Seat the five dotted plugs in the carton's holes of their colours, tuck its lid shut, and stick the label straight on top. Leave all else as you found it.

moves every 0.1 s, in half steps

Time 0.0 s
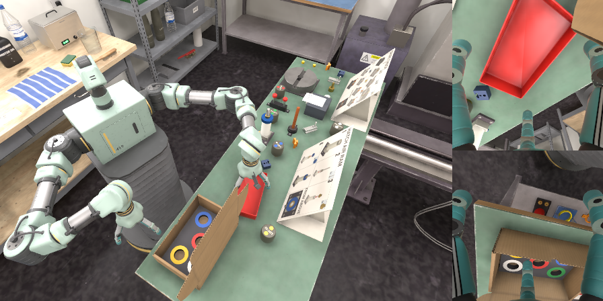C553 R414735337500600500571500571142t500418647i571541647m429541647e353691306 L518734385500600500429500429142t500582647i571459647m429459647e506683454

R498498501 L499498502
L507484511502506499500
L519466524501514498500
L531438547503526497500
L540414570505538495500
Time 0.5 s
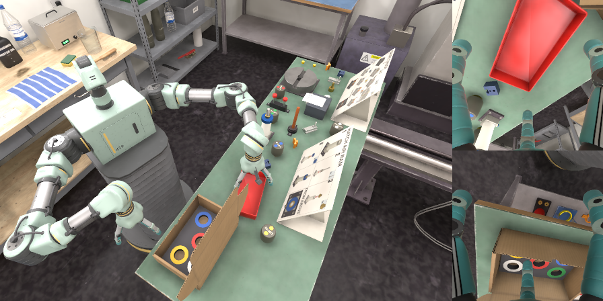C553 R414735337500600500571500571142t500418647i571541647m429541647e353691306 L522728389501600501423502436142t500582647i571459647m429459647e506679456

L526404595507546494500
L502406613509550494500
L476414627511552493500
L461418633511552495500
L459416631511552495500
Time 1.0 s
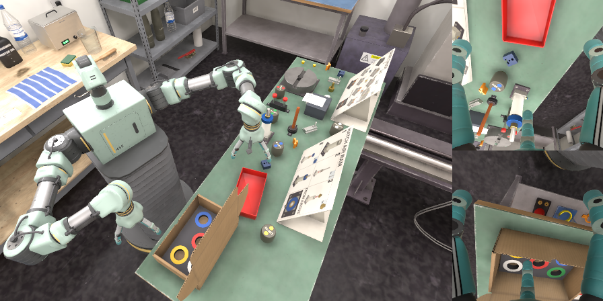C553 R414735337500600500571500571142t500418647i571541647m429541647e353691306 L521710413507600505406509467142t500582647i571459647m429459647e504666475

L464408628509552495500
L475400621509552495500
L485392614511550495500
L491398598509546495500
L497410580509538495500
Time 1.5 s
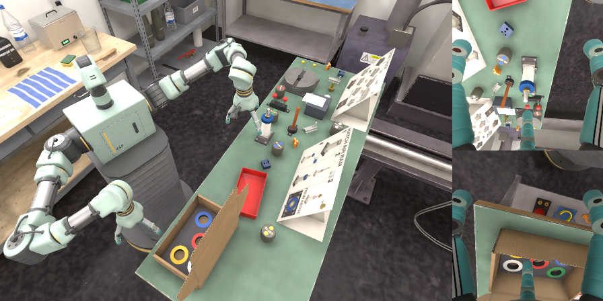C553 R414735338500600500571500571142t500418647i571541647m429541647e353691306 L517690436513599507401513503142t500582647i571459647m429459647e496654496

L498436554505526497500
L498462532
R498498501 L497482513502506499500
hold
hold
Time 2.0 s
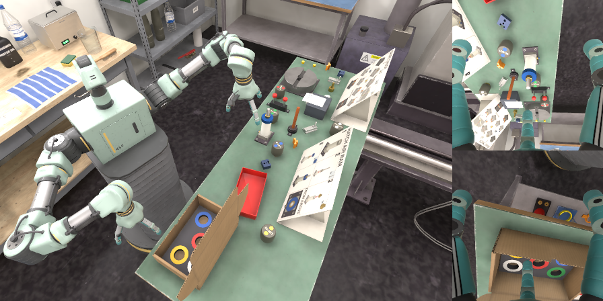C553 R414735337500600500571500571142t500418647i571541647m429541647e353691306 L518684441515599508402514512142t500582647i571459647m429459647e492650501

hold
hold
hold
L496496501
L494494502
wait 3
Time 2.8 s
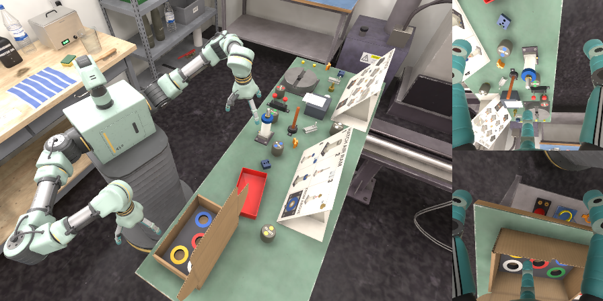C553 R414735338500600500571500571142t500418647i571541647m429541647e353691306 L517684441515599508402514512142t500582647i571459647m429459647e491649501

hold
R482484496504486493500t500507500i494497500m506497500 L511502518502494499500t500493500i494503500m506503500
R467470492508472485500t500512500i490494500m510494500 L525510539502486499500t500488500i489506500m511506500
R451454486513458478500t500511500i490494500m510494500 L542524570502476499500t500489500i490506500m510506500
R442446485514450474500t500508499i491495499m509495499 L552536594502468499500t500491500i491506500m509506500
R438440484515446471500t500506500i491495500m509495500 L564548613502460499500t500494500i491506500m509506500
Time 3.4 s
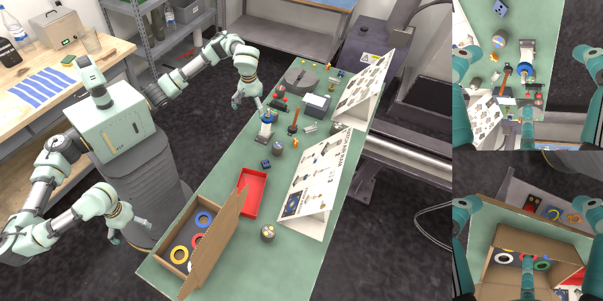C553 R408729336509599507555489583120t500432647i558534647m442534647e341691305 L523687450514598511401514501120t500568647i559466647m441466647e491652506

R435438482516442469500t500505500i492495500m508495500 L571556624502456499500t500495500i490505500m510505500
R435436482516440469500t500506500i496498500m504498500 L574562629504454499500t500495500i490505500m510505500
R435436480518440468500t500507500i497498500m503498500 L575562631504454499500t500493500i491505500m508505500
R435436480518440468500t500502501i491495500m509495500 L575562631503454497500t500492500i496502500m504502500
R435436480518440468500t500499500i499499500m501499500 L575564631503454497500t500492500i497502500m503502500
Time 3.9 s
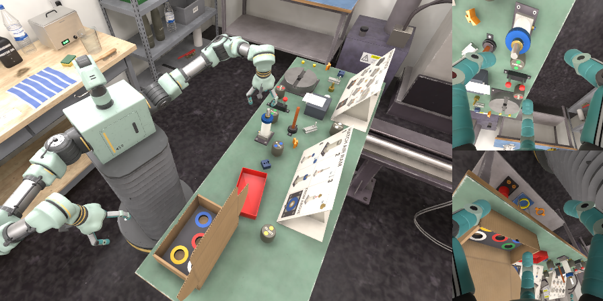C553 R396717333524594526513471595099t500440647i549528647m451528647e319690308 L538700476510598516406514470093t500558647i545474647m454474647e490663519

R435438480516440469500t500501500i497498500m503498500 L573576623505456497500t500502500i497502500m503502500
R435436480516440467500i503502500m497502500 L570590614506456498500t500494500i485509498m515509498
R435438480516438469500t500502500 L563610595506454498500t500497500i500500499m501500500e518570505
R437438480518438468500 L556622576504456499500t500496499i504498500m497498500
R437438480518438468500 L544616556503460497500t500499500
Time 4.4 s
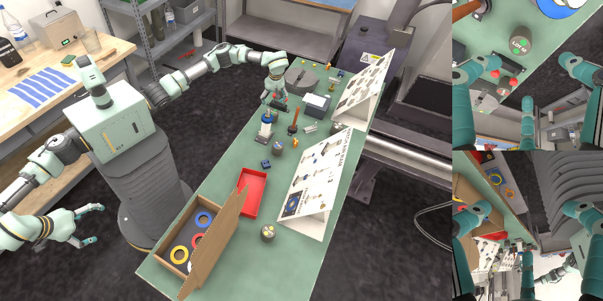C553 R383704329528583548466462586099t500441647i549529647m451529647e306689312 L552719498504598521420516443082t500552647i541476646m459476647e492676523

R437438482518440468500 L532596541503470497500t500499500
R439440481516442469500 L519558524501480498500
R446446484515448471500
R462464490509464481500 L499506504
hold
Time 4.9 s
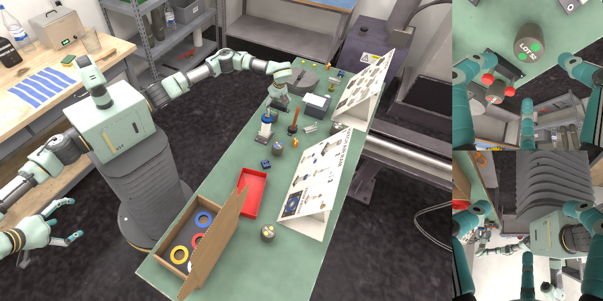C553 R372692326522571566430464562100t500441647i550529647m450529647e305687313 L557732503502597522429517432086t500551647i544475647m457475647e493682522

R492492500 Lm499500500
hold
hold
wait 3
R494498502
hold
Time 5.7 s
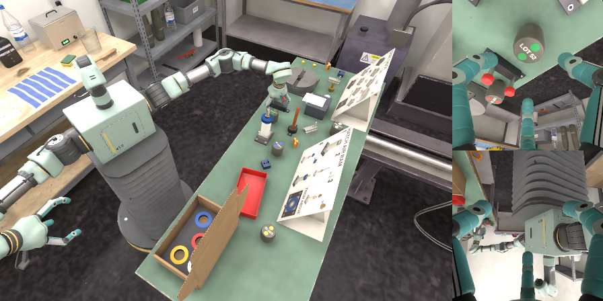C553 R371692326521571567428465559100t500441647i550529647m450529647e305686313 L557732503502597522429517432086t500551647i544475647m456475647e493682522

hold
hold
hold
L500524500
L501552502
L501576502
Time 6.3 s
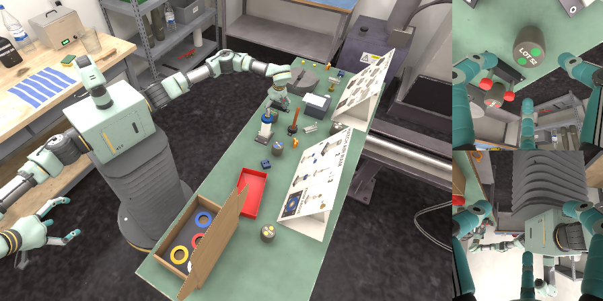C553 R371692326521571567428465560100t500441647i550529647m450529647e304686313 L557737503502597522429517432086t500551647i544475647m456475647e493683522

L499582502
L498580501e504534501
L496572501e502534501
L497548503
hold
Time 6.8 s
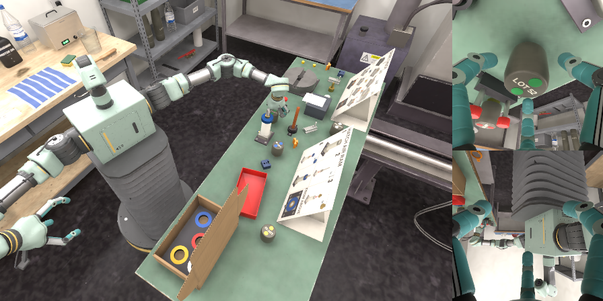C553 R371692326521571567428465560100t500441647i550529647m450529647e304686313 L557752503502597522429517432086t500551647i544475647m456475647e494689523

hold
L498498501
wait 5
L500496500
hold
hold
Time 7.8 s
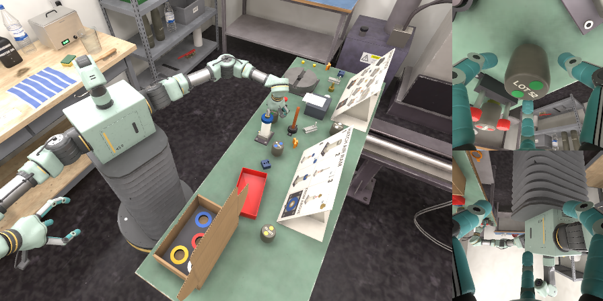C553 R371691326521571567428465559100t500441647i550529647m450529647e304686313 L558753503502597522429517432086t500551647i544475647m456475647e494690522

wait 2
Lt500492500i493504500m507504500
Lt500488500i490506500m511506500
Lt500488500i490506500m511506500
Lt500488500i490506500m511506500
Lt500496499i495503499m505503499
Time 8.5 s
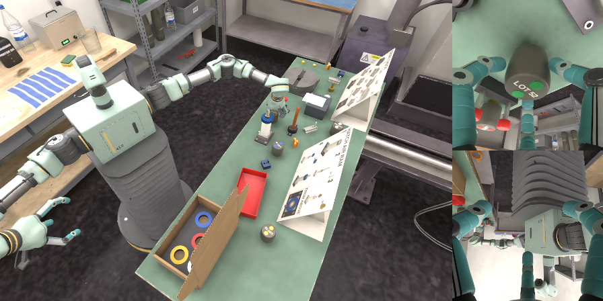C553 R371691326521571567428465559100t500441647i550529647m450529647e304686313 L558753503502597522429517432060t500537647i533481647m467481647e494690522

Lt500488496i485508495m515508495
Lt500479493i476514490m525515489
Lt500476491i472516487m529517486
L496482501m528517487
L496460501t500478492i474515489m526516488
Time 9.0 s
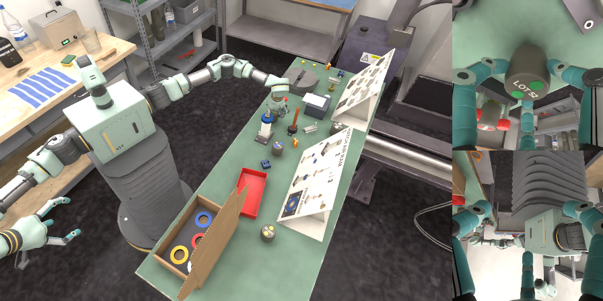C553 R371692326521571567428465559100t500441647i550529647m450529647e304686313 L558752503502597522429517432054t500535646i530483646m470482646e494690522

L488428503i475514489
L474400505t500479493m525515489
L456374508
L444356509
L441362504t500480493i476514490m524515489
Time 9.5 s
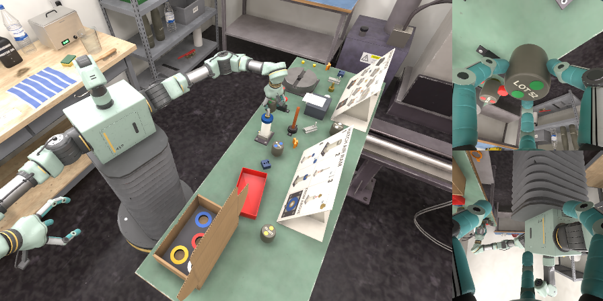C553 R371691326521571567428465559100t500441647i550529647m450529647e304686313 L552731505502598522429517432054t500535646i530483646m470482646e491687527

L447388496
L453414488
L458428482
L459434480
L445434459
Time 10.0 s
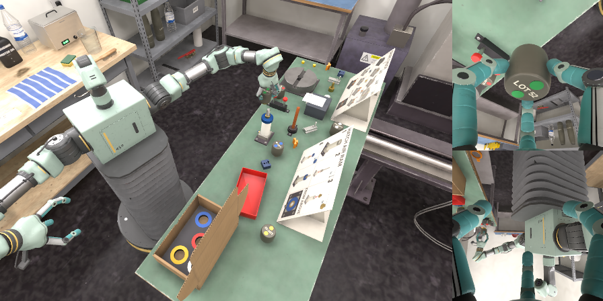C553 R371691326521571567428465559100t500441647i550529647m450529647e305686313 L543715502502598522429517432054t500535646i530483646m470482646e489681529

L427434429
L409440400
L401454380m523516489e504440470
L400466370e513440455
L403474363
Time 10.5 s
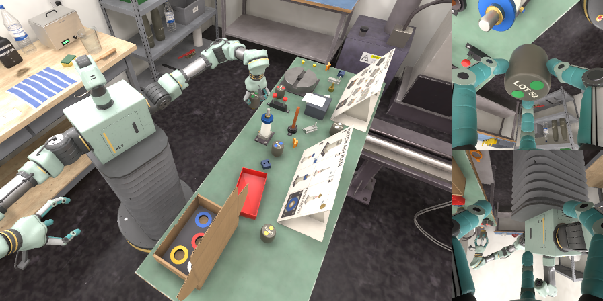C553 R371692326521571567428465559100t500441647i550529647m450529647e305686313 L526705480503597523429518432054t500535646i530483646m470483646e488670525

L406478358500502500500
L409482355498506501500
L413488354498518501500e539464398
L416492351499532502500
L421498347499548502500
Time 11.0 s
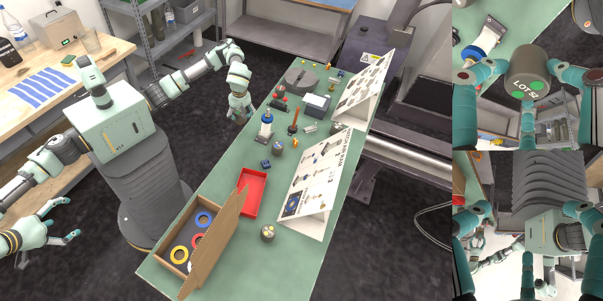C553 R371692326521571567428465559100t500441647i550529647m450529647e305686313 L509703451506597523422519441054t500535646i530483646m470483646e495661507

L427502344497558503500
L434510342497562503500
L442516340497564503500
L448522340497566503500
L456526338496566501500
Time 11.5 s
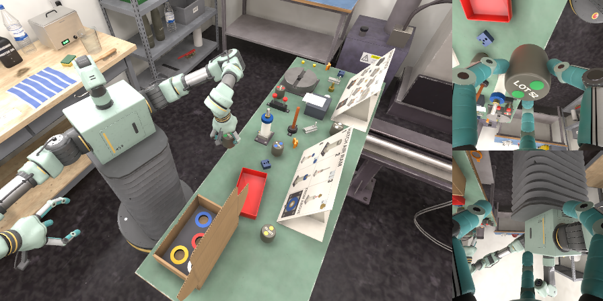C553 R371692325521571567428465559100t500441647i550529647m450529647e304686313 L497706418514597519404518479054t500535646i530483646m470483646e500657479

L462530338496566501500e498512349
L468536337496566501500
L473540338499568502500
L479544338498568501500
L481544339498568501500
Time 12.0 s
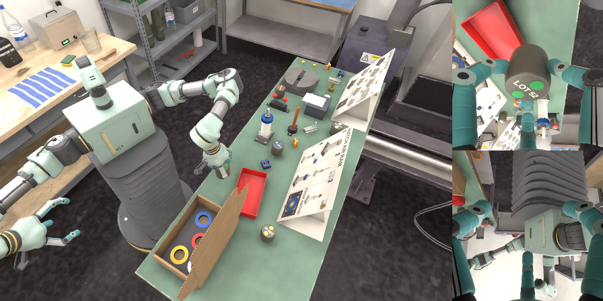C553 R371692325521571567428465559100t500441647i550529647m450529647e304686313 L492714385520597511405517525054t500535646i530483646m470483646e498659450

L482544341496566501500
L482544343496566501500
L485544345496564501500
L487540361498558501500
L489532383498550501500
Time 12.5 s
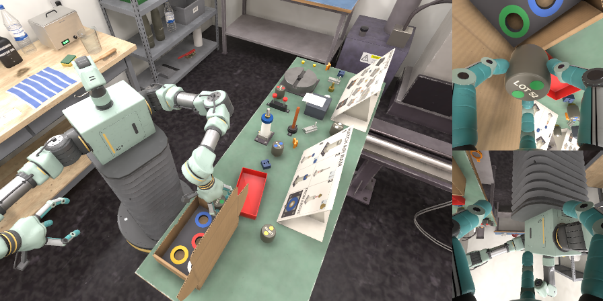C553 R370692325521571567428465559100t500441647i550529647m450529647e304686313 L488723354522597502424516563054t500535646i530483646m470483646e488664425

L491520422498534499500
L495508458496520499500
hold
hold
hold
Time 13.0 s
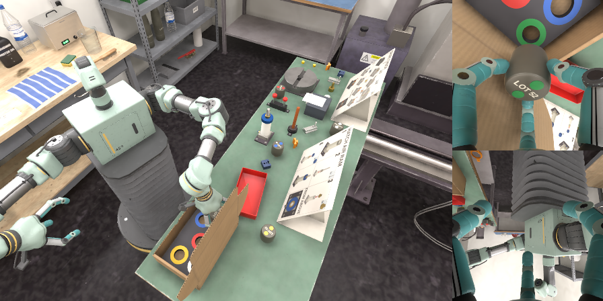C553 R371692325521571567428465559100t500441647i550529647m450529647e304686313 L488726346523597498432518571054t500535646i530483646m470483646e484667417

L501496502i477515490m523516489
L501504502
L504528501501500502500e506534490
L508554500501500504500e509552489
L511578501e511564489
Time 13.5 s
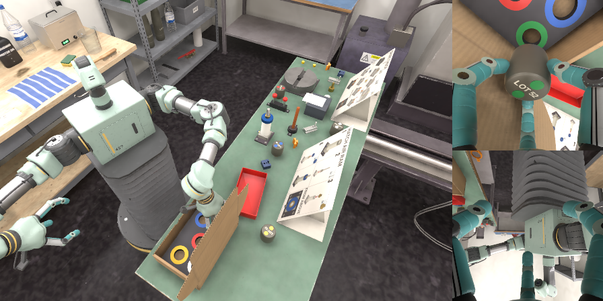C553 R370692325521571567428465559100t500441647i550529647m450529647e304686313 L488731345521598498432516571054t500536646i530483646m470483646e485671417

L509588502499500504500
L505578503
L501562502
L499544502
L497534505500500500500
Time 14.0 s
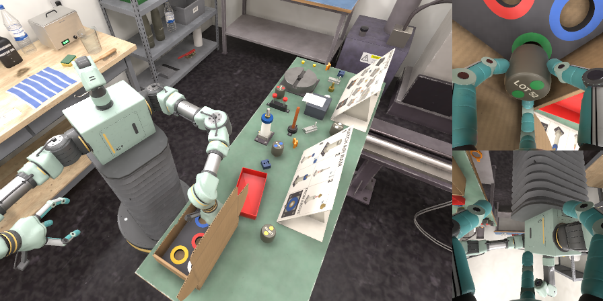C553 R371692325521571567428465559100t500441647i550529647m450529647e304686313 L489746345520598498431516571054t500536646i530483646m470483646e487681416

L497530505
L499524504t500478493m523517489
L501514504
hold
L499498502
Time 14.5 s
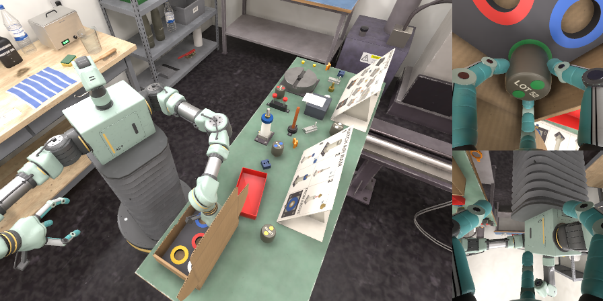C553 R371692325521571567428465559100t500441647i550529647m450529647e304686313 L489751345520598498431515571054t500536646i530483646m469484646e488685416

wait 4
L500496506t500479493i478514491m522516490
hold
hold
hold
L501498504t500481493i480513492m521514491
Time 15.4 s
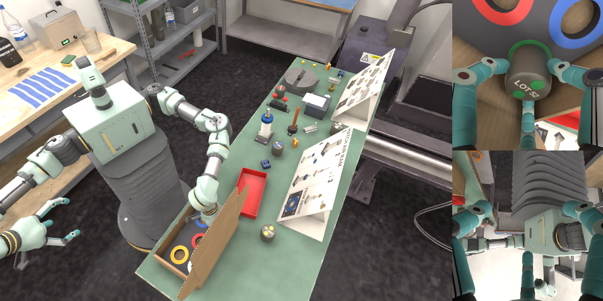C553 R370692325521571567428465559100t500441647i550529647m450529647e304686313 L489751345520598498431515571054t500536646i530483646m469484646e488685416

Lt500491498i491506497m510507497
Lt500501500i501500500m499500500
L499496504t500502500i501499500m498499500
Lt500502500i502499500m498499500
Lt500503500i503498500m497499500
Lt500503500m497499500
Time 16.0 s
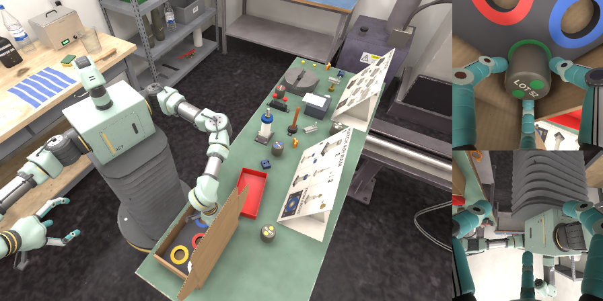C553 R370692325521571567428465559100t500441647i550529647m450529647e304686313 L489751345520598498431515571062t500540647i534481646m466482646e488685416

Lt500502500i502498500m498498500
Li502499500
L499482502i502499500m499498500
L499458504
L503436512500498500500
L507426527500494500500
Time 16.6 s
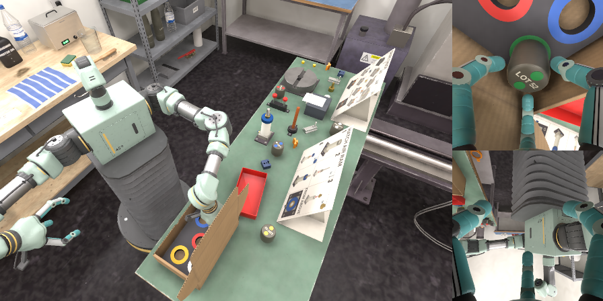C553 R371692325521571567428465559100t500441647i550529647m450529647e304686313 L489746345520598498431515571067t500541647i536480646m464480646e488681417

L516426558499482502500
L527426592497468505500
L537428621496458507500i500499500
L541428636496454507500e557470617
L545432643496450507500e551472627
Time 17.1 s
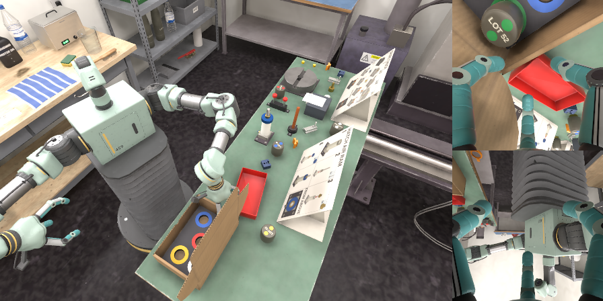C553 R371692325521571567428465559100t500441647i550529647m450529647e304686313 L495731363517598500418515555067t500542647i536479646m464480646e496672433

L549438644496450507500e543476629
L556448644498450507500e536482631
L564458644498450507500e529492631
L574470644498450507500
L582482642496450507500
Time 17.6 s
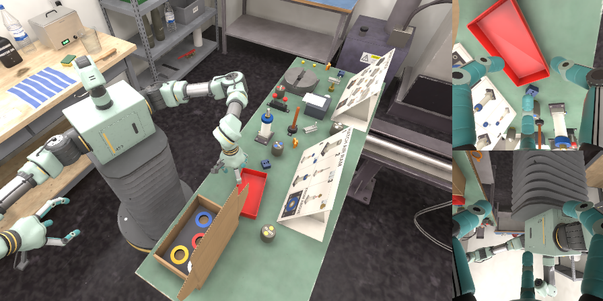C553 R370692325521571567428465559100t500441647i550529647m450529647e304686313 L507721392513599502403512522067t500542647i536479646m464480646e504669461

L588492640496450507500
L593500636496450507500
L602508630498448507500
L606514625498450507500
L610522617497450505500
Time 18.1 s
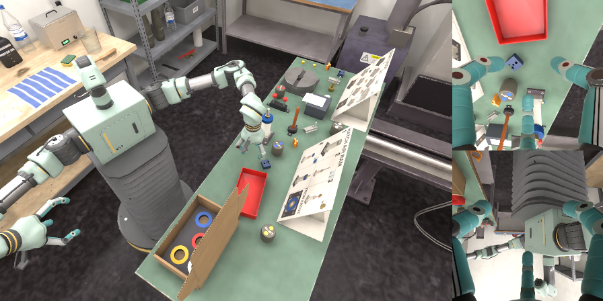C553 R371692326521571567428465560100t500441647i550529647m450529647e304686313 L526722419506600502401506487067t500542647i536479646m464480646e505672485

L615526612495450505500
L618530607495450505500
L619534604495450505500
L606532592497456505500
L587526578499464502500
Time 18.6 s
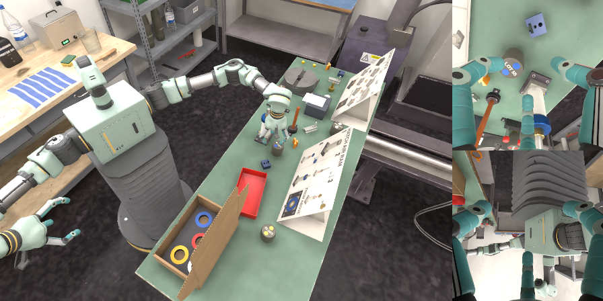C553 R371692326521571567428465560100t500441647i550529647m450529647e304686313 L550728440501600500412501453067t500542647i536479646m464480646e504678494

L558516553499476502500
L531506529500486500500
hold
hold
hold
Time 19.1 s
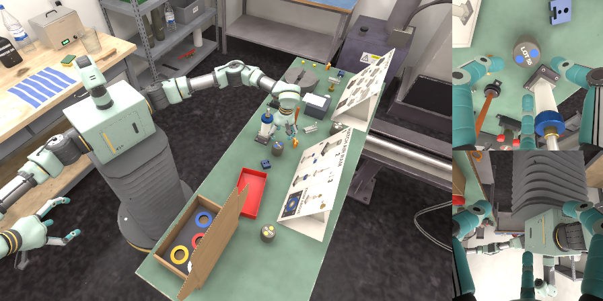C553 R371692326521571567428465559100t500441647i550529647m450529647e304686313 L557731447500600500417500444067t500542647i536479646m464480646e505679493

hold
hold
L498498501
L498498499
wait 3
L498524501t500502500i502499500m498499500
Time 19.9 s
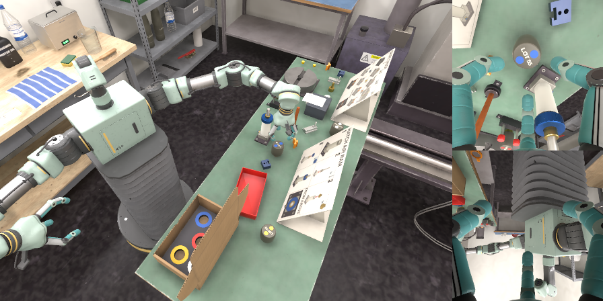C553 R371692326521571567428465559100t500441647i550529647m450529647e304686313 L557731446500600500417500444067t500542647i536479646m464480646e505679493

L498552501t500509500i508496500m492495500
L499576502t500509500
L501582502
L501578502
L499570502
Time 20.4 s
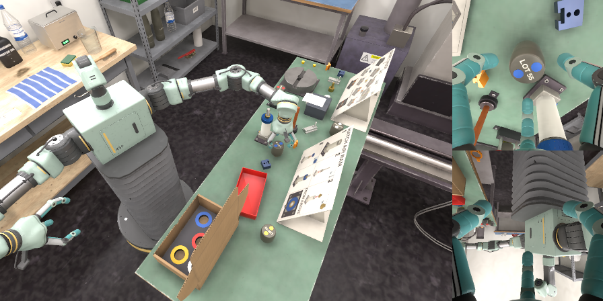C553 R371692326521571567428465560100t500441647i550529647m450529647e304686313 L558744446500600500417500444085t500551646i543475646m457475646e506686494

L496548501
L496524501
hold
hold
hold
Lt500496500i496502500m504502500
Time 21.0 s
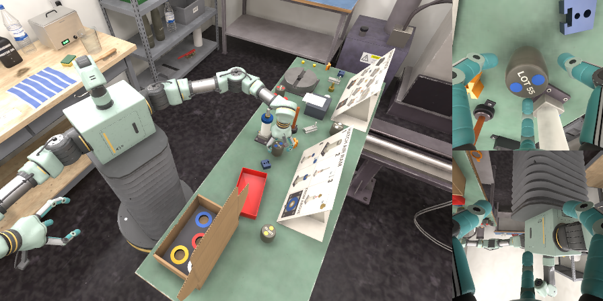C553 R371692326521571567428465559100t500441647i550529647m450529647e304686313 L558751446500600500417500444085t500551646i544475646m456475646e506689494

Lt500488500i489506500m511506500
Lt500488500
Lt500488500i490506500m510506500
Lt500497500i497502500m503502500
Lt500489497i486508496m514508496
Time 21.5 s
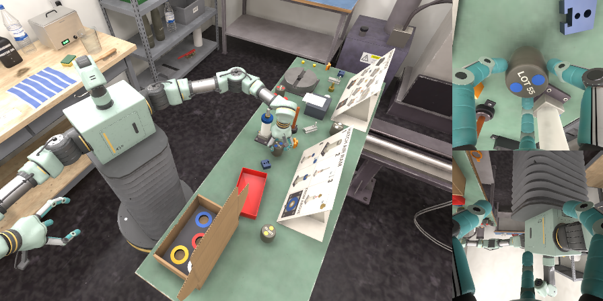C553 R371692326521571567428465559100t500441647i550529647m450529647e304686313 L558751446500600500417500444058t500536647i532481646m468481646e506689494

Lt500481494i476514491m524514491
Lt500476490i469518485m530518485
L498492501t500478491i471516486m529516486
L496474501t500479493i473515488m527515488
L491450496t500481494i474514489m525515489
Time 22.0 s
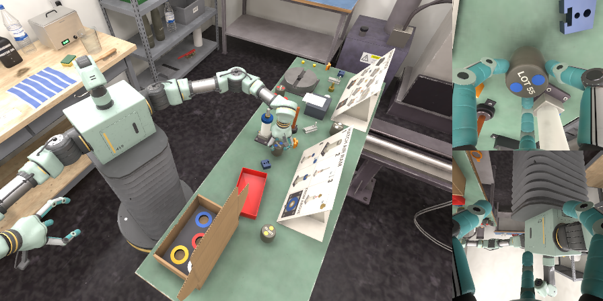C553 R371692326521571567428465559100t500441647i550529647m450529647e304686313 L558749446500600500417500444053t500533646i530483646m470482646e506688494

L467430484500498500500t500482494
L437418467500496500500i475513490m524514490
L406414453500492500500t500483494i477513490m524513490
L387412442499490498500i477513491m523513491
L376414434500488500500i478512491m523512491
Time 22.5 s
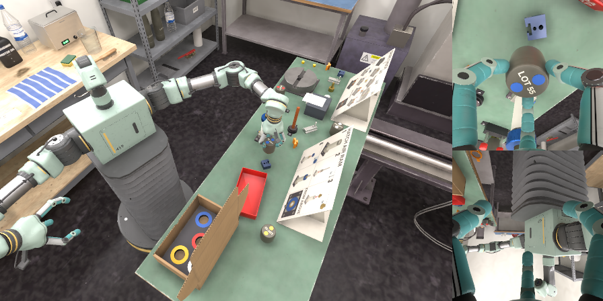C553 R371691326521571567428465559100t500441647i550529647m450529647e304686313 L543734438500600500420500440053t500534646i530483646m470483646e504682497

L375418428500488500500
L375426420501488502500
L376434409501488502500
L381444398501488502500
L387454390500488500500
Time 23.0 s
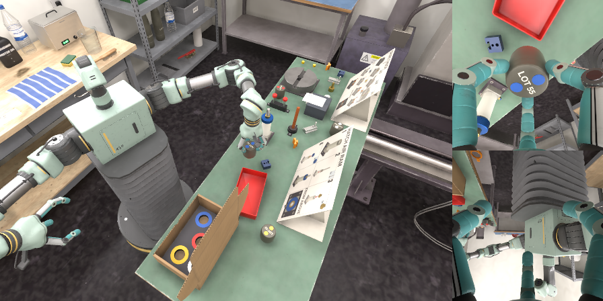C553 R371692326521571567428465559100t500441647i550529647m450529647e304686313 L518721420500600500425501434053t500534646i530483646m470483646e505675490

L393468380498488501500t500484495m522512491e509486388
L398478374498488501500e505494374
L403486371498488501500
L406490368498488501500
L406490366500488500500
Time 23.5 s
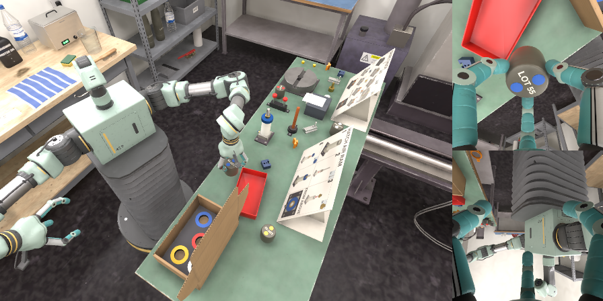C553 R371692325521571567428465559100t500441647i550529647m450529647e304686313 L499718393501600500431500427053t500534646i530483646m470483646e505673465

L408492365500488500500
L408490365498488501500
L408494367498488501500
L410500375498488501500
L416510388498488501500e443518374
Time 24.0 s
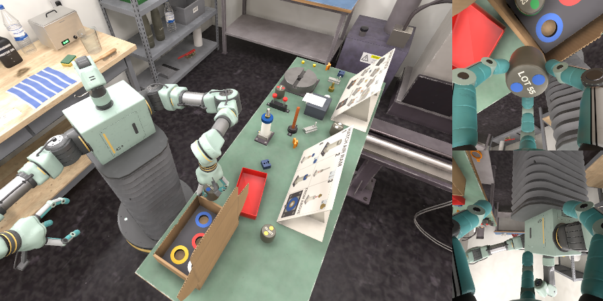C553 R370692325521571567428465559100t500441647i550529647m450529647e304686313 L480717366500600500438501422053t500534646i530483646m470483646e497671436

L427526414498490501500e452528401
L441538443498492501500
L463532471
hold
L494502500
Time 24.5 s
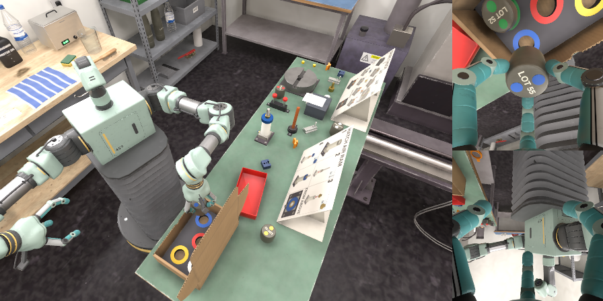C553 R371692325521571567428465559100t500441647i550529647m450529647e304686313 L471723355500600500441500419053t500534646i530483646m470483646e491676422

L499498502
hold
hold
hold
hold
L502496508
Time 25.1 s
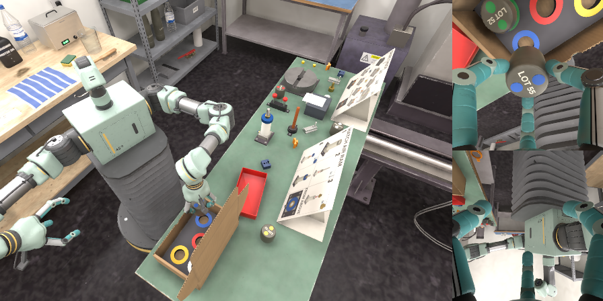C553 R370692325521571567428465559100t500441647i550529647m450529647e304686313 L471724355500600500441500419053t500534646i530483646m470483646e491676422

hold
hold
hold
hold
L501520504
L501548504
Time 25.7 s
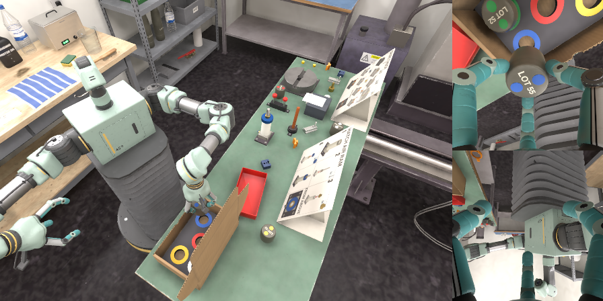C553 R370692325521571567428465559100t500441647i550529647m450529647e304686313 L471724355500600500441500419053t500534646i530483646m470483646e491677423

L503578503
L503588503
L501580504
L499564504
L499546502
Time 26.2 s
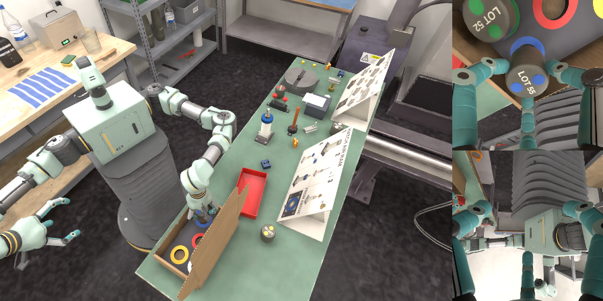C553 R371692325521571567428465559100t500441647i550529647m450529647e304686313 L472741356500600500441500419053t500534646i530483646m470483646e493688423

L499536504
L499530504
L499526504
L499518502
hold
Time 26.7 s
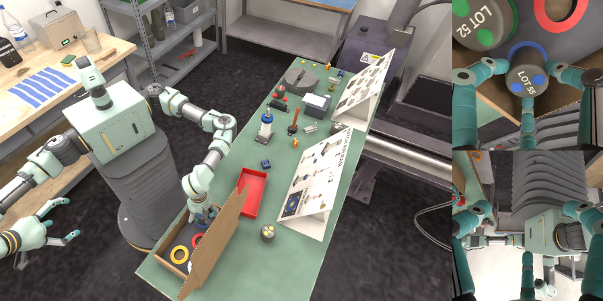C553 R370692325521571567428465559100t500441647i550529647m450529647e304686313 L471748356500600500441500419053t500534646i530483646m470483646e493693423

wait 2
L499498504t500488496i483509494m517508494
Lt500496499i494503499m506503499
Lt500501500i501500500m499500500
Lt500502500i501499500m498499500
Lt500503500i502499500m497499500
Lt500504500i503498500m497498500
Lt500505500i504497500m497498500
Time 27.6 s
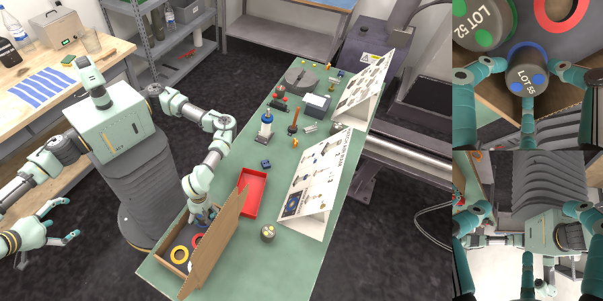C553 R370692325521571567428465559100t500441647i550529647m450529647e304686313 L471749356500600500441500419061t500538646i534481646m466481646e493693423

Li503498500
hold
hold
L501494502
L501472502
L501448504e497476497
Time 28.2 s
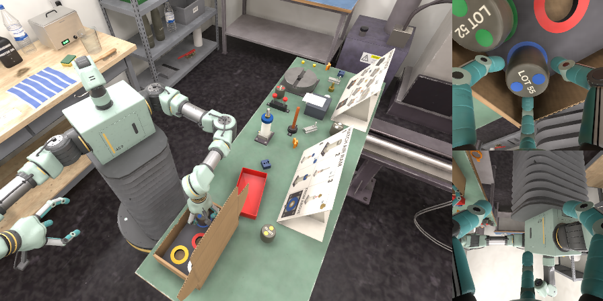C553 R370692325521571567428465559100t500441647i550529647m450529647e304686313 L471748356500600500441500419067t500542646i536479646m465480646e493692423

L503428518500496500500
L504418536500490500500
L509414572501480502500
L516410605499470502500
L522414633499464502500
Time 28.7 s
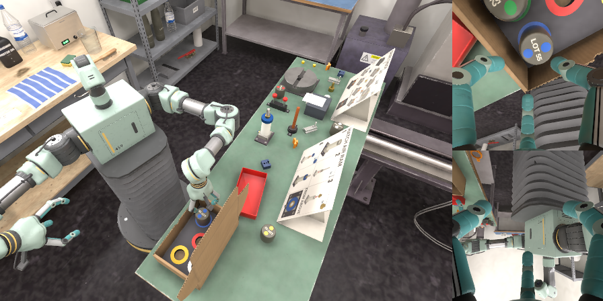C553 R370692325521571568428465559100t500441647i550529647m450529647e304686313 L473732364500600499449499414067t500542646i536479646m465480646e497684431

L522422649499460504500
L523440660501460504500
L524458665501458504500
L525476667501458504500e531514651
L525488669501458504500e522526658
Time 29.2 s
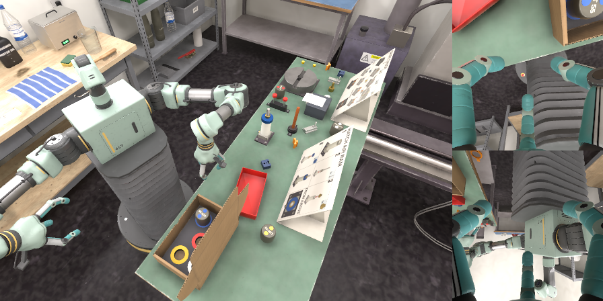C553 R370692325521571567428465559100t500441647i550529647m450529647e304686313 L478721396498600498475497403067t500542646i536479646m465480646e506680459

L524496672501460504500e510526667
L524498674501460504500e496520677
L524498674501458504500e481518681
L524498674501458504500e465522684
L524500672501458504500
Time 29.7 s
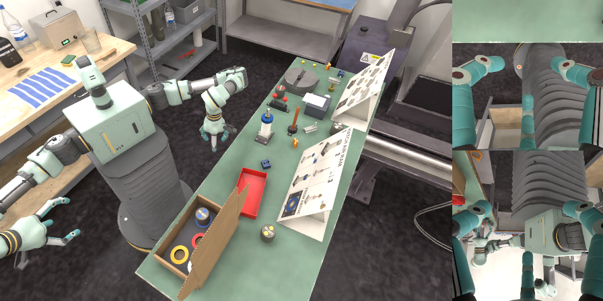C553 R371692326521571567428465559100t500441647i550529647m450529647e304686313 L483720430496600496504496400067t500542646i536479646m465480646e505685496

L523500670501458504500
L523500670501460504500
L523498670501460504500
L523498670501460504500
L523498670499458502500
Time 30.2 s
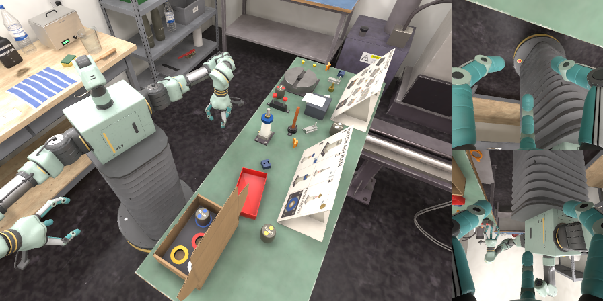C553 R371691326521571567428465559100t500441647i550529647m450529647e305686313 L488720465495600495533497406067t500542646i536479646m465480646e487691532

L523500670499458502500
Re502500499 L523500670501458502500e356496611
L523500670501460504500e352470596
L523496670503460503500e356452579
L523494670502460501500e373456557
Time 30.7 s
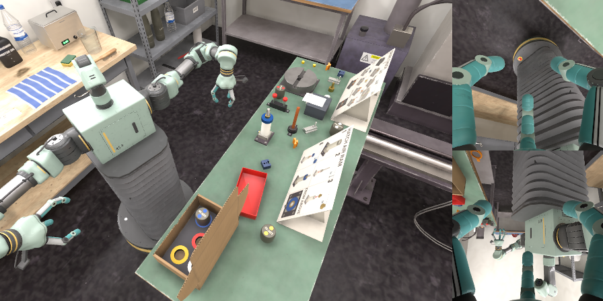C553 R371691326521571567428465559100t500441647i550529647m450529647e305686313 L493721499494599492559497419067t500542646i536479646m465480646e458690555

L523496670502458501500
L523498670501458502500
L524502672501458502500
L523512670501460502500e445482513
L523522668501460502500e465492507
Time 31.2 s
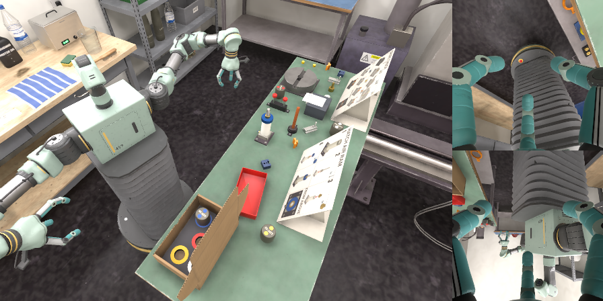C553 R371692326521571567428465559100t500441647i550529647m450529647e305686313 L498721534494599489580498440067t500542646i536479646m465480646e438683561

L524538664501460502500e485504504
L521550656502460501500e499512502
L518550634502464501500
L514544606502472501500
L510528566
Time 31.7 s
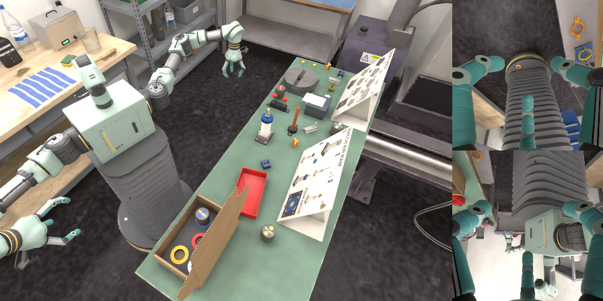C553 R371691326521571567428465559100t500441647i550529647m450529647e305686313 L503730563496599488593500463067t500542646i536479646m465480646e437685562

L505514534502492499500
hold
L499500502
hold
L498498501500500500500
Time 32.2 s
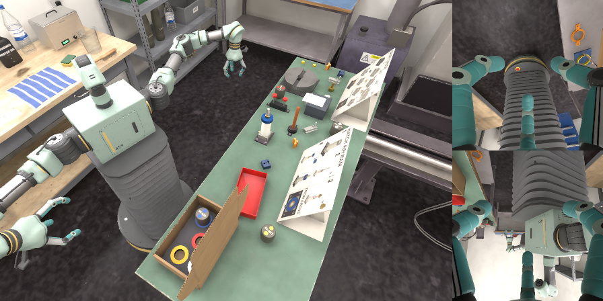C553 R371692326521571567428465559100t500441647i550529647m450529647e305686313 L503732568496599489594500466067t500542646i536479646m465480646e438685562

hold
hold
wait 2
L498498499
L497498497
hold
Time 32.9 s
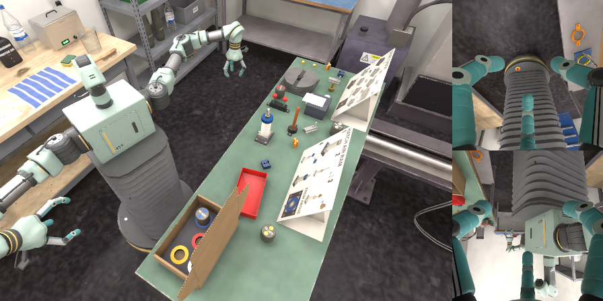C553 R371692326521571567428465559100t500441647i550529647m450529647e305686313 L503732567496599488594500466067t500542646i536479646m465480646e438685562

hold
hold
hold
B503507496
B509518490
B516531483
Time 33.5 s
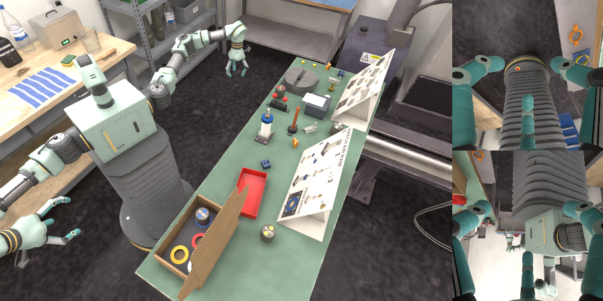C553 R372692327523571567429465561100t500441647i550529647m450529647e307686315 L509731566497599489593499464067t500542646i536479646m465480646e443685562

B521542478
B525550473
B527553471
B528554470
B526551472
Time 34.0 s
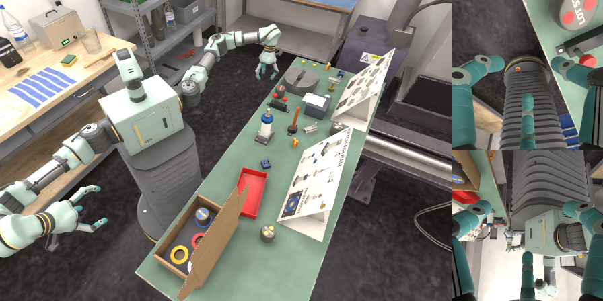C553 R392691337529571564436464568100t500441647i550529647m450529647e322686330 L553732560494599489589500455067t500542646i536479646m465480646e482685563

B523545475
B518535480
B512524486
B506512494
hold
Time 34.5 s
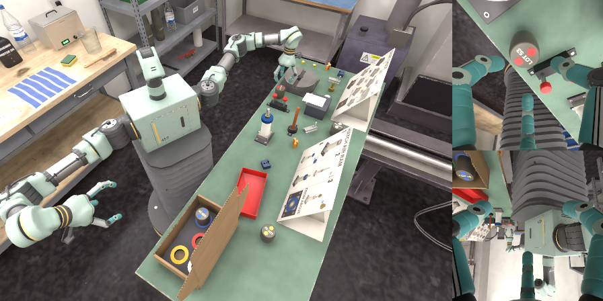C553 R401691340532571563439465571100t500441647i550529647m450529647e332686339 L574732555494599489587500450067t500542646i536479646m465480646e507685561

hold
hold
hold
hold
L502500501
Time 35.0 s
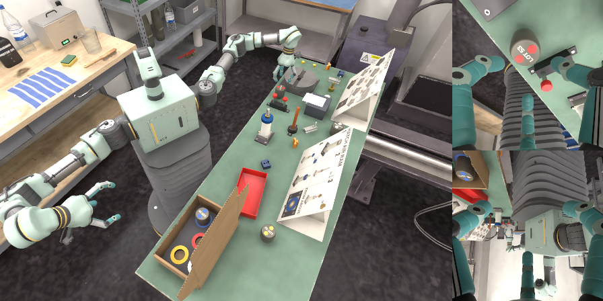C553 R401692340532571563439465571100t500441647i550529647m450529647e333686339 L573732555494599489587500450067t500542646i536479646m465480646e507685561

hold
hold
hold
hold
hold
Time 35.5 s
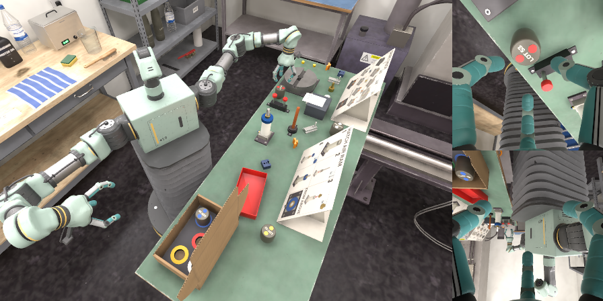C553 R400692340532571563439465571100t500441647i550529647m450529647e333686339 L573732555494599489587500450067t500542646i536479646m465480646e507685561

hold
L496498499497500490500t500507500i506496500m493496500
L493496498497500482500t500509500i508495500m491495500
hold
hold
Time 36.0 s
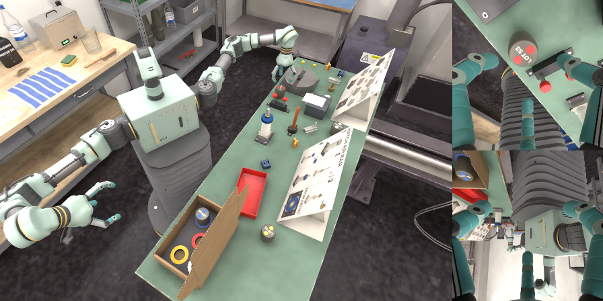C553 R400691340532571563439465571100t500441647i550529647m450529647e333686339 L572732554501599488586493450084t500550646i543475646m457475646e504688563

L498496501499500496500
hold
hold
hold
L499526502
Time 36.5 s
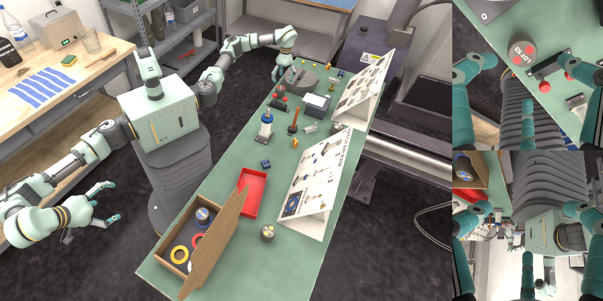C553 R400692340532571563439465571100t500441647i550529647m450529647e333686339 L573732554502599488586492450086t500550646i544475646m456475646e503689563

L501554504
L501576504
L503582503e500556500
L501578502e496558499
L501570502
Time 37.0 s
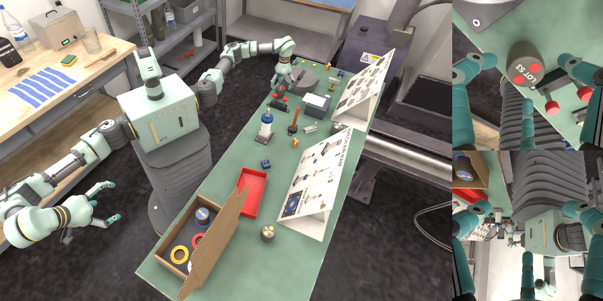C553 R400691340532571563439465571100t500441647i550529647m450529647e333686339 L573747555502599488586492450086t500550646i544475646m456475646e503698563

L498548501
L498526501
hold
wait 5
L497498503
hold
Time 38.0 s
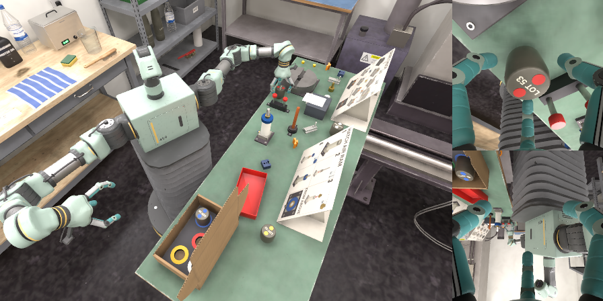C553 R400692340532571563439465571100t500441647i550529647m450529647e333685339 L573752555502599488586492450086t500550646i544475646m456475646e502702563

hold
L499496502
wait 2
Lt500495500i496502500m504502500
Lt500488500i489506500m511506500
Lt500488500
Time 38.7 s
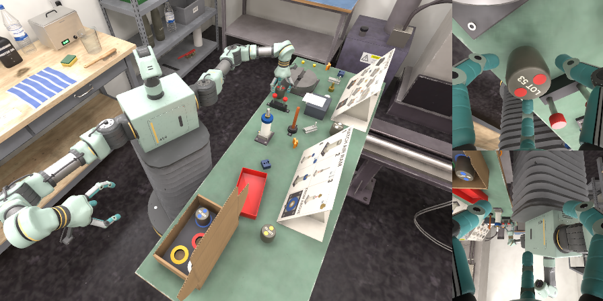C553 R400692340532571563439465571100t500441647i550529647m450529647e333685339 L573752555502599488586492450076t500545646i540477646m460477646e502702563

Lt500489500i490506500m510506500
Lt500498500i497502500m503502500
Lt500490498i487507497m513507497
Lt500482494i478513491m522513491
Lt500475491i471517486m529517486
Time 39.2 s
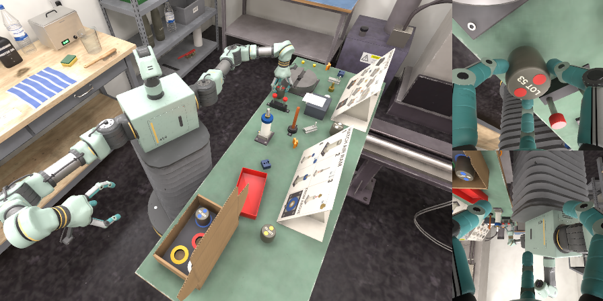C553 R400692340532571563439465571100t500441647i550529647m450529647e333685339 L573752555502599488586492450054t500535646i530483646m470482646e502702563

L498494501t500477491i473516487
L496472501t500478492m527516488
L490446501i474515488m526516488
L468416496t500479492i475515488
L442394491e455448518
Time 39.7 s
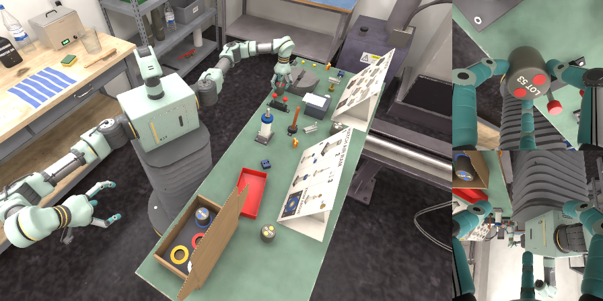C553 R401691340532571563439465571100t500441647i550529647m450529647e333685339 L571744555502599488586492450054t500535646i530483646m470482645e501698564

L413380484
L398374474t500479493i475515489m525516489
L393382450
L398396420e438456508
L411420385e470484504
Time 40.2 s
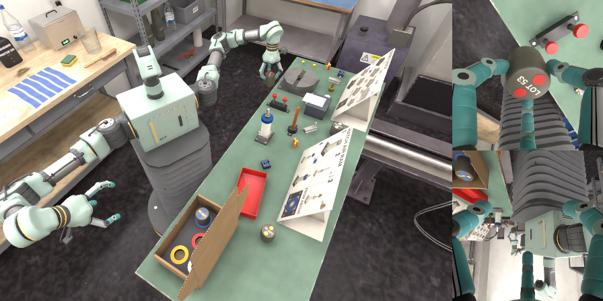C553 R400692340532571563439465571100t500441647i550529647m450529647e333685339 L551721545503599488586492450054t500535646i530482646m470482645e487686567

L425444361t500480493i476515489
L437460345
L442470340
L443474337m524516489
L445476337e608498469
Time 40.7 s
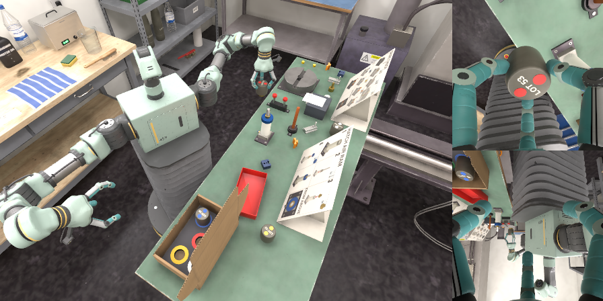C553 R400692340532571563439465571100t500441647i550529647m450529647e333685339 L539714514503599489586492450054t500535646i530483646m470482645e493688566

L445476337e625484456
L446476339
L447478342
L449478348e704512364
L451478352498498501500e708512328
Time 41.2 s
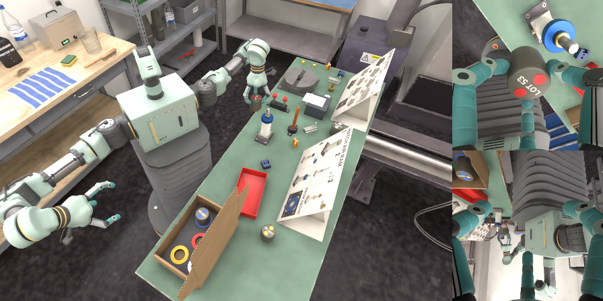C553 R400692340532571563439465571100t500441647i550529647m450529647e333685339 L529710481503599489586492450054t500535646i530483646m470482645e525687551

L452476353
L450476348499492502500e672490256
L447474342499484502500e638472243
L444472339498478501500e593448247
L442470338500474500500e557438259
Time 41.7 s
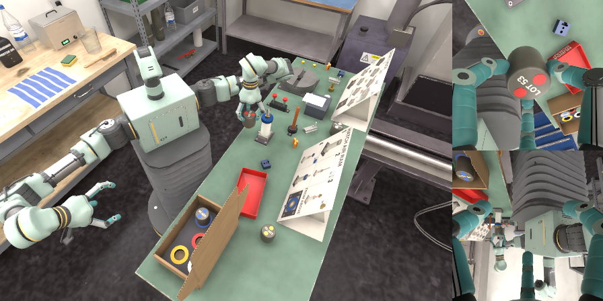C553 R400692340532571563439465571100t500441647i550529647m450529647e333685339 L520706450503599489590492458054t500535646i530483646m470482645e558684504

L442472338498472501500e521432279
L442474340498470501500e500442293
L444474339498470501500e480450304
L446474339498470501500
L447476336498470501500
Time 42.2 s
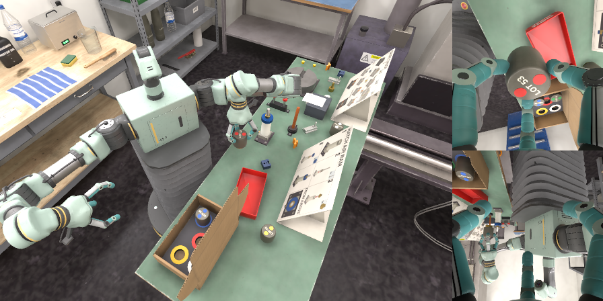C553 R400692340532571563439465571100t500441647i550529647m450529647e332685339 L508701416505599490597493477054t500535646i530483646m470482645e559672461

L447476336498470499500
L446476339498470499500
L446478339498472499500
L444488339498472501500
L442500340496472501500
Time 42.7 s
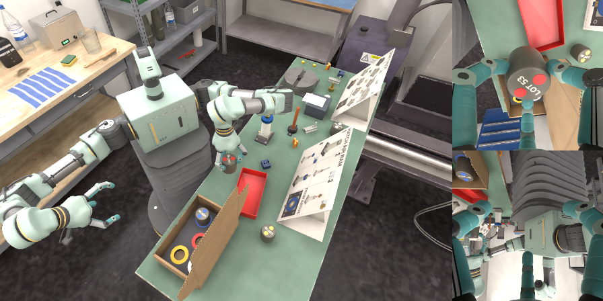C553 R400692340532571563439465571100t500441647i550529647m450529647e332685339 L497698383508599492600492497054t500535646i530483646m470482645e545665431

L439518344496470501500
L435536352498470499500
L431554359498470499500
L427572368498472499500
L425584377496472501500
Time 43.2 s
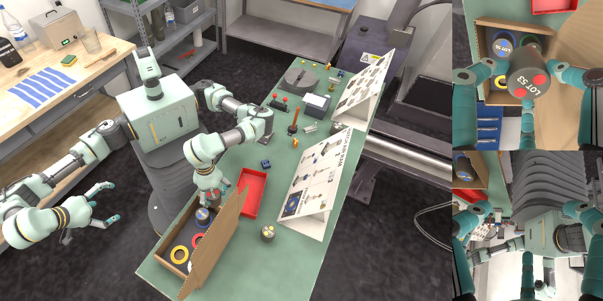C553 R400692340532571563439465571100t500441647i550529647m450529647e332685339 L483708353510599494598491518054t500535646i530483646m470482645e525668408

L427592383496472501500
L432588396496474501500
L443576414498478501500i477516489m524517489
L459554439498484501500
L478530466
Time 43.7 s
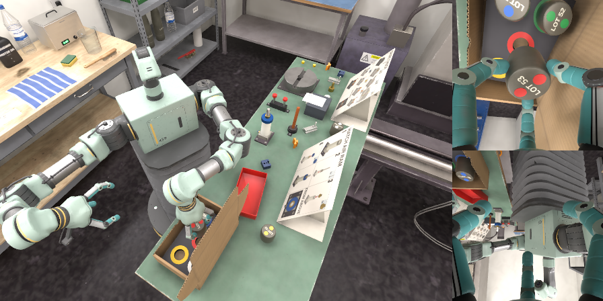C553 R400692339532571563439465571100t500441647i550529647m450529647e332685339 L470724334511599495594492533054t500535646i530483646m470483645e506679394

hold
hold
hold
hold
hold
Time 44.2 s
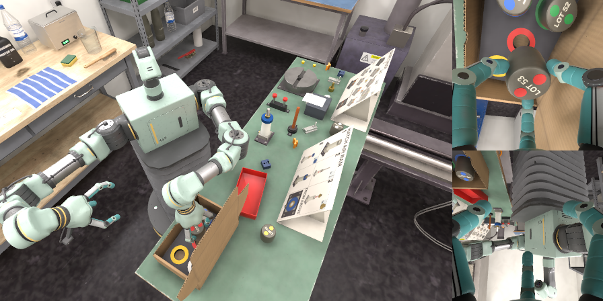C553 R400692340532571563439465571100t500441647i550529647m450529647e332685339 L470725332510599494594492534054t500535646i530483646m470483645e504680393

hold
L501494504
L503494505
hold
hold
hold
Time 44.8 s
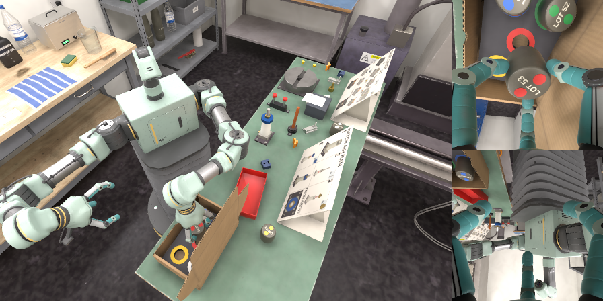C553 R400692340532571563439465571100t500441647i550529647m450529647e332685339 L470725332510599494594492534054t500535646i530483646m470483645e504680393

hold
L499522504
L497550505
L497578505
L499588504
L499580504e501546498
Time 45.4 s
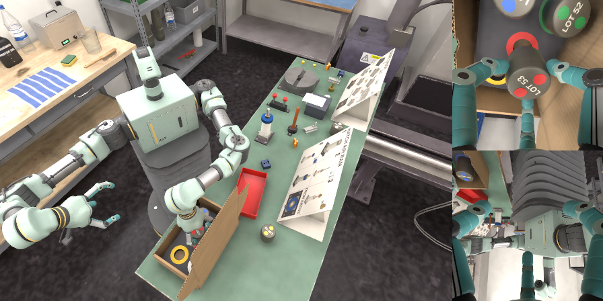C553 R400692340532571563439465571100t500441647i550529647m450529647e332685339 L470736332511599494594492534054t500535646i530483646m470483645e505688392

L499566504
L499546504
L499534504
L501528504
L501526504
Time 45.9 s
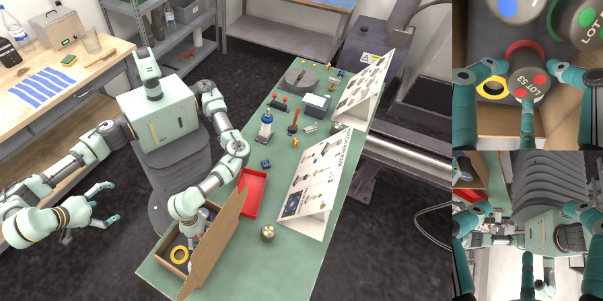C553 R400692340532571563439465571100t500441647i550529647m450529647e332686339 L470748333510599494594492534054t500535646i530483646m470483645e506694392

L501518504
hold
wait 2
L501502504t500489497i488508496m512509496
Lt500501500i500500501m501500500
Lt500501500i501499500m499499500
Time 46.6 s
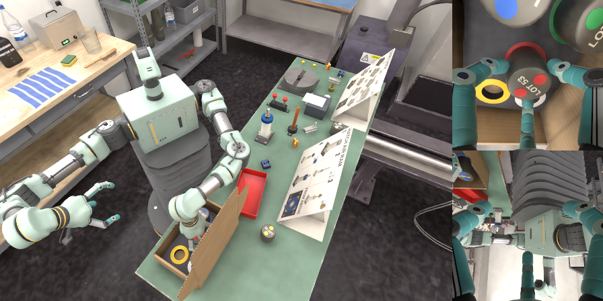C553 R400692340532571563439465571100t500441647i550529647m450529647e332686339 L470750333510599494594492534057t500537646i531482646m469482646e506696392

Lt500502500i502499500m498499500
L501500504t500503500i503499500m497499500
Lt500503500i503499500m498499500
Li502499500
Li502498500m498499500
L501484504t500501500i502498500
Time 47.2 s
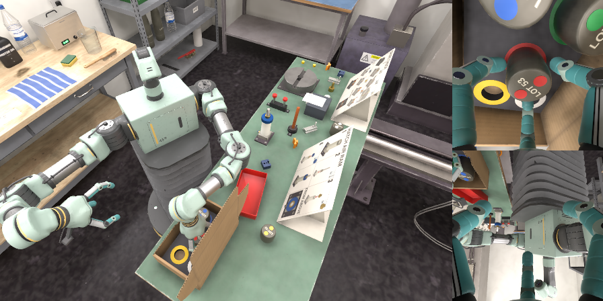C553 R400692340532571563439465571100t500441647i550529647m450529647e332686339 L470751333510599494594492534064t500540646i535480646m465480646e506696393

L501460504m498499501
L505440511500502500500t500501501
L511430526502506499500
L527432555503516497500
L545442591505530497500i501500501
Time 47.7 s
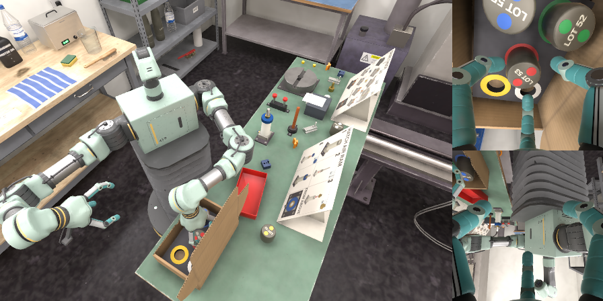C553 R400692340532571563439465571100t500441647i550529647m450529647e332686339 L472739337511599495595491529067t500542647i536479646m463479647e509689394

L562448620509540495500
L571452638512548497500
L575454646514550496500
L576454649514552496500
L578456649513552494500
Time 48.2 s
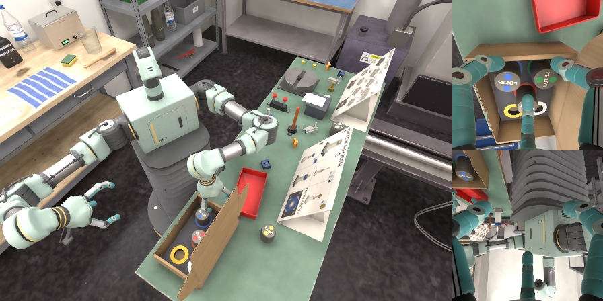C553 R400692340532571563439465571100t500441647i550529647m450529647e332686339 L486730365513599497599487495068t500542647i537479647m463479647e531680409

L581458648513552494500
L587464644513552494500e587468613
L593468643515552494500
L598472639515552496500
L605474635513552494500
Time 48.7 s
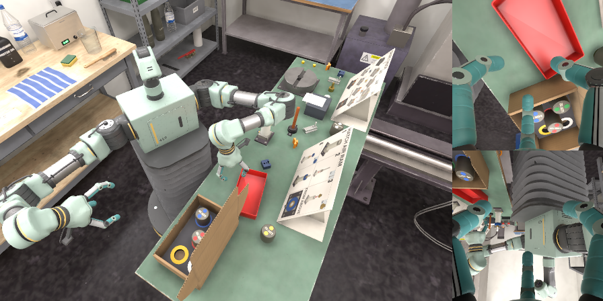C553 R400692340532571563439465571100t500441647i550529647m450529647e332685339 L505723393516599500590485459068t500542647i537479647m463479647e549672433

L610480632514552496500
L614484629513552494500
L616490624513552494500
L619492619513552494500
L625496615513552494500
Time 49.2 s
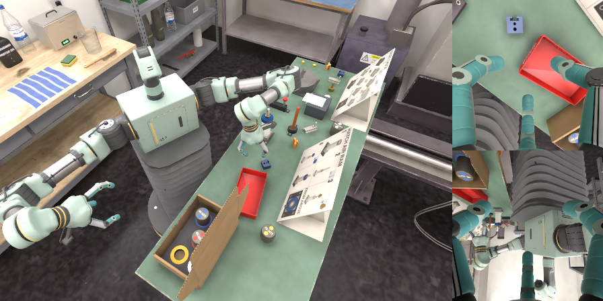C553 R400692340532571563439465571100t500441647i550529647m450529647e332685339 L529721418520598502569487428068t500542647i537479647m463479647e559669469

L627500611513552494500
L633502607513552494500
L634506605513552494500
L637508600513552494500
L640510595512552492500
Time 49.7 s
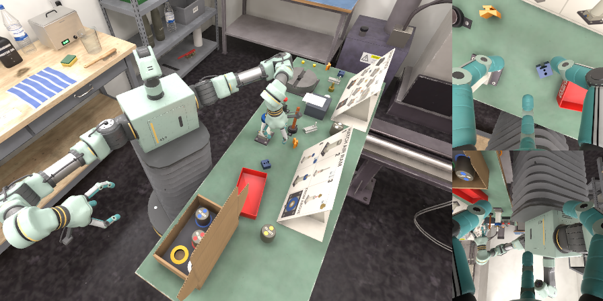C553 R400692340532571563439465571100t500441647i550529647m450529647e332685339 L556722439523597502538493408068t500542647i537479647m463479647e557676504

L643512592512552492500
L646514587512552492500
L649516584512552492500
L652518579512552492500
L653520577512552492500
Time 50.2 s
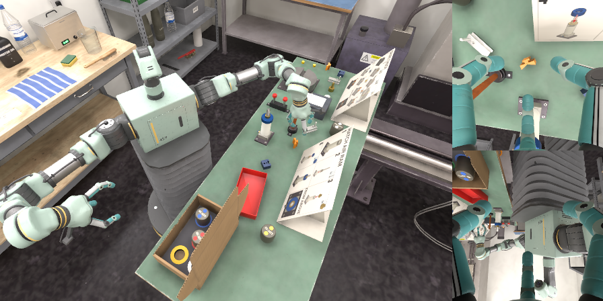C553 R400692340532571563439465571100t500441647i550529647m450529647e332685339 L586726456527596500502499400068t500542647i537479647m463479647e552688521

L654520572512552492500
L654520570512552492500
L654520570512552492500
L653522568512552491500
L653520566512552491500
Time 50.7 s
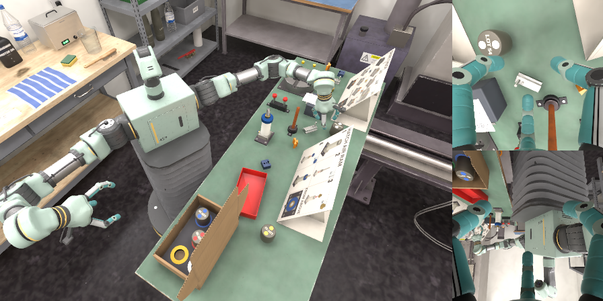C553 R400692340532571563439465571100t500441647i550529647m450529647e332685339 L617731470529596497466507406068t500542647i537479647m463479647e551690522

L639518562510548491500e522468451
L620514552510540491500
L587504539506528492500
L549498522
hold
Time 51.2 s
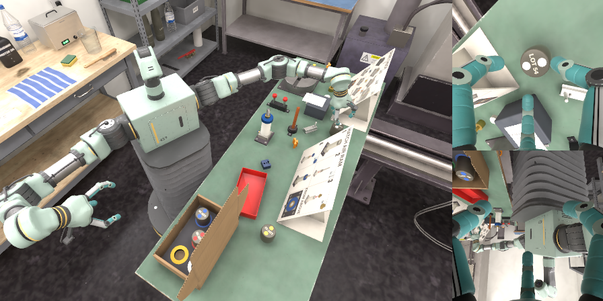C553 R400691340532571563439465571100t500441647i550529647m450529647e332685339 L637734479532595495446513417068t500542647i537479647m463479647e555685513

L505494503501502498500
L500494500
hold
hold
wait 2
L496496499
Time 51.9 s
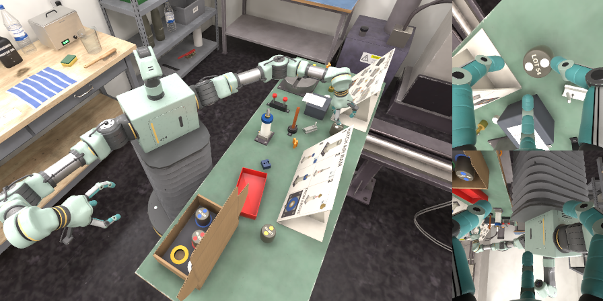C553 R400691340532571563439465571100t500441647i550529647m450529647e332685339 L638734479532595495446514417068t500542647i537479647m463479647e555685512

L495496497
hold
hold
hold
L498522499t500504500i503498500m497498500
L498550499t500509500i508495500m492495500
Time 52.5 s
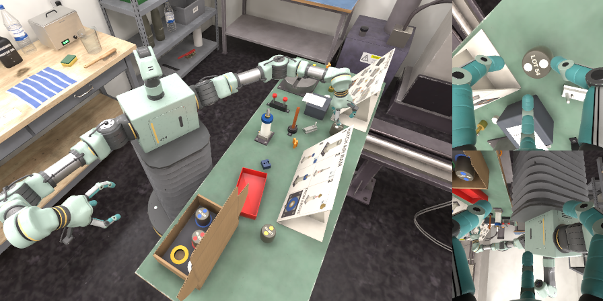C553 R400691340532571563439465571100t500441647i550529647m450529647e332685339 L638735478532595495446514417069t500542647i537479647m463479647e555685512

L498574501
L498582501
L498578501t500502500
L496570501
L496546501
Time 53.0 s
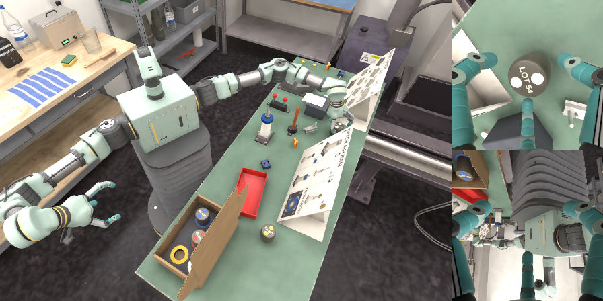C553 R400691340532571563439465571100t500441647i550529647m450529647e332685339 L638751478532595495446514417086t500551647i544475647m456475647e556689512

hold
hold
hold
hold
Lt500492500i493504500m507504500
Lt500488500i490506500m510506500
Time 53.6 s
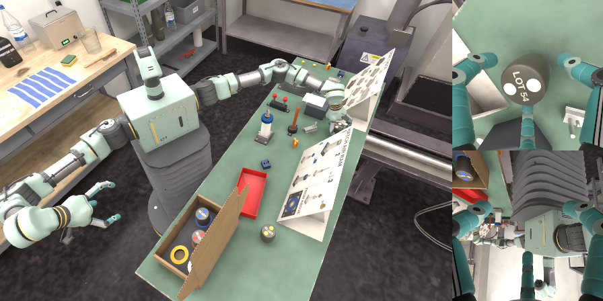C553 R400691340532571563439465571100t500441647i550529647m450529647e332685339 L638754478532595495446514417083t500549647i543475647m457475647e556690513

Lt500488500i490506500m510506500
Lt500489500i489506500m511506500
Lt500495499i494503499m505503499
Lt500488496i485509495m515508495
Lt500481493i476514490m524514490
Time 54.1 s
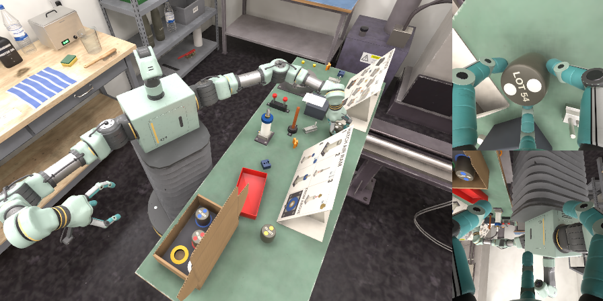C553 R400691340532571563439465571100t500441647i550529647m450529647e332685339 L638754478532595495446514417057t500535646i532482646m468482646e556690513

Lt500479492i473515488m526515488
L496482501t500479492i473515488m527516488
L494460500
L475440492499506498500
L440434479500516500500t500479492
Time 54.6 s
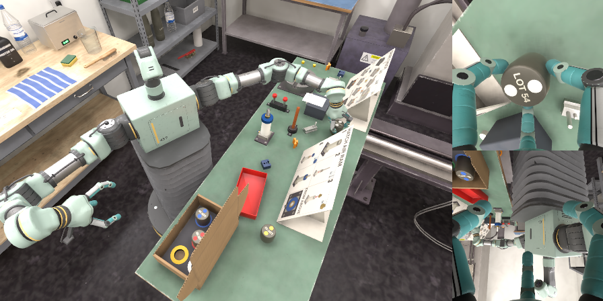C553 R401691340532571563439465571100t500441647i550529647m450529647e332685339 L636749478532595494444514418055t500534646i531482646m468482646e555690514

L402436467500526500500
L372438456500534500500
L355442448500538500500
L351446441500542500500
L351452431500542500500
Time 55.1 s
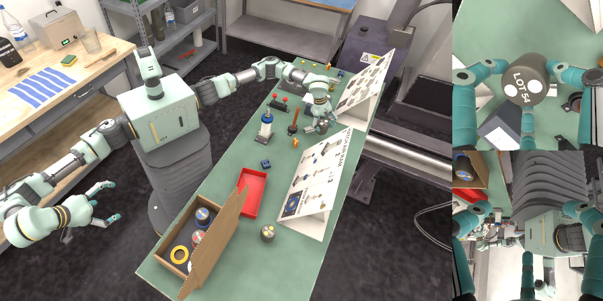C553 R400691340532571563439465571100t500441647i550529647m450529647e332685339 L610738467530594487426514434055t500534646i531482646m468482646e548695527

L352456422500542500500i475516488m528515488
L356462413500544500500
L358468406501544502500
L363472398501544502500i474516489
L365474393501544502500
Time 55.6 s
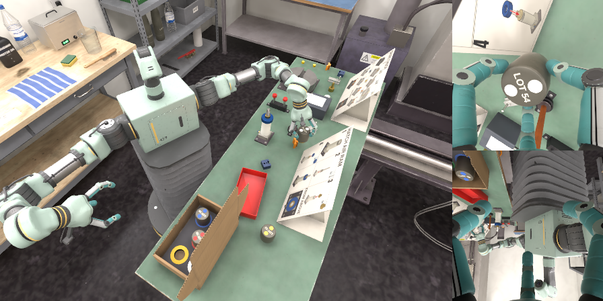C553 R400692340532571563439465571100t500441647i550529647m450529647e332685339 L582732449525594479410515459055t500534646i531482646m468482646e548694527

L367476393499544502500
Re502500501 L367476393499544502500e535442430
L365476393499544502500e534430420
L367474393501542502500
L368476395501542502500
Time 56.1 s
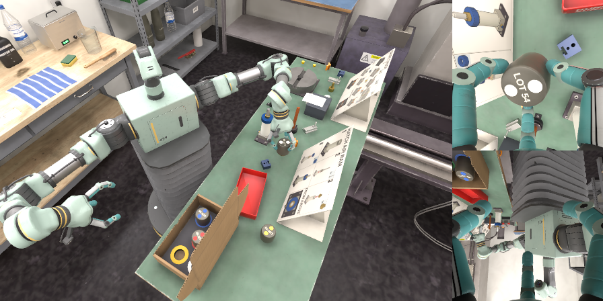C553 R400692340532571563439465571100t500441647i550529647m450529647e332685339 L556728426518595473402515487055t500534646i531482646m468482646e555683514

L367476393501542502500
L365478393499544502500
L367476393499544502500
L367476393499540502500
L367476391499532502500e490436335
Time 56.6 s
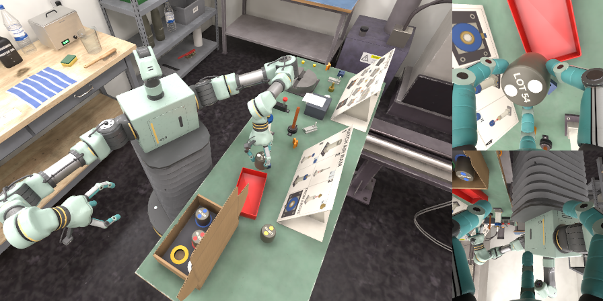C553 R400692340532571563439465571100t500441647i550529647m450529647e332685339 L530723404509595469402515516055t500534646i531482646m468482646e559669487

L365478392499522502500e476438326
L365476392
L365476393
L365476393
L369478392
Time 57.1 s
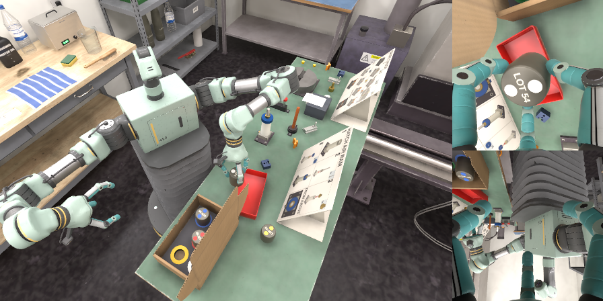C553 R400692340532571563439465571100t500441647i550529647m450529647e332685339 L503719381506595468404514523055t500534646i531482646m468482646e551657452

L371478392
L376482386
L385488380i475517489
L398496370
L415506361
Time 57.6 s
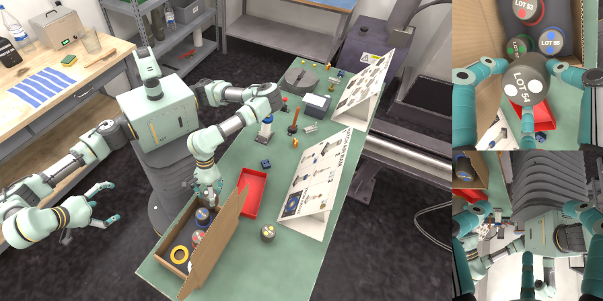C553 R400692340532571563439465571100t500441647i550529647m450529647e332685339 L479718356506595469404514523055t500535646i531483646m469482646e532653422

L434514354
L450522348
L464530344
L474534343
L482534356i475515489m526516488
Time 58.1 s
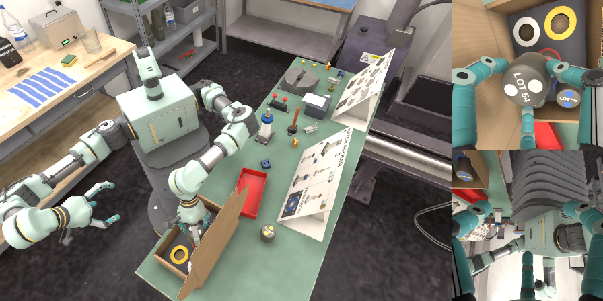C553 R400692340532571563439465571100t500441647i550529647m450529647e332685339 L469724324506595469404513523055t500535646i531483646m469482646e510661401

L486526379498502499500
L493518415
L498506455
hold
hold
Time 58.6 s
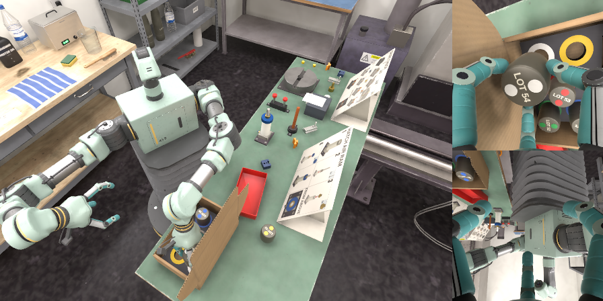C553 R400692340532571563439465571100t500441647i550529647m450529647e332685339 L468728310506595469404514524055t500535646i531482646m469482646e496669392

hold
hold
hold
hold
L502496506
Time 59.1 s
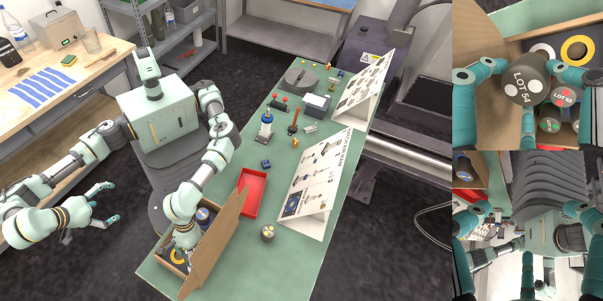C553 R400692340532571563439465571100t500441647i550529647m450529647e332685339 L468728309506595468404514524055t500535646i531482646m469482646e496669392

L504496507
hold
hold
hold
hold
L501520504502500501500
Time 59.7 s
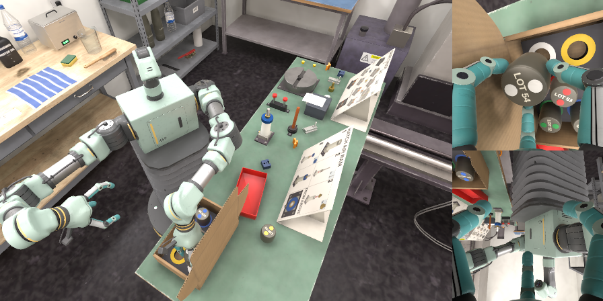C553 R400692340532571563439465571100t500441647i550529647m450529647e332685339 L468728310506595468404514523055t500535646i531482646m469482646e496669392

L501548504
L501578504505500503500
L501590502
L501582504
L501566504
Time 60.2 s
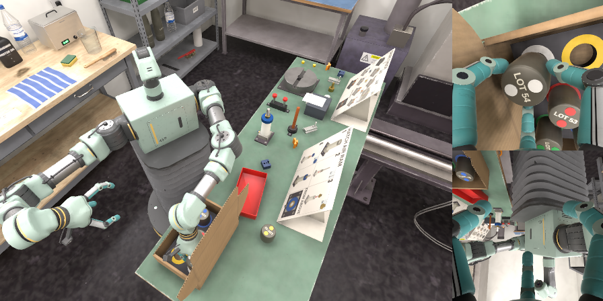C553 R400692339532571563439465571100t500441647i550529647m450529647e332685339 L469744309505596471404512524055t500535646i531482646m469482646e497678391

L500548506500500500500
L500536506
L500530506
L501524504
L501516504
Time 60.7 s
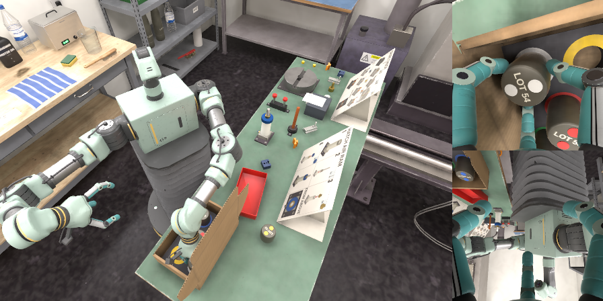C553 R400692340532571563439465571100t500441647i550529647m450529647e332685339 L469752309505596471404512524055t500535646i531482646m469482646e497684390

hold
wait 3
L501502504t500489497i487509496m514509496
Lt500501500i499500500m500500501
Lt500501500i501499500m499499500
Lt500502500i502499500m498499500
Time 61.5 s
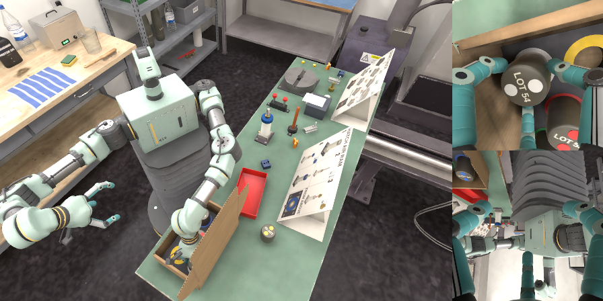C553 R400692340532571563439465571100t500441647i550529647m450529647e332685339 L469753310505596471404512524059t500537646i533482646m467481646e497685390

L499502504t500503500i502499500m497499500
Lt500503500i502499500m497499500
hold
Lt500502500i501499500m499499500
L501482504i501499500
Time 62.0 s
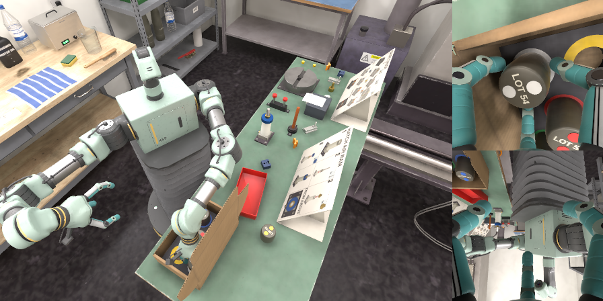C553 R400692340532571563439465571100t500441647i550529647m450529647e332685339 L468753310505596471404512524065t500541646i535480646m464480646e497685390

L501460504
L503436510m499499500
L502424524501498502500
L505414548501496502500t500501500
L511408580501494504500
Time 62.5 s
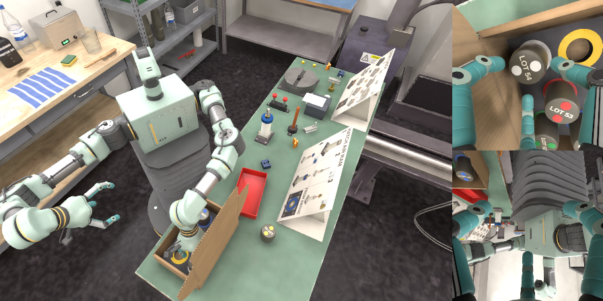C553 R400692340532571563439465571100t500441647i550529647m450529647e332685339 L469740314504596471403511523067t500541646i536480646m464479646e500677392

L514400606501494504500
L517396624503492505500
L517394632504490507500e579422570
L518394634504490507500e574428575
L518394634504490507500
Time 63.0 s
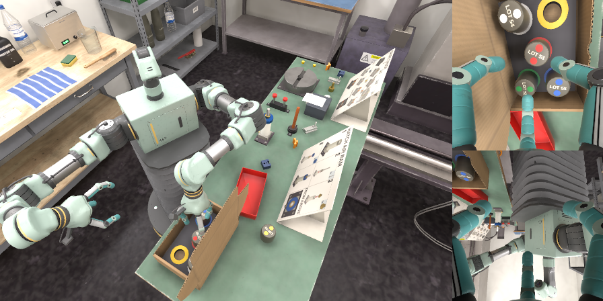C553 R400692340532571563439465571100t500441647i550529647m450529647e332686339 L472720338502596472402507517067t500542646i536480646m464479646e516659405

L520394634503492505500
L527394631503492505500
L538394626505490505500
L562398614506490507500
L590404594506490507500
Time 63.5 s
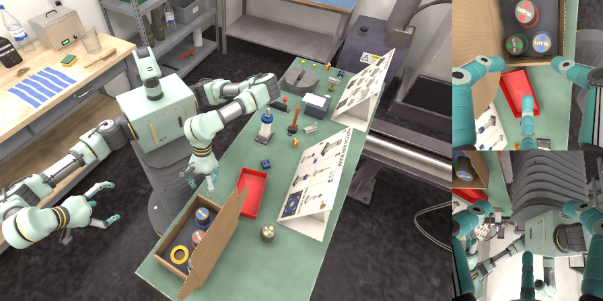C553 R400692340532571563439465571100t500441647i550529647m450529647e332686339 L480699363500597474401503511067t500542646i536480646m464479646e529646425

L618418568504490507500
L640434541504490507500
L653452514504490507500
L659468492503492505500
L659492474503492505500
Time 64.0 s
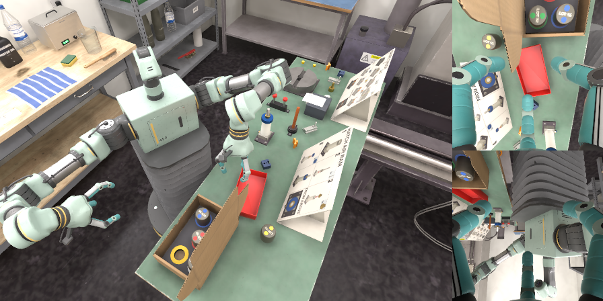C553 R400692340532571563439465571100t500441647i550529647m450529647e332686339 L509688368497597476400498504067t500542646i536480646m464479646e540644443

L653520459503492503500
L634554445503490503500
L611584435501490504500
L580610429501490504500
L552628426501490504500
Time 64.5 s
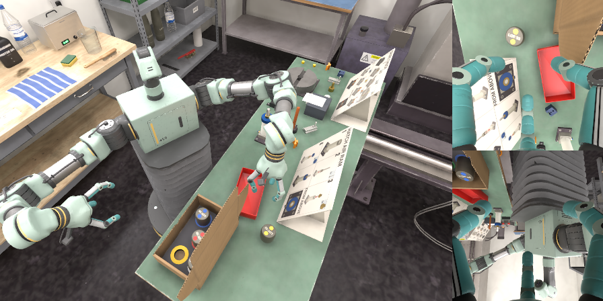C553 R400692340532571563439465571100t500441647i550529647m450529647e332686339 L533702355495597478400494498067t500542646i536480646m464479646e544654439

L530638426501490504500
L519642426502490506500
L513632434501492504500
L510612445501492504500
L506578461
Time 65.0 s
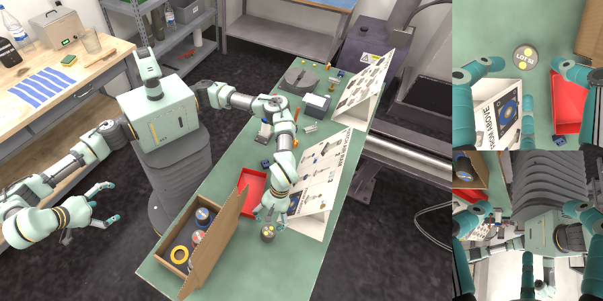C553 R400692340532571563439465571100t500441647i550529647m450529647e332686339 L536729341493598480401491491067t500542646i536480646m464479646e543671425

L503544481
hold
hold
L501498502498500501500
hold
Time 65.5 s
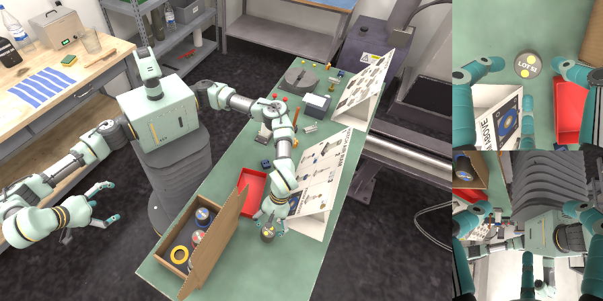C553 R400692340532571563439465571100t500441647i550529647m450529647e332686339 L537733339492598479401490491067t500542646i536480646m464479646e542674422

hold
L502524506t500505500i505497500m496498500
L502552508t500509500i509495500m492495500
L503576510
L502582508
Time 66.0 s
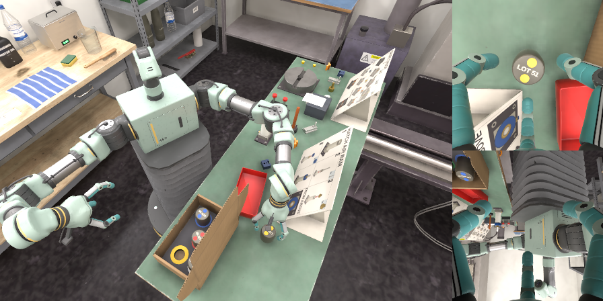C553 R400692340532571563439465571100t500441647i550529647m450529647e332686339 L537741339492598479401490491084t500550646i543475646m457475646e543678422

L500578506
L499570504
L499548504
Li500500501
hold
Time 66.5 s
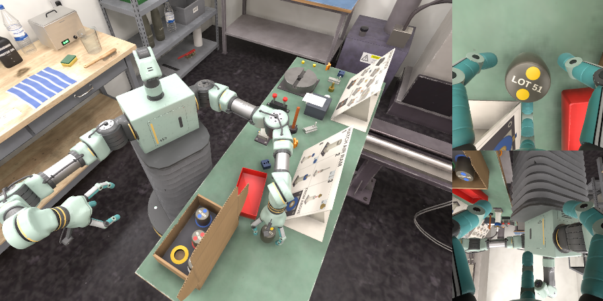C553 R400692340532571563439465571100t500441647i550529647m450529647e332686339 L537752339492598479401490491086t500551646i544475646m456474646e544686422

hold
hold
Lt500495501i496502500m504502501
Lt500488501i490506500m511506501
Lt500488500i490506499m510506500
Lt500488500i489506500m510506500
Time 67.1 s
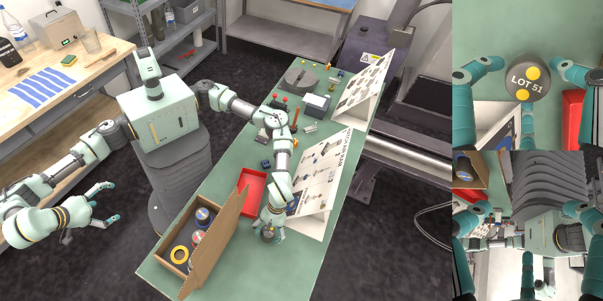C553 R400692340532571563439465571100t500441647i550529647m450529647e332686339 L537753339492598479401490491064t500539647i535480647m465480647e544686422

Lt500494500i495502500m505503500
Lt500499500i496502500m505503500
Lt500495498i495503498m506504498
Lt500485495i483510494m517510494
Lt500477492i474515489m527516488
Lt500476492i473516488m528516488
L501492504t500478492m527515488
L499472504t500479493i475515489m526515489
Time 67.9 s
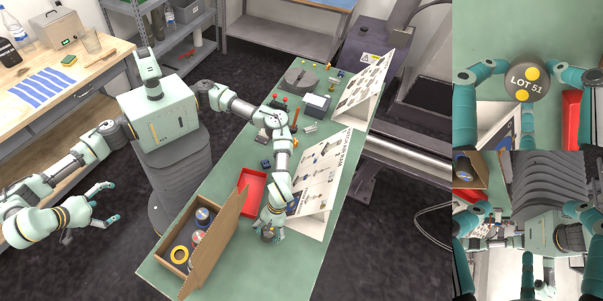C553 R400692340532571563439465571100t500441647i550529647m450529647e332686339 L537753339492598479401490491054t500535646i530482646m469482646e544686422

L499450513t500480493i476515490m525514489
L498428540i477514490m524514489
L499420573t500481494m524514490
L498414608i478514491
L498414631
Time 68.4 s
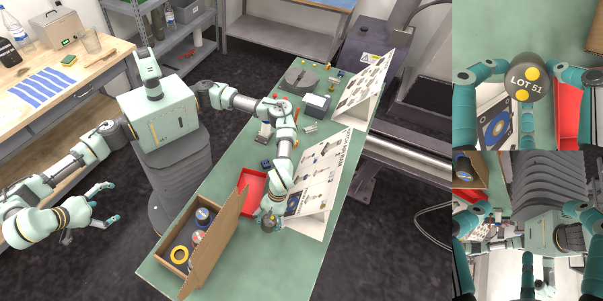C553 R400692340532571563439465571100t500441647i550529647m450529647e332686339 L537741348493598479401490491054t500535646i530482646m469482646e549678431

L493412643m523514491
L485414645
L467416639
L441422628
L405436600t500482494i479514491
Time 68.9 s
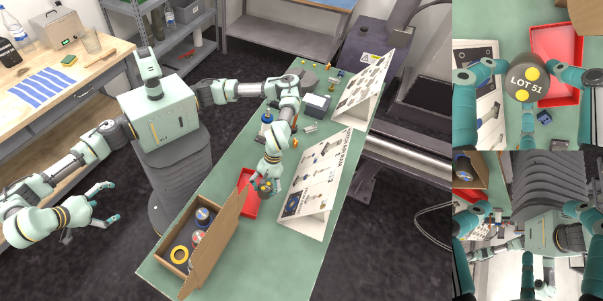C553 R400692340532571563439465571100t500441647i550529647m450529647e332686339 L533724376493597478401491491054t500535646i530482646m469482647e557668456

L373452566m523513490
L352472526m523513491
L341488495
L339502473
L339508463
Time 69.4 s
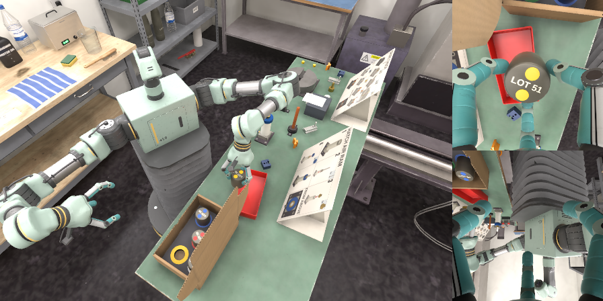C553 R400692340532571563439465571100t500441647i550529647m450529647e332686339 L504719381493598479401491491055t500535646i530482646m469482647e553663448

L343508456
L347508446
L357510431
L366510412
L382510393
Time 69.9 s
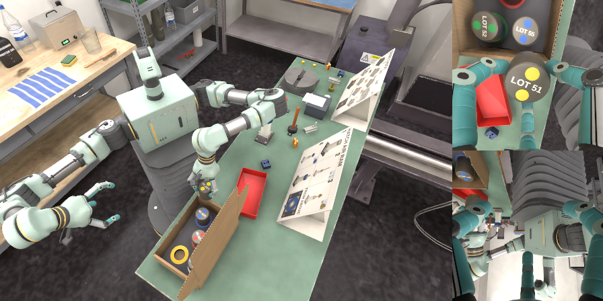C553 R400692340532571563439465571100t500441647i550529647m450529647e332686339 L474722368493598480401491491055t500535646i530482646m469482647e535661421

L399508378
L420508364
L436506356
L447506351
L456504352
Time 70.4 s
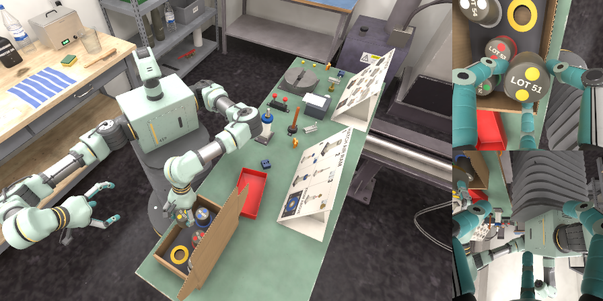C553 R400692340532571563439465571100t500441647i550529647m450529647e332686339 L456725340492598480401490491055t500535646i530482646m469482647e512664401

L463502371
L472500398
L485498438
hold
hold
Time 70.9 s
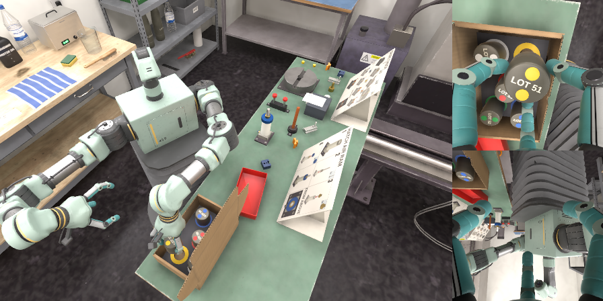C553 R400692339532571563439465571100t500441647i550529647m450529647e333686339 L450726320492598480401490491055t500535646i530482646m469482647e494668392

hold
L503494503
hold
L501510502
L501536504
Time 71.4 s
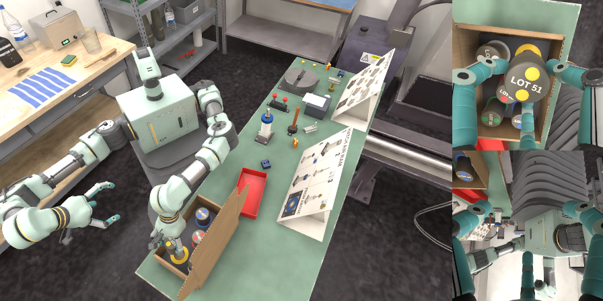C553 R400692340532571563439465571100t500441647i550529647m450529647e332686339 L451726320492598479401490491055t500535646i530482646m469482647e494669392

L503564505
L504586507i480515491
L502588508
L500578506
L500558506
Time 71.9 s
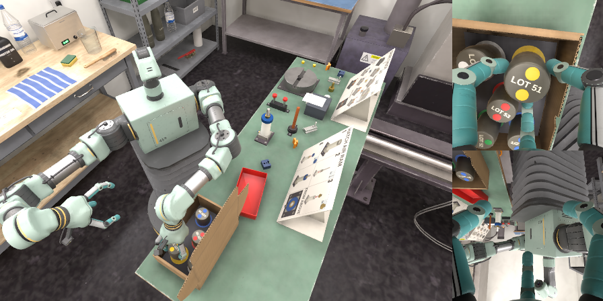C553 R400692340532571563439465571100t500441647i550529647m450529647e333686339 L451743320492598479401490491054t500535646i531483646m470482647e496678390

L499542504
L502532506
L501530504
L502522506
hold
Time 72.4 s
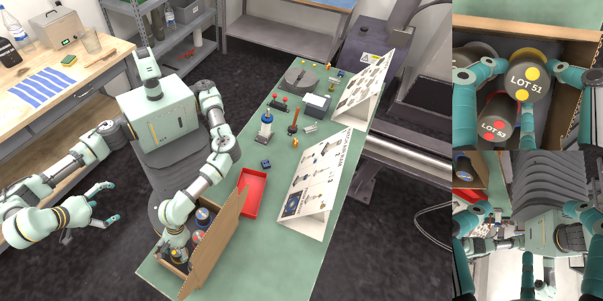C553 R400692340532571563439465571100t500441647i550529647m450529647e332686339 L451751320492598479401490491055t500535646i531483646m470482646e496683390

hold
Li479514491m521514490
L501502504
hold
L501504504t500485496i482511494m516511494
Lt500495499i494504499m506504499
Lt500501500i501500500m499500500
Lt500502500i502499500m498499500
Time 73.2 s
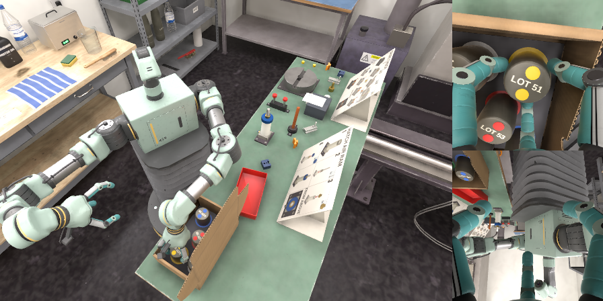C553 R400692340532571563439465571100t500441647i550529647m450529647e333686339 L451751320492598479401490491058t500537647i533483646m469482646e496684390

Lt500503500i502498500m497498500
Lt500503500i503498500m497498500
L499496504t500504500i503498500m497498500
Li502498500m497499500
L499490504
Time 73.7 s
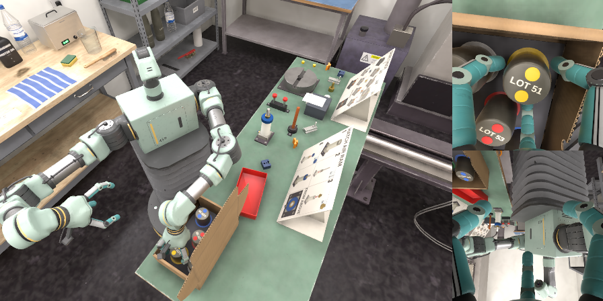C553 R400692340532571563439465571100t500441647i550529647m450529647e333686339 L451752320492598479401490491067t500542647i536480646m465480646e496684390

L501472504
L501450504500498500500
L499434513500492500500
L499426527501480502500
L497430551503458503500
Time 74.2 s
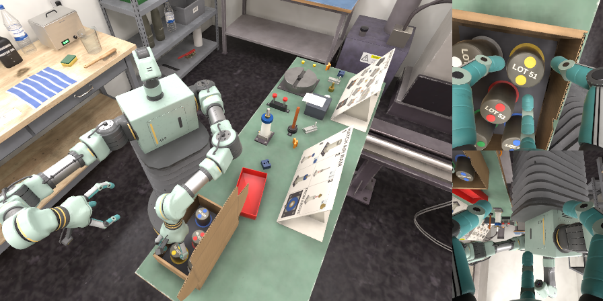C553 R400692340532571563439465571100t500441647i550529647m450529647e333686339 L451742322493598479402490484067t500542647i536480646m464479646e497678391

L496434569505438505500
L493440583506426507500
L494442586506420509500e526458520
L493444589506416509500e522462519
L495444588508416508500
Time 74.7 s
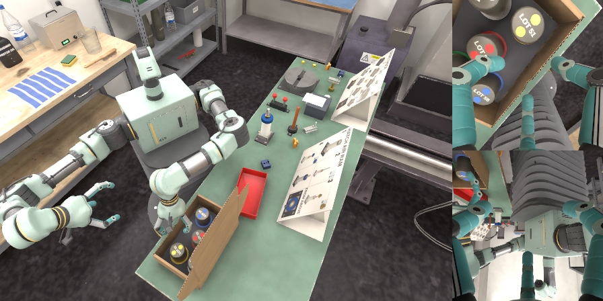C553 R400692340532571563439465571100t500441647i550529647m450529647e332685339 L449730338499598481424487437068t500542647i536480646m464479646e503667395

L493444589508416508500
L494446586508416506500
L493448583506422507500
L495454572506432507500
L497468551505452505500
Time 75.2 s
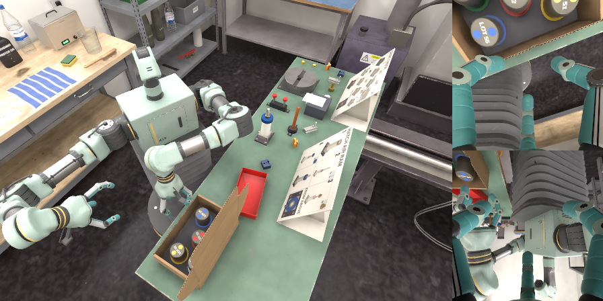C553 R400692340532571563439465571100t500441647i550529647m450529647e332686339 L448720354503599486468487406068t500542647i536480646m464479646e506659400

hold
hold
hold
hold
hold
B500499503
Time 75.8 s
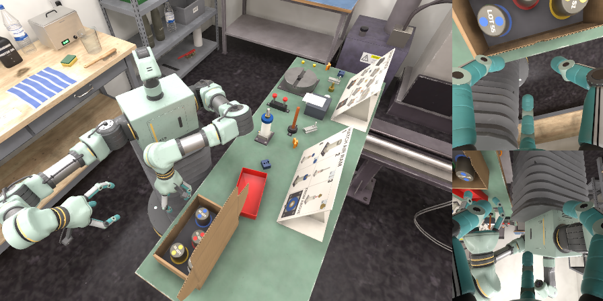C553 R400692340532571563439465571100t500441647i550529647m450529647e333686339 L448719356503599487476489404068t500542647i536480646m464479646e506658400

B500495512
B500489526
B500484539
L498498501 B500479551
B500475560
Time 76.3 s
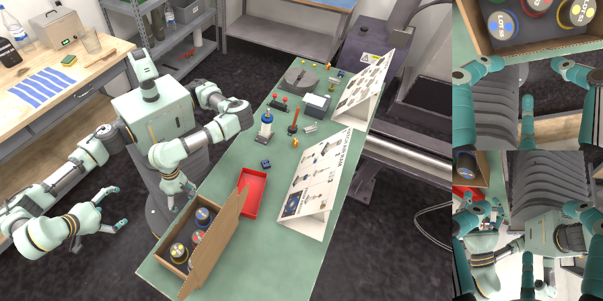C553 R407692334525571566432465564100t500441647i550529647m450529647e340686326 L454719356505599488486489402068t500542647i536480646m464479646e506658406

B500472568
B500471573
B501470575
B501470575
B501471572
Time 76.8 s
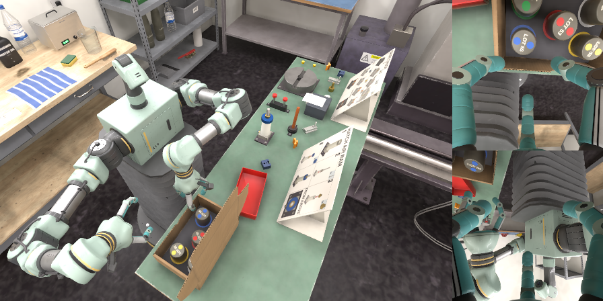C553 R428692325507571570417465543100t500441647i550529647m450529647e366685299 L467719359508599490513489402068t500542647i536480646m464479646e504658421

B500473566
B500476558
B500480548
B500485537
B500491523
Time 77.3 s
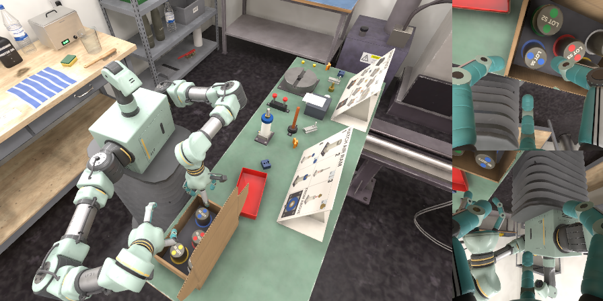C553 R444692321492571570410465526100t500441647i550529647m450529647e389685284 L476719362510599491533489406068t500542647i536480646m464479646e500658431

B500497510
hold
hold
hold
hold
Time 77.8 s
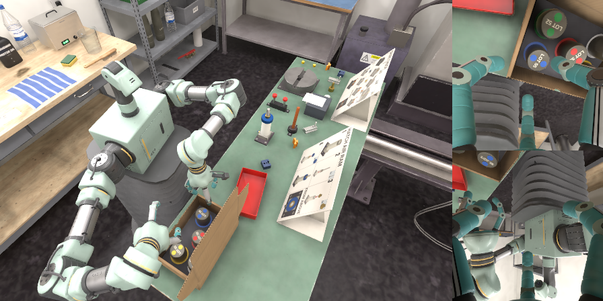C553 R446691322491571570410465524100t500441647i550529647m450529647e391686283 L477719363510599491534489407068t500542647i536480646m464479646e500658432

hold
hold
hold
hold
R515470508500506500500 L507490517501476502500t500508500i507495500m492495500
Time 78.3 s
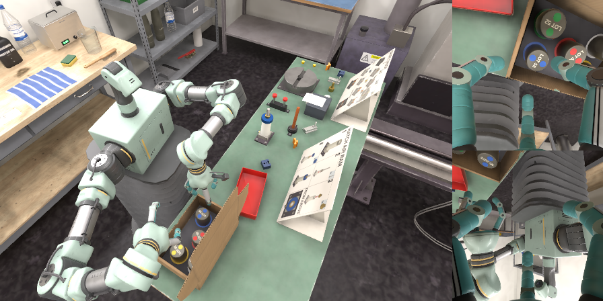C553 R446692322491571570410465524100t500441647i550529647m450529647e391686283 L477719363510599492534489407068t500542647i536480646m464479646e500658432

R534440511500514500500 L514480527500452506500t500517500i515491500m485491500
R560402517500522500500 L519472540500430508500t500523500i520488500m479488500
R579378522500528500500 L523468548501420510500t500523500i523487500m477487500
R597368523500530500500 L526468551501416510500t500524500i518490501m483490501
R610372522500532500500 L528468550501414510500t500515500i514492500m486492500
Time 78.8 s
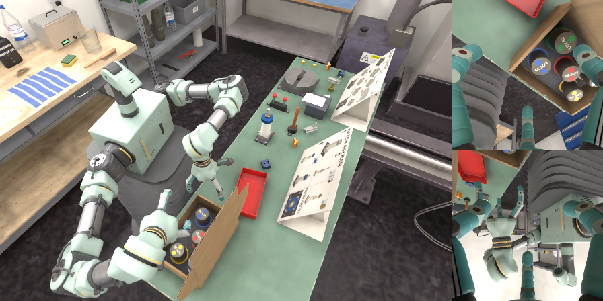C553 R459674324501571571414464537100t500441647i550529647m450529647e404677286 L481714370507600496571492431132t500574647i564463647m436463647e502657438

R628396515500534500500 L531468547501412510500
R645424506499534498500 L536468542503412510500t500502499i503498499
R659460496499534498500 L546470533503414510500t500501500
R667490490499534498500 L560472521503420510500
R668514486500534500500 L586476497502440506500
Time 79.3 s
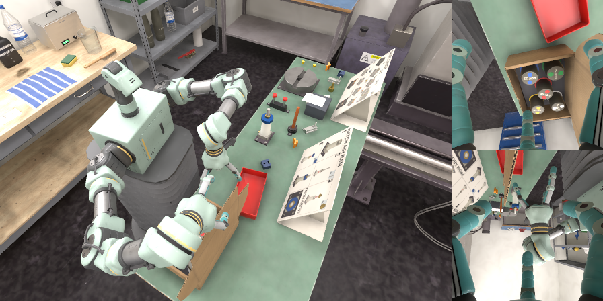C553 R489659325517571569425464555100t500441647i550529647m450529647e426663297 L489708377502600500599498484142t500582647i571459647m428459647e505656446

R661530483499534498500 L608480477501464504500
R632554489498532499500 L611484466
R594580495498530499500 L594488466
R549594503498526499500 L560492476
R514592507499522498500 L530494488
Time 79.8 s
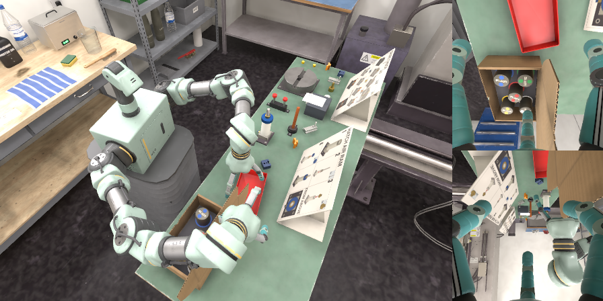C553 R515671322531571563438465570100t500441647i550529647m450529647e439667303 L509706372499600500600501500142t500582647i571459646m429459647e503655442

R496562509 L508496498
R494532508
hold
hold
hold
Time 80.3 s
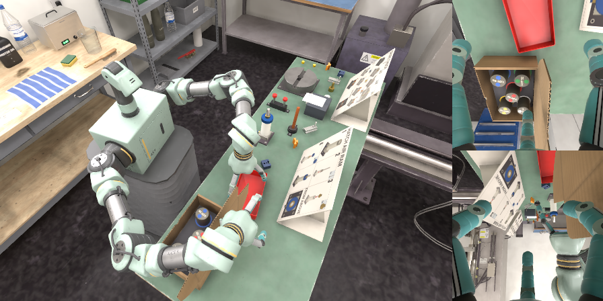C553 R515679323535571561442465574100t500441647i550529647m450529647e436676298 L510705371500600500600500500142t500582647i571459646m429459647e503655441

hold
hold
hold
R496496507 L496498501
hold
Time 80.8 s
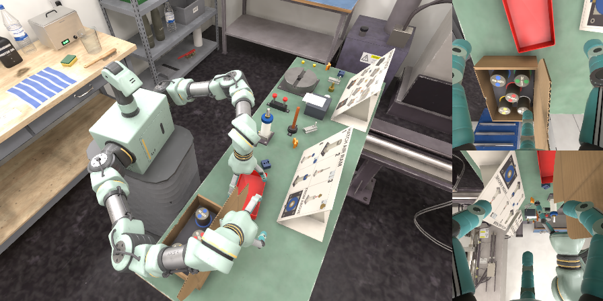C553 R514679323535571561442465574100t500441647i550529647m450529647e436677298 L510705371500600500600500500142t500582647i571459646m429459647e503655441

R498496507
L497498503
hold
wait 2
R496494507 L506498500
R494490508 L515498496
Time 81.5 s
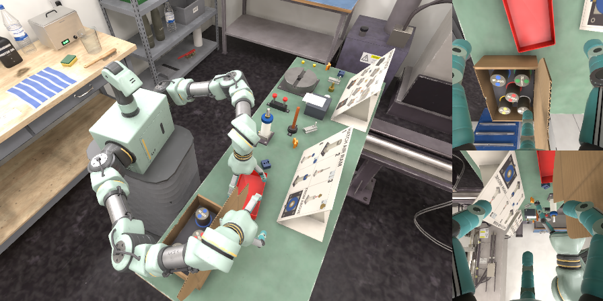C553 R514679323535571561442465574100t500441647i550529647m450529647e436677298 L510706371500600500600500500142t500582647i571459646m429459647e503655441

R489488511 L520498490
R483488513 L520498490
R477490515 L512498492
R472492518 L508498498
R465494524e487520489
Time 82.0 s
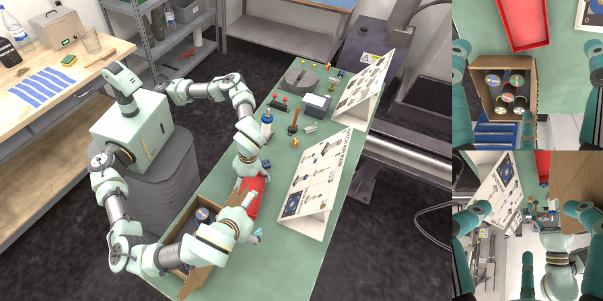C553 R511677325535571561442465574100t500441647i550529647m450529647e434677296 L514706368500600500600500500142t500582647i571459646m429459647e501655438

R456496529
R451500532 Lm500501500
R451506532
R453518531 Lm498504500
R455528531i503506499 Lm497504499
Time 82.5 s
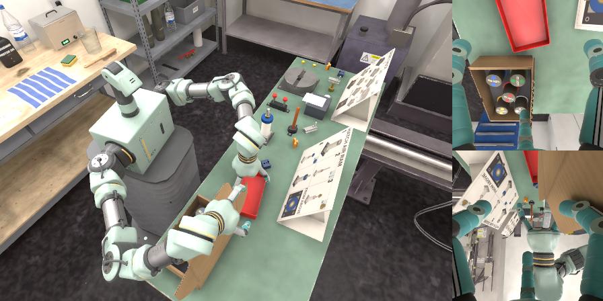C553 R503678330535571561442466574097t500441647i547524647m450529647e429682293 L513706369500600500600500498142t500582647i571459646m432455647e501655438

R460540527i504507499
R465548524i505507499 Lm496505499
R476552519i506507499 Lm495505499
R485556514 Lm494505499
R492554510i510507500 Lm493505499
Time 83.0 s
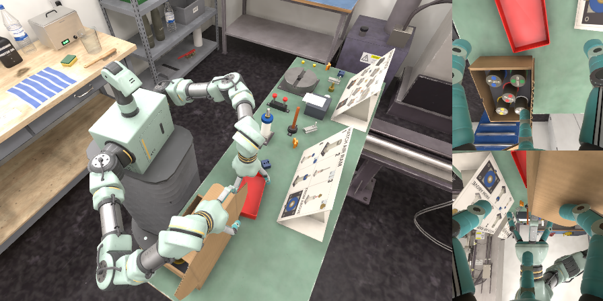C553 R496687334535571561442465574096t500441647i544528646m450529647e423690290 L513706369500600500600500498142t500582647i571459646m433456647e501655438

R498550509i512506500 Lm492506499
R501540504i514505500 Lm492506499
R501526502i513504499 Lm494506499
R500498500i511502499 L498494507m496504499
R501468502 L495488512
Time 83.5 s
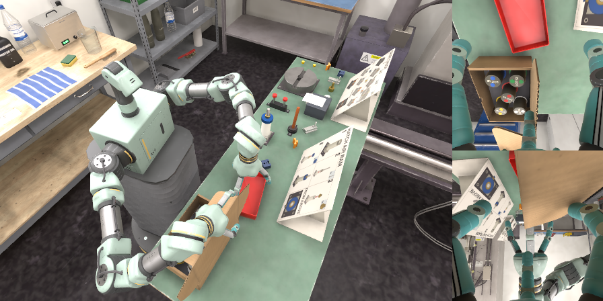C553 R496693334535571561442464574104t500441647i552536646m450529647e421695289 L514706369500600500600500499142t500582647i571459646m426462646e501655438

R504440501i506498500 L495478526
R512424499i503496500 L496466540m499501500
R529424486i501494501 L511456547m504497501
R546434471i499492501 L525450547m505496501
R544458442i498493501 L540452541
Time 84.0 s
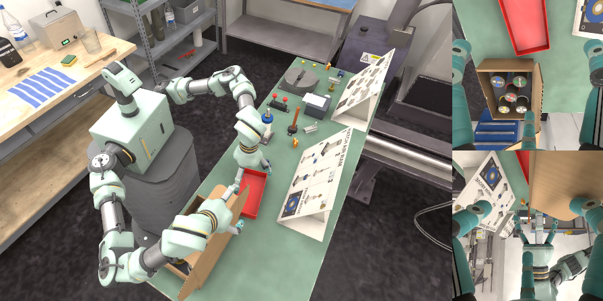C553 R500681332535571561442465574104t500442647i556531646m450529647e427685291 L515699375500600500600500500142t500582647i571459646m427461646e502651444

R533480416i495497501 L547460535
R512498391i495500500 L553478519m501499500
R494508377i496501500 L555496504
R479516375 L548512493
R470524382 L537524492
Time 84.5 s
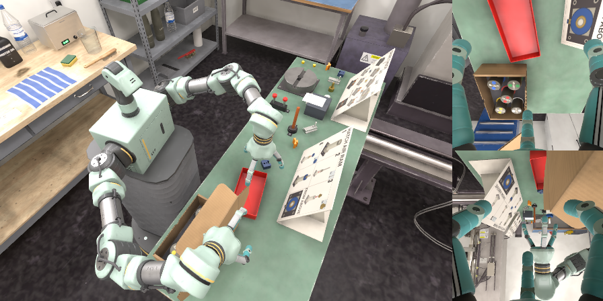C553 R503680310535571562442465573101t500441647i551529647m450529647e426677293 L526696378500600500600500500142t500582647i571459646m429459646e501650443

R461538388 L522534496
R454550392 L510540499
R448564398 L502548501
R445572405 L499554502
R448578421 L496562501
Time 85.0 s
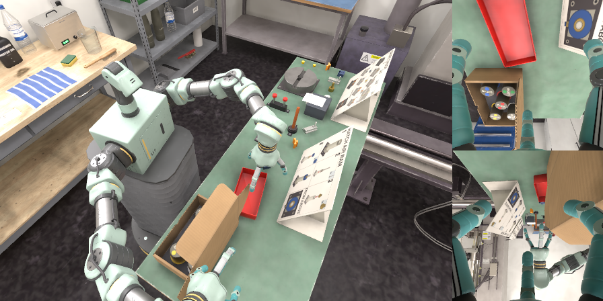C553 R495691287535571562442465574101t500441647i551529647m450529647e422676291 L529704377500600500600500500142t500582647i571459646m429459646e504655442

R452580438 L494570500
R457582458 L493576498e525558501
R463582469 L493576498
R468584480 L494554500
R474580486 L494530502
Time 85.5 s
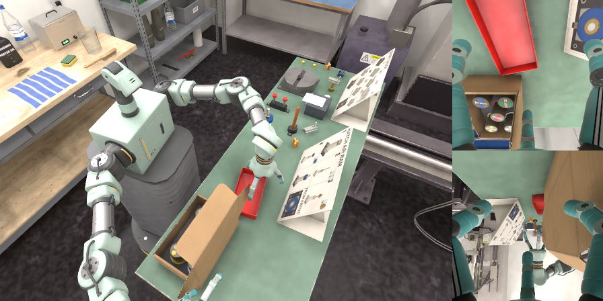C553 R487708276535571561442465574101t500441647i551529647m450529647e415684287 L528719376500600500600500500142t500582647i571459646m429459646e508665444

R482558495
hold
hold
L499498504
hold
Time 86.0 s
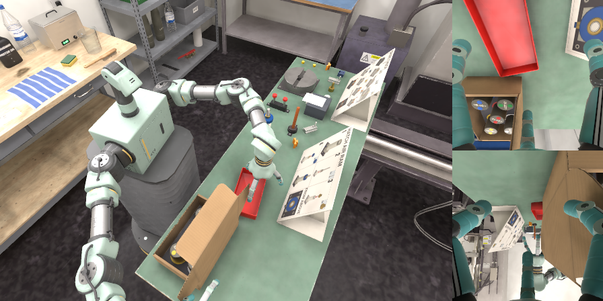C553 R485716275535571561442465574101t500441647i551529647m450529647e412688286 L528721376500600500600500500142t500582647i571459646m429459646e509666444

hold
hold
hold
R500498506 L499496504
R500496508
hold
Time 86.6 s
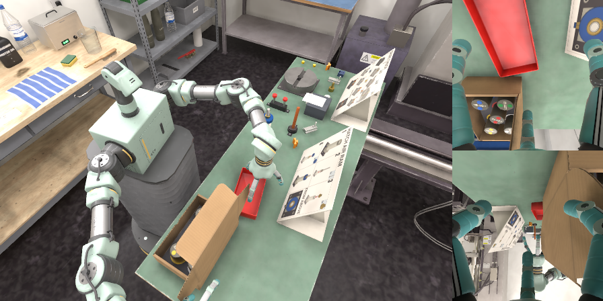C553 R485716275535571561442465574101t500441647i551529647m450529647e413689286 L528720376500600500600500500142t500582647i571459646m429459646e509666444

L499498504
hold
R497498505
hold
L492498508
L480498520
L469498529
L459496534
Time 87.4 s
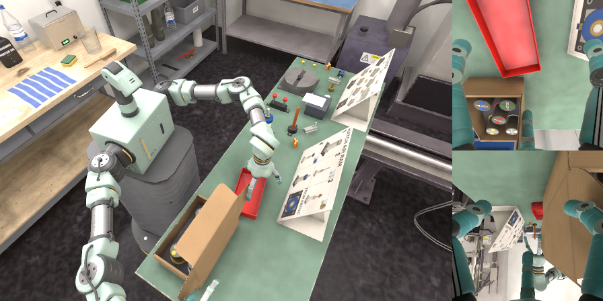C553 R485716275535571561442465574101t500441647i551529647m450529647e413689286 L526721378500600500600500500142t500582647i571459646m429459646e510666447

L450496530
L444496523
R495496505 L437498513
R489496505 L433498504
R478496510 L431498492m499496499
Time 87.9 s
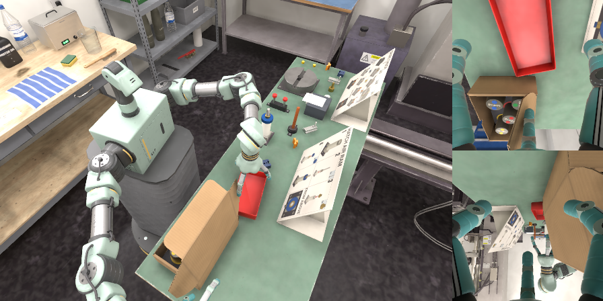C553 R485716276535571561442465574101t500441647i551529647m450529647e412689286 L516721382500600500600500501142t500582647i571459646m431464648e511665452

R463498516 L434498478m498493499
R453498525 L440498469m496491498
R447498535e437530488 L447498465m494490497e489504468
R452496544e440528491 L461496469m493489495e488506462
R461496548 Lm493489495e491504475
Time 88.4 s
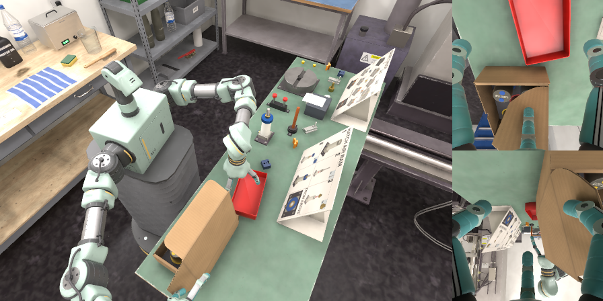C553 R477716280535571561442465574100t500441647i551528647m450529647e400693283 L505721376500600500600500501142t500582647i571459646m433462649e509665447

R475496554 L490498492m493490495
R493496560 Lm491492495
R508496562i500504500 L498496501498500501500
R518498559 Lm490494495
R518496551i500506500 L496496501m490495495
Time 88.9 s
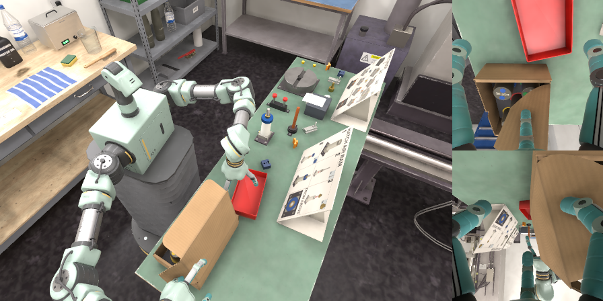C553 R475716290535572561442466574100t500441647i552523646m450529647e393696283 L504721375500600501600500501142t500582647i571459646m431457647e509665445

R512498542501502498500i499506500 L497498503m490496495
R499500534498502492500i497506501 L491502506m491497495
R485502529497502488500i496506501 L486510510
R474506526494502487500i495507501 L478514512m493497496
R468506525494502485500i493506500 L475518515
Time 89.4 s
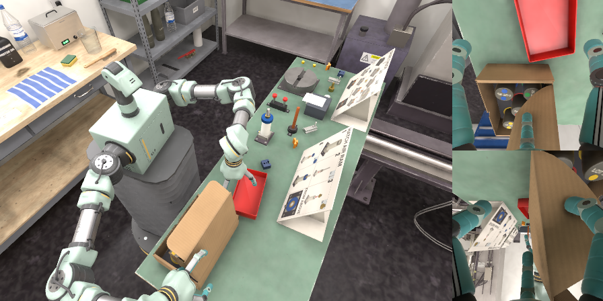C553 R475717296538571559441470575102t500442647i554528647m450529647e389697283 L502722376500600500600500501142t500582647i571459646m425456644e510666446

R464510526491500484500i493506500 L475520515m497499499
R462514529491500482500 L474522517m499500500
R460520529490500480500i495503500 L474522517m500501500
R458522530490500480500 L474524517m501501500
R458522530488500478500i497500500 L474524517m501501500
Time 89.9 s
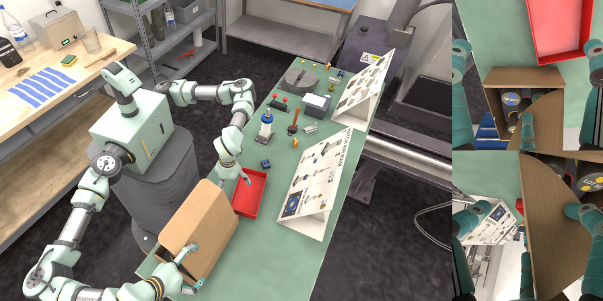C553 R468720301547569554438483576101t500442647i549532646m448528647e373696284 L497727379500600500600500500142t500582647i571459646m427458645e511669448

R458522530488500478500m502502500 L474526517m499500500
R456524530488500478500m503503500 L476526517m499500500
R456524530488500478500i498499501m504503500 L478526516
R456524530488500480500m504504500 L479526514
R456524530489500482500i499499501m504504500 L479526514
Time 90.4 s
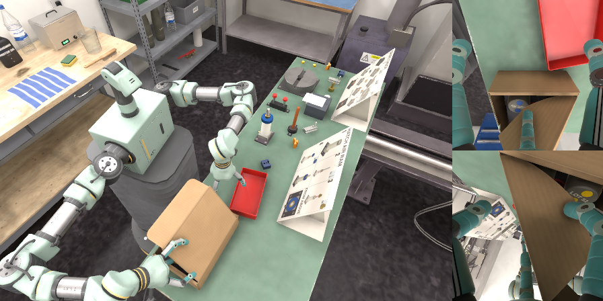C553 R460725306557566549437498577100t500442647i549531647m449526646e356689289 L492733381500600500600500500142t500582647i571459646m429459647e513673449

R458522530490500484500i498499500m504505500 L480524512
R463516524490500484500i498499500m503506500 L483520513
R467510517492500494500m503507500 L487506520m497498499
R473502507494500510500 L490484534
R475496499494502524500 L490460546
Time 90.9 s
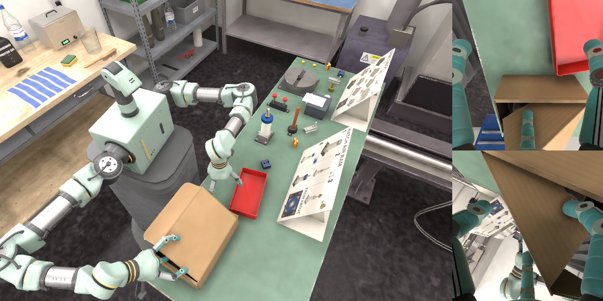C553 R453728309562565544437507578100t500441647i550529647m450529647e347683294 L489736385500600500600500501142t500582647i571459646m429460647e514676451

R476492494494504533500m502505500 L483438550m497498499
R475490490495506536500i498501500 L469418552m499498499
R474488488496506538500i499501499 L453398550m501500500
R476486488496506538500m503502500 L443398540m502501500
R478486489496506538500i502500500m504501500 L439416529
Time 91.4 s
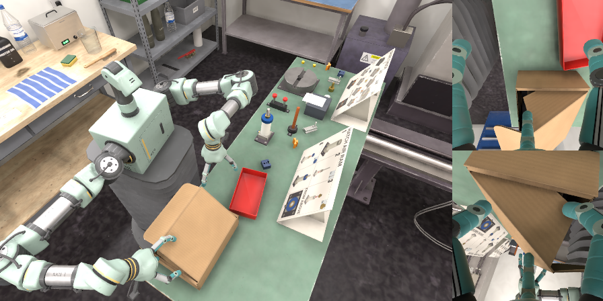C553 R448727307545579540440494580101t500442647i548529646m448532647e351683292 L483720394500600499600500500142t500582647i571459646m428458646e513665458

R479486491496504538500m504500500 L438440508m501501500
R482488495496504538500m505499500 L435462491
R486488495495504535500m505498500 L437478476
R489490499495504528500 L447494471
R492492502497502519500m505498500 L459510472
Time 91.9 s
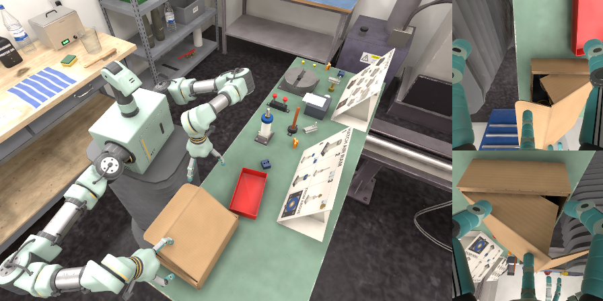C553 R444725305526589537446481582102t500442647i550530647m449531646e361690287 L471712392500600500600500500142t500582647i571459646m429459646e509659451

R495494503m505498500 L470528475
Rm505498500 L480534480
R497498505499500502500
Rm505498501 L493510498
hold
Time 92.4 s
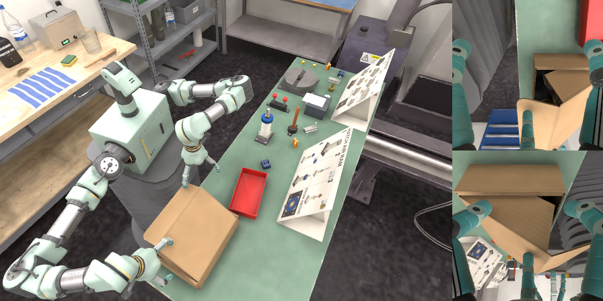C553 R444725305521591537448479583101t500442647i550530647m450530646e364692286 L467717388500600500600500501142t500582647i571459646m429459646e508663445

R499498502m504498501
R499498502 L499498502
Rm504498500
Rm503498500
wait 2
Rm502499500 L501498502
hold
Rm501499500
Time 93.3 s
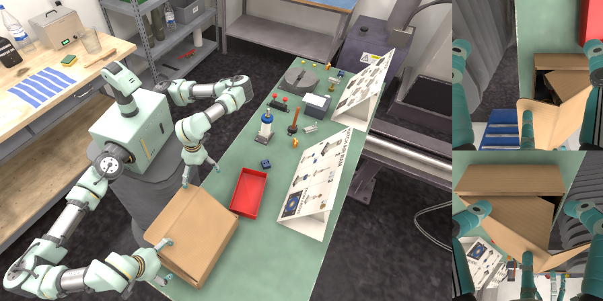C553 R444725305521591536448479583100t500441647i550530647m451528647e364692286 L467717388500600500600500500142t500582647i571459646m429459646e508663445

hold
hold
L499510502
Rm501500500 L501524502
Rm500501500 L504532501
L506534500
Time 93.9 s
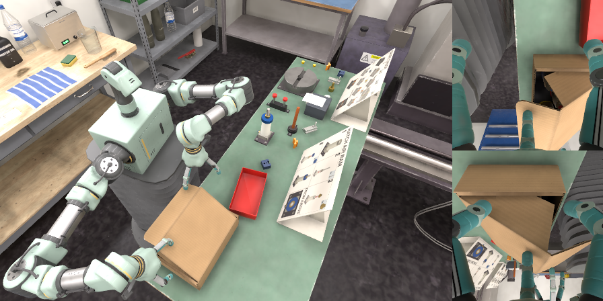C553 R444725305521591536448479583100t500441647i550530647m451528647e364692286 L467720388500600500600500500142t500582647i571459646m429459646e509665445

Rm499501500 L508532498
R497500503 L509530495
R495502503 L513530494m500501501
R495502503 L515528494m500501501
R495502505m499500500 L518524491m500502501
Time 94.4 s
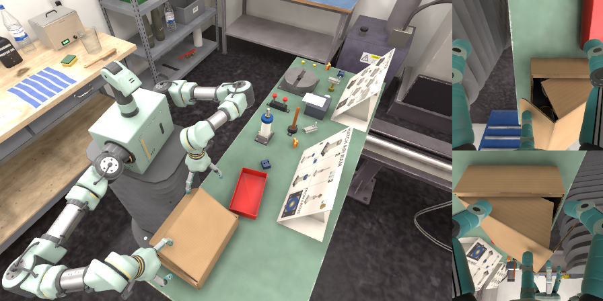C553 R443725305521591536448479583100t500441647i550530647m451529647e363691286 L470727386499600500600501500142t500582647i571459646m429457646e510669444

R495502505 L520522490
R497504505 L522520490
R497504503 L520516490m499504501
R495506505 L515514494m499505501
R491508506 L507514496m499506501
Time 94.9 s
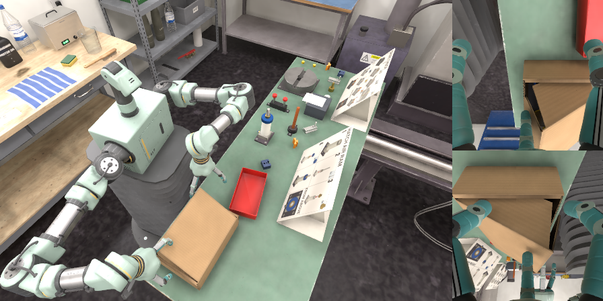C553 R443727306521591536448479583100t500441647i550530647m450529647e362691287 L474730384499600499600501500142t500582647i571459646m430456647e511672445

R489512507 L502516499m498507501
R488516508 L497518503m498508501
R489518507 L495520505
R490518509 L493520506m498508500
R490518509 L493520506m498508500
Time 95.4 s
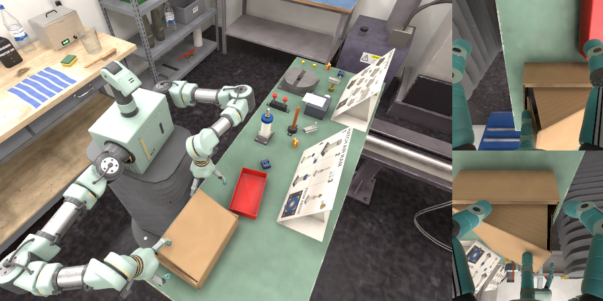C553 R441730307521591536448479583101t500441647i550530647m449529647e359688288 L473734384499600499600501499142t500582647i571459646m429458647e511674444

R490518509 L493520506
R491518506m501501500 L493522506m498507500
R493516506 L493520506
R493514506 L491514511
R493510506 L490502515
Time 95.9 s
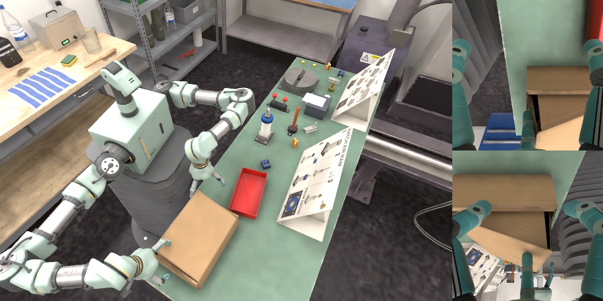C553 R439734307521591537448479583101t500442647i550530647m449529646e357686289 L471739385500600500600500499142t500582647i571459646m428460646e511677443

R495508505 L485484529m499506501
R495508505m502501501 L484464540
R494512508m503501501 L488448547
R492518508 L493436550m502496500
R491524506 L504424553m502494500e504458546
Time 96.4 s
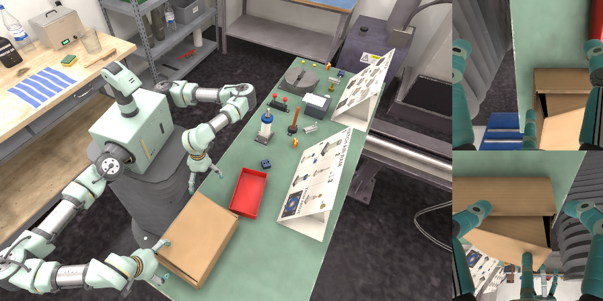C553 R438736308521591537448479583101t500442647i550530647m449529647e355685290 L469732392500600500600500500142t500582647i571459646m428464647e512673448

R491528506m503501500 L513412555e503452555
R491530506 L519408555
R493528506m504501500 L520410552
R493528506 L518426543
R495526503 L513444532
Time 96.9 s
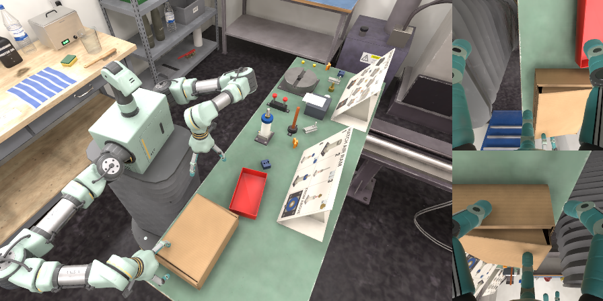C553 R437743309521591537448479583101t500442647i550530647m449529647e354684290 L473715402500600499600500501142t500582647i571459646m429459647e512663460

R495524503 L508462523
R497520503 L507474517
R497518503 L506482513
R497514503m503499500 L503484512
L503486510
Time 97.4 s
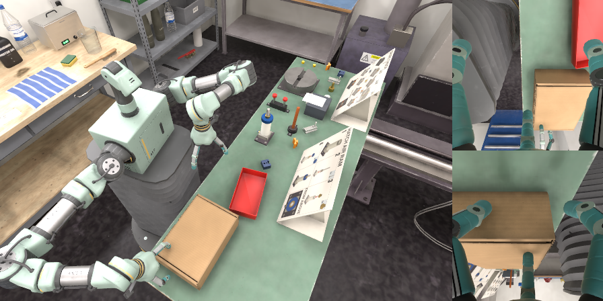C553 R437747309521591537448479583101t500442647i550530647m450530647e354684290 L475710405500600500600500500142t500582647i571459646m429459647e512659465

L503486510
R499496502m503499500 L503488510
R497490503 L503490510
R494472502m504498500 L502490508
R492452500
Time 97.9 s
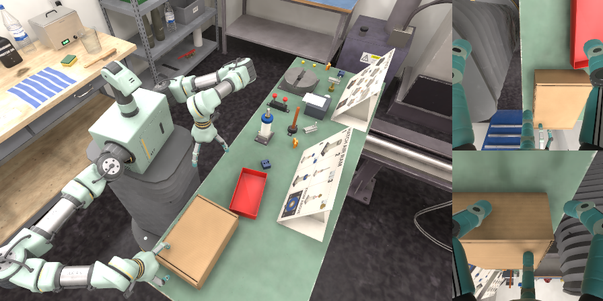C553 R436746309521591536448479583099t500442647i550530647m452529646e354684290 L476708407500600500600500500142t500582647i571459646m429459647e511658467

R489426497m499500500e489494505 L500492506
R484406496m497501500e487496506 L500494506
R482384495e487494506 L500494506
R478376496m498500500
R483404498
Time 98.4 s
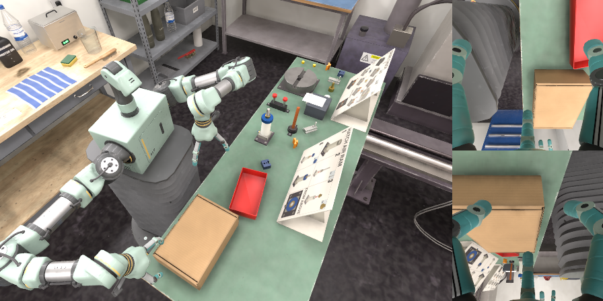C553 R434728307521591536448480583100t500441647i550529647m450529646e351682292 L476707407500600500600500500142t500582647i571459646m429459647e511657467

R490444501
hold
hold
hold
hold
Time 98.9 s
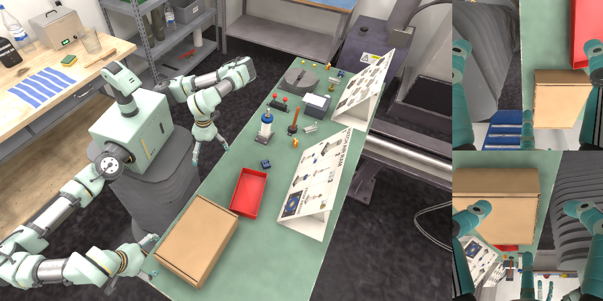C553 R432721307521591536448479583100t500441647i550529647m450529646e351681292 L476707407500600500600500500142t500582647i571459646m429459647e511657467

hold
hold
R501498502
hold
hold
R498498501
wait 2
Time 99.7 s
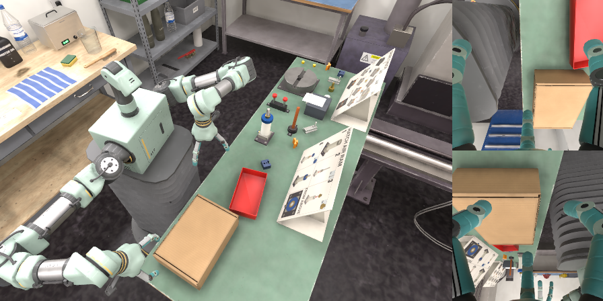C553 R433721307521591536448479583100t500441647i550529647m450529646e351681292 L476707407500600500600500500142t500582647i571459646m429459647e511657467

hold
Rt500509500i493496500m508496500 L514500529499500496500t500491500i492504500m507504500
Rt500512500i490494500m511494500 L533502560500500492500t500488500i489506500m510506500
Rt500510500i490494500m511494500 L553504597500500485500t500490499i490506500m509505499
Rt500506500i490494500m510494500 L568504622499502482500t500492499i491506499m509505499
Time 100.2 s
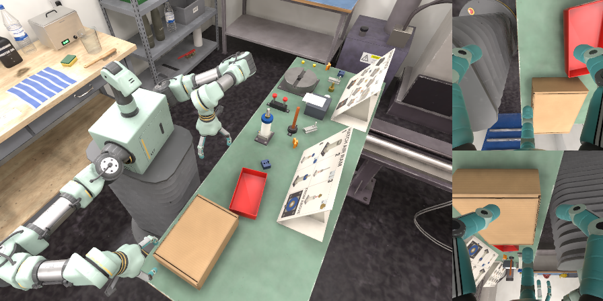C553 R433721307521591536448479583077t500453647i541524647m461523646e351681292 L482708417505600500600495500123t500570647i560466647m440465647e511657476

Rt500508500i490494500m510494500 L576506637501502479500t500494500i490506500m509505500
Rt500512500i490494500m510494500 L580506644500502477500t500495500i490506500m510506500
Rt500513500i489494500m510494500 L581506646500500477500t500494500i489506500m510506500
Rt500513500i489494500m510494500 L581506648500500477500t500493500i489506500m510506500
R499498502t500514500i489493500m510494500 L581508648500500477500t500492500i489506500m510506500
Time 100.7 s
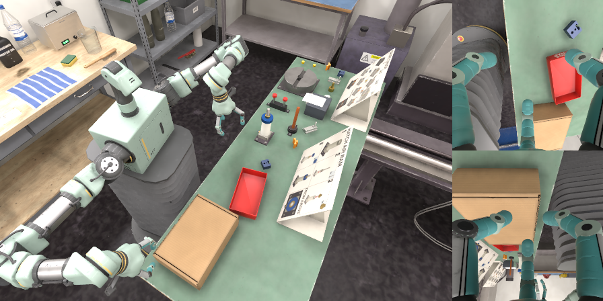C553 R433721307521591536448479583042t500471647i525515647m476514647e351681292 L499709446520598499598480500092t500559647i543475647m455474647e505660511

Rt500513500i489493500m510494500 L583508647502500477500t500492500i490506500m510506500
Rt500507497i492495497m508495497 L585510647501500475500t500491500i496502500m509505500
Rt500504500i497498500m502499500 L589512644501500475500t500491500i496502500m504502500
Rt500506498i494496497m506497498 L594516640501500475500t500491500m503502500
Rt500513495i485492493m514492493 L599520635502500477500t500498499i496502499m504502499
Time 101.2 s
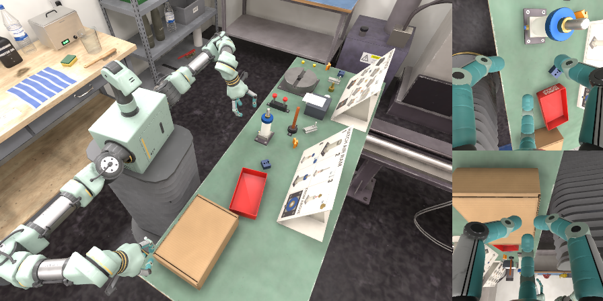C553 R433721307521591536448479583016t500484645i514508645m486508645e351681292 L518712475536593499593464499069t500545647i536479647m464480647e488671541

Rt500501500i498499500m501499500 L604526631502500477500t500491498i485509496m515509496
Rt500495502i505503503m496502503 L611530625500500475500t500498500i499501500m501500500
Rt500493503 L615534620500500475500t500490499i492505498m508504498
L620536615501500475500t500499501i507496502m493496502
L625542609501500475500
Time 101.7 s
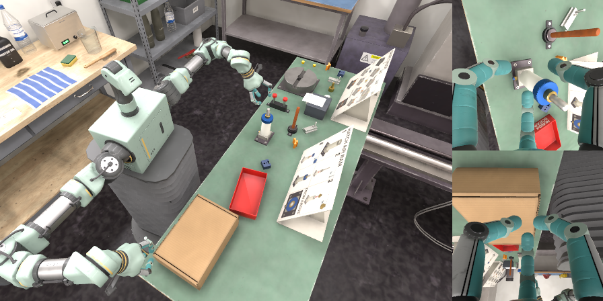C553 R433721307521591536448479583019t500482646i515509646m485508646e351681292 L541719499550587498587450499056t500538646i530483646m470483646e473686554

Rm499501500 L627546602501500475500
L631550595501500475500
L634552588501500475500
L637554585500500475500
L636554581500500475500
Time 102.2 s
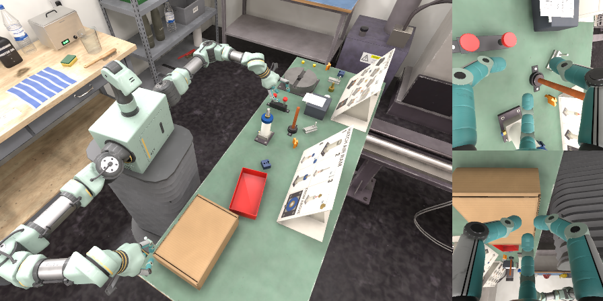C553 R433721307521591536448479583020t500482646i515509646m484509646e351681292 L569729518563578498578437499064t500540647i534480647m466480647e471691556

Re504502499 L635554579500502475500e543496474
L632554576500502475500
L618544568500500477500
L596534555501500479500
L561520533
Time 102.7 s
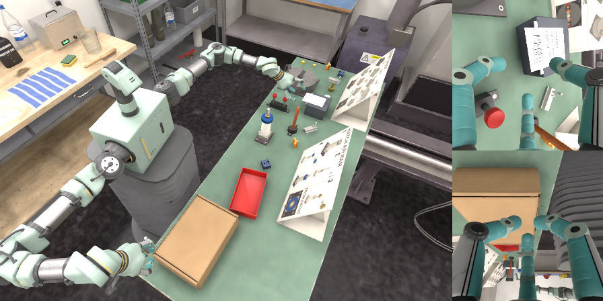C553 R433721307521591536448479583020t500482646i515509646m484509646e351681292 L593739532573568498568427498064t500540647i534480647m466480647e480691550

hold
hold
L502496499
hold
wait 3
R498498499 L497498497
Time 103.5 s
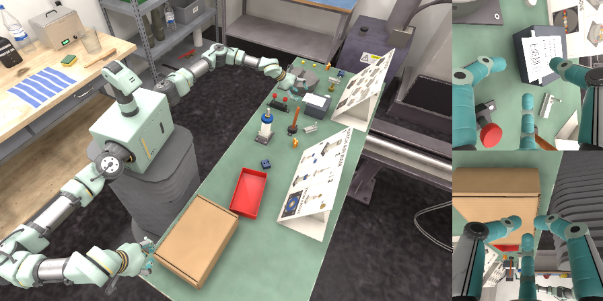C553 R433721307521591536448479583020t500482646i515509646m484509646e351681292 L595740533575567498567425498064t500540647i534480647m466480647e483691549

hold
hold
hold
hold
L506514500t500495500i495503500m505503500
L515530500
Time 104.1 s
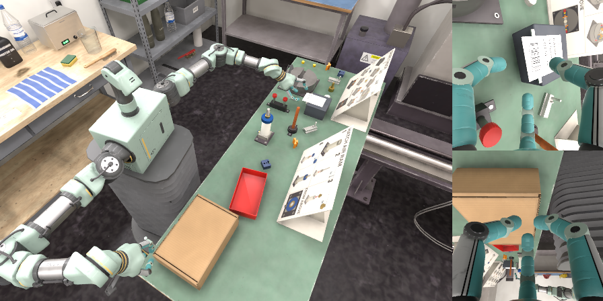C553 R433721307521591536448479583020t500482646i515509646m484509646e351681292 L595740533575567498566425498062t500539647i534481647m467481647e483691548

L521542501500502500500t500495500m505503500
L525540500t500495500i495503500m505503500
L525530500t500495500m505503500
L529518498t500495500i495503500m505503500
R496498499 L529508498t500495500i495503500m505503500
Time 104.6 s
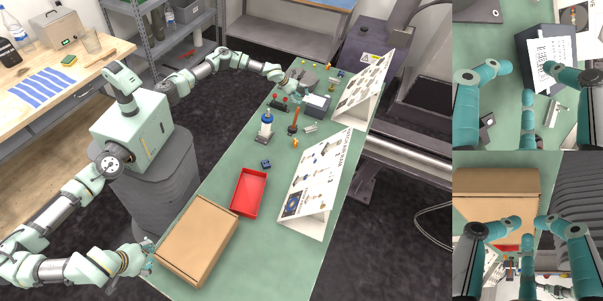C553 R433721307521591536448479583020t500482646i515509646m484509646e351681292 L601748533574567497567426497044t500530647i526485647m475485647e488693544

L531500498t500495500i495503500m505503500
L520498499t500495500i495503500m505503500
Lt500495500i495503500m505503500
Lt500495500i495503500m505503500
Lt500495500i495503500m505503500
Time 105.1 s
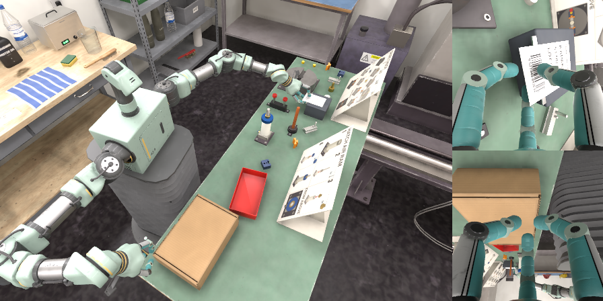C553 R433721307521591536448479583020t500482646i515509646m484509646e351681292 L605749533574567497567425497027t500522647i519489647m482490647e492694540

L498496501t500495500i495503500m505503500
Lt500495500i495503500m505503500
Lt500495500i495503500m505503500
L498498501500502500500t500500499i495503500m505503500
L498496501506506500500t500501500i495503500m505503500
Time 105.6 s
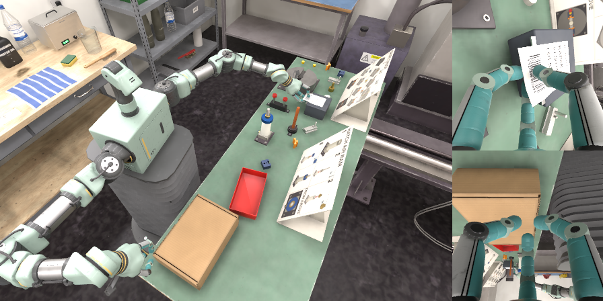C553 R433721307521591536448479583020t500482646i515509646m484509646e351681292 L605749533575567497566425497013t500517647i512493647m489494647e492694540

L498496501512512499500i495503500m505503500
L500492500516514500500i495503499m506503499
L500492500518516499500t500498500i498501499m502501499
L500490500518516499500t500494497i493504495m507504495
L499490498518518499500t500494497
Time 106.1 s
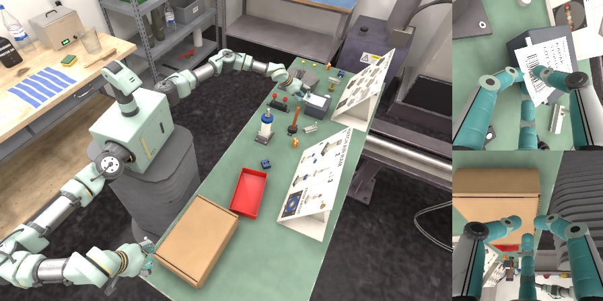C553 R433721307521591536448479583020t500482646i515509646m484509646e351681292 L605748533574567497565426483005t500516647i507496646m494497646e493694540

L499492498518518499500t500494497i492504496m507504496
L498492499518518499500i493503497
L498492499516514498500t500496499m507502497
L496490499514512498500i492503496
L494478500t500495498i491504495m509503495
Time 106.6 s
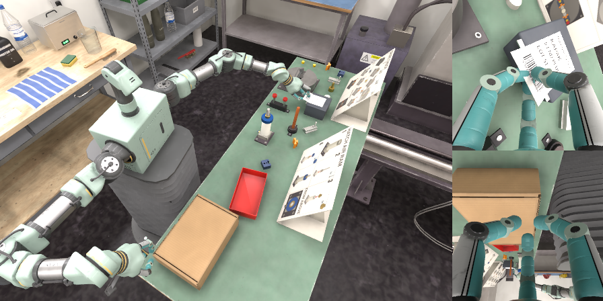C553 R433721307521591536448479583020t500482646i515509646m484509646e351681292 L606747533575566496562429467002t500514646i507498646m495499646e493693540

L488462501t500494497i490504494m510504494e493480506
L484446502t500493497i489505494m511504494
L482434501t500493497i488505493m512504493
L485424500t500493497i487505492m513505492
L490418501t500492496i486506491m514506491
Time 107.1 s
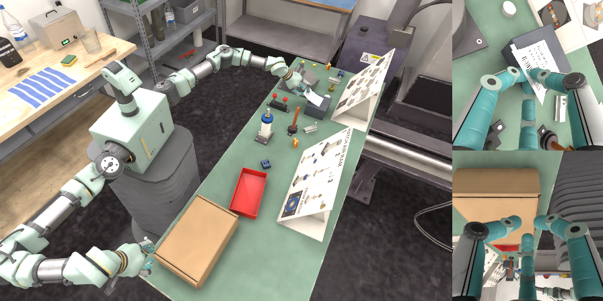C553 R432721307521591536448479583020t500482646i515509646m484509646e351681292 L603737533575566497561429465000t500512645i506499646m495499646e490689542

L492416500i485507491m515506491
L494422500t500491496i484507490m516507490
L494444500
L496468501
Lt500491495
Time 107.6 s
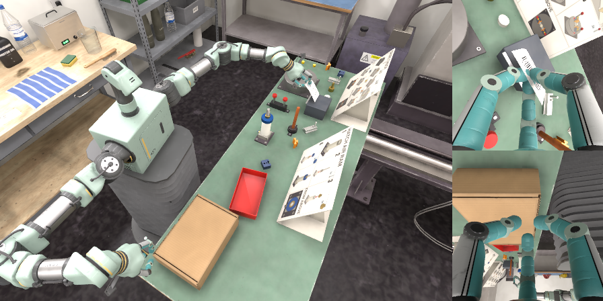C553 R433721307521591536448479583020t500482646i515509646m484509646e351681292 L603724533575567496561429465000t500511645i506499646m495499646e488685543

hold
hold
L498496499
L496488485500498500500
L490474457
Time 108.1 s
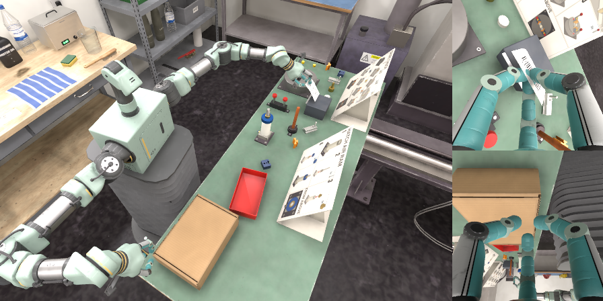C553 R433721307521591536448479583020t500482646i515509646m484509646e351681292 L603723532575566497561429465000t500511645i506499646m495499646e489685543

L485458421500496500500
L480442387500494500500
L472432365500492500500e521452471
L462428353500490500500e525448464
L449434350500490500500e523446463
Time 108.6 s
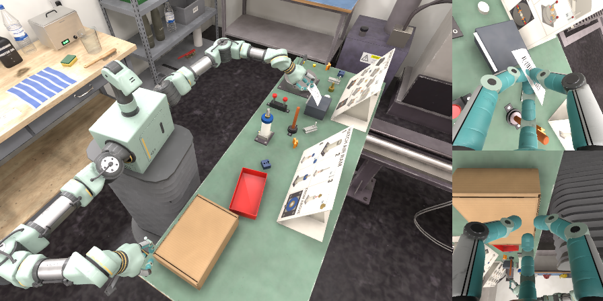C553 R433721307521591536448479583020t500482646i515509646m484509646e351681292 L599713511575567500563429468000t500511645i506499646m495499646e491678540

L437442351500490500500
L423452355500490500500
L414460360500490500500
L407472362500490500500
L401484363500490500500e529446438
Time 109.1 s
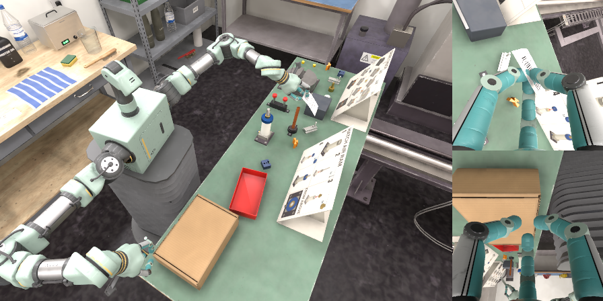C553 R433721307521591536448479583020t500482646i515509646m484509646e351681292 L584704481575566505565429472000t500511645i506499646m495499646e495668532

L397504366500492500500e532448427
L397528371500492500500
L399552380501492502500
R499498502 L401574388501490502500
L412578404
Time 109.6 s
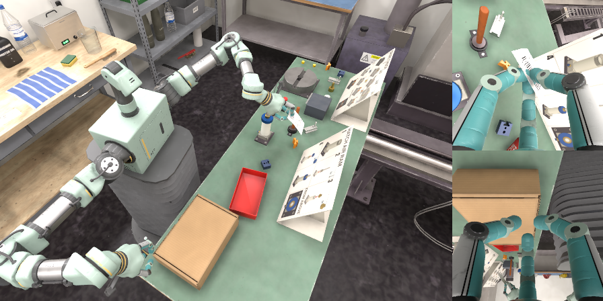C553 R432721307521591536448479583020t500482646i515509646m484509646e351681292 L564710454574566510567429476000t500511645i506499646m495499646e502660516

L425574421500492500500
L446552446
L467530472
hold
hold
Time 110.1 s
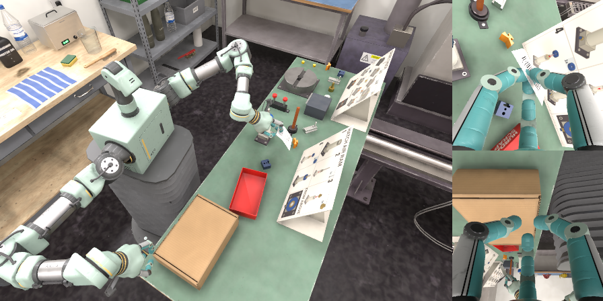C553 R433721306521591536448479583020t500482646i515509646m484509646e351681292 L553720443574566513567429478000t500511645i506499646m495499646e508661503

L499500502
hold
hold
hold
hold
L497498505
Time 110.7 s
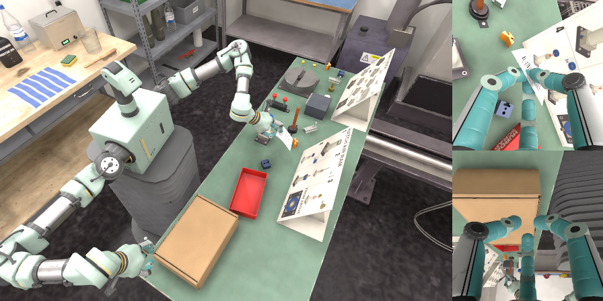C553 R433721307521591536448479583020t500482646i515509646m484509646e351681292 L553721443574566513567429478000t500511645i506499646m495499646e508661503

hold
hold
L499498504
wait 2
B499498496
B496493485
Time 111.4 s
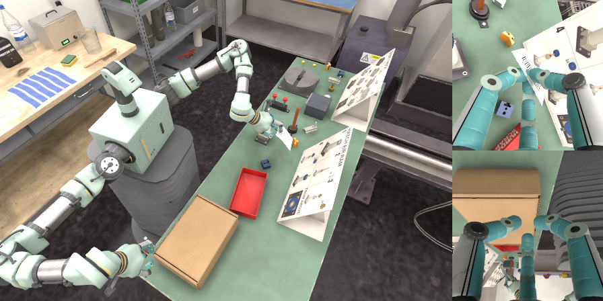C553 R432721306521591536448479583020t500482646i515509646m484509646e350681292 L553721443574566512567429478000t500511645i506499646m495499646e508661502

B491486469
B486479454
B481473442
B479469434
B478468430
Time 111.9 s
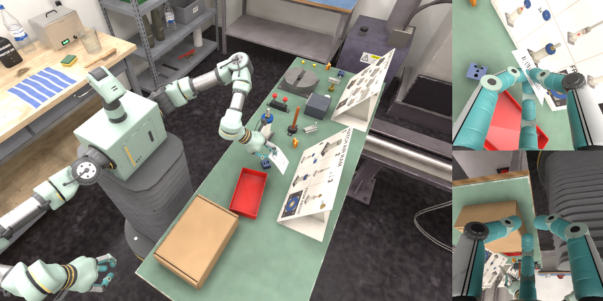C553 R398721295527591532463479591020t500482646i515509646m484509646e315681295 L541721407575566499562429467000t500511645i506499646m495499646e508660474

B478469431
B479471436
B483474444
B487480456
B491487472
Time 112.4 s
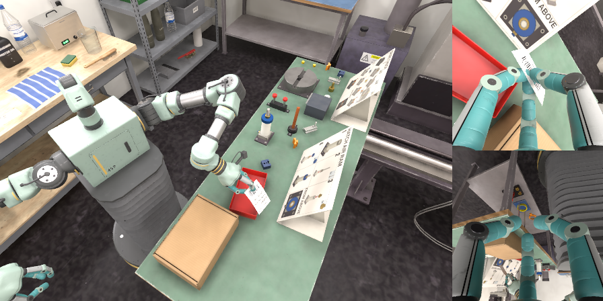C553 R353721289534591525484479597020t500482646i515509646m484509646e273681307 L517720367573566483553429454000t500511645i506499646m495499646e500661440

B496495488
hold
hold
L501498502
hold
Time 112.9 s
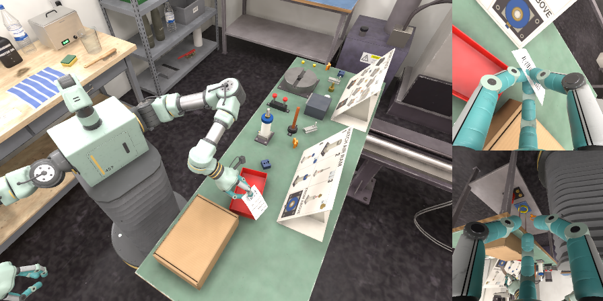C553 R350721289534591524486479597020t500482646i515509646m484509646e269681309 L517721364572567481553430453000t500511645i506499646m495499646e499661437

hold
hold
hold
hold
R532498510494484493500 L476486488500496500500
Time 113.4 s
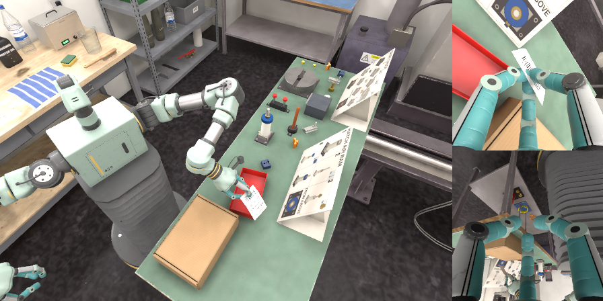C553 R349721289534591524486479597020t500482646i515509646m484509646e269681309 L515721364572566481552429453000t500511645i506499646m495499646e499661437

R564500514488468487500 L444470470500494500500
R601504520482448480500 L404454445500488500500
R629504523479436475500 L379450429500486500500
R646504527475428469500 L360460418500482500500
R655504529473424468500 L352478414500482500500
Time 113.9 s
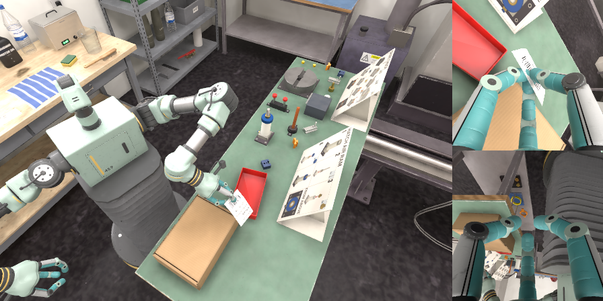C553 R369722292538589526452494588020t500482646i515509646m484509646e285697294 L498713353574566487556429457000t500511645i506499646m495499646e491652417

R658502532473422468500 L348500415498482501500
R661502535471422469500 L352518420498482501500e387492344
R661502535470422467500 L370528432498484501500e394502367
R660502533472422466500 L396528445500488500500
R660502531472422466500 L435518466
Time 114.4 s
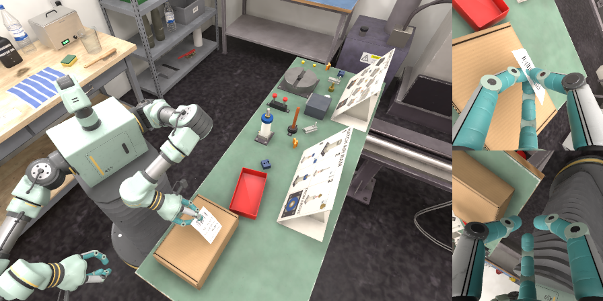C553 R402724298541585532415523548020t500482646i515509646m484509646e318710281 L470716337575566496561429464000t500511645i506499646m495499646e470649387

R660502531472422466500 L467508484
R660504531470422467500
R660504533470422467500
R660504531470422467500
R657504530473424468500
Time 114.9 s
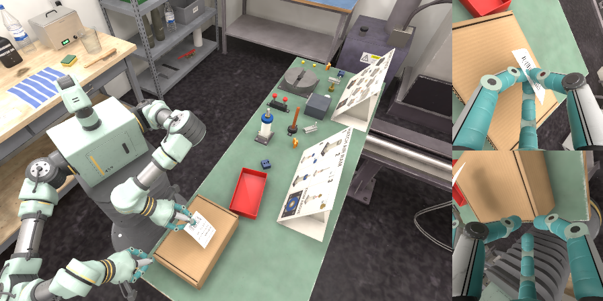C553 R435725304541583538413548490020t500482646i515509646m484509646e349709279 L466718335575566497561429465000t500511645i506499646m495499646e466650383

R657504528473424468500
R653504529473426468500
R637504525476434471500
R612502522479446475500
R570500514487466483500
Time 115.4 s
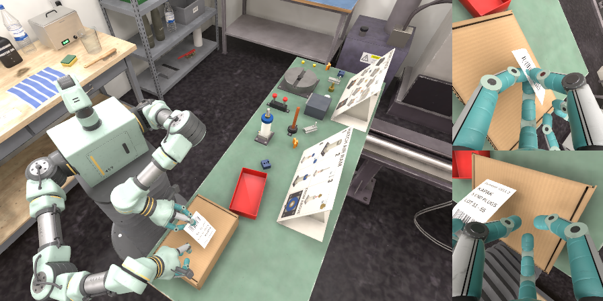C553 R464726310537582544441557443020t500482646i515509646m484509646e377702286 L466718334575566497561429465000t500511645i506499646m495499646e466650383

R533498508493482489500
hold
hold
hold
hold
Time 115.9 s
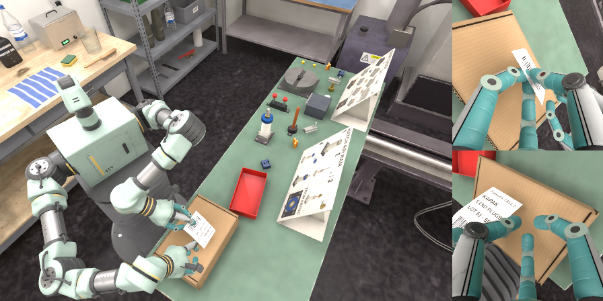C553 R468726310537582544448558437020t500482646i515509646m484509646e380701288 L466718334575566496561429465000t500511645i506499646m495499646e466650383

L501518502
R500500506 L500536500502502499500
R506506523 L496550501501502498500
R512514542 L493552504501502496500
R519520561 L486548510496500493500
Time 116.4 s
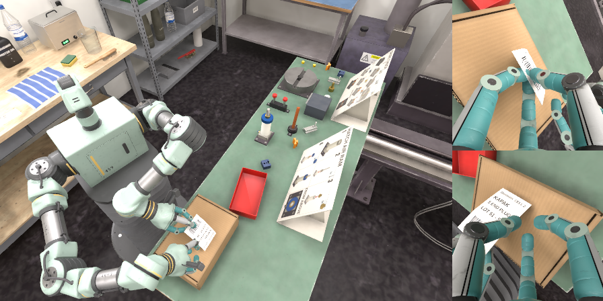C553 R469727313537582545448558437020t500482646i515509646m484509646e381702289 L465724334576565496560429464000t500511645i506499646m495499646e466655380

R521522571 L481544515494500491500
R521524577500502500500e532532525 L478540516493500489500e474518472
R520524575e532534525 L478540516493500489500e469516469
R517524564 L479538514493500489500e469520469
R514526550 L482538511493500489500
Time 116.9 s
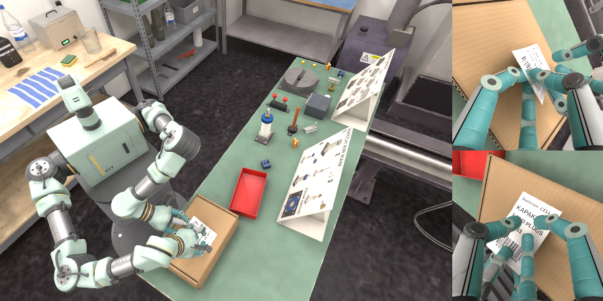C553 R474732327537582544447558437020t500482646i515509646m484509646e386708293 L461733336580560494555423467000t500511645i506499646m495499646e461658375

R509528535 L488536509495500491500
R506532521 L491530506495500491500
R501532512 L495520505
R500532506
R499522504
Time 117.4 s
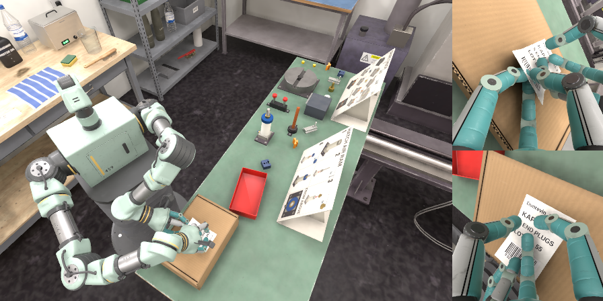C553 R475739331537582544447558438019t500482646i515509646m485508646e387713294 L460739337583555492550419469000t500511645i506499646m495499646e457663371

R499514502
hold
Rm499504502
Rm498505502
Ri501503501m498506503
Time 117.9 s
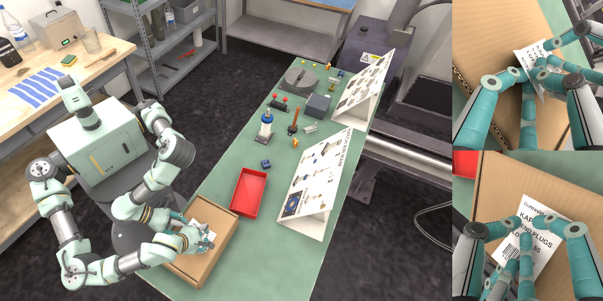C553 R475740331537582544448558438017t500482646i515507646m486505645e387714294 L460739337583555492550419469000t500511645i506499646m495499646e457663371

Rm498507503 Lt500505499
Ri501503502m497508503
Ri501504502 L497496505t500505499i483507490
Rm496509503 Lt500505499
Ri502504502 Lt500505499
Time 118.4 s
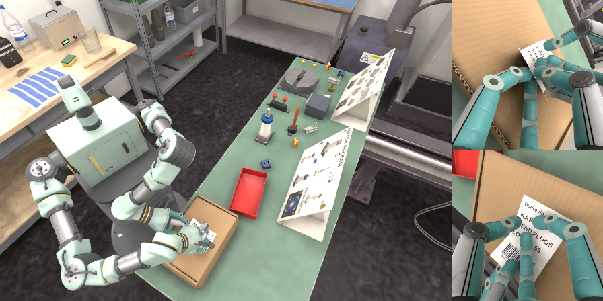C553 R475740331537582544448558438017t500482646i515508646m486506645e387714294 L460739338583555492551419469004t500519644i505502645m494502645e457663371

Rm496510504 Lt500506499
Lt500508501m517504490
Ri503504502m496509503 Lt500509501
Ri503504502 Lt500508502
Rm495509503 Lt500504501
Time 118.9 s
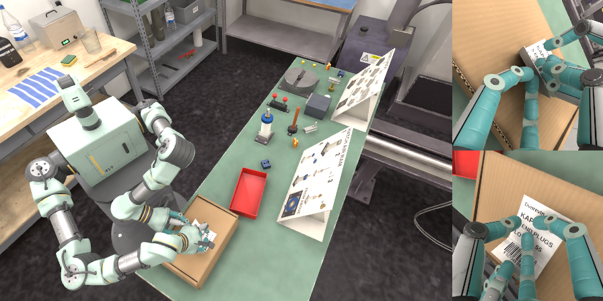C553 R475740331538581544448558438018t500482646i514508646m486508647e387714295 L460739338583555492550419469014t500531645i505503645m495504645e457663371

Ri504504502 Lt500501501
Rm495510503 Lt500500501
L501498502
Ri504505502
Rm494510502 L499498502
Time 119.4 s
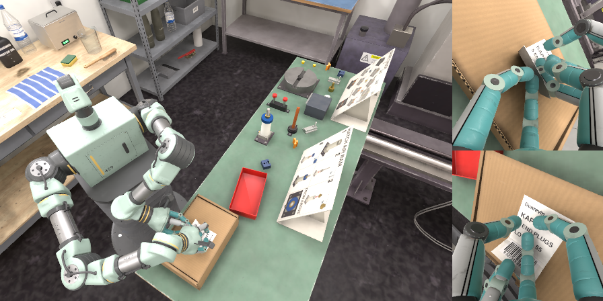C553 R475740331538581544448558438018t500482646i515509646m486508647e387714295 L460739338583555492550419469014t500532646i505503645m495504645e457663371

L491498506
Ri505505502 L483498513
Rm494510503 L474498517
L466496522
L457490526
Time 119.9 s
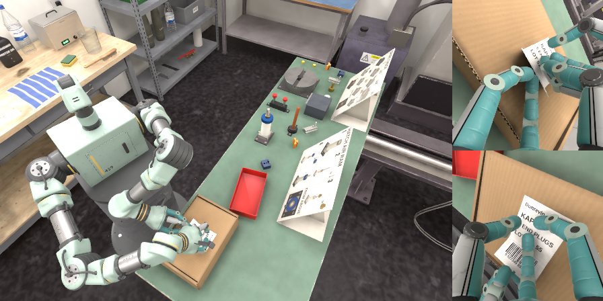C553 R475740331538581544448558438019t500482646i515509646m485509646e387714295 L456739340583555492550419469014t500532646i505503645m495504645e455663370

L450478530
Ri506505503m493509504 L443454534
R495506503 L440430537
R479506508 L442420537e459434515
R460506513 L451426532e461436517
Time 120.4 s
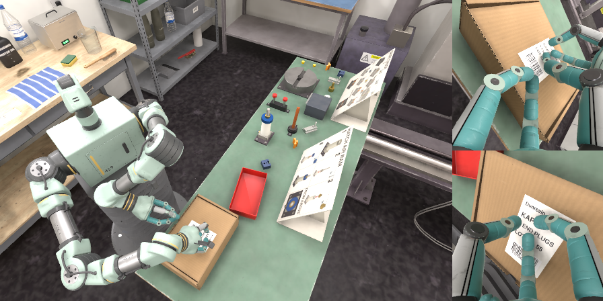C553 R474740331538581544448558437020t500482646i517509647m485510646e387714294 L445730346583555492550419469014t500532646i505504645m495504645e448655370

R443508518 L467450523
R433508520 L483472513
R434508524i500505501m493507503
R443506528i499505501
R469506539i498505501m493506503
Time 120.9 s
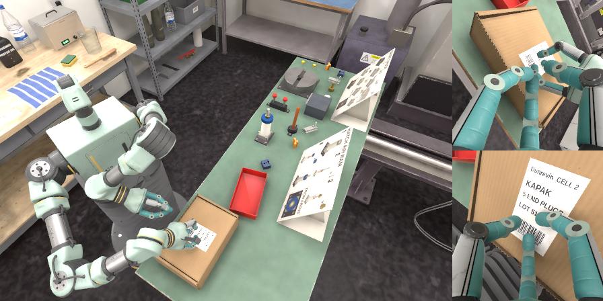C553 R463740335538581544448558437023t500482646i520509648m484511647e378717290 L441724348583555492550419469014t500532646i505504645m495504645e444649371

R498506546i497505500
R525506539i496505500
R545506521m494504502
R557506497i499503500
R565506480i501501501m497503502e546490525
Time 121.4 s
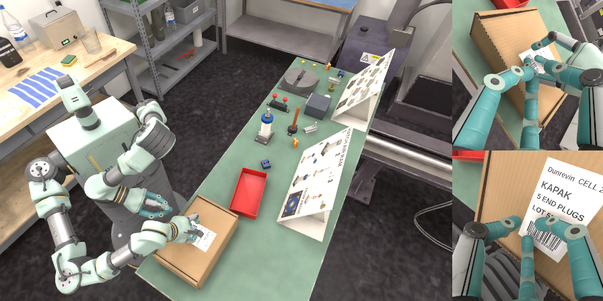C553 R467740339537582544447558438023t500482646i513512646m479511648e383716293 L441724349583555492550419469014t500532646i505504645m495504645e445649371

R568506469m500503501e546486525
R564504462m502504500e542486524
R546504456i504501501m504505500
R525504454i506501502m505505500
R501500450m506506500
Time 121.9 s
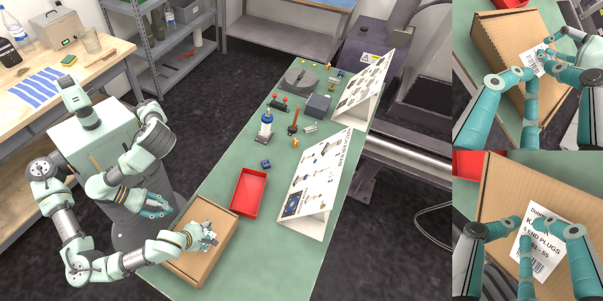C553 R478740332537582545447558438021t500482646i513509646m480508647e390713296 L441724349583555492550419469014t500532646i505504645m495504645e444649371

R484492450i506503502m505506500 L499498502
R478474458m504506500
R479458468i504503502
R485458483i501500500m501500500
Ri498498499m499496500
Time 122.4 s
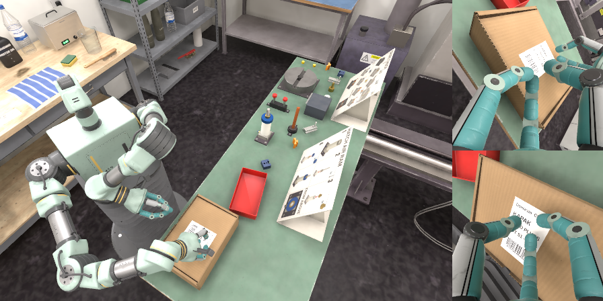C553 R475735324537582544447558438024t500482646i519511648m486514647e386709293 L441724348583555492550419469014t500532646i505504645m495504645e444649371

R497486503i497498499
hold
hold
hold
hold
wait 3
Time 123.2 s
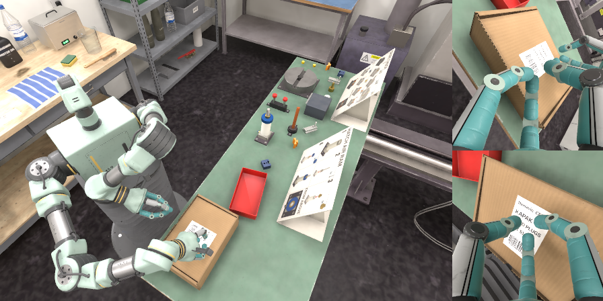C553 R474734324537582544447558438020t500482646i516509647m485510647e386708293 L441724349583555492550419469014t500532646i505504645m495504645e444649371

R489468497t500492501i507504500m492503500 L497486505t500495500i515487501m485487501
R476438488t500483501i514508500m485508500 L495474505t500504500i522484501m471480501
R460404474t500477500i520512500m479511500 L492462508t500513500i533478502m466477502
R444392463t500475500i523513500m477513500 L492458508t500522500i532479501m469479501
R431388452t500481499i518510499m482510499 L492458508
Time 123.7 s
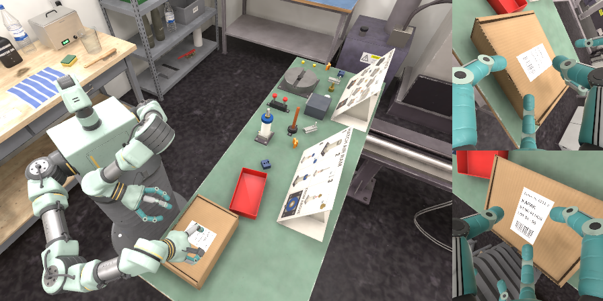C553 R468720319537582544448558437074t500454647i539522647m461522647e382701289 L440718349583555492550419469076t500548647i539479647m459478647e444645373

R422396442i511506499e448440470 L491460506i511492500
R427410443 L491460506t500503500m497497500
R437428451t500499500 L491462506
R458452468 L496472507
R477474485 L498484507
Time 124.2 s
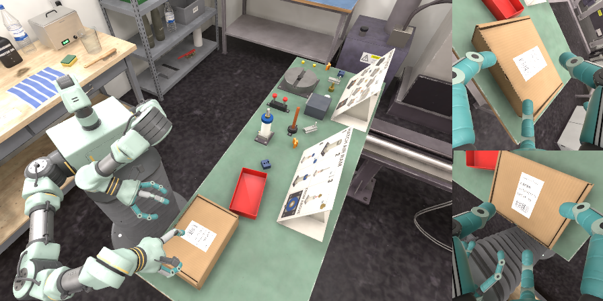C553 R455704308538582544448558438090t500447647i546526646m454526646e372690284 L438712350583555492550419469090t500553647i546474647m454474647e442640377

hold
hold
hold
hold
hold
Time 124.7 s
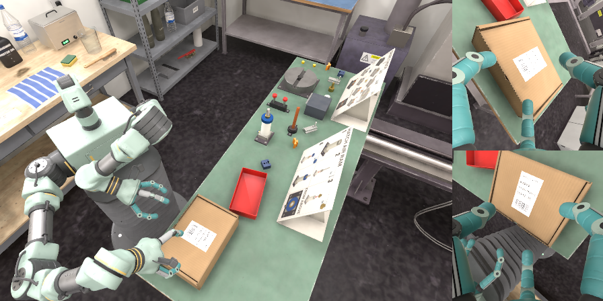C553 R455704308537582544447558438090t500447647i546526646m454526646e371689284 L438711350583555492550419469090t500553647i546474647m454474647e442639377

hold
hold
hold
hold
hold
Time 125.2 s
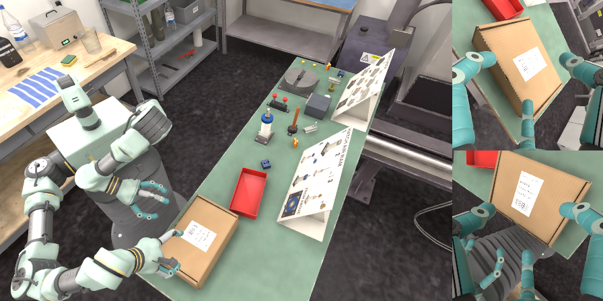C553 R455704308537582544447558438090t500447647i546526646m454526646e371689284 L438711350583555492550419469090t500553647i546474647m454474647e442639377

done
